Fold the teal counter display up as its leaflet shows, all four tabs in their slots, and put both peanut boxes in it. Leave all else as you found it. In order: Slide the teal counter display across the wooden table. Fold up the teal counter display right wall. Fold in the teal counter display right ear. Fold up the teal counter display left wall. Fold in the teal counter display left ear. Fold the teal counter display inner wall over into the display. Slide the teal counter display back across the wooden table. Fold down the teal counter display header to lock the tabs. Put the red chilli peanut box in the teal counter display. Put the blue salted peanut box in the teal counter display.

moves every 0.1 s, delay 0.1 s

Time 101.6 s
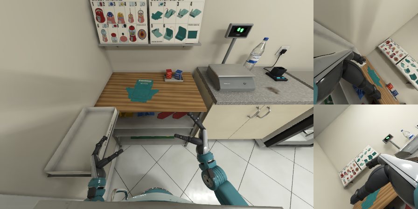C546 R530600315419483556558465574096t515488623i521606624m504606625e582608207 L446625303554493584584499446096t515512623i521394624m504394625e424599189

hold
R500502507498499496500t500506501i500494501m500494500 L509498509500503501500
R499506518496498489500t500511501i500489501m500488500 L522495523501508502500
R499509525494498485500t500511501i500488501m500488500 L532493532502512503500
R500509526494497483500t500512500i500489500m500488500 L534491534502514504500
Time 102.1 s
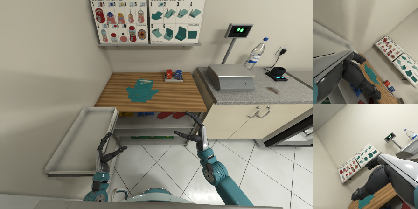C546 R530602320416493555553463576085t515496624i521596626m504597625e584609210 L452623309560493580580501440096t515512623i521394624m504394625e424602192

R501508523494497483500t500512500i500489500m500488500 L535489533502514505500
R502507521494497483500t500505500i500498500m500499500 L536488532502514506500
R503506520494497483500t501515500i500491500m500495500 L536489531501515508500
R504506519495497483500t500501500i500501500m500499500 L536490529501515509500
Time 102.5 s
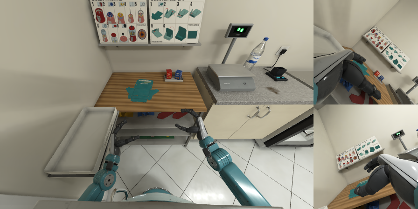C546 R530606330416519550539458582065t515508624i521587626m504588625e590608219 L468619322576496565565509425096t515512623i521394624m504394625e423609207

R505505516495496483500t500510499i500493499m500494499 L534490528501514510500
R506505515495496483500t499497500i500500499m500498500 L532492526502513511500
R508503514495496484500 L530495524501513513500
R509503512495496484500t500495500i500502500 L526497523500512513500
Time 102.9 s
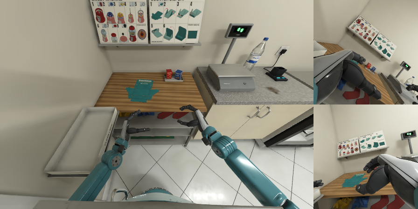C546 R533610336421543544524456587054t515514624i521582625m504583625e599605230 L483616333587507549547520414096t515512623i521394624m504394625e422613223

R510502510496495483500 L523499523500511514500
R511501509496495483500 L520501522500510514500
R512500508496495483500 L517503522500509515500
R514499507495495483500 L513505522499508516500
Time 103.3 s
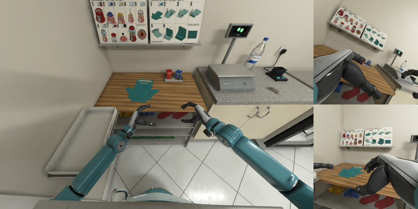C546 R538611340431563535508458590058t515510624i521583625m504584625e609596241 L493616342590525535528527408096t515512623i521394624m504394625e421612239

R515498506495495484500 L509507522499507516500
R516498504496495484500 L505509522498506516500
R518497502496494484500 L501510522498506516500
R519495501495494484500 L497510523498505517500
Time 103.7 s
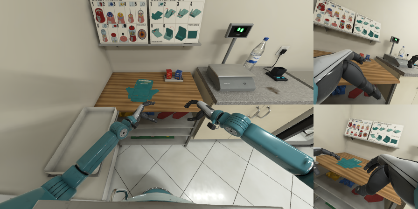C546 R545611342447580526492464593058t515510624i521583625m504584625e618584250 L497621351585546525511530405096t515512623i521394624m504394625e419609254

R520494500495494483500 L493510524497503517500
R521493499495494484500 L489510524497502517500
R516494498496496488500 L485510524497501517500
R507497499 L482509525497500517500
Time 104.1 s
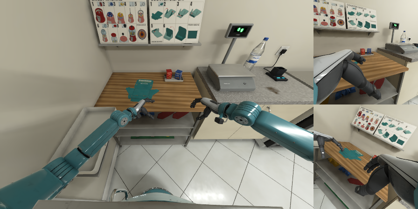C546 R554609342465592517477474594058t515510624i521583625m504584625e624572255 L493626361572567519499528404096t515512623i521394624m504394625e418603267

L478508525496500517500
L474507525495499517500
L470505525495498517500
L468503524496497517500
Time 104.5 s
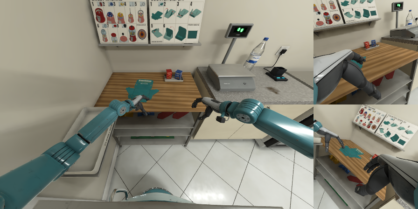C546 R555609341467593515475476594058t515510624i521583625m504584625e624570256 L482630372553584514494521402096t515512623i521394624m504394625e417596278

L464501523495496517500
L461498522495495516500
L459495521495495515500
L458493520495494515500
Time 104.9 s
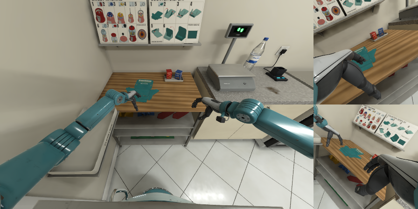C546 R555609341467593515476476594058t515510624i521583625m504584625e624570256 L465631381531595511496512401096t515512623i521394624m504394625e417588286

L456491518495493515500
L456489515494493514500e497477515
L456486512494492512500e496477514
L455483511495492512500
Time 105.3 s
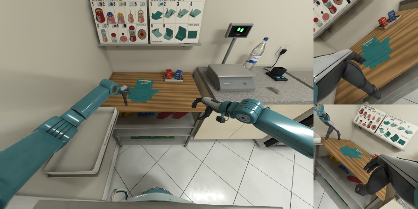C546 R555609341467593515476476594058t515510624i521583625m504584625e624570256 L446627388510599504504504400096t515512623i521394624m504394625e417579293

L467487507496494509500
L485494503
hold
hold
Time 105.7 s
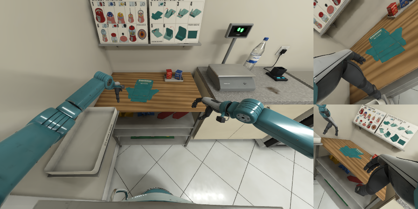C546 R555609341467593515476476594058t515510624i521583625m504584625e624570256 L434622391500600500511500401096t515512623i521394624m504394625e416573296

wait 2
B501500500
B505497500
B514493501
B523489501
B532485501
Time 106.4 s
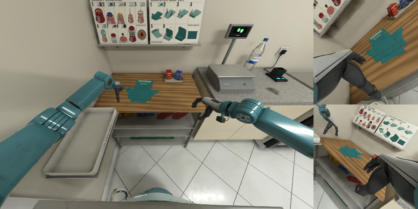C546 R555608342467593516476476594058t515510624i521583625m504584625e625570257 L435622391500600500511500401096t515512623i521394624m504394625e417573297

B540482502
B547479503
B552476503
B556473502
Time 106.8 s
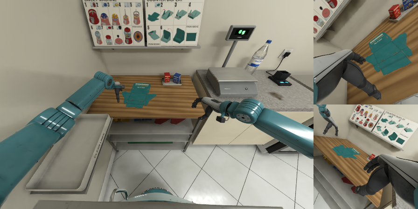C546 R555609342467593516476476594058t515510624i521583625m504584625e625570256 L435622391500600500511500401096t515512623i521394624m504394625e416573297

B559472502
B560472503
B560472503
R500500500 B558473503
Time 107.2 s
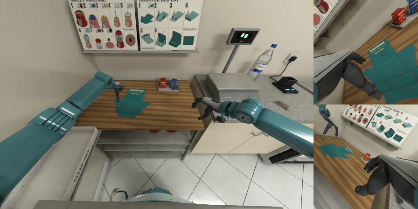C546 R555609341467593515476476594058t515510624i521583625m504584625e624570256 L434622391500600500511500401096t515512623i521394624m504394625e416573296

B555475503
B551476502
B546479502
B539482502
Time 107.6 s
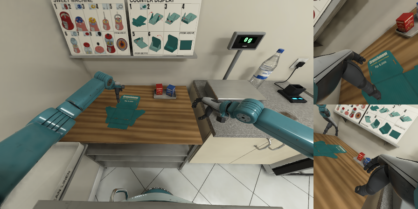C546 R555609341467593515476476594058t515510624i521583625m504584625e624570256 L435622391500600500511500401096t515512623i521394624m504394625e416573296

B531485502
B522489501
B513494500
hold
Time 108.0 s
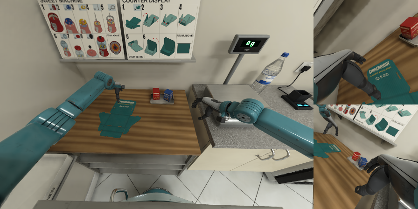C546 R555609341467593515476476594058t515510624i521583625m504584625e624570255 L434623390500600500511500401096t515512623i521394624m504394625e416573296

hold
hold
hold
hold
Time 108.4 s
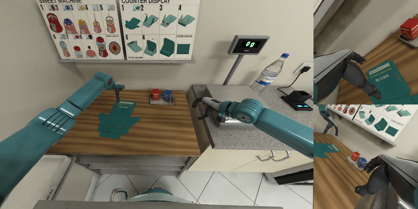C546 R555609342467593516476476594058t515510624i521583625m504584625e625570256 L435622391500600500511500401096t515512623i521394624m504394625e416573297

hold
hold
R500501500 L500501500
R500506500e499508499 L500506500e502509500
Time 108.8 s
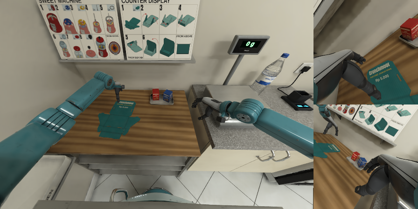C546 R555609341467593516476476594058t515510624i521583625m504584625e624570256 L435622391500600500511500401096t515512623i521394624m504394625e416573296

R500513500e498519499 L500514500e504521500
R500521500e498527499 L500522500e504529500
R500526501e498529499 L500527500e504532500
R500525501e499528500 L501526500e503530500
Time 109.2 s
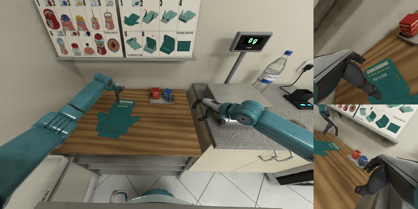C546 R555610340467593515476476594058t515510624i521583625m504584625e624572254 L434624389500600500511500401096t515512623i521394624m504394625e417575295

R500522500e499525500 L501522500e502528501
R500519500e500523501 L499519500e501526501
R500519500e500522501 L500519500499500500500e500526501
R500519500e501523501 L500519500e500527502
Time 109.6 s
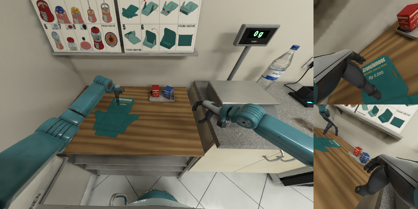C546 R555611338467593515475476594058t515510624i521583625m504584625e623574251 L434625386500600500511500401096t515512623i521394624m504394625e418579292

R500520500e500524501 L500520500500500500500e500529501
R500520499e500524500 L500519500e501530500
R500515499e501523501 L500514500e501529501
R500507500e501516501 Le501521501
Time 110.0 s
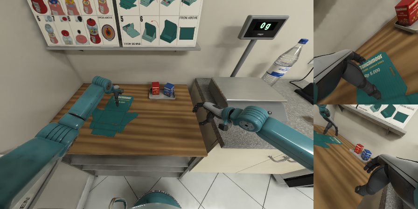C546 R555610334467593515476476594058t515510624i521583625m504584625e623575248 L434624383500600500511500401096t515512623i521394624m504394625e418581289

Re500507501
hold
hold
hold
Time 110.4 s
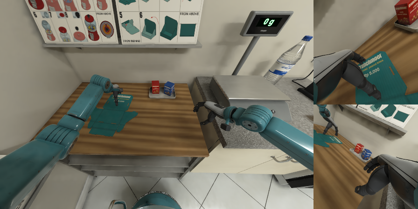C546 R555608333467593516476476594058t515510624i521583625m504584625e624576247 L434622382500600500511500401096t515512623i521394624m504394625e418584289

R500501500
Lt500502499i500497499m500499500
Lt500509496i500490495m500494497
Lt500516491i500484490m500490493
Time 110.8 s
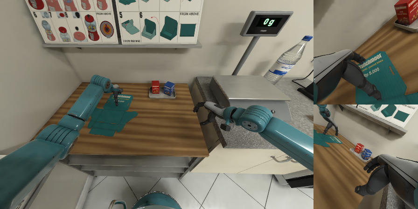C546 R555608333467593515476476594058t515510624i521583625m504584625e624576247 L434622382500600500511500401096t515514622i521393624m504393625e419584288

Lt501518488i500481486m500482487
Lt500515488i500486488m500482487
Lt498509492i500491492
Lt499504495i500496496m500494495
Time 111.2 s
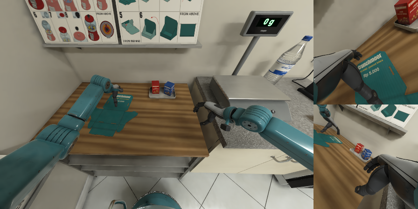C546 R555608333467593515476476594058t515510624i521583625m504584625e624576247 L434622382500600500511499401096t516534609i521373610m504373611e419584288

hold
hold
L496505500501503500500
L491512499501508500500
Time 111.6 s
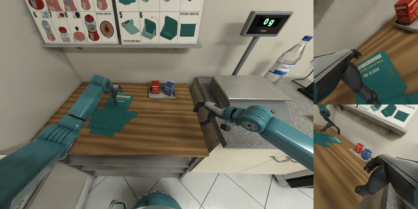C546 R555608333467593515476476594058t515510624i521583625m504584625e624576247 L434622382500600500510500400096t515536606i521370607m504370608e418584288

L488517498500511500500
L488519498500512500500
L490519499501511500500
L491518499501510500500
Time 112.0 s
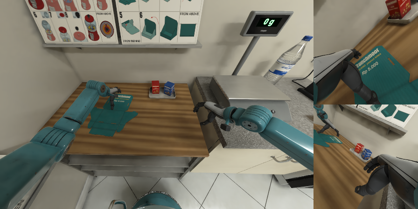C546 R555608333467593515476476594058t515510624i521583625m504584625e624576247 L430629382500600500494500400096t515536606i521370607m504370608e415584287

L493517499500507500500
L497518500
L500513500
hold
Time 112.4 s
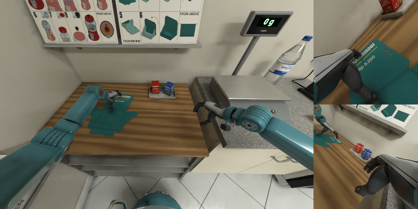C546 R555608333467593515476476594058t515510624i521583625m504584625e624576247 L428636382500600501486501401096t515536606i521370607m504369607e415585286

L510505492
L525505482499499500500t501500501
L536505475499498500500m501502502
L539504474499498500500
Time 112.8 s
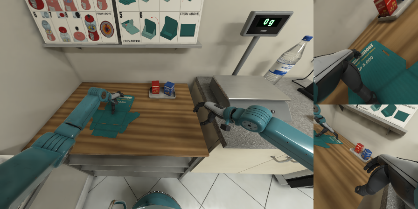C546 R555608333467593515476476594058t515510624i521583625m504584625e624576247 L434636377500600501487501401096t513537606i521370607m504368607e415588283

L539505475499498500500
L539505474t503499501m500503502
L539505474499498500500
L539505474t504499501m501504502
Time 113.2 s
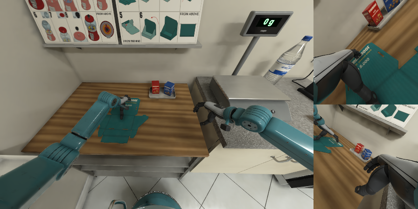C546 R555608333467593515476476594058t515510624i521583625m504584625e624576247 L450636367500600501489501401096t514537606i521370607m503368607e418595277

L539505474499498500500
L539505474
L539505474499498500500m502504502
L540506473
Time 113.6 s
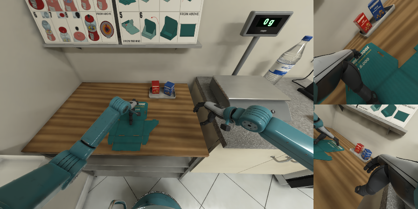C546 R555608333467593515476476594058t515510624i521583625m504584625e624576247 L465636357500600501491501400096t515537606i521370607m503368607e424601273

L540505473499498499500t503499501m502505503e514507492
L539505474e508502498
L538505474499498500500e507500502
L539506473m502506503e513503499
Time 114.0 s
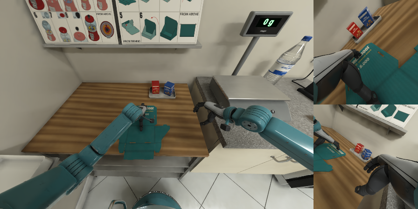C546 R555608333467593516475476594058t515510624i521583625m504584625e624576247 L481636347500600501493501400096t515537606i521370607m504368607e430603270

L539506473499498500500t503499501e521505495
L539506473
L539506473499499500500m502506504
L539506473499498500500
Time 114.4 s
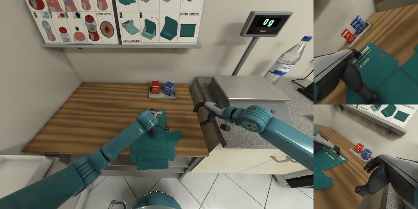C546 R555608333467593516476476594058t515510624i521583625m504584625e624576247 L497636337500600501495501400096t515537606i521370607m504369607e437605270

L539506473
L539506473499499500500e522499499
L528506480499499500500m502507504e513497504
Le505498502
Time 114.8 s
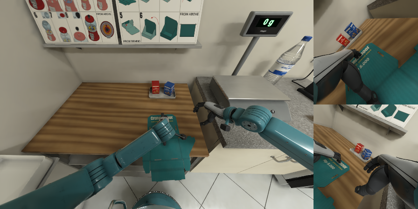C546 R555608333467593515476476594058t515510624i521583625m504584625e624576247 L513636327500600502497502400096t515537606i521370607m504369608e448605267

L503506496
hold
Lt503498501m502507504
hold
L502506497e497499503
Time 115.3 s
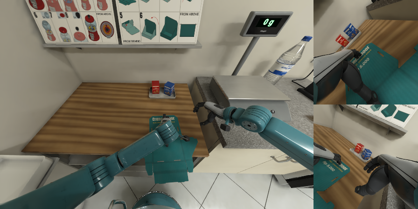C546 R555608333467593515476476594058t515510624i521583625m504584625e624576247 L514636326500600502498502400096t515537606i521370607m504369608e449605268

L508506493499503500500m502508504e497497507
L515506489499507500500t502498502e500497506
L515506489498507500500
L508505493
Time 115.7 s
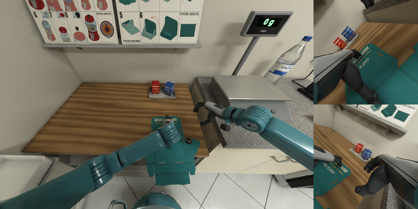C546 R555608333467593515476476594058t515510624i521583625m504584625e624576247 L518636324500600502492502400096t516536606i521370607m504370608e449603271

L503495496
L501482497e498492512
L501471499t500500501m500503502e498487518
L500467500t498501499m499495498e501488516
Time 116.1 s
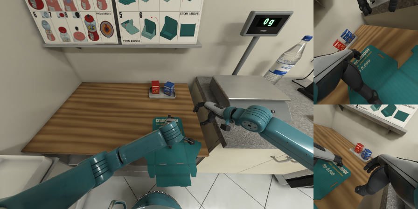C546 R555608333467593515476476594058t515510624i521583625m504584625e623576247 L519631323500600501490501401096t517535607i521370607m506376611e449602273

L500477500m498494497
L500490500t498501499m499495497
hold
hold
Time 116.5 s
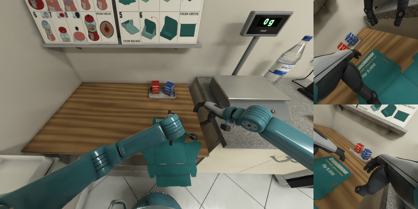C546 R555608333467593515476476594058t515510624i521583625m504584625e624576247 L519623322500600500490500400096t515536607i521370607m504370608e449599277

hold
Lt500499501i500502502
Lt501494506i500508508m500504505
Lt500487512i500515513m500510510
Lt500481513i500522514m500520514
Lt501483509i500514508m500515510
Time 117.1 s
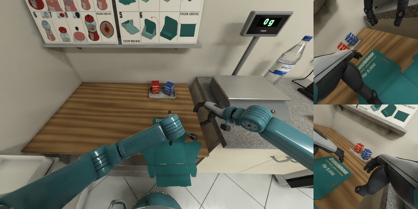C546 R555608333467593515476476594058t515510624i521583625m504584625e624576247 L519623322500600500490500400096t516530613i521377615m504374613e450599277

Lt502489505i500509504m500511506
Lm500507504
Li500502501m500505502
Lt498499500
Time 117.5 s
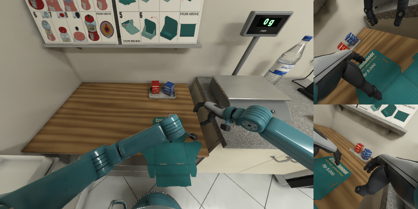C546 R555608333467593515476476594058t515510624i521583625m504584625e624576247 L519623322500600500490500400096t517513623i521393624m504391624e450599277

Lt498500500
B498500500
B490497500
B478491500
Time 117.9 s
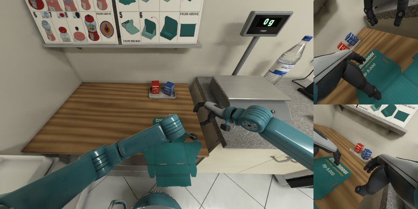C546 R555608333467593515476476594058t515510624i521583625m504584625e624576247 L519623322500600500490500400096t515513623i521394624m504394625e450599277

B465486500
B454483500
B448481500
B446480501
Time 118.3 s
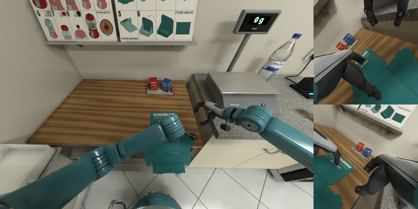C546 R555608333467593515475476594058t515510624i521583625m504584625e623576247 L519623322500600500490500400096t515512623i521394624m504394625e449599277

B448480501
B454482500
B464486500
B476491500
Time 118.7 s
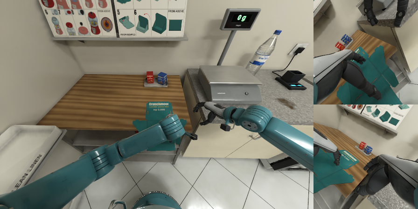C546 R555608333467593516476476594058t515510624i521583625m504584625e623576248 L519623323500600501490501400096t515512623i521394624m504394625e449599277

B489496500
hold
hold
hold
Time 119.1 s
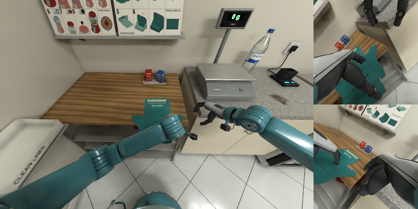C546 R555608333467593516476476594058t515510624i521583625m504584625e623576247 L519623323500600501490501400096t515512623i521394624m504394625e450599277

hold
hold
hold
hold
hold
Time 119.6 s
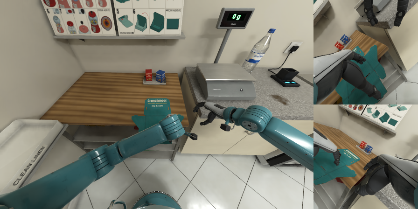C546 R555608333467593515476476594058t515510624i521583625m504584625e624576247 L519623322500600500490500400096t515512623i521394624m504394625e450599277

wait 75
R498501500501499500500 L498500503500501499500t500497501i500502501m500501500
R491506501504495500500 L490501517500506496500t500489501i500510501m500507500
R482513501507490500500 L480502532501512493500t500484501i500516501m500512500
R478516502508488500500 L475503540501515491500t500487500m500512500
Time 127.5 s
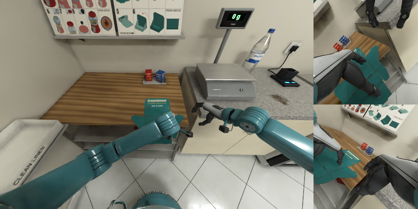C546 R552610333466593517471472592058t515510624i521583625m504584625e623577247 L516624327504600500484501401090t515505624i521402626m504398625e447599278

R477516502509487500500 L475503541501516490500t500489500i500511500m500512500
R478516502509487500500 L476503541501516489500i500505500m500512500
R478516502509487500500 L475503541501515489500t500495500i500505500m500505500
R478516502509487500500 L475502542501515490500t500499500i500501500
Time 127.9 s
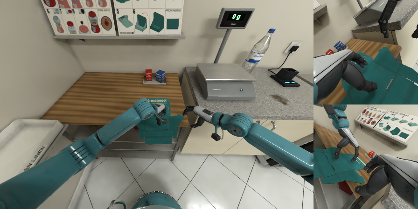C546 R542617334463590522454461580058t515510624i521583625m504584625e619582249 L506625344518598499462506408062t516492624i521414625m505414625e431596281

R478516501509487501500 L476502539501514490500t500495500i500503500m499500500
R478516501509487501500 L485501525501509493500t500499500i500501500m500502500
R479514502508488500500 L494500510t500497500i500503500
R487509501505493500500 Lt500501500i501500500m500502500
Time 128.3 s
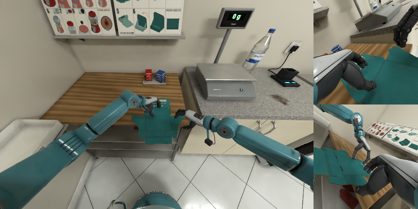C546 R533624335458587526440452564058t515510624i521583625m504584625e617582255 L499626357528596496449512415058t516489624i521417625m504415625e425590285

Li500499500
Li500499500
hold
R500501501 L500501500
R498510501 L500506499
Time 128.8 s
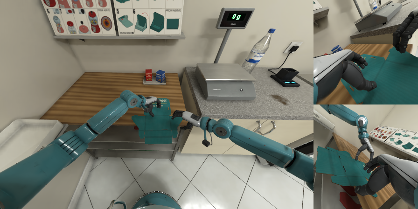C546 R531625335457586527438450560058t515510624i521583625m504584625e616582258 L499625357528596497449512415058t516489624i521417625m504416625e424590285

R496519502 L500511499
R492520502 L501514500
R488513503 L501513500
R488503503 L501508500
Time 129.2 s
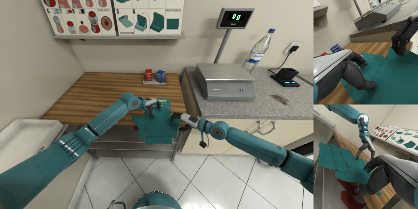C546 R529631336457586527438450560058t515510624i521583625m504584625e613584260 L499629357528596496449512415058t516489624i521417625m504416625e425591284

R491494504501499500500
R493486503501498501500 L500506499t499500500
R495481502501497501500
R493480502500495501500
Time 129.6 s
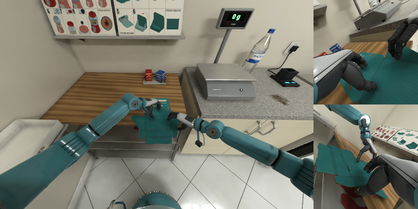C546 R524630337456586527437449559060t515508624i521583625m504584625e610586261 L499630358528596496449512415059t515490624i521417625m504416625e426591285

R489482501500493500500t500503500
R485485501500492500500
R482489501500492500500t501504500
R480494502500493500500
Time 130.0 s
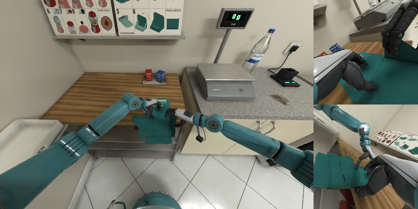C546 R520622337453585523433448553060t515508624i521583625m504584625e610582266 L499630357528596496449511415058t515490624i521417625m504416625e426591285

R478499502500494500500
R479505502500496500500t501504500
R482509501e488504509 Lt499500501
R489507501 Le497501499
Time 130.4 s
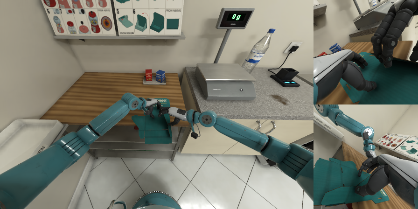C546 R511621338451585519428448546058t515510624i521583625m504584625e605583271 L499630357528596496449511415058t515490624i521417625m504416625e426591285

R495505500
Rt502506501
hold
Rt502507501 Lt501500500
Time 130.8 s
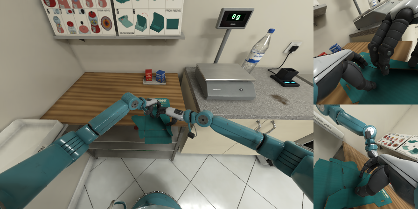C546 R509622338452586519428449546060t514508624i521583625m504584625e603583273 L499630358528596496449512415058t514489625i521417625m504416625e425590285

hold
Rt502507500
Rt502508500 Lt501501500
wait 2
Lt501501500
Rt503508500
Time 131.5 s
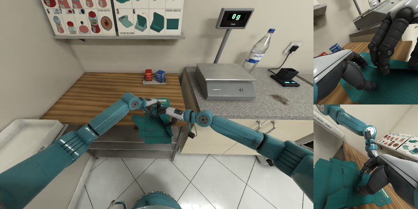C546 R509622338452586519427449547059t515509625i521583625m504584625e603583273 L499630358528596496449512415058t515490624i521417625m504416625e425590285

Rt503509499
Lt501501500
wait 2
Lt502501500
hold
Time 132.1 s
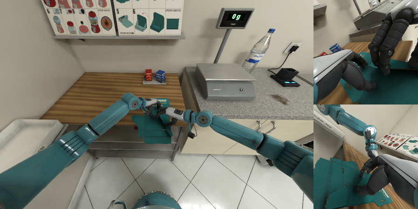C546 R509622338452586519427449546058t515511624i521583625m504584625e603583273 L499630358528596496449512415058t514490624i521417625m504416625e425590285

Rt502507500
hold
hold
Rt502506501
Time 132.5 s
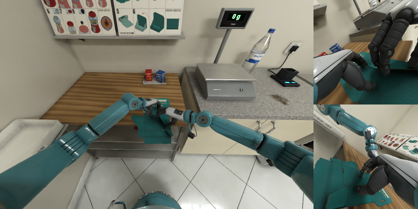C546 R509622338452586519427449546057t515511624i521583625m504584625e603583273 L499630358528596496449512415058t514490624i521417625m504416625e425590285

Lt503500501
hold
Rt502505500
R499503499
R506499495501501503500
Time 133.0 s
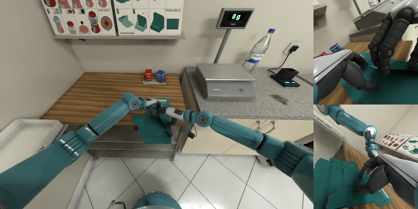C546 R509622338452586519428449546057t515511625i521583625m504584625e603583273 L499630358528596496448512415058t515490625i521417625m504416625e425590285

R515495490502502504500t502504500
R521496489502504503500 Lt502501500
R523499489501507501500t500499500
R516506485500508499500t499496500
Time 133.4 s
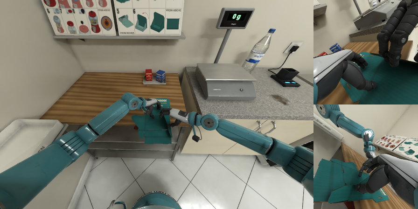C546 R515621335450584522431446547053t517516625i521583625m504584625e609582268 L499630358528596496448511415058t516489625i521417625m504416625e425590285

R509511481500507497500t498495500
R502512480500507495500
R496511482500507493500
R487506489499505492500
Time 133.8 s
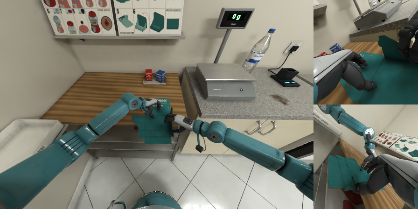C546 R519624328456585527434448554057t515511625i521583625m504584625e611588256 L499630358528596496448512415058t515490624i521417625m504416625e425590285

R481501497499505492500
R479498505500507494500
R480497511500509498500
R484496517500512500500t501500500
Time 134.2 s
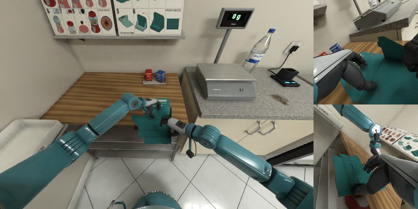C546 R513625325467590530434456561058t514510625i521583625m504584625e601599252 L499630357528596496449512415058t515490624i521417625m504416625e425590285

R489497520500514500500 Lt501501500
R495499522500516500500t501501499
R501500523500517500500
R506502521500518500500
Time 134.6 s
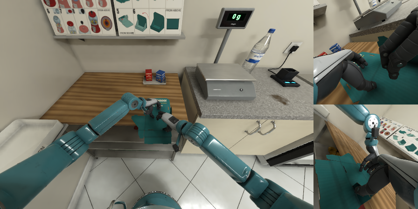C546 R508624334474590535447456573059t515509624i521583625m504584625e586607251 L499630357528596496449512415058t515490624i521417625m504416625e425590285

R509503520501518499500t500502500
R512504518500518499500
R514503515500517500500e480505495 Lt501500501
R510502508500511500500e490502498
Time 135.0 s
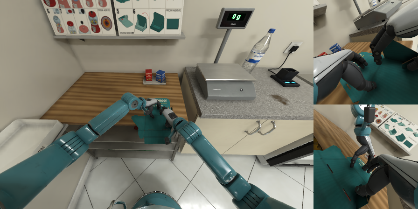C546 R512625342484590541468456584058t516511624i521583625m504584625e574611249 L499630358528596496449512415058t515490624i521417625m504416625e425590285

Re497500499
R500501501
Rt499500501
Rt499499501
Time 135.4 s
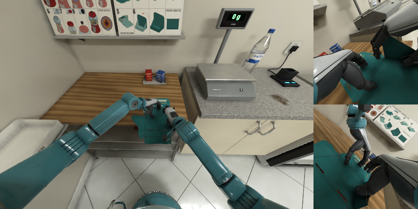C546 R515626344488590542477456587057t516511624i521583625m504584625e571612249 L499630358528596496449512415058t515490625i521417625m504416625e425590285

hold
Lt501501500
R499500499
R492500493500495500500
R485500485500490500500
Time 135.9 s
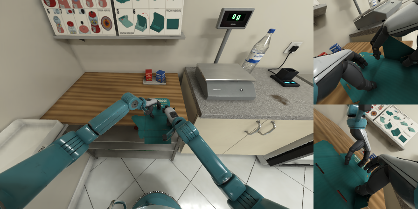C546 R514626344488590542476456587058t515511625i521583625m504584625e571612248 L499630358528596496449512415058t515490625i521417625m504416625e425590285

R486500479500488500500t500500499 Lt501501500
R491500475500489500500
R499501473500489500500
R504501475500491500500 Lt501500500
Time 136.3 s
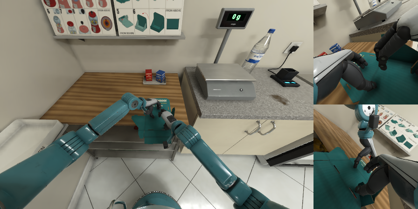C546 R509625336482590540463456582058t515511624i521583625m504584625e576611246 L499630358528596496449512415058t515490624i521417625m504416625e425590285

R504501484500494500500
hold
hold
hold
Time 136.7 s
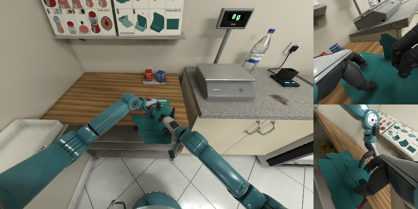C546 R510626329479590539456456578058t515511624i521583625m504584625e583610243 L499630358528596496449512415058t515490624i521417625m504416625e425590285

hold
hold
R501501502
hold
hold
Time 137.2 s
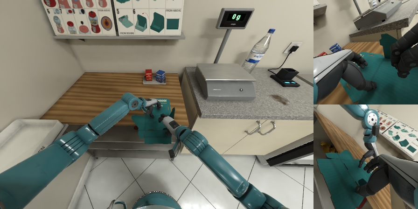C546 R510626329479590538456456578058t515511624i521583625m504584625e583610243 L499630358528596496449512415058t515490624i521417625m504416625e425590285

hold
R501486501497500500500 L500493499
R501473503494500501500 L498480497502500499500
R500475511492497501500 L490473491506501498500
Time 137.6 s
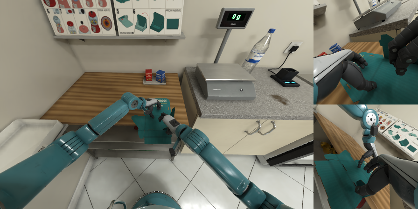C546 R510622329478591536456458580058t515510624i521583625m504584625e583610244 L499628357528596496448512415058t516490624i521417625m504416625e425590285

R498486519490494502500 L479478482509504497500t499500500
R497495528488493502500 L471485475512506496500
R495501534487493503500 L468491472514506495500
R492508537487494502500 L467499470514507495500
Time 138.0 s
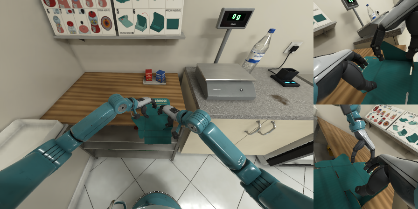C546 R509617338474595520451470581058t515510624i521583625m504584625e583605259 L490619349532594509445526421058t515490624i521417625m504416625e412592278

R490514540488497501500 L466508470514507495500
R489518541488498501500 L466516471514507495500
R489519538489499500500 L468519472514507496500
R493512524493500500500 L480514482509504498500
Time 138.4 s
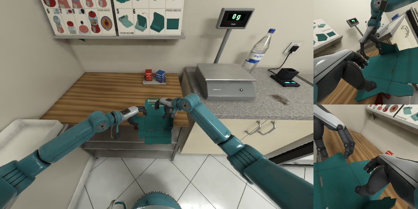C546 R505623354472596500447484583058t515510624i521583625m504584625e576596276 L476623337540588525440546434058t515490624i521417625m504416625e393591261

R497505509 L492506494
hold
hold
hold
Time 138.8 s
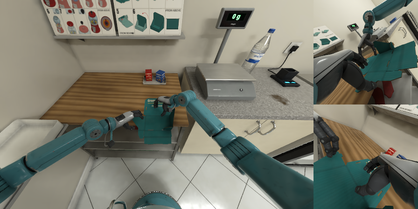C546 R504625358472596496447488584058t515510624i521583625m504584625e571593281 L473625335542586529439550438058t515490624i521417625m504417625e387588256

hold
R500500499
hold
hold
R500501500
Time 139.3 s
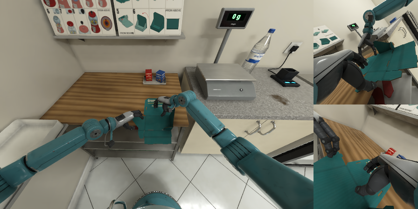C546 R504625358472596496447488584058t515510624i521583625m504584625e571593281 L473625335542586528439550438058t515490624i521417625m504417625e387588256

hold
hold
R499506500 L503511500
R500511500 L505521501
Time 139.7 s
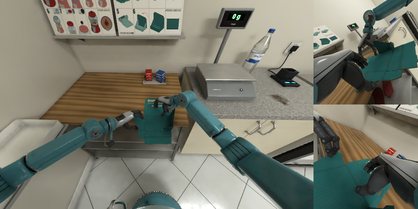C546 R504626358472596496447487584058t515510624i521583625m504584625e571593281 L473625335542586529439550438058t515490624i521417625m504417625e387588256

R500514499 L509520503
R500513500 L512513504
R500509500 L512503504
L510495504501501499500
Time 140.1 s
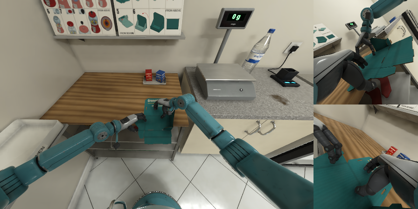C546 R504630358471596497447487584059t516510624i521583625m504584625e570594280 L477633336542586528439550438058t515490624i521417625m504417625e391592257

Rt499501501 L507487504501502499500
L505482502501503499500
L507480501500505499500
L511481501500507499500t501497500
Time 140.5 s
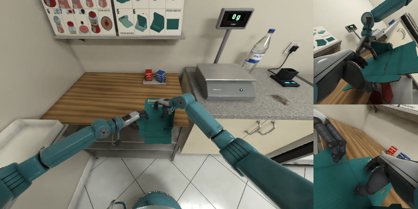C546 R504630358472596496447488584058t516510624i521583625m504584625e570594280 L480627337544585528438551441060t515492624i521417625m504417625e393591260

Rt498500500 L515485502500508500500
L517489503500508500500
L520494503500507500500t501496500
Rt498501500 L521499503499506500500
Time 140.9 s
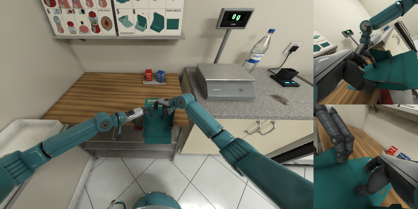C546 R504630358472596496447488584058t516510624i521583625m504584625e570594280 L487621337547585523432552449060t515492624i521417625m504417625e393587267

L521505502499504500500t501496500
L519508502t501496500
L512508500
Lt501495500
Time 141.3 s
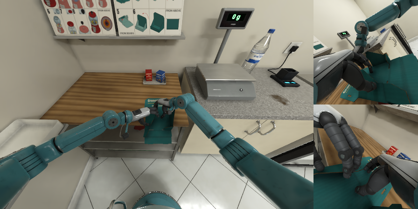C546 R504630358472596496447488584058t515510624i521583625m504584625e570594281 L495622338548585520429551452060t514492624i521417625m504417625e399588272

hold
L501504500t503494500
L494500496502500497500
L486496491503499496500
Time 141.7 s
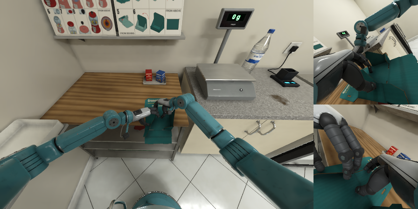C546 R504630358472596496447488584058t515510624i521583625m504584625e570594281 L494622338548586520429551452059t514490624i521417625m504417625e399588272

L479496489502495497500
L478499489500493499500t502499501
Rt499501501 L484506485500492501500t501500501
L491511481500492504500t499503500
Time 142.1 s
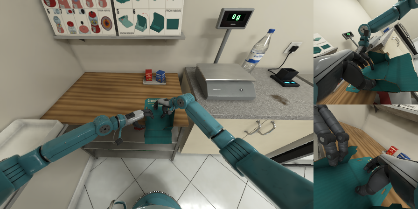C546 R504630358472596496447488584058t515510624i521583625m504584625e570594280 L486621333548584525434554448054t517486625i521417625m504417625e392588264

L498513480500493506500
L504511482500494507500t499503500
Rt499500500 L513506489499495507500
L520500497499495508500
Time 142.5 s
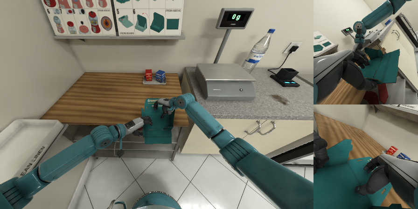C546 R504630358472596496447488584058t515510625i521583625m504584625e570594281 L486626325538587530435548442058t515489625i521417625m504417625e395597252

L522497506499493505500
L519496512499490502500
Rt499500499 L514497517500488500500
L510497521500486500500t500499499
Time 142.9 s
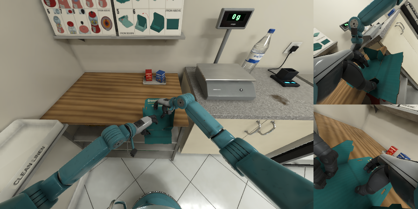C546 R504630358472596496447488584058t515510625i521583625m504584625e570594281 L494625328530590532440544433059t515491625i521417625m504417625e409606251

L505499522500484500500
L500500523501483500500
L495502521501482501500
L490503520500482501500t500498500e523505498
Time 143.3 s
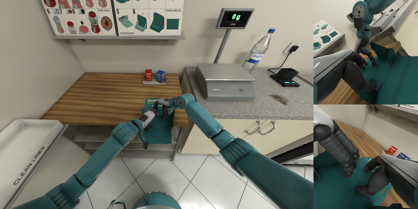C546 R504630358472596496447488584058t515510624i521583625m504584625e570594280 L495624337521590538457544421059t515490624i521417625m504417625e424611249

Rt499501501 L487504518500482500500e514502501
L486503515501483500500e509501502
L491502508500489500500e506501501
L496501503t500500501
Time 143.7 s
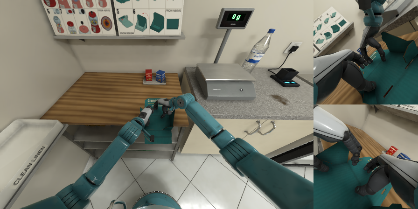C546 R504630358472596496447488584058t515510624i521583625m504584625e570594280 L489625344511590542478544413057t515489624i521417625m504417625e431613249

hold
hold
hold
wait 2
L502501500t499501499
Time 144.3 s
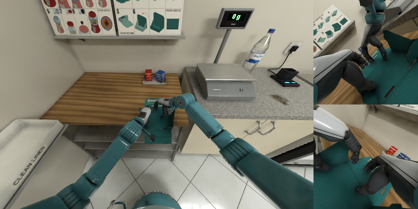C546 R504630358472596496447488584058t515510624i521583625m504584625e570594280 L489625344511590542479544413057t515489625i521417625m504417625e432613249

L509501493500505500500e492498502
L516501485500510500500e486497502
L515500478500512500500e486499495
L510500474500512500500e486501489
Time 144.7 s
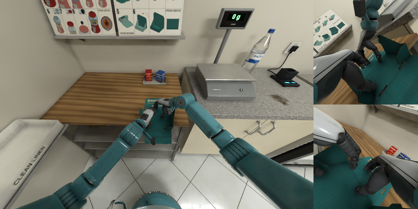C546 R504630358472596496447488584058t515510625i521583625m504584625e570594280 L493626340514590542471544415058t515490624i521417625m504417625e429612250

L501500474500512500500e479499488
L492501477498512501500
L482501487494513502500
L476500498490514503500
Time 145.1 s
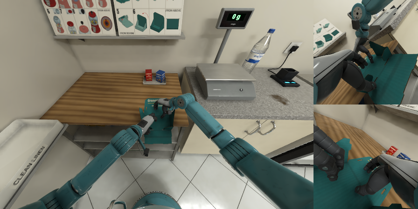C546 R504630358472596496447488584058t515510625i521583625m504584625e570594281 L493626329520591537456542421058t515490624i521417625m504417625e420611246

L476499507488514504500
L481499511488513506500
Rt499500500 L489500516488512507500
L496501520487511508500
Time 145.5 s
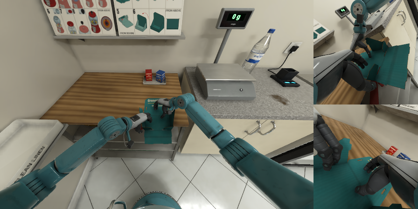C546 R504630358472596496447488584058t515510625i521583625m504584625e570594280 L484626330519597518438526426058t515490624i521417625m504417625e405601258

L502503522487510510500
L506505521487508511500
L508507518489506511500
L508508515491505509500
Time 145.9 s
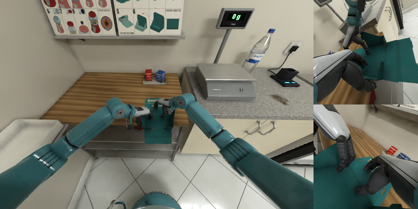C546 R504630358472596496447488584058t515510624i521583625m504584625e570594280 L484627338505600498426502433058t515490624i521417625m504417625e409593275

L506511510495503505500
L504512505t501500500
L502508502
L500507500
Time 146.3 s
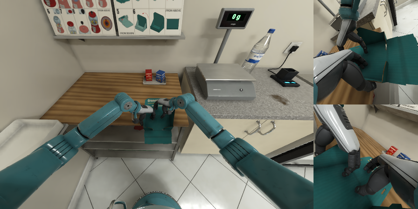C546 R504630358472596496447488584058t515510624i521583625m504584625e570594281 L487631342499600492424494436057t515490624i521417625m504419624e417591282

Lm500497501
L499506499499500501500m500496501
R501505499501501500500t499500500 Lm500495501
R506494498502506500500 L499506500i500498500m500494502
R512481494504511500500
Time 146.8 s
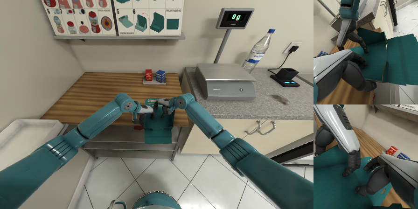C546 R504630358472596496447488584057t515511624i521583625m504584625e570594280 L487631342499600493424495436056t515490624i521418625m504419624e417591282

R514474484507513500500t500499500 Lm500493502
R514476473509512500500
R512480464510510501500t501500500 Lm500492502
R510484457510508501500t501500500 Lm500491503
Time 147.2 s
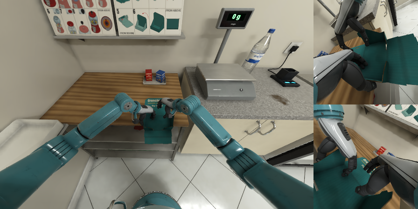C546 R509621351473596510462480590058t514510624i521583625m504584625e576600272 L487631342499600493424495436057t515490624i521417625m504419624e417591282

R507492451511505502500
R504499448512501503500 Lm500490503
R500505449512499503500e516512444
R496509452511499503500e511509443 Li500501500m500489502
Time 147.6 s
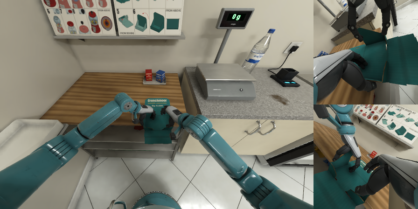C546 R512616332471592528470464588058t515510624i521583625m504584625e584608251 L487630342499600493424495436057t515490624i521416625m504420625e417591282

R491516458509500503500e501508444 Lm500488502
R487522465508500503500
R486525476506500502500 Lm500487502
R489526487504500501500
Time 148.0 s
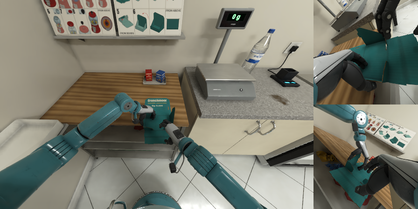C546 R509622314467585541471450582058t515510624i521583625m504584625e585611228 L487630342499600493424495436057t515490624i521417625m504419625e417591282

R492524498 Lm500487502
R495521505 Lm500486502
R496512513
R497502518 Lm500486502
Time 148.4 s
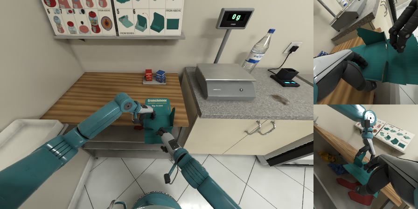C546 R505632312466583544472447580058t515510624i521583625m504584625e580612221 L487630342499600493424495436058t515490624i521417625m504418625e417591282

R498489515499500501500
R500478509499501502500
R501473509499502502500
R501474512499504502500
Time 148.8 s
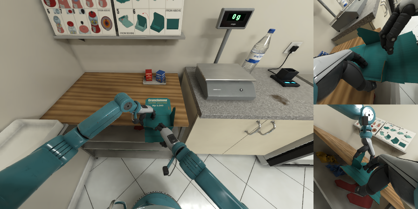C546 R504628317465583543473447580059t515510624i521583625m504584625e579613227 L487630342499600493424495436059t515490624i521417625m504416625e417591282

R501476515499505503500e492501515 Lm499489501
R501478517500506503500
R501480520500507502500t501502500
R501484523499508502500t501503500e487501520 Lm500492501
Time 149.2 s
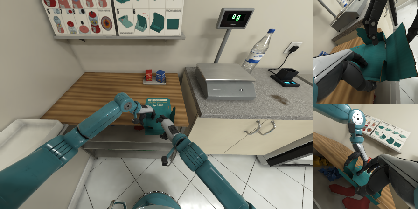C546 R504618323465582545480447582060t515508624i521583625m504584625e576614233 L487630342499600493424495436060t515490624i521417625m504413625e417591282

R501488526499508502500e492499525 Lm500493502
R501492526500508502500t501504500e494498524
R500496517e496498515 Lm500496502
R500499506t501504500e499499505
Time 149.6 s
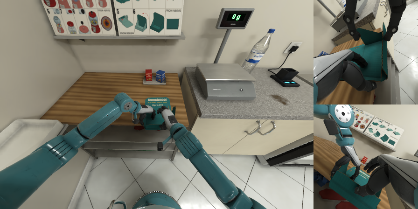C546 R505612333468582548492447584060t515509624i521583625m504584625e571613242 L487630342499600493424495436060t515490624i521417625m504412625e417591282

Lm500497502
R501501499499500500500
R501503489497498501500t500503500 Lm501498501
R501506478495496501500 Lm501499501
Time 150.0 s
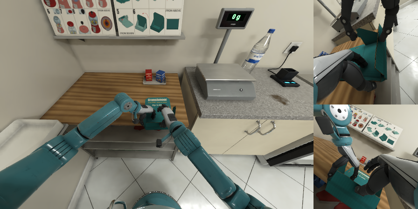C546 R505611334468582548493447585058t516510624i521583625m504584625e571613243 L487630342499600494424495436060t515490624i521417625m504413626e417591282

R501511473495495500500 Lm501499501
R501515474496495500500 Lm500500501
R502520476498495500500 Lm500501501
R503521479499496500500t500499500
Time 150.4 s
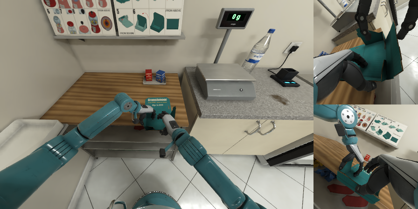C546 R505616323465584541488453587056t516512624i521583625m504584625e576613237 L487630342499600494424495436060t515490624i521417625m504413626e417591282

R502514487t500498500 Lm501502501
hold
Lm501503501
hold
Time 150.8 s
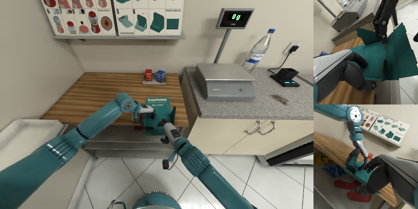C546 R506621317463584539485453587057t515511624i521583625m504584625e580613230 L487630342499600494424495436060t515490624i521417625m504414626e417591282

Re505499505 Lm500504501
Re515495514
Re523491523 Lm500504501
Re525488528 Lm500505500
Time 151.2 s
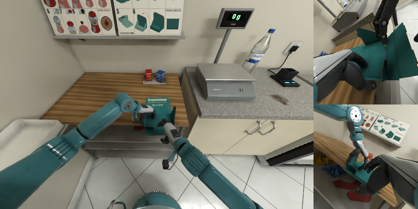C546 R506621317464584539485453587057t515511624i521583625m504584625e582612233 L487630342499600494424495436060t515490624i521417625m504414626e417591282

R499501501e524486530
R499501501500499500500e522484530
Re520483530 Lm501505500
R500500500e517482530
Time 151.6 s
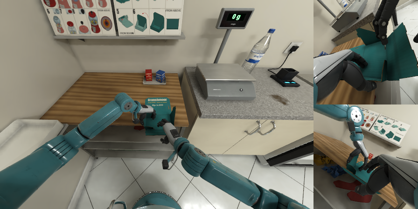C546 R506621318463584539484453587057t515511624i521583625m504584625e592606245 L487630342499600494424495436059t515490624i521417625m504415625e417591282

Re515480530 Lm501505501
R500500499t500498500i500502500m500502500e513479528
R503502488501494501500t500492500i500508500m500507500e519482511 Lm500505501
R506504476504487502500t500489500i500511500m500510500e527485492
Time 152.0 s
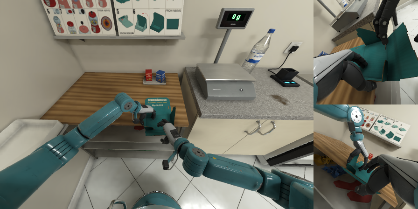C546 R506621317463584539484452586060t515510624i521584625m504585625e598598257 L487631342499600494424495436059t515490624i521417625m505416625e417591282

R507506470505484503500m500508500
R507505470505483503500
R506507475506483502500
R506509481507483501500
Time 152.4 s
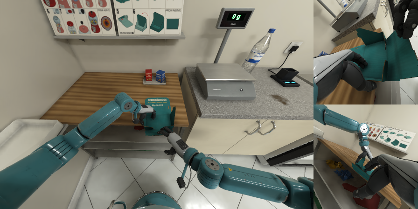C546 R509623304451580535466445577079t515500624i521594625m504594625e610592251 L487630342499600494424495436058t515490624i521417625m504416625e417591282

R506513489507484500500
R506516497508484499500
R505517503509485499500
R505518506510485498500 Lm500505500
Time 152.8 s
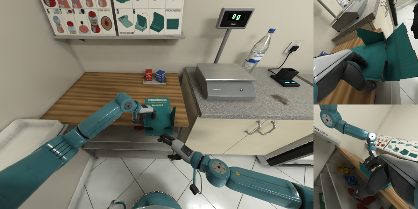C546 R511629300444576532449437559080t515499624i521594625m504594625e615589245 L487630342499600494424495436058t515490624i521417625m504416625e417591282

R504519509510486496500 L498507498496499504500
R505519511510486495500e475526474 L499506498494499506500
R506510515510487495500e480518490 L500504500492500508500
R506499518510488494500e491506509 L500503500490500511500m500503501
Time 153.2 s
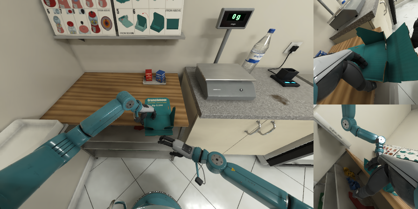C546 R513636304441575531435434538080t515499624i521594625m504594625e608598235 L487630342495599490424490436058t515490624i521417625m504418625e418590283

R504491521511488493500 L501503501489499512500
R504489521511488493500 L501503501489499512500m500501501
R504488520510488492500 L501503501490500511500
R504486519510488491500 L500503500491500510500t500499501m500498501
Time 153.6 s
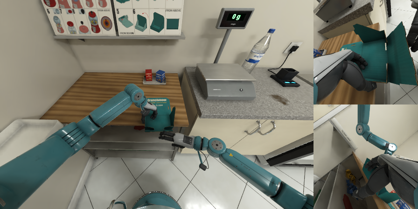C546 R515633313443575533424436515080t515499624i521594625m504594625e606598241 L488629343481595477427470438057t515490624i521417625m504420626e427585290

R503486519510488491500 L499504499494499508500m500498500
R503487518510489491500m500501500 Li500500501m500497500
R503487518510489491500 Lm500497500
R502488518509489491500 L498506498t500499500
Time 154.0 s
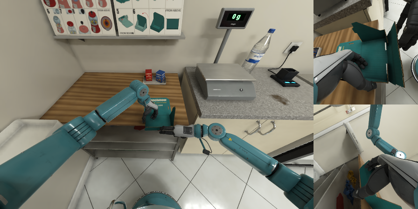C546 R517627321448578535416447492080t515499624i521594625m505594625e607594253 L488628343474592472430462440058t515490625i521416625m504418626e432581294

R502489519509489490500e493493524
R502489518509489490500e492493522 Lm500499499
R499493512505493494500m499501499
R494497504502499498500 Lt500499499
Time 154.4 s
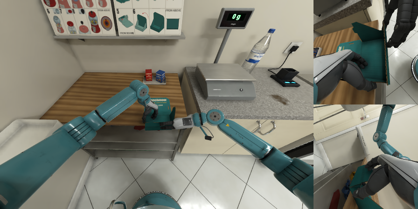C546 R518622328453580537412461472080t515499624i521594625m505595625e604591263 L489628343474592472430462440058t515490625i521417626m504417625e432581294

R492500501
R492501501500502500500m499500500 Lt500498499
R493501504499507499500
R495501506500513498500m499499501 Lt500499500
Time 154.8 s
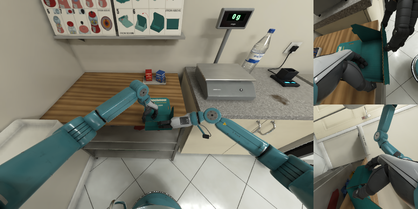C546 R515622329454580539411462473081t515499624i521594625m504595624e603590265 L489628343474592472430462440058t515490624i521417626m504417625e432581294

R496501508499515497500
R496502508498514495500m498499501 Li501500500
R496503508497513492500t499501500 Lt501499501
R496504508495512491500
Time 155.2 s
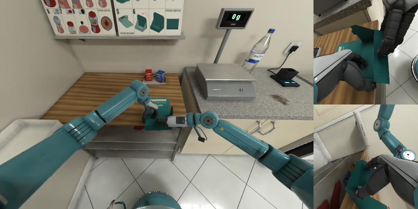C546 R514623331468583545406468492081t516499624i521594625m504595625e603590265 L489628343474592472430462440058t515490624i521417625m504417625e432581294

R496504507492510491500
R497503507489508491500
R498504507488505490500m500499500
R498504506487504489500i500498501m501500500
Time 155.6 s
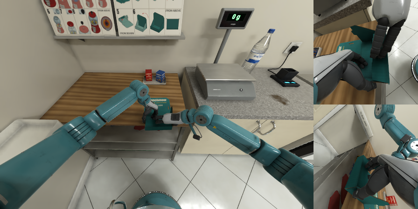C546 R513624334484591537402480508082t515498624i521596625m503594626e599590270 L488628343474592472430462440058t515490625i521417625m504417625e432581294

R499501504488501486500
R500498502488500485500t499502501i500497501
R500497500489504488500i500496501
R500498498489510491500t501500500i500495501
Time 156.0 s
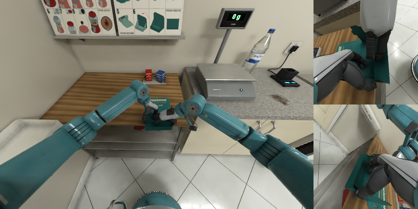C546 R513623334502598521401499512081t514500625i521597625m504594626e592586279 L489628343474592471430462440058t515490625i521417625m504417625e432581294

R499499497490514495500i500495501 L498506498
R498500496492515498500i500494501
R499502496493516501500t500499500
R499503495493515504500i501495500 Lt500498500
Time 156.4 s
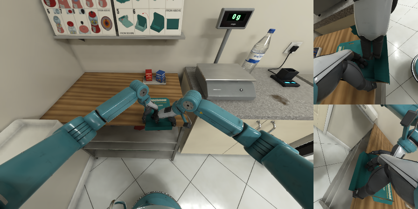C546 R513622332510599507405507531080t515500624i521595626m504594626e588585282 L489628343474592471430462440058t515490625i521417625m504417625e432581294

R499502497496510503500e498509493
hold
hold
Ri500498500
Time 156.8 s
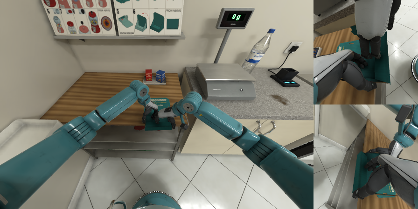C546 R512623331507600501410506543080t515499625i521593625m504594626e587587280 L489628343474592471430462440058t515490625i521417625m504417625e432581294

R500502499500500501500
R501505498502501507500i500499500e505511487 Li500499500
R503508498505501513500e510520473
R504510497507501516500e513521467
R503510497508502517500i500500501e515517468
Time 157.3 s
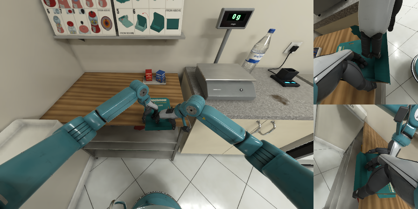C546 R512624331497600504410496544079t515499625i521592625m504594626e589592275 L488628343474592471430462440058t515490625i521417625m504417625e432581294

R502510497508502517500i500500501 Li500500501
R502510498508502517500
R501509498508502517500i501500500
R500509498508502518500
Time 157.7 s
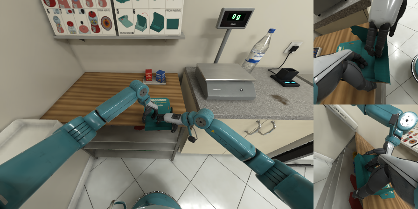C546 R512627330473595516416469545080t515499625i521593626m504594626e595598262 L488628343474592471430462440058t515490625i521417626m504417625e432581294

R500510499507502518500i501500500 Li500499500
R500510500507502517500i501500500
R500508500507502514500i501500500
R500507500505502510500
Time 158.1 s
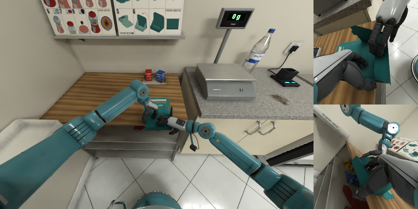C546 R511630330450583526428444542080t515499625i521594626m504594626e597601253 L488628343474592472430462440058t515490625i521417626m504417625e432581294

R500506500504502508500
R499506501504502508500
R498507501506502511500e479514485 Li500499500
R498508501507503514500i500498500 Lt501498499
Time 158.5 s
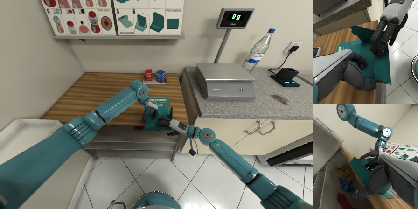C546 R511632330440573532438432540081t515499625i521595625m504595625e592606247 L488628343474592471430462440058t515490625i521417626m504417625e432581294

R497507500505507512500
R496505499503512507500
R496503497500516502500i500498500m501499500
R496502497499518500500
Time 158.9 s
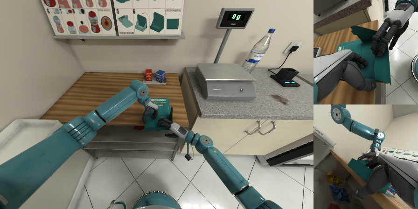C546 R509633330432560542454420539081t515499625i521595625m504595625e581612238 L488628343474592471430462440057t515489624i521417625m504417625e432581294

R497502498499513499500 Li500498500
Lt501499501
hold
Ri500498501
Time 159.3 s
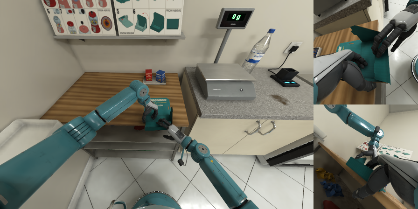C546 R508634329440560553461421547081t515499625i521595625m505595625e578613231 L489628343474592471430462440058t515489624i521417625m504417625e432581294

R500501500499501500500t500501500i500497501m499500500 L498506499499500501500
R497499499498507500500t500507500i500498501
R493498499498514499500t500511500i500499500 L498506498500500500500
R491497499498518499500t500511500i499500500 L497506498
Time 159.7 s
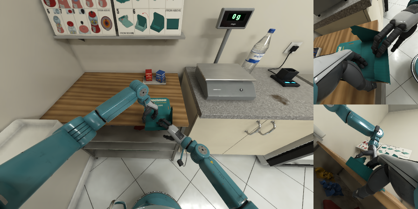C546 R508634329442561555463421549079t515501625i522595626m504595625e578613229 L488628343474592471429462440058t515490624i521417625m504417625e432581294

R491496500498518499500t500510500i500501500 L497506498500499499500t500498500
R493493502497513499500t500510500 L497507498501499499500
R497495501494507498500t500509500e534489535 L497507498501500499500i500499501
R501498500491504498500t500508500e533487536 Lm500500501
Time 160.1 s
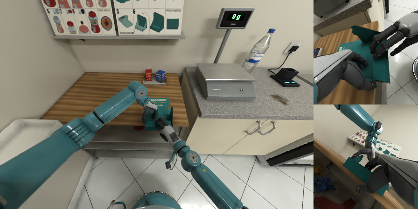C546 R505631329457563564476423559066t515514625i521596626m504595625e578613229 L488628343477594473428465440057t515489624i521417625m504417625e430582293

R501499501490504498500t500501500i500495501m500498500
R499497502488504497500t500499499
R499496502484504496500t500501499i499493500m500495500 Lt499500500i500498500
R499495502482504496500 Lt499500500
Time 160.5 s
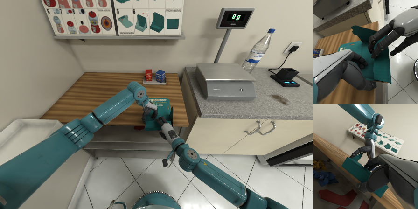C546 R505630329463573557477433571059t515519625i522594626m504594625e588609242 L488628343478594475428467440057t515489624i521417626m504417625e430583292

R499495503482505495500i499496500 Lm500499500
R499495503482505495500t500502500i499495500m500498500 Li500497500
R498495504481505496500t500503500m500498500e492492529 Lt500501500
R498495505481505496500t500504500i500496500m500497500
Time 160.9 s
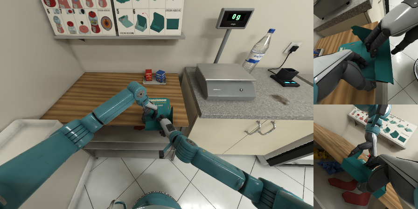C546 R505629329472588539480455587053t516521624i521589626m504589625e587605254 L488628343478594475428467440057t515489624i521417626m504417625e430583292

R498495506482504496500t500506499i500496500m500496500
R499495506482504496500t500507499i500495500m500496500 Li501497500
R499496505482505496500t501509498i500494499m500496499
R498500503484505496500t501510498i500494499m500495499
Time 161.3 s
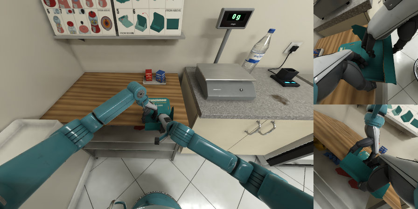C546 R505627330479597515484481597045t515524624i521583626m504585625e582602265 L488628343478594475428466440058t515490624i521417625m504417625e430583292

R498505501486505496500t501510498i500494500m500495500
R498507499486505496500t501510498i500495500m500495500
R499507498487505497500t501510498i500494500m500495500 Lm500499501
R499505499491503498500t501510498i500494499m500495499
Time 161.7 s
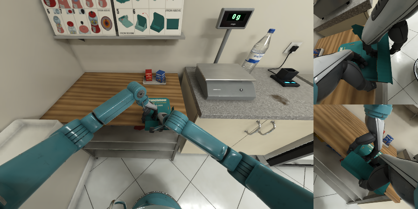C546 R504629329485599494491504599030t516533622i521576625m504579625e574600271 L488628343478594475428466439058t515490624i521417625m504417625e430583292

Rt501510497i500494499m500495499
Rt499485503i500499501m500495501 Li500497500m500498501
Rt499481503
Rt499480503
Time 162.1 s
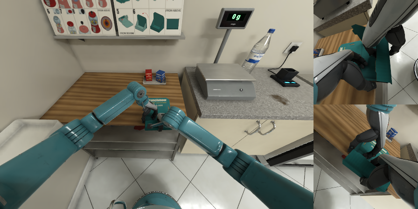C546 R504630329487598487494512599020t516536622i521569625m504573624e572600273 L488628343478594475428466439058t515490624i521417625m504417625e430583292

Rt500488501
Rt500499500
Rt500505500
hold
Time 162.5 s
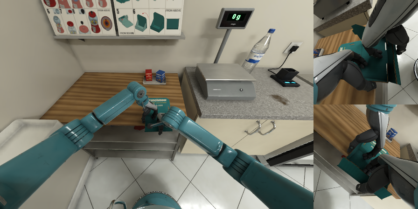C546 R504630329487598487494512599039t515517625i521571626m504571625e572600273 L488628343477594475428466440058t515490624i521417625m504417625e430583292

R501497500500498499500t500500499i501505500m500505500 Li500496501
R502486498500492497500t500492499i501510499m501512499
R503476497501486496500t500484499i500515500m500515500e509487514 Lm499498501
R504475495502483495500t500482500i500517500m500516500 Li500496500
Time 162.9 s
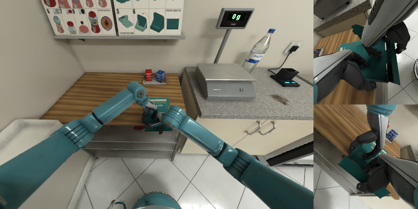C546 R504627328489598487489512599043t515518624i521576626m504577625e573599274 L488628343478594475428467440058t515490624i521417626m504417625e430583292

R504479493504483494500t500487500i500513500m500512500
R504482492505483494500
R504484491505484495500i500503500m500503500
R505486491505484495500
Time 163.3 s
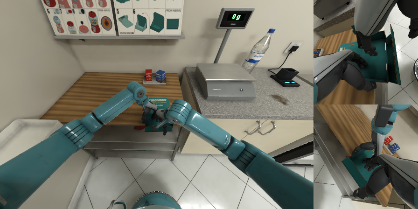C546 R506618325500600491466508594078t515500624i521593626m504593625e577594279 L488628343478594475428467440058t515490624i521417626m504417626e430583292

R505490490506484495500 Li501496499
R505494490506484495500 Lm500497500
R505498489505483495500
R505500489505483496500
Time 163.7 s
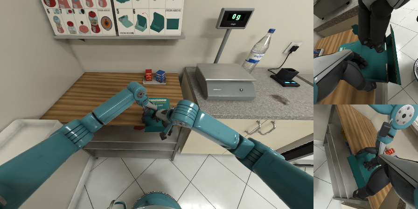C546 R509613321509600501445504583080t515499624i521594626m504594625e583591279 L488628343478594475428466440058t515490624i521417625m504417625e430583292

R505502489506484496500
R505503488506484496500 Lm500498501
R505503489505484496500
R505504492506483497500 Li500497501
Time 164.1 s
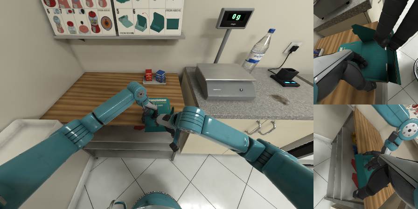C546 R511613317513598513426501568080t515499624i521594626m504594625e589589277 L488628343478594475428466440059t515490624i521416625m504417625e430583292

R504507495507484498500 Lm500498502
R504510498507484499500
R503511500508484500500
R503512502508484501500 Lm500497501
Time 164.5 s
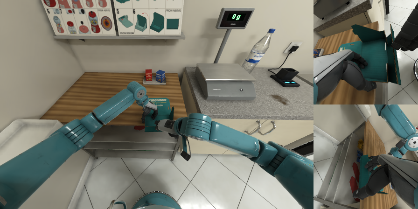C546 R513616314512596526412499548080t515499624i521594626m504594625e596588274 L488628343478594475428467440058t515490624i521417626m504417626e430583292

R503513503508484502500
R504511506508485503500
R504509510509486505500
R503507514508487507500
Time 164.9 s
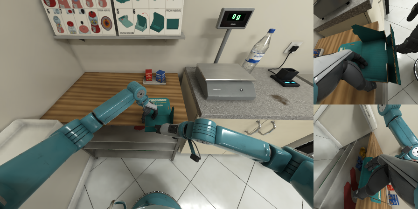C546 R514620316503592539404492526080t515499624i521594626m504594625e604586270 L488628343478594475428467440058t515490624i521417626m504417626e430583292

R503505517507488508500
R503503518506488507500e511482505
R502504517505486506500
R502503516503486505500m500501500 Li500497499
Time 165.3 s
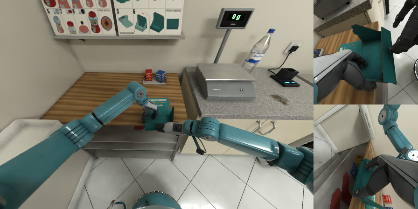C546 R515622323485586548402480506080t515499624i521594626m504594625e609581269 L488628343478594475428467439058t515490624i521417626m504417626e430583292

R502503516501486504500 Lm500497500
R498501512500491503500e497488513
R492500507500498502500e493504505
R491502505497505499500m499500500
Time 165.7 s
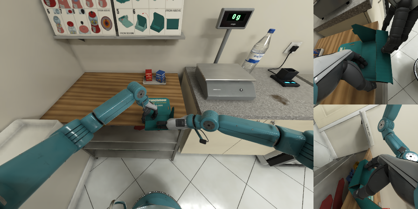C546 R514623329471584547404474487080t515499624i521594626m504595625e610571275 L488628343477594475428466440058t515490624i521416625m504417625e430583292

R495502509493510497500 Lt501500500i499498501
R497502511490512496500 Lm500497501
R498502510489512494500m500499500
R498503508488509492500
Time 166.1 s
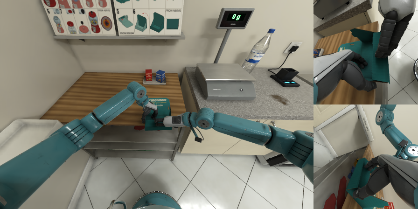C546 R512624332479588542403476500081t515499624i521594626m504595625e606575277 L488628343478594475428466440059t515490624i521416625m504416625e430583292

R497504507488506490500
R498501505488502487500 Li500499500
R500498503488500485500i500497500 Lm501497501
R501496501489503487500
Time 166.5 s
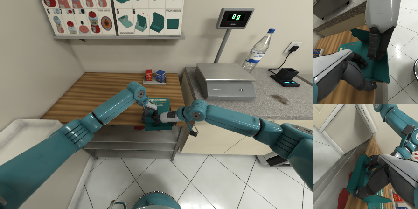C546 R512624334495596527401491512081t515499624i521596625m504594625e600573284 L488628343478594475428467440059t515490624i521416625m504416625e430583292

R500497498490509491500i500495500
R499499497490513495500
R498500496491515498500i501496501
R498501496493516501500i501496501
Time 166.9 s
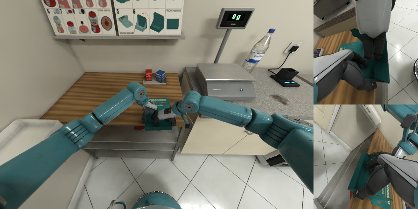C546 R512623332509599512403506523081t515499624i520595625m504594625e594570289 L488628343478594475428467440059t515490624i521416625m504417625e430583292

R498502495494516504500i501496501
R499503497496511504500
R499502499 Li500499501
hold
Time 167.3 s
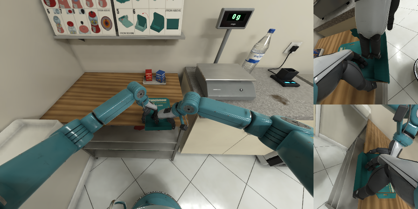C546 R511623330507600501410506543080t515499624i521594625m504594625e594572288 L488628343478594475428467440059t515490624i521416625m504417625e430583292

Lm500497501
Rt500503500i501497500m500498500 Li500499500
R498502499500505501500t500508500i501492500m500493500
R495503498500512503500t500513500i500488500m500488500
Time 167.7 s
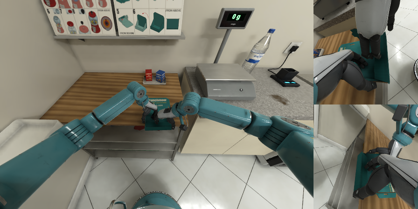C546 R511623330506600501410505544077t515501624i521593625m504593625e594572288 L488628343478594475428467439059t515490624i521417626m504417625e430583292

R495504497499515504500t500513500i500487500m500488500 Lm499497501
R496505497499516504500t500512500i500487500m500488500
R496505498500517504500t500510500i500488500m500488500
R496505498500517504500t500508500i500488500m500495500 Li500499499
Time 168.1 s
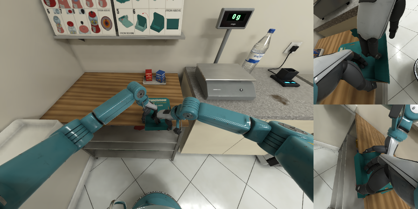C546 R509623329500600500423500563049t515516624i521583625m504578625e594575286 L488628343478594475428467440059t515490624i521417626m504417625e430583292

R497505498500516504500t500502500i500489500m500495500 Lt500499500
R497505498500516504500t500502500i500495500
R497506499499516504500t500502500i500494500e496511494 Li500500501
R497506500499517504500t500503499i500496499 Li500501501
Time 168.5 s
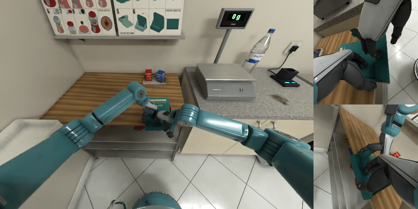C546 R507624329493600501440495580037t515521624i521576626m504571625e593581283 L488628343478594475428467440059t515490624i521416625m504417625e430583292

R497506500499517504500t501510498i500492498m500497499
R497505501500516504500t501514497i499490498m500495499 Li500501500
R497505501500516504500t501508498i499493499m500496499
R498505501499517504500t499492502i500501501m500502501 Lt499499500
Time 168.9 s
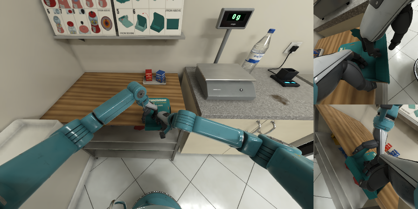C546 R506625330487599503462492592021t516533622i521569624m504568624e590586280 L488628343478594475428467440058t515490624i521416626m504417625e430583292

R499505501499517504500m500504501
R499504502499516504500m500505502
R498503502500511503500 Lt500499500
Rt500499500
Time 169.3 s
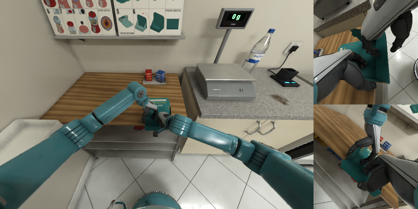C546 R505626330482598506485491599033t515523624i521571625m504572625e586591277 L488628343478594475428467440058t515490624i521417625m504417625e430583292

hold
hold
R499502501497500499500t500502500i500498500 Li501501500
R498503502494501499500t500505500i500495500m500499500 Lt501499500
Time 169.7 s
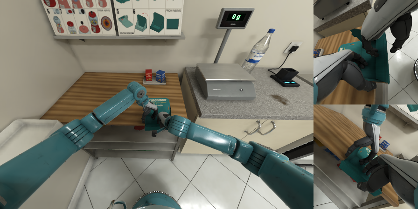C546 R505626331482598507488491599034t515523624i521571625m504573626e585592277 L488628343478594475428467440058t515490624i521417625m504417625e430583292

R498504503492502498500i500495500
R498504502493502498500t500505500i500496500 Lm500496501
R498503501495501499500t501505499i500497499m500497499e496496506
Lt500499500
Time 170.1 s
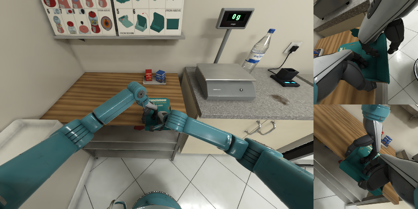C546 R504627331484599498491501600025t515529624i521566625m504572626e582591279 L488628343478594475428467440058t515490624i522417625m504417625e430583292

Li499500500
hold
R499502499 Li499499500
R499503498497500499500
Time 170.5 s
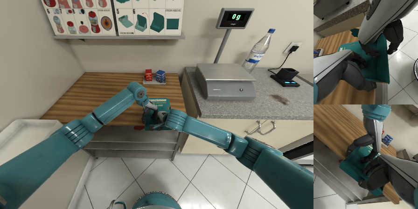C546 R504627331484599497491502600023t515530624i521566625m504571625e581590280 L488628343477594475428466440058t515490624i521418625m504417625e430583292

R499505496494501498500
R499506496493502498500
R499506496493502499500t500502500i500496500m500497500 Lm500496501
R499505498m500498500
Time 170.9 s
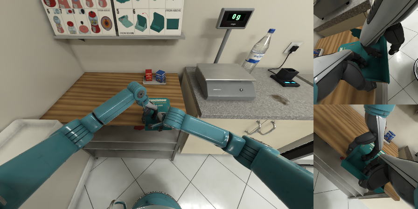C546 R504629330486599490493509599021t516531623i521566625m504569625e580590281 L488628343477594475428466440058t515490624i521417625m504417625e430583292

hold
Li500498500
R499503498499499499500
Ri500498499
hold
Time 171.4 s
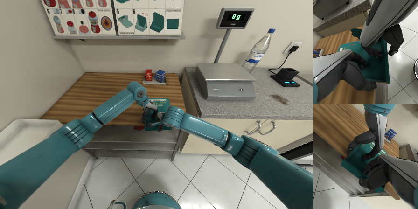C546 R504629330486598488494511599018t516533623i521565625m504568625e579590282 L488628343477594475428466440058t515490624i521417625m504417625e430583292

hold
R500500501500500500500 L500500500500500500500
hold
Rt500502499i500496500m500498500 L500501501m500496501
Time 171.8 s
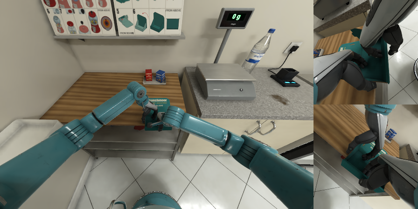C546 R504629330487598488494511599018t516533624i521564624m504568625e579590282 L488628343478594475427467440059t515490624i521416625m504415626e430583292

R500501499 Li500501500
Lm499498501
hold
Lm499498500
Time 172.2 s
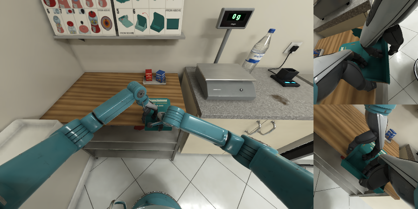C546 R504629330487598488494511599016t516534623i521564625m504566625e579590282 L488628343478594475427467440059t515489624i521416625m504415626e430582292

L499503500
L499506500
R500502500499501500500 L499507500m500498500
R499504500498502500500 Lm500498501
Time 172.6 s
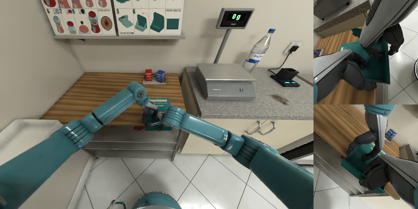C546 R504629330487598488494511599016t516534623i521564625m504566625e579590282 L489628343478594475427467440058t515490624i521417625m504416625e430583292

R499505500497502500500 Lt500499500
R500505499496501500500
R500505499 Li500499500
hold
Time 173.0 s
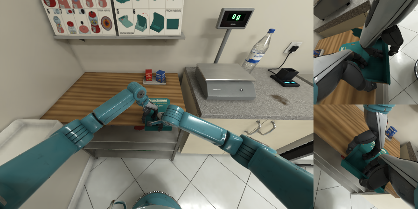C546 R504629330486598485496515599015t516534623i521563625m504566625e578590282 L489628343478594476427468440058t515491624i521418625m504417625e430583292

hold
Lt500498500
Li500498500
hold
R500503498500500499500 Lm500496501
Lt500497500
hold
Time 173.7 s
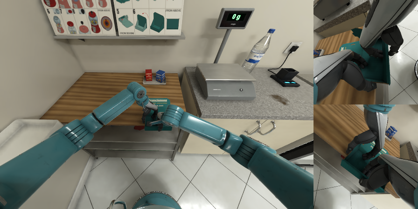C546 R504629330486598486497514599015t516534623i521563625m504566625e578590282 L489628343478595476427468440058t515490624i521417625m504417625e430583292

hold
R500503499 Lm500496502
R500503499500500500500 Li500497501
hold
hold
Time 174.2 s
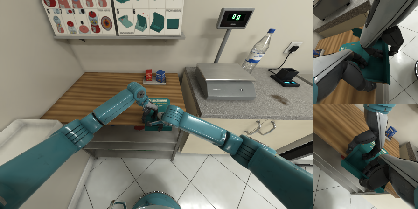C546 R504629330486598486497514599015t516534623i521563625m504566625e578590282 L489628343478595476427468440058t515490624i521417626m504417625e430583292

Lt501498501i500497500
hold
Lm499496501
Li500497499
Lt500499499i500498499m500498500
Ri499497499 Lt500496500i500502500m500502500
Lt500493499i500506500m500503499
Lt500495500i500504500m500502500
Lt500498500i500502500
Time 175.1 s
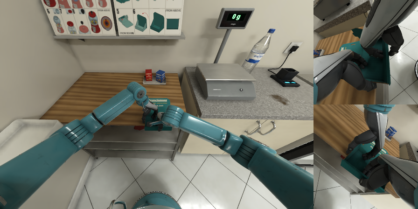C546 R504629330486598486497513599015t516534623i521563624m504566625e578590282 L489628343478595476427468440057t515490624i521417625m504418625e430583292

Li500498500m500499500
L499505499t500501500
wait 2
R500503497503500500500 Lt500501500i500497501m500498501
R500502496507500500500
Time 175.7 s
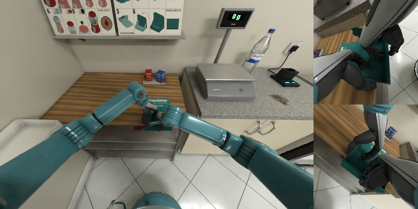C546 R504629330486598487497513599015t516534623i521563624m504566625e578590282 L488629343478594475427467440056t515490624i521420625m504420624e430583292

R501502495509500500500i500498500
R501502495509500500500
R500502496508500500500 Li500496500
R500502496507499500500
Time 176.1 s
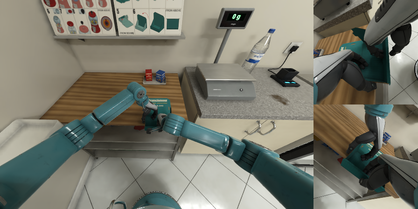C546 R504629329486599500497500600016t516535623i521565625m504567625e580592279 L489628343478594475427468440056t515491624i521420625m504420625e430583292

R500502496505500500500
R500502496t500501500i500495499
R500502497501500500500t500502500i500494499
Rt500503499i500493498m500498499
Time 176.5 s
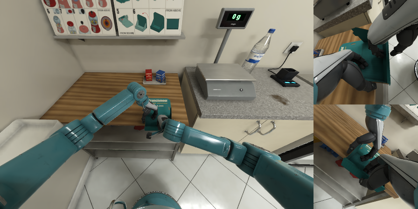C546 R504629328486599506497493600016t516535623i521566626m504567625e581594277 L489628343478594475427467440056t515491624i521421625m504420625e430583292

Rt500503499i499492498m500497499
Rt500503499i499491498
Rt500503499m500497499
Rt500505499i500490497m500496499
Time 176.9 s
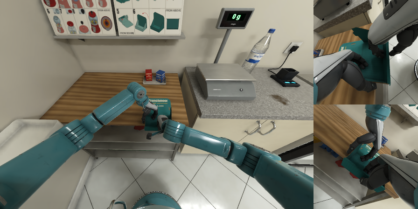C546 R504629328486599507497493600012t516538622i521565626m504566625e581594277 L489629343478594475427467440056t515491624i521421625m504420625e430583292

Rt500505499i500489497m500496499
Rt501506499i499488497m500496499
R500501499499501500500t501507498m500496499
R499500498500501500500t501508497i499487496m500495498
R499499498502501500500
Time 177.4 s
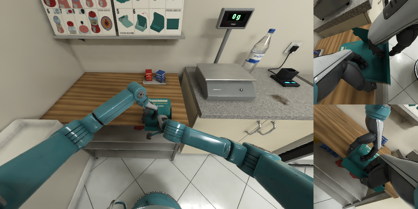C546 R504629328486599507497493600010t516540622i521564626m504565625e581594277 L489629343478594475427467440056t515491624i521421625m504420625e430583292

R500499498504500500500t501509496i500486495
R500499498505500500500t501512495i500484495m501493498
R500498497505500500500t501513495
R500498497505500500500i499483494
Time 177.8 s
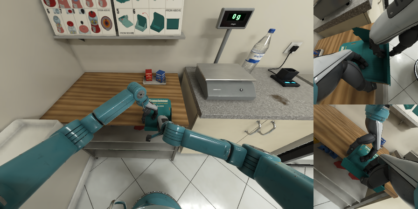C546 R504629327486598512498488599009t516540622i522564626m504564624e581595276 L489629343478594475427467440056t514492624i521421625m505420625e430583292

R500499497504500500500t501515494i498482494m500493498
R500499498503500500500t501516493i498481493
R500499498t501516493i498480493m500492497
Rt501517492i499480492
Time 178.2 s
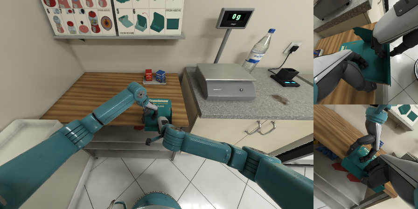C546 R504629327486598517498482598008t516541622i521564626m504564625e582596274 L489629343478594475427467440056t514492624i521421625m505420625e430583292

hold
Rt502519491i499479491m500491496
hold
R500498499502500501500t502520490i498477491
R499498499504502501500e500500500
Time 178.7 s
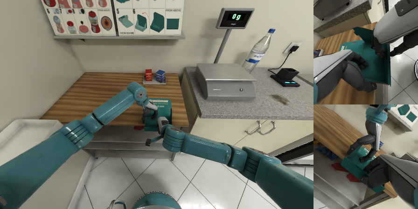C546 R504629327486597518498481598007t516541622i521563626m504564625e582596274 L489629343478594475427467440056t515492624i521421625m505420625e430583292

R499498499504502500500
R499498499504501500500
R500498498505501500500
R500498498505500500500
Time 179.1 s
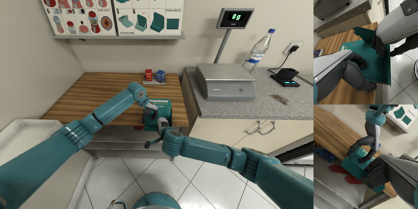C546 R503629326486596524500476597007t515541621i519563626m504564625e581596274 L489629343478594475427467440056t515492624i522421625m505420625e430583292

R500498498504500500500
hold
hold
R500498499
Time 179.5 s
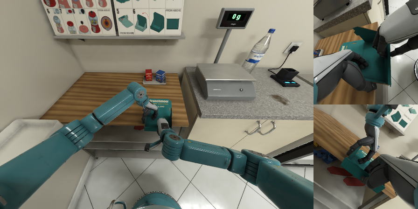C546 R503629326487595528500472596007t515542621i519563626m504564625e582597273 L489628343478594475427467440056t515492624i522421625m505420625e430583292

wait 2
Rt501510496i501488496m500495498
Rt500499500i500499500m500499500
Ri500501500m500501500
Rt500499500i499501500m500501500
hold
Rm500499499
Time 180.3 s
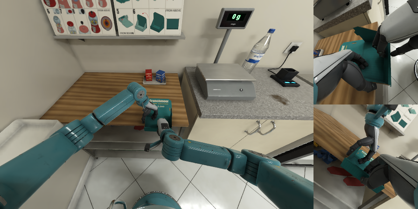C546 R503629326486595528500471596012t515540621i519567627m503567626e582597273 L489629343478594475427467440057t515492624i522421625m505420625e430583292

R500500502497501500500i500498499
R500501504492501499500
R500501506488501498500i500497499m501498499
R500502506486501498500m501498499
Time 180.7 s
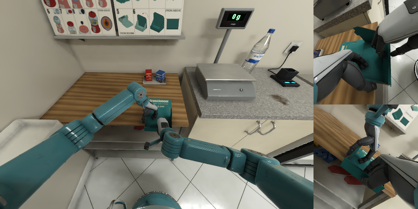C546 R503629326487596524501476597013t515539622i519567626m503567625e581597274 L489629343478594475427468440057t515492624i522421625m505420625e430583292

R500502506485501498500
R500503505485500497500
R500504505485500497500t500493502i502497499m500501500
R500505505485500498500t500498501i502496499m500500501
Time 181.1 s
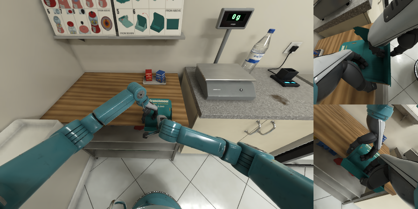C546 R503629327491600503501497600013t515538622i519566626m504566624e577594278 L489629343478594475427468440057t515492624i521421625m504420625e430583292

R500503503488500499500t500502500i502496499m500499500
R500501501494500499500i501495499
Ri500496499
Rt500501500
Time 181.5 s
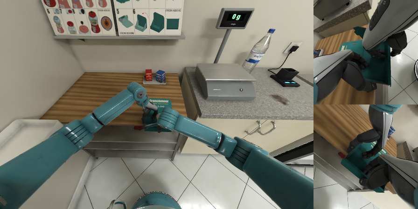C546 R504630328493599487502513599015t515535623i521564625m504566625e573592281 L489629343478594475427467440057t515492624i521421625m504420625e430583292

Ri500497500
R499501500t501507498i500493498m500498499
Rt502517494i499487496m500494498
Rt503526489i499481493m500491497
R499501500t503525489i499481493
Rt503526488i500481493m500491497
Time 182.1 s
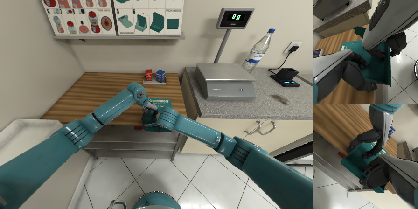C546 R504630328493599487502513599012t515536623i521562625m504564624e573592281 L489629343478594475427467440057t515492624i521421625m504420625e430583292

R499501500
Ri499482493
hold
R499500501
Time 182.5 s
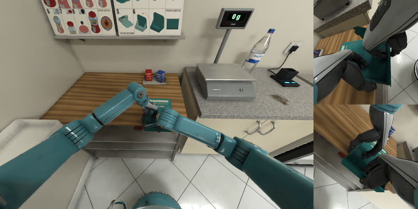C546 R504630328493599487502513599007t516538623i521560624m504561624e573592281 L489629343478594475427467440057t514492624i521421625m504420625e429583292

hold
Rt504524489i500483493m501495498
Rt504521490m501495498
R499498501501501500500
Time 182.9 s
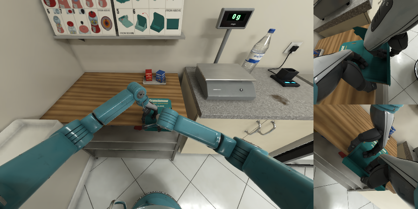C546 R503630327493599487502513599001t515542622i520558624m504559623e573592281 L489629343478594475427468440057t515492624i521420625m504420625e430583292

R499498500504501500500e503498501
R499498499506500500500t503522490i499483493m500494498e505499499
R499498499507499500500
R499498498507500500500
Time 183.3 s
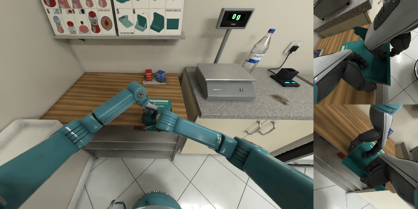C546 R503630327493599492503509600001t516542622i521558624m505558623e574592281 L488629343478594475427467440057t514492624i521420625m504420625e430583292

R500499498507500500500t503522490i498481492m500493497
R500499497507500500500
R500499497507500500500
R500499496506500500500
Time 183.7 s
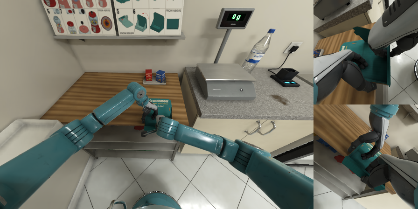C546 R503630327493600502502498600001t515543622i517559625m504559624e576594279 L489629343478594475427468440057t514492624i521421625m504420625e430583292

R501500496505500500500
R501500497503500500500
Rt504519491i504479491m500491496
hold
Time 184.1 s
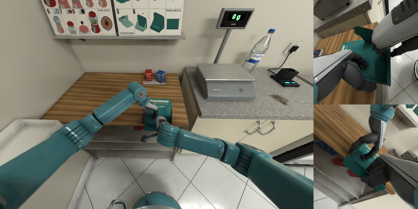C546 R503630326493599510502490599000t514544622i516559625m504559624e577595277 L489629343478594475427468440056t514492624i522421625m504420625e430583292

hold
R499500499500500500500
hold
hold
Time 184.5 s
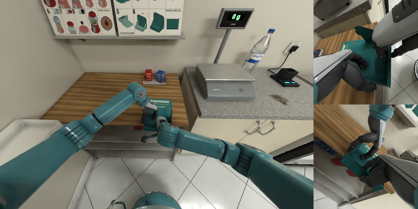C546 R504630326493599510503490599000t519542622i528557625m504557624e577595277 L488629343478594475427468440057t514493624i522422625m504420625e429583292

R498499499t499511495i494490496m501497498 L497503499504499496500
Rt499500500i499500500m500499500 L494499497508499490500i500494500m500496500
R499499499500500503500t500499500i501501500m500501500 L493488497509499490500t501499500i500494500m500495500
R501500500500501505500t500499500i502501500m500502500 L493474498508500492500t501500500m500496500
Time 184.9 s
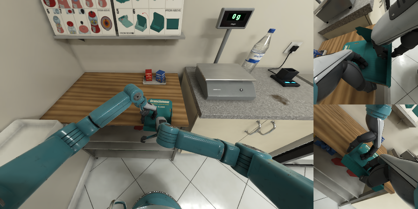C546 R503629325493599510503490599002t519541622i526558625m504558624e576595277 L488629342485597481425476438059t514492624i521418625m504418625e424586289

R502501501500502506500t500499500i502502500m500502500 L494463499505500494500
R500501501499502506500t500497500i501502500m500503500 L493457500502500496500
R499500501499502506500t499494500i499504499m500504500 L491458503500498497500
R500500501500502506500i498503500m500503500 L489464507498495496500
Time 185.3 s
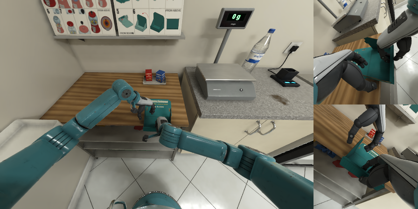C546 R503629326485598510506491599007t519539623i529561625m504561624e578596275 L485615342495599489424489436062t515492624i521415625m504414625e417584288

R501500500500502507500t498495501i496502500m500501501 L486475512495491494500
R500501500500502507500t497496502i496500501 L484484516493488492500
R500501500499502506500t497497501 L482490518492487491500
R500501501499502506500i497500500 L481492519492487491500
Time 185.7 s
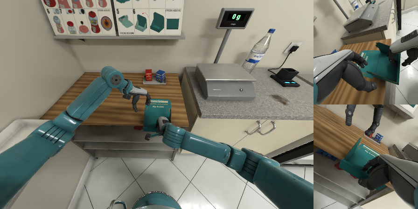C546 R502629326476597510509492599017t517532624i525564625m504564625e581597273 L480603347505598483431491428062t515492624i521415625m504414625e415580290

R500501501500502506500t499499500i497500500 L481497519491486491500
R500501500500502506500e506501497 L482502518491486492500
R500500500500501504500i499500500 L482507518492486492500
Rm500501500 L482510518493486492500
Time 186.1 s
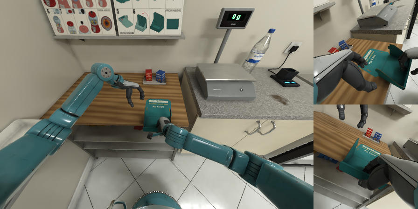C546 R502630326468594510513493599018t515530624i521564626m504563625e583598271 L473601354522594473445489417062t515492624i521415625m504414625e414579290

L481513517492487491500
L482513516493488492500
L490509511496492495500
L497503504
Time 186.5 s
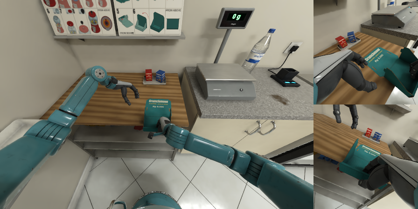C546 R502629326467594510513494599019t515530624i521564626m504564625e583598271 L466605361539586468460485409062t515492624i521415625m504414625e413579290

hold
L500500500500500501500
hold
L500500500
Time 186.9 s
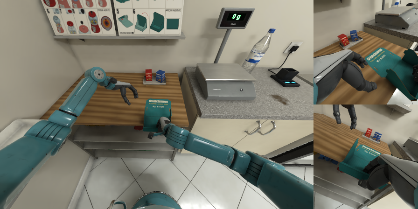C546 R502629326467594510513494599019t515530624i521564626m504564625e583598271 L465606362541585468463484409062t515492624i521415625m504414625e414579290

hold
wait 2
R500499500
hold
hold
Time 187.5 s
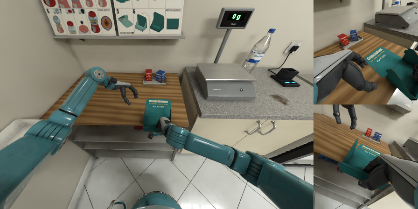C546 R502629326467594510513494599019t515530624i521564626m504564625e583598271 L465606362541586468463484409062t515492624i521415625m504414625e414579290

hold
Rt500505500i500494500m500495500 Lt500494500i500506500m500505500
hold
Rt500505500i500494500m500495500 Lm500505500
Rt500504500i500494500m500495500 Lt500497500m500501500
Rt500504500i500494500m500495500 Lt500492500i500505500m500502500
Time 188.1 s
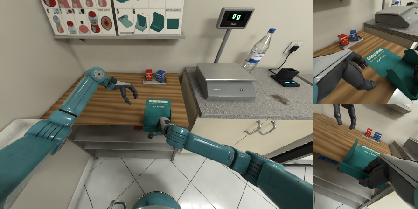C546 R502629326467594510513494599009t515535624i521558626m504559625e583598271 L465606362541586468463484409052t515487624i521420625m504419625e414579290

Rt500504500i500494499m500495500 Lt500499500i500501500m500501500
Rt500505498m501498499 Lt500502500i500499500
Rt501517493i499488495m501496497
Rt503528487i498482491m501493495
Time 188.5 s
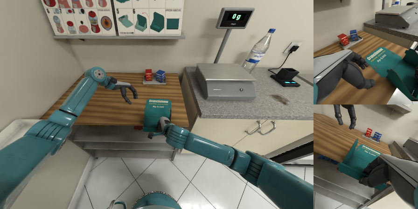C546 R502629326467594510513494599003t515536625i522554626m504555626e583598271 L465606362541586468463484409048t515484624i521422625m504420625e414579290

Rt504530486i498480490m500491496
R499500499503499500500m500490495 L499501502499497498500
R498499497508498500500 L498504507498491494500
R499498500512496500500i499480490m501491496 L497507510498486491500
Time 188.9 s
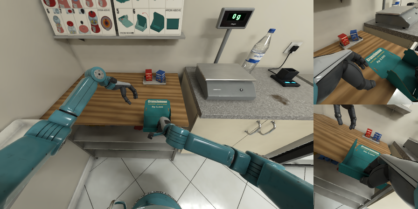C546 R502629326467594512512492599001t515538624i520553625m504555625e583598271 L465606363542585468464484408050t515485624i521421625m504420625e413579289

R503499506512494500500m501492496 L497508510497485491500
R506500512511492501500 L497508510497485491500
R507501514511491501500 L497508510497485491500
R507501515511490501500 L497508510497485491500
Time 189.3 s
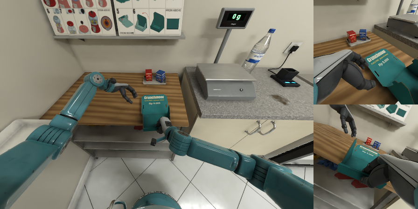C546 R503628328465591524504476597001t515538624i523553625m504555625e588598268 L464609367559577475482483403050t515486624i521421625m504420625e414583287

R507501515511490501500 L497508510497485491500
R507500515511491502500 L497508511497485491500
R507500515511491502500 L497508510497485491500
R506501511508493501500e509494500 L497508510498485491500
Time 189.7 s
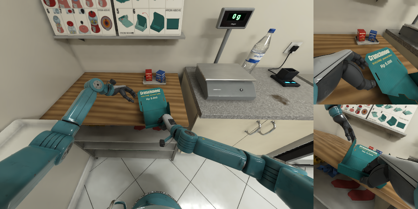C546 R505629335460585533491460591001t515538624i523552625m504555625e594595267 L463612372573567487501480402050t515486624i521421625m504420625e415587284

R503501506504496500500 L498508509498485491500
L498508509497485491500
R500500500 L498508510497485491500
L498507508498489493500
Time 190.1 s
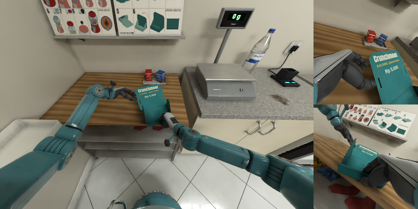C546 R507629338457583536485454587001t515538624i523552625m504555625e596594267 L463615377583556501519474405050t515486624i521421625m504420625e417591281

L500503503499495496500
hold
hold
hold
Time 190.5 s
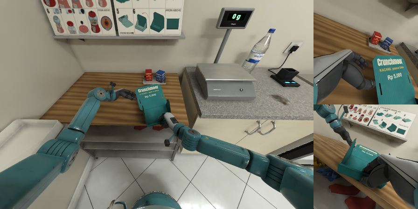C546 R507629338457583536485454587001t515538624i523552625m504555625e596594267 L462616379586551509526471408050t515486624i521421625m504420625e418593280

Re498506494
Rt505529486i496480490m500490495e493515484
Re488521476
Re484523474
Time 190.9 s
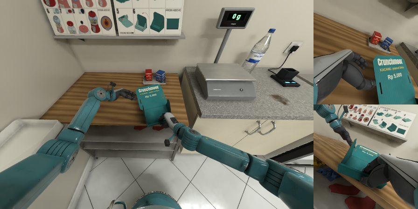C546 R507629338457583536485454588001t515538624i522553625m504555625e595596264 L462616379586551508526471408050t515486624i521421625m504420625e418593280

Re482522474
Re479520474
Re477519474
Re474517475
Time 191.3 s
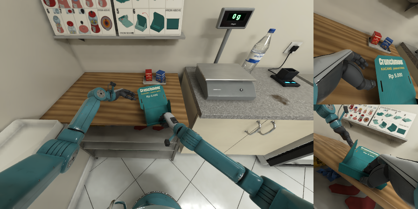C546 R507629338457583536485454588000t515538624i522553626m503555625e588605253 L462616379586551508526471408050t515486624i521421625m504420625e418593280

Re472515476
Re472513478
Re480508486
hold
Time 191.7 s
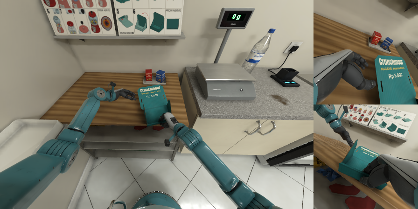C546 R507629338457583536485454588000t515538624i522553626m503555625e577612244 L462616379586551508526471408050t515486624i521421625m504420625e418593280

hold
hold
hold
B504499505
B512497516
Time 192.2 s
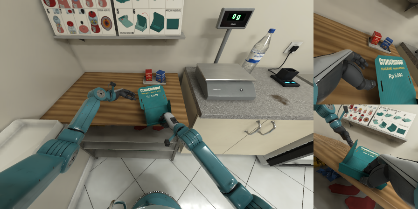C546 R507629338457583536485454588000t515538624i522553626m503555625e574613242 L462616379586551508526471408050t515486624i521421625m504420625e418593280

B522495531
B532494545
B540493555
R500500501 B546492563
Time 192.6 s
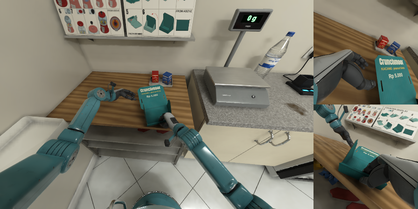C546 R507629338457583536485454587000t515538624i522553626m503555625e574613242 L462616379586551509526471408050t515486624i521421625m504420625e418593280

B550491569
B552491572
B551491570
B547492565
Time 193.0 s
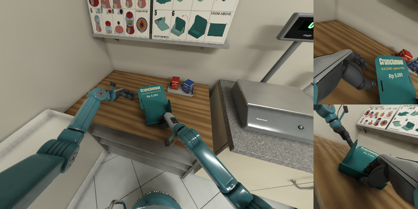C546 R507629338457583536485454587000t515538624i522553626m503555625e574613242 L462616379586551509526471408050t515486624i521421625m504420625e418593280

B542493558
B534494549
B525495536
L500499499 B515496522
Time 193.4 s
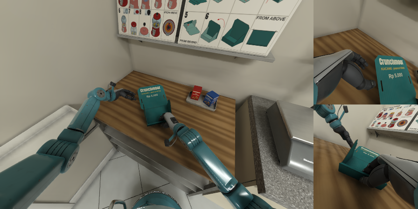C546 R507629338457583536485454588000t515538624i522553626m503555625e574612242 L462616379586551508526471408050t515486624i521421625m504420625e418593280

L500499499 B506498508
hold
hold
hold
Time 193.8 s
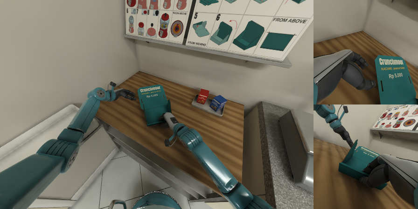C546 R507629338457583536485454588000t515538624i522553626m503555625e574612242 L462616379586551508526471408050t515486624i521421625m504420625e418593280

hold
hold
hold
R500501500 L509502501500498500500
R500502500 L518504502500496500500
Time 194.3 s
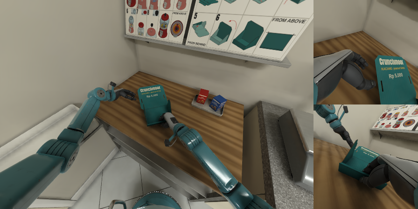C546 R507629338457583536485454587000t515538624i522553626m503555625e575613242 L462616379586551508526471408050t515486624i521421625m504420625e418593280

L523504503
L522502504
L516497503
L509494500
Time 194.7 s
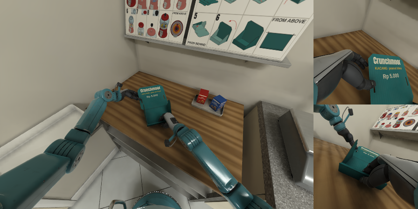C546 R507629338457583536485454587000t515538624i522553626m503555625e574613242 L471617381585551511530471409050t515486624i521421625m504420625e423594281

L504494499
R500500500
hold
hold
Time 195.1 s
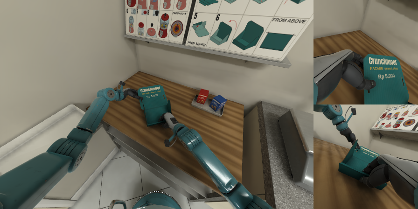C546 R507629338457583536485454587000t515538624i522553626m503555625e574613242 L473616380585551511530471409050t515486624i521421625m504420625e424594281

Rt503515495i499489496m501495498
Rt500501500i500499500m500499500
Rt500499500i500501500m500501500
Rt500499499i499501499m500502499
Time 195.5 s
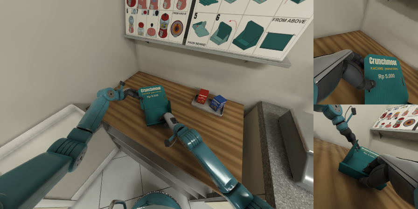C546 R507629338457583536485454587003t516537624i522554626m503555625e574613242 L473616380585551511530471409050t515486624i521421625m504420625e424594281

Rt500499499i500502499m500502499
Rt500498500i500502500m500503500
Rt500492500i500511499m500508500
Rt500486501i500515500m500513501
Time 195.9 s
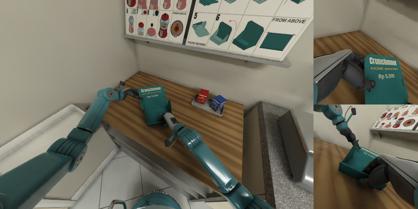C546 R507629338457583536485454587009t515534624i522557626m503559625e574613242 L473616380585551511530471409050t515486624i521421625m504420625e424594281

Rt500483501i499517500m500515501
Rt500489500i499512500m500512500
Rt499490500m501507500
Rt499491500i500502500
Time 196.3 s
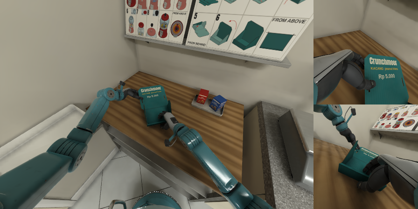C546 R507629338457582537485454587038t516522624i521576625m503575625e574613242 L473616381585551511530471409050t515486624i521421625m504420625e424594281

Rt499490500
Rt499490501
R499503501496499499500t498490501
R498503504489498496500t498490501
R497503506484497494500 L500499499
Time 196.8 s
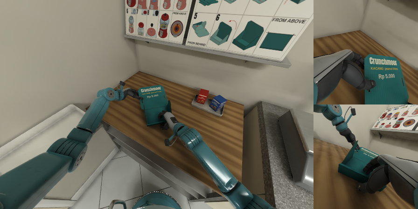C546 R507629339457583535485455588043t516519624i521577625m504577625e575612244 L473616381585551511530471409050t515486624i521421625m504420625e424594281

R497503507483496494500t498491501 L501498497501500500500
R497502506483496494500t498491500 L502496495502500500500
R497502506483496494500 L502496494502500501500
R497502507483496494500t499500500 L501496494502500501500
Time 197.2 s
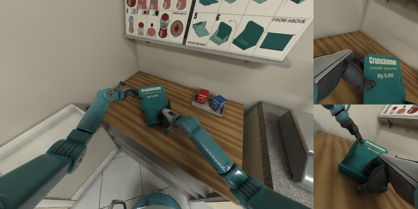C546 R506629341463592513478478595050t515512625i521577625m504577625e574608257 L473615379585551512530472409050t515486624i521420625m504420625e424595280

R496502508483496494500t501506500e493482535 L502496494502500500500
R496502507483495495500t501507500m499502501e496478537 L502496495502500500500
R497503507482496495500e493476535 L501496495502500501500
R498503506486497495500 L501496495502500501500
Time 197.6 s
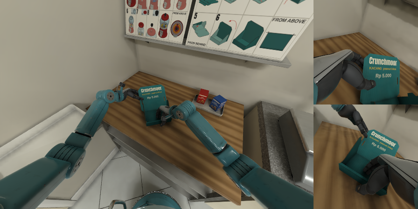C546 R505629343471595488471503596046t514514624i521577625m504575624e572601271 L474613377585551514530475408050t515486624i521420625m504420625e423596278

Rm500504502 L502496494502500501500
Rm500506502 L502496494i500501500
R500502500499500500500m500507502 L502496494502500500500
Rm500508502 L502495492502500500500
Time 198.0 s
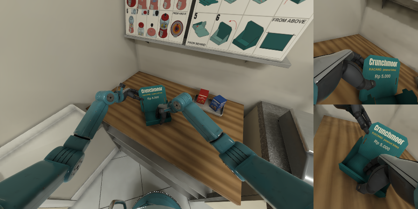C546 R504629344475594476469516594044t515516624i521577625m504573624e569596278 L475611375584552516531478407050t515486624i521420625m504420625e422598276

L504491487503501501500
Rm500509503 L505488484503501501500
Rm499509503 L505489483503500501500
Rm499509503 L505491483503500501500i500502501
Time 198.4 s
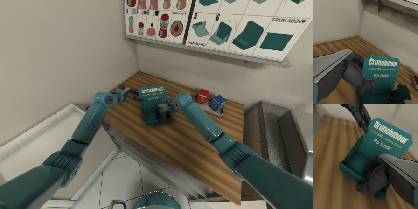C546 R504629344475594476469516594044t515516624i521577625m504574624e569596278 L476608369584552517530482406050t515486624i521420625m504420625e421600272

Rm499509502 L505493483503500501500
L504494485502500501500
Rm500510502 L504495486502501500500
L504496488502501500500i500501499
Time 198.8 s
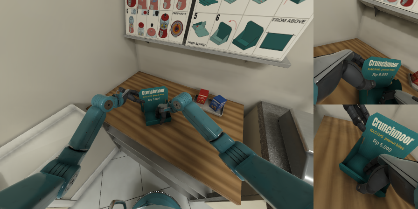C546 R504629344475594476469516594045t515516624i521577625m504575625e569596278 L478604362583553520531486406050t515486624i521421626m504420625e420603267

L503498489502500501500
Rm500511502 L503499491
R500504500 L503499492501500500500
L502499494
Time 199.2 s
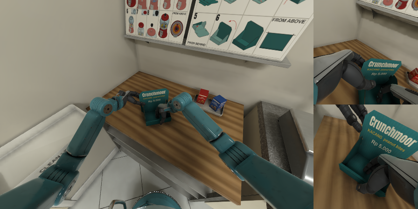C546 R504629344475594476469516594045t515516624i521577625m504577625e569596278 L479603358582553521531489406050t515486624i521421625m504420625e420605263

Rm499510503 Li500499500
L501501500500501500500
L501501500m500502500
Li500501500
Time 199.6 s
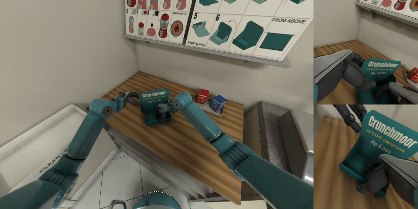C546 R504629344475594476469516594045t515516624i521577625m504577625e569596278 L480603356582553522531490405051t515486624i521420625m504419625e419606262

L501501499500500500500m500503500
L501501497
L502502494i500502500m500504500
L502502493
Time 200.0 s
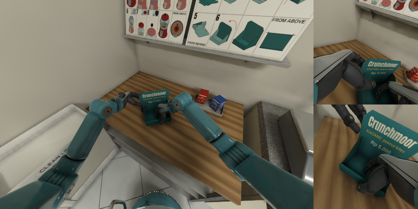C546 R504629344475594476469516594045t515516624i521577625m504577625e569596278 L480603355582553522531490405051t515486624i521420625m504419626e419606261

Rm500510502 L502502495
Lm499504499
hold
Lm500505499
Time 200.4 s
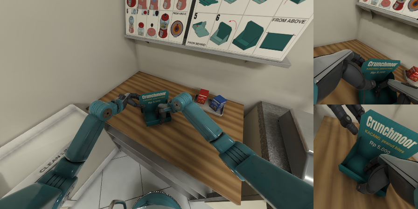C546 R504629344475594476469516594045t515516624i521577625m504577626e569596278 L480603354582553522531491405050t515486624i521421625m504420625e419607260

hold
R501503500t500495500i500506500m499516501 L500500504
R501501500t500489500i500511500m499524500 L496499511
R501492500t500486500i500514500m499528499 L486496511
R501477499m499525498e506491508 L472493502i500499500m500499500
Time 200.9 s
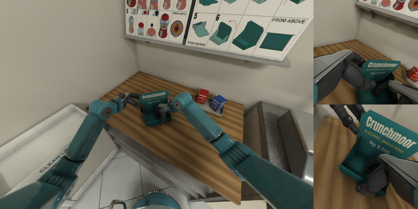C546 R504628344475594476469516594057t515512624i521583626m504585626e569596278 L479603355582553521531490405048t515486624i521422625m504423625e419606261

R503465499500501500500m500508498e510488511 L466494495501501503500m500497501
R510462499501502500500m500491500 L469496493503503509500
R521464503503505499500m501486501 L475499496504504513500
R533467508505508498500 L479500499505504516500m500499500
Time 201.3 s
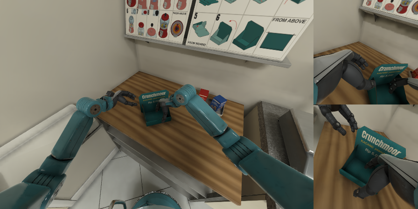C546 R506616343475594477471516594081t515502624i521592625m504603624e573592282 L467601355579557521530494405050t515486624i521421625m504421625e410603260

R541470511507510498500 L480502499506505517500
R543473513507510497500m500498500 L480502499506505518500
R543478515507511497500 L480502499505505518500
R543484519507511497500 L481503499505505517500
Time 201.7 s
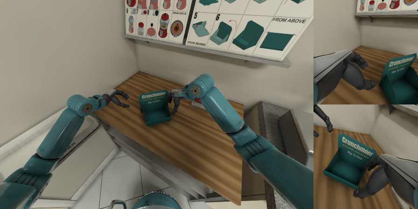C546 R522603348476596489484507598076t515501624i521592625m504593625e582589282 L458602354565573522523508403050t515486624i521421625m504421626e401598260

R542490522508512497500 L481503498505506517500
R542495526509513497500 L481503498506506518500e482486498
R542501528509513497500 L480503499506505518500
R542505530509513496500 L480503499505505517500
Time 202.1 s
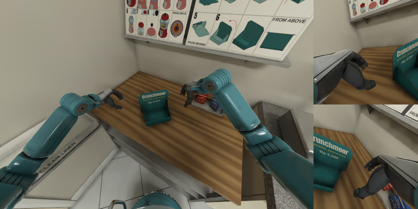C546 R540598357479598504502496600076t515501624i521592625m504592625e590586280 L449603353546586523511521403050t515486624i521421625m504421626e394593259

R542506531509513496500 L485502498504504513500
R541506532509513497500 L493501499
R540507532509513497500 L499501500500500502500
R541507532510514497500
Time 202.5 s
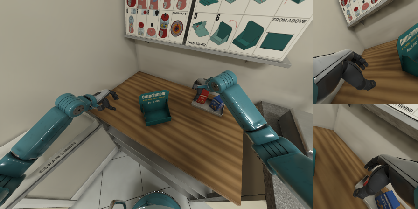C546 R559600371486597520520483597076t515501624i521592625m504592625e593586278 L442604353531591527501528404050t515486624i521421625m504421626e390589258

R541507532510514496500 L500500500500500500500
R540507532510513496500
R531505525507510497500
R515503512504505499500
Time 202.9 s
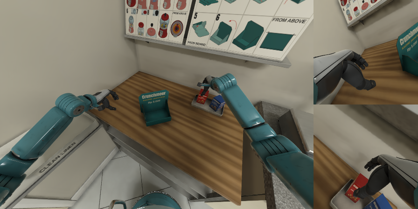C546 R577603385496594535537469588076t515501624i521592625m504592625e592585280 L442604353530591527501528404050t515486624i521421625m504421626e390589258

hold
hold
hold
R500509501t500498500i500502500m500502500e501500499
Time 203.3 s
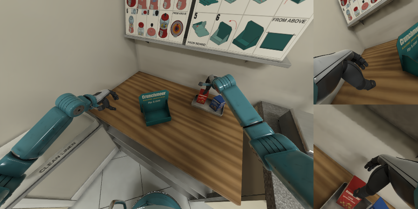C546 R581603388498592538540466585076t515501624i521592625m504592625e591585281 L442604353531591527501528404050t515486624i521421625m504421626e390589258

R500518501500499500500
R501522500
R500522500
R500521500
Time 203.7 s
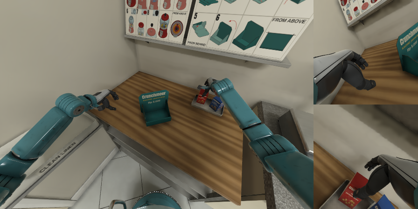C546 R581609389498593538540466585079t514500624i521594625m504594625e591586280 L442605353530591527501528404050t515486624i521421625m504421626e390590258

R499520500
R499513500
hold
hold
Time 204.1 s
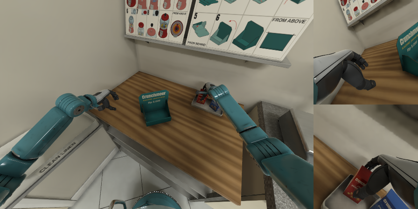C546 R580617389498592538540466585080t514499624i521594625m504594625e589588279 L442605353530591527501528404050t515486624i521421625m504421626e390590258

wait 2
Rt501503500i500498500m500497500
Rt501505500i500495500m500495500
Rt500505500m500495500
Rt500505500i500495500m500495500
Rt500505500i500495500m500495500
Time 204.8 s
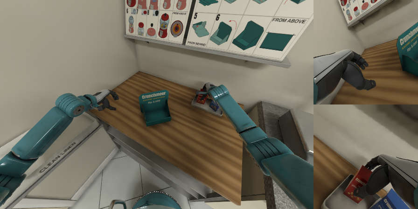C546 R580617389498592538540466585071t515504624i521590625m504590625e589588279 L442605353531591527501528404050t515486624i521421625m504421626e390590258

Rt500505500i500495500m500495500
Rt500499500i500495500m500495500
Ri500495500m500495500
Ri500501500m500495500
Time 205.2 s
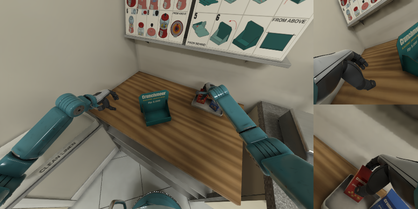C546 R581617389498592538540466585061t515507624i521584625m504584625e589588279 L442605353531591527501528404050t515486624i521421625m504421626e390590258

Ri500501500m500495500
Rt500501500i500499500m499500500
Rt500507500i500495500m500499500
Rt501514500i500491500m500497500
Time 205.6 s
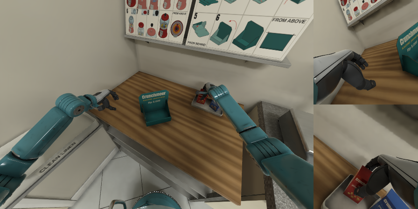C546 R581617389498592538540466585061t515505624i521582625m504580625e589588279 L442605353531591527501528404050t515486624i521421625m504421626e390590258

Rt501517499i500490499m500495499
R500499500m500495499
R500489500t500517499i499489499m500493499
R499477499
R491469493500498500500
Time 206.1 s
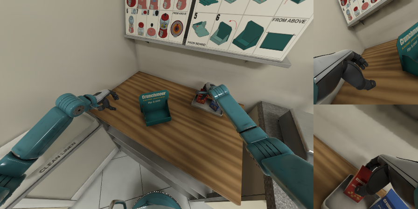C546 R580616389498593538540466585056t515508624i521580625m504579625e589588279 L442605353531591527501528404050t515486624i521421625m504421626e390590258

R480468487500495499500t501517499
R469471480500492500500e508499496
R463474475500490500500
R460476473500490500500
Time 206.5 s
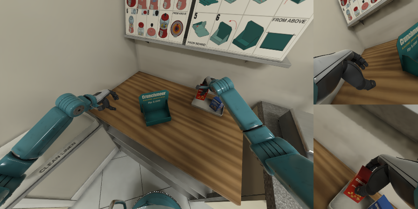C546 R573603384496592538534465587056t515508624i521579626m504578625e592587278 L442605353531591527501528404050t515486624i521421625m504421626e390589258

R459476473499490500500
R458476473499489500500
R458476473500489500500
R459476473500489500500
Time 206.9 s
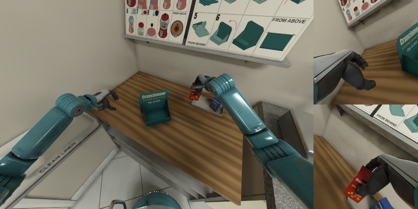C546 R555592372491592537521465592056t515508625i521579626m504578625e593588277 L442605353531591527501528404050t515486624i521421625m504421626e390590258

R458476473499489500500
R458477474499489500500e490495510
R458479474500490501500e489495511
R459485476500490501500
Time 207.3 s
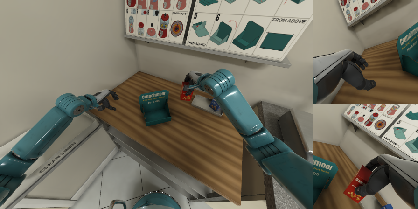C546 R538582361485593535506466594056t515508625i521579626m504578625e589587280 L442605353531591527501528404050t515486624i521421625m504421626e390590258

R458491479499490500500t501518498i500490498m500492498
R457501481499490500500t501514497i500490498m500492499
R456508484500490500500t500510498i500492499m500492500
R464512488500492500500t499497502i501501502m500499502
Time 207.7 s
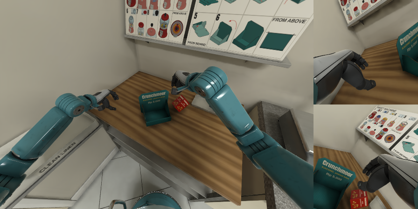C546 R520578351480593532492466594026t516527623i520567624m504570624e582587283 L442605353530591527501528404050t515486624i521421625m504421626e390590258

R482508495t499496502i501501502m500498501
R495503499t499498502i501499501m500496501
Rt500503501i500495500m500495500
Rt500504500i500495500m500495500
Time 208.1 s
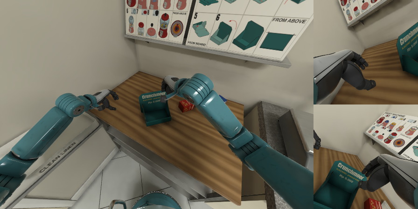C546 R510582348478593531486466593023t515527624i521565625m504565625e577589283 L442605353530591527501528404050t515486624i521421625m504421626e390589258

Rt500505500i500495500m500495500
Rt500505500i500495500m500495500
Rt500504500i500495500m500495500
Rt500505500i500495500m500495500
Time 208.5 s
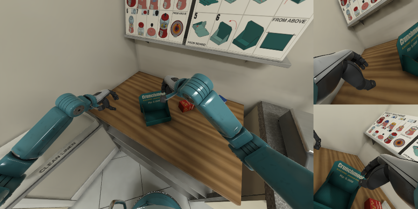C546 R510582348478593531486466593011t515532624i521559625m504559625e577589283 L442605353531591527501528404050t515486624i521421625m504421626e390589258

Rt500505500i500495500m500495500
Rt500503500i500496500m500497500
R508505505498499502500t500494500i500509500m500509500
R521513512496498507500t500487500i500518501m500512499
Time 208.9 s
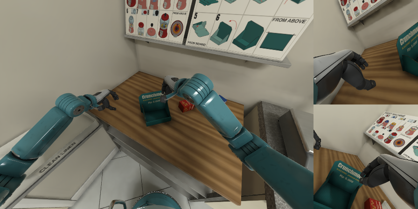C546 R510582348478593531486466593000t515538625i521553626m504553626e577589283 L442605353531591527501528404050t515486624i521421625m504421626e390589258

R530520517494498510500t500483500i500520500m500515500
R533521518493498511500t500482500i500518499m500515500
R532521518493497511500t500482500i500517499m500516501
R531521518493497511500t500482500i500517500m500518501
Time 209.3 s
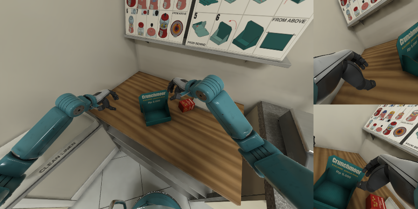C546 R520589354466591522487472595036t515521625i521574626m504570625e586591278 L442605353531591527501528404050t515486624i521421625m504421626e390589258

R531521518493498511500t500483500i500516500m500519500
R532521518493498510500m500514499
R532521517493498510500
R531521517493498511500
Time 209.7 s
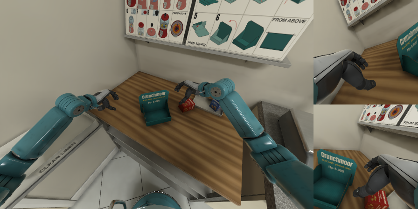C546 R533598361451587511487480597079t515500625i521594626m504592626e593590274 L442605353531591527501528404050t515486624i521421625m504421626e390589258

R531521518494498511500
R531521518494498511500
R531522518493497510500
R531522518493497510500
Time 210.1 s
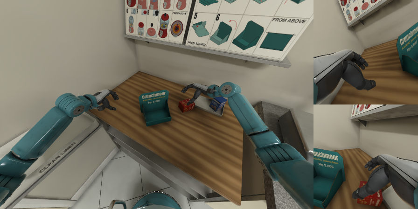C546 R546606368437578501486487598082t515498625i521595625m504595625e594588275 L442605353530591527501528404050t515486624i521421625m504421626e390589258

R523516513495498508500
R510508506
hold
R500500500
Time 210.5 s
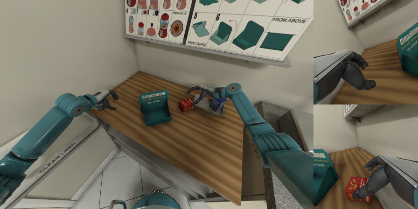C546 R555612373429570493484493598082t515498625i521595625m504595625e591583281 L442605353530591527501528404050t515486624i521421625m504421626e390589258

hold
R500508500
R500518500500501500500
R500524500
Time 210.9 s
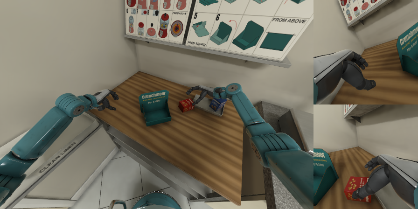C546 R555614373430571493484493598082t515498625i521595625m504595625e591584282 L442605353531591527501528404050t515486624i521421625m504421626e390590258

R501526500500501500500
R500524500
R500521500
R500514500
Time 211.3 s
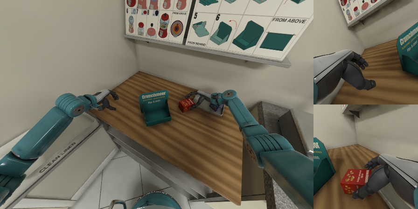C546 R555624373429570494485493599082t515498625i521595625m504595625e587585282 L442605353530591527501528404050t515486624i521421625m504421626e390589258

hold
R500501500
hold
hold
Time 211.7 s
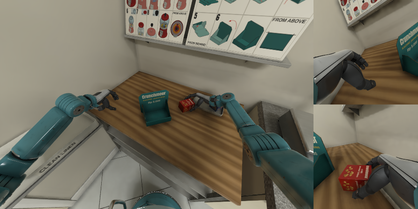C546 R555628373429570494485493599082t515498625i521595625m504595625e586585283 L442605353531591527501528404050t515486624i521421625m504421626e390590258

hold
Rt500502500i500497500m500496500
Rt500503500i500495500m500495500
Rt500503500m500495500
Rt500503500i500495500m500495500
Rt500503500i500495500m500495500
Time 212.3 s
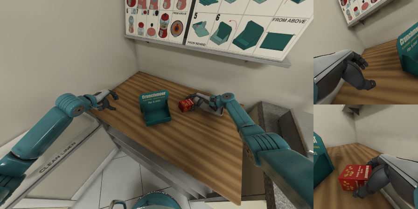C546 R555628373429571494485493599074t515501625i521591625m504590625e586585283 L442605353531591527501528404050t515486624i521421625m504421626e390589258

Rt500503500i500495500m500495500
Rt500503500i500495500m500495500
Ri500495500m500495500
Rt500503500i500495500m500495500
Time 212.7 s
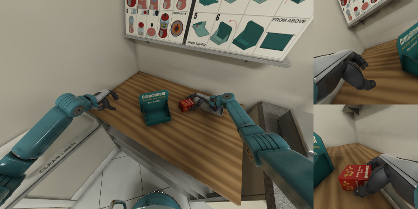C546 R555628373429571494485493599064t515505625i521584625m504584625e586585283 L442605353531591527501528404050t515486624i521421625m504421626e390589258

Ri500495500m500495500
Rt500503500i500495500m500495500
Rt500498500i500495500m500501500
Ri500495500m500501500
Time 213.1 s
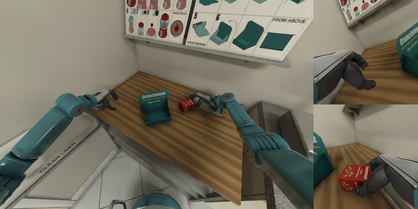C546 R555628373429571494485493599058t516506625i521578626m504580625e586585283 L442605353531591527501528404050t515486624i521421625m504421626e390589258

Rt500504500i500498500m500498500
Rt500515499i500494499m500494499
Rt501523498i499489498m500492498
R500498500500500499500t501522498i499488497
R500490499501500497500t501523497i499485497m500491498
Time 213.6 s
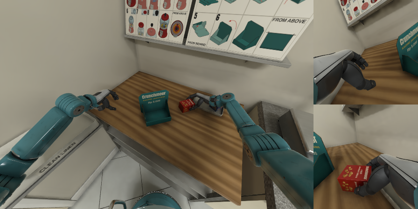C546 R555628373429571494485493599054t515508625i521576625m504578625e586585283 L442605353531591527501528404050t515486624i521421625m504421626e390589258

R500482498502500494500
R499476495504500490500
R498474493506500486500
R495475491506500484500
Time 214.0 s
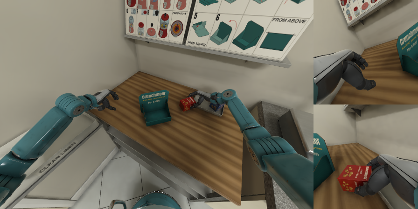C546 R555621372436577497485491598053t515508624i521575625m504577625e590587279 L442605353531591527501528404050t515486624i521421625m504421626e390589258

R493477490507500483500
R490480489507500483500
R487483488506499484500
R484487487506499484500
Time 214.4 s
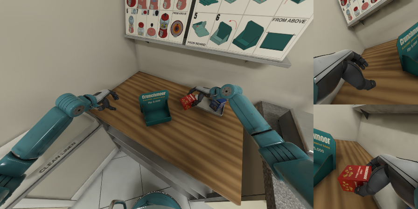C546 R553612369457590506482486597053t515508624i521575625m504577625e597587274 L442605353531591527501528404050t515486624i521421625m504421626e390589258

R482490487507500483500
R480491486507500483500e499500501
R479491486506499484500
R480492486506499484500
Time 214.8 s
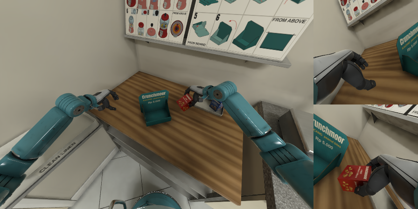C546 R547608363481597515478481596053t515508624i521575625m504577625e597587274 L442605353531591527501528404050t515486624i521421625m504421626e390590258

R480492486507500483500
R480492486507500483500
R479492486506500483500
R479493486506500483500
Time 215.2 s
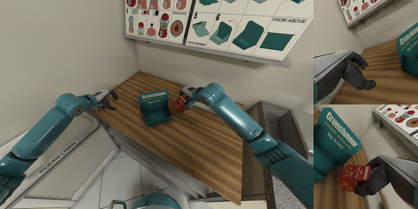C546 R539604358505597525472478593053t515508624i521575625m504577625e593588276 L442604353530591527501528404050t515486624i521421625m504421626e390589258

R479493486506499483500
R480493486506499483500
R480494486507500483500
R478494487507500483500
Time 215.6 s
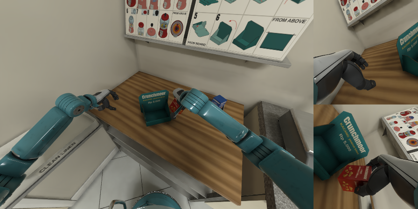C546 R531601352528590533466477591053t516508624i521575625m504577625e586588280 L442604353530591527501528404050t515486624i521421625m504421626e390589258

R476497489506501484500
R472500492505503486500
R467505495504505487500
R463508497503507488500e452495510
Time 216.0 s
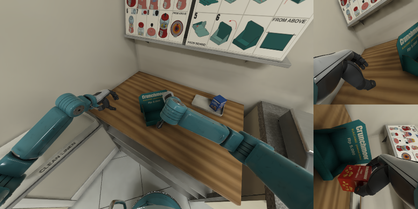C546 R522600348549577540463477590053t516508624i521575625m504577625e574588285 L442604353530591527501528404050t515486624i521421625m504421626e390589258

R464508499503507490500
R478504500
R493502499501501498500
hold
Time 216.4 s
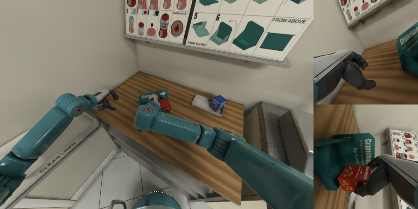C546 R509602347562568539467478592053t516508624i521575625m504577625e556587287 L442605353530591527501528404050t515486624i521421625m504421626e390590258

R500500500
R500501502t499523498
R500505510500498501500
R500510516
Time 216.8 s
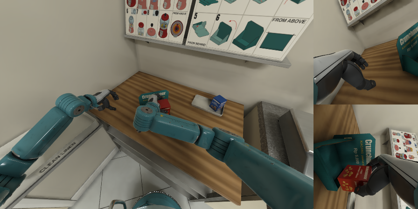C546 R509602347563567539467477592053t516508624i521575625m504577625e556587287 L442605353531591527501528404050t515486624i521421625m504421626e390590258

R500518514500498500500
R499524508
R499527503
R499526501
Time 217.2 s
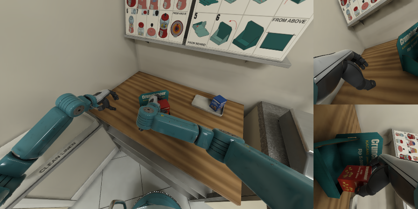C546 R509610353562568540465478591053t514508624i521575625m504577625e556588286 L442605353530591527501528404050t515486624i521421625m504421626e390590258

R499521500
R500514500
R500506500
R500502500
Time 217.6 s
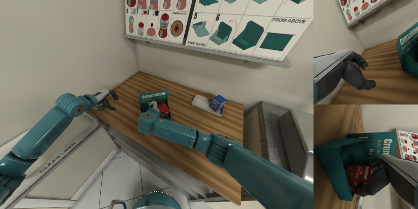C546 R509619353562567541465477591053t514508624i521575625m504577625e555591284 L442605353530591527501528404050t515486624i521421625m504421626e390590258

Rt503523498
hold
Rt502516499i500490498m500494499
Rt500505500i500497500m500498500
Rt500499500i500501500m500501500
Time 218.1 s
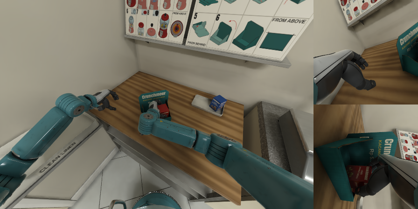C546 R509619353561568541465477591054t514508624i521575625m504578625e555591284 L442605353531591527501528404050t515486624i521421625m504421626e390590258

Rt500499500i500501500m500501500
Rt500498500i500501500m500501500
Rt500498500i500502500m500502500
Rt501495500i500508500m500508500
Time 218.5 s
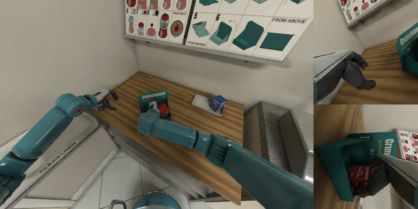C546 R509619353561568541465477591059t513505624i521578625m503580625e555591284 L442605353531591527501528404050t515486624i521421625m504421626e390590258

Ri500512500m501510500
Rt501498500i500509500m501507500
Rt501502500
R500498499t501503500
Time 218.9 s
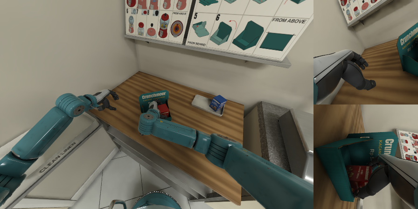C546 R509619353561568541465477591073t514501624i521589625m504589625e555591284 L442605353531591527501528404050t515486624i521421625m504421626e390590258

R500490497499500501500e503496504
R500481496498500504500e507495506
R503471496496499510500e513495506
R509468498496500515500e518496504
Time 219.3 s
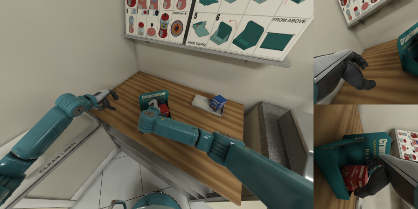C546 R509614352558571539466478591070t515504624i521589625m504589625e557589285 L442604353531591527501528404050t515486624i521421625m504421626e390589258

R522476503499506514500
R534489507503512512500
R541496509505515511500
R543498510505516510500
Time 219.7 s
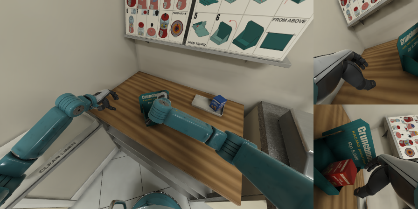C546 R519606353546582535480471594070t515504624i521589625m504590625e565589285 L442604353531591527501528404050t515486624i521421625m504421626e390589258

R543499510505516510500
R543499511505515510500e522502493
R544499510505515510500e522500493
R544498510506516510500e520501493
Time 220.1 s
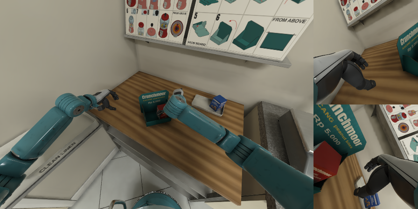C546 R537605357541586531507464593070t515504624i521589625m504590625e575591282 L442604353531591527501528404050t515486624i521421625m504421626e390589258

R544498510506516510500e517501492
R544499510505515510500e516501492
R544498510505515510500e515500493
R543499509505515511500e514500494
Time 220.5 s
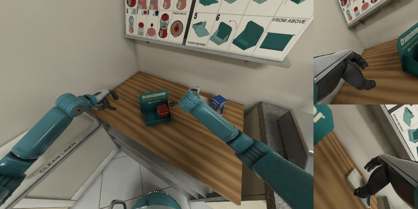C546 R556605361534590529533460585070t515504624i521589625m504590625e582592279 L442605353531591527501528404050t515486624i521421625m504421626e390589258

R544499510505515511500e513499495
R544499510505515510500e511498496
R543498510505515510500e510497497
R544499509505516510500
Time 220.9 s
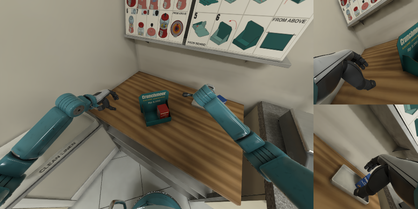C546 R574604365525592529557461572070t515504624i521589625m504590625e588591276 L442604353531591527501528404050t515486624i521421625m504421626e390590258

R544499509506516510500
R544499509506515510500
R544498509505515510500
R539498509505514509500
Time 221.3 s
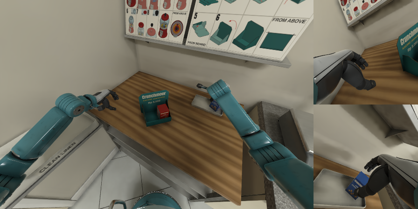C546 R593604369518593531578467554070t515504624i521589625m504590625e591590276 L442605353531591527501528404050t515486624i521421625m504421626e390590258

R523499505503509505500
R508499502
hold
hold
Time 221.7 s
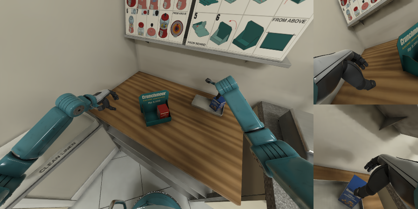C546 R601603371515593533585471544070t515504624i521589625m504590625e592588277 L442605353531591527501528404050t515486624i521421625m504421626e390590258

R500502500t500497500i500504500m500504500
R501505501500501500500t500495500i500505500m500505500
R501506501500502500500
R501506501500502500500
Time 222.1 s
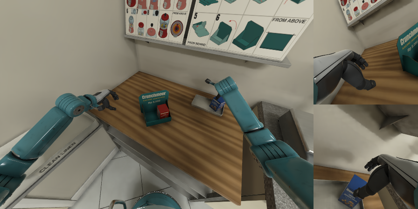C546 R601604372515593533585471543078t515501624i521593625m504593625e592588277 L442605353531591527501528404050t515486624i521421625m504421626e390590258

R501514500e501501498
R501522500
R500526500
R500526500
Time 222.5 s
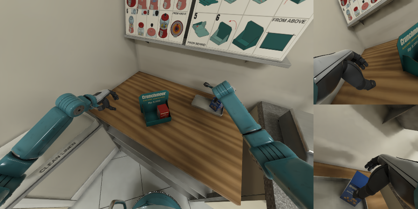C546 R602611372516593532586471542080t515499624i521594625m504594625e591589276 L442605353530591527501528404050t515486624i521421625m504421626e390590258

R500517500
hold
hold
hold
R498504499t500505500i500495500m500495500
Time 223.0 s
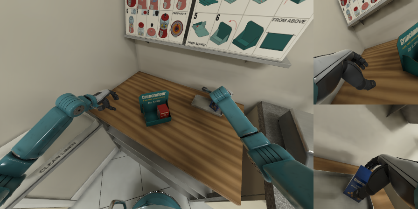C546 R602617372516593533586471542080t515499624i521594625m504594625e590591275 L442605353531591527501528404050t515486624i521421625m504421626e390590258

R496506498
R497505498t500505500i500495500m500495500
Rt500505500i500495500m500495500
R500500500t500505500i500495500m500495500
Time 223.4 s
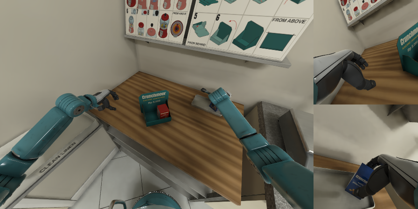C546 R601619371516593532586471542069t515504624i521589625m504589625e590592274 L442605353531591527501528404050t515486624i521421625m504421626e390590258

Rt500504500i500495500m500495500
Rt500504500i500495500m500495500
Rt500504500i500495500m500495500
Rt500504500i500499500m500495500
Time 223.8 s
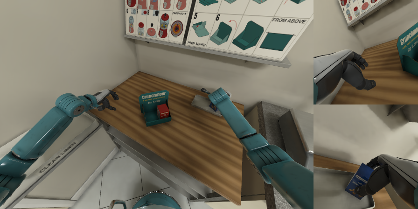C546 R601619371516593532586471542058t515510624i521582625m504582625e590592274 L442605353531591527501528404050t515486624i521421625m504421626e390590258

Rt500499500i500501500m500495500
Rt500503500i500497500m500499500
R500498500t501512499i500492499m500497499
R500488500t501521498i500487499m500495499
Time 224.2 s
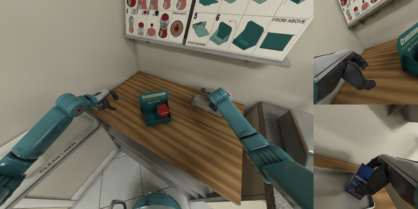C546 R601619371516593532586471542055t515510624i521581625m504580626e590592274 L442605353531591527501528404050t515486624i521421625m504421626e390590258

R498476500t501522497i500487498m500494498
R488471497500496500500t501523496i500486498m500492498
R476472493500491500500i500485498m500491498
R465476490500487500500e505501496
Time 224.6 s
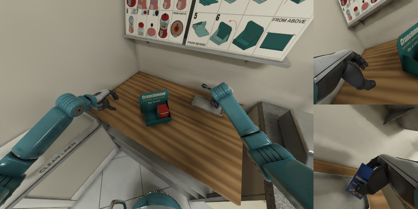C546 R597609370514593533584471545051t515513624i521579625m504579625e590591275 L442605353531591527501528404050t515486624i521421625m504421626e390590258

R458481489500484500500e504502495
R454484488500482500500e501503496
R453484488500482500500
R453483488499482500500
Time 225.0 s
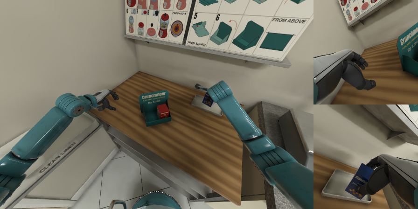C546 R579601366507593536571470564051t514512624i521578625m504578625e592592273 L442605353531591527501528404050t515486624i521421625m504421626e390589258

R453483488499482501500
R454483488500482501500
R454484488500482500500e494498506
R454484489500482500500e493497508
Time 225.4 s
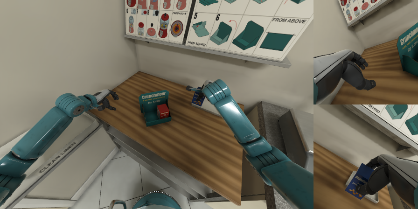C546 R559594361497593536552471580051t514512624i521578625m504578625e589593274 L442605353531591527501528404050t515486624i521421625m504421626e390590258

R454483489500483501500t503523496i499487498e490497510
R454484488500483501500
R454486488500482500500
R454490488500482500500
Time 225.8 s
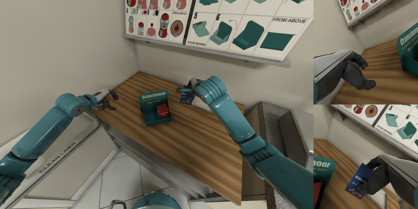C546 R539587355488593534530470591051t515512624i521578625m504578625e585591278 L442604353530591527501528404050t515486624i521421625m504421626e390589258

R453494489500482500500
R453500489500482501500
R453504489499482501500
R454509488499482500500e487501502
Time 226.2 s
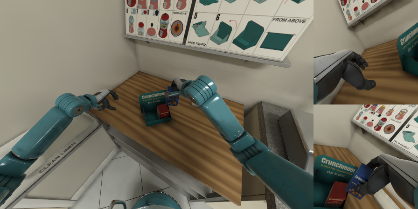C546 R518586351479593530505471595051t516512624i521578625m504578625e578591281 L442604353530591527501528404050t515486624i521421625m504421626e390589258

R454512488500482500500e488501501
R453514488500482501500e488501502
R456514489500484501500e494496506
R473508494500490501500e499494507
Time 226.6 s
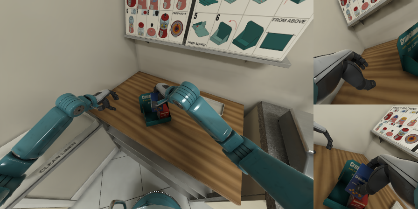C546 R498591345472593523480471594051t516512624i521578625m504578625e572592282 L442605353530591527501528404050t515486624i521421625m504421626e390589258

R492503498500496500500e502496503
hold
Rt500523496m500493499
R500502501
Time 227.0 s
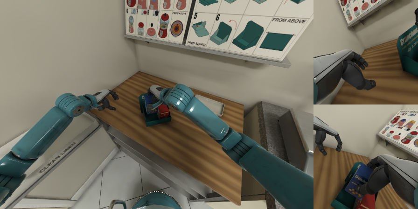C546 R493593344471593521474471592051t516512624i521578625m504578625e572590283 L442605353530591527501528404050t515486624i521421625m504421626e390590258

R500515504500500501500
R500530506
R499538507
R499539507
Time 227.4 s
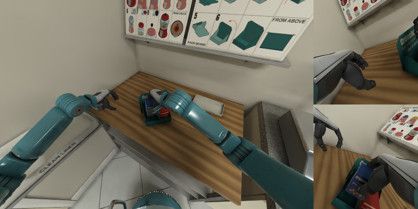C546 R493601346470593521474471592051t514513624i521578625m504578625e572592281 L442605353530591527501528404050t515486624i521421625m504421626e390590258

R499537505
R500533502
R500524500
R500515500
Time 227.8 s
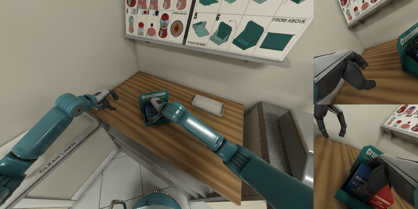C546 R493616348470593521474471592051t514513624i521578625m504578625e572597276 L442605353531591527501528404050t515486624i521421625m504421626e390590258

R500507500
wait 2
R500500500t502517498i500490499m500494499
Rt501506500i500497500m500498500
Rt500499500i500501500m500501500
Rt500499500i500501500m500501500
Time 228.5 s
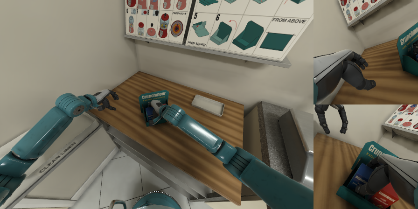C546 R493619348470593521474471592054t514511624i521580625m504579625e572598274 L442605353531591527501528404050t515486624i521421625m504421626e390590258

Rt500499500i500501500m500502500
Rt500498500i500502500m500502500
Rt500495500i500506500m500506500
Ri500506500
Rt501498500
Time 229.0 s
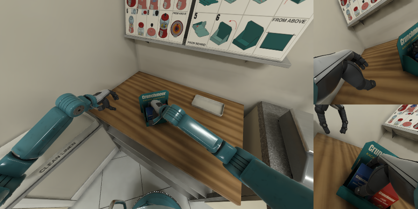C546 R493619348470593521474471592062t514507624i521585625m504584625e572598274 L442605353531591527501528404050t515486624i521421625m504421626e390590258

Ri500501500
R500498499e503497503
R501488498
R502475497
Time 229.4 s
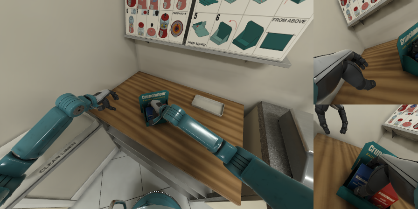C546 R493618348470593521474471592065t515507624i521587625m504586625e573598275 L442605353531591527501528404050t515486624i521421625m504421626e390590258

R503462495
R502455492
R497453486
R491454480500499499500
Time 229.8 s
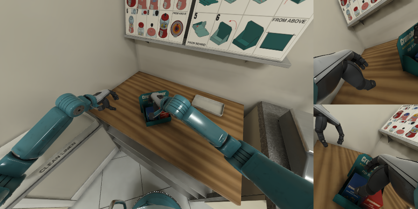C546 R494602345470593521475471592065t515507624i521587625m504586625e573594278 L442605353531591527501528404050t515486624i521421625m504421626e390590258

R486454476e485486517
R485458475e482485517
R490474484
hold
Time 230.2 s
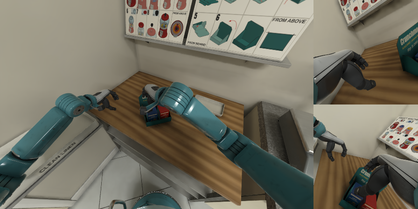C546 R488584335471593522474470592065t515506624i521587625m504586625e568589285 L442605353531591527501528404050t515486624i521421625m504421626e390590258

R500499500
hold
hold
hold
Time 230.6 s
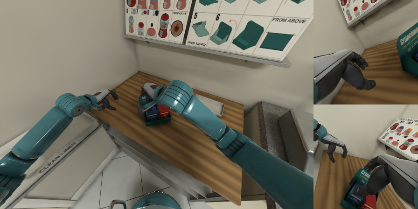C546 R488583334471593521474471592065t515506624i521587625m504586625e566588286 L442605353531591527501528404050t515486624i521421625m504421626e390589258

hold
hold
hold
hold
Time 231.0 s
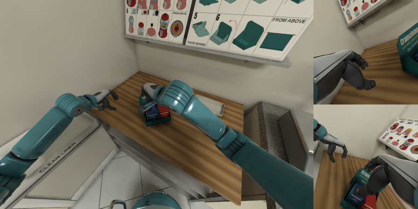C546 R488583335471593521474471592065t515506624i521587625m504586625e566588286 L442605353531591527501528404050t515486624i521421625m504421626e390590258

hold
hold
hold
hold
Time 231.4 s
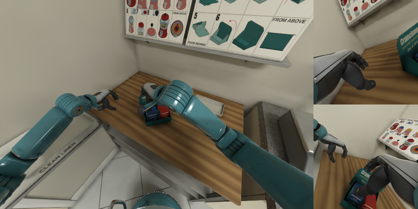C546 R488583335471593521474471592065t515506624i521587625m504586625e566588286 L442605353531591527501528404050t515486624i521421625m504421626e390590258

done
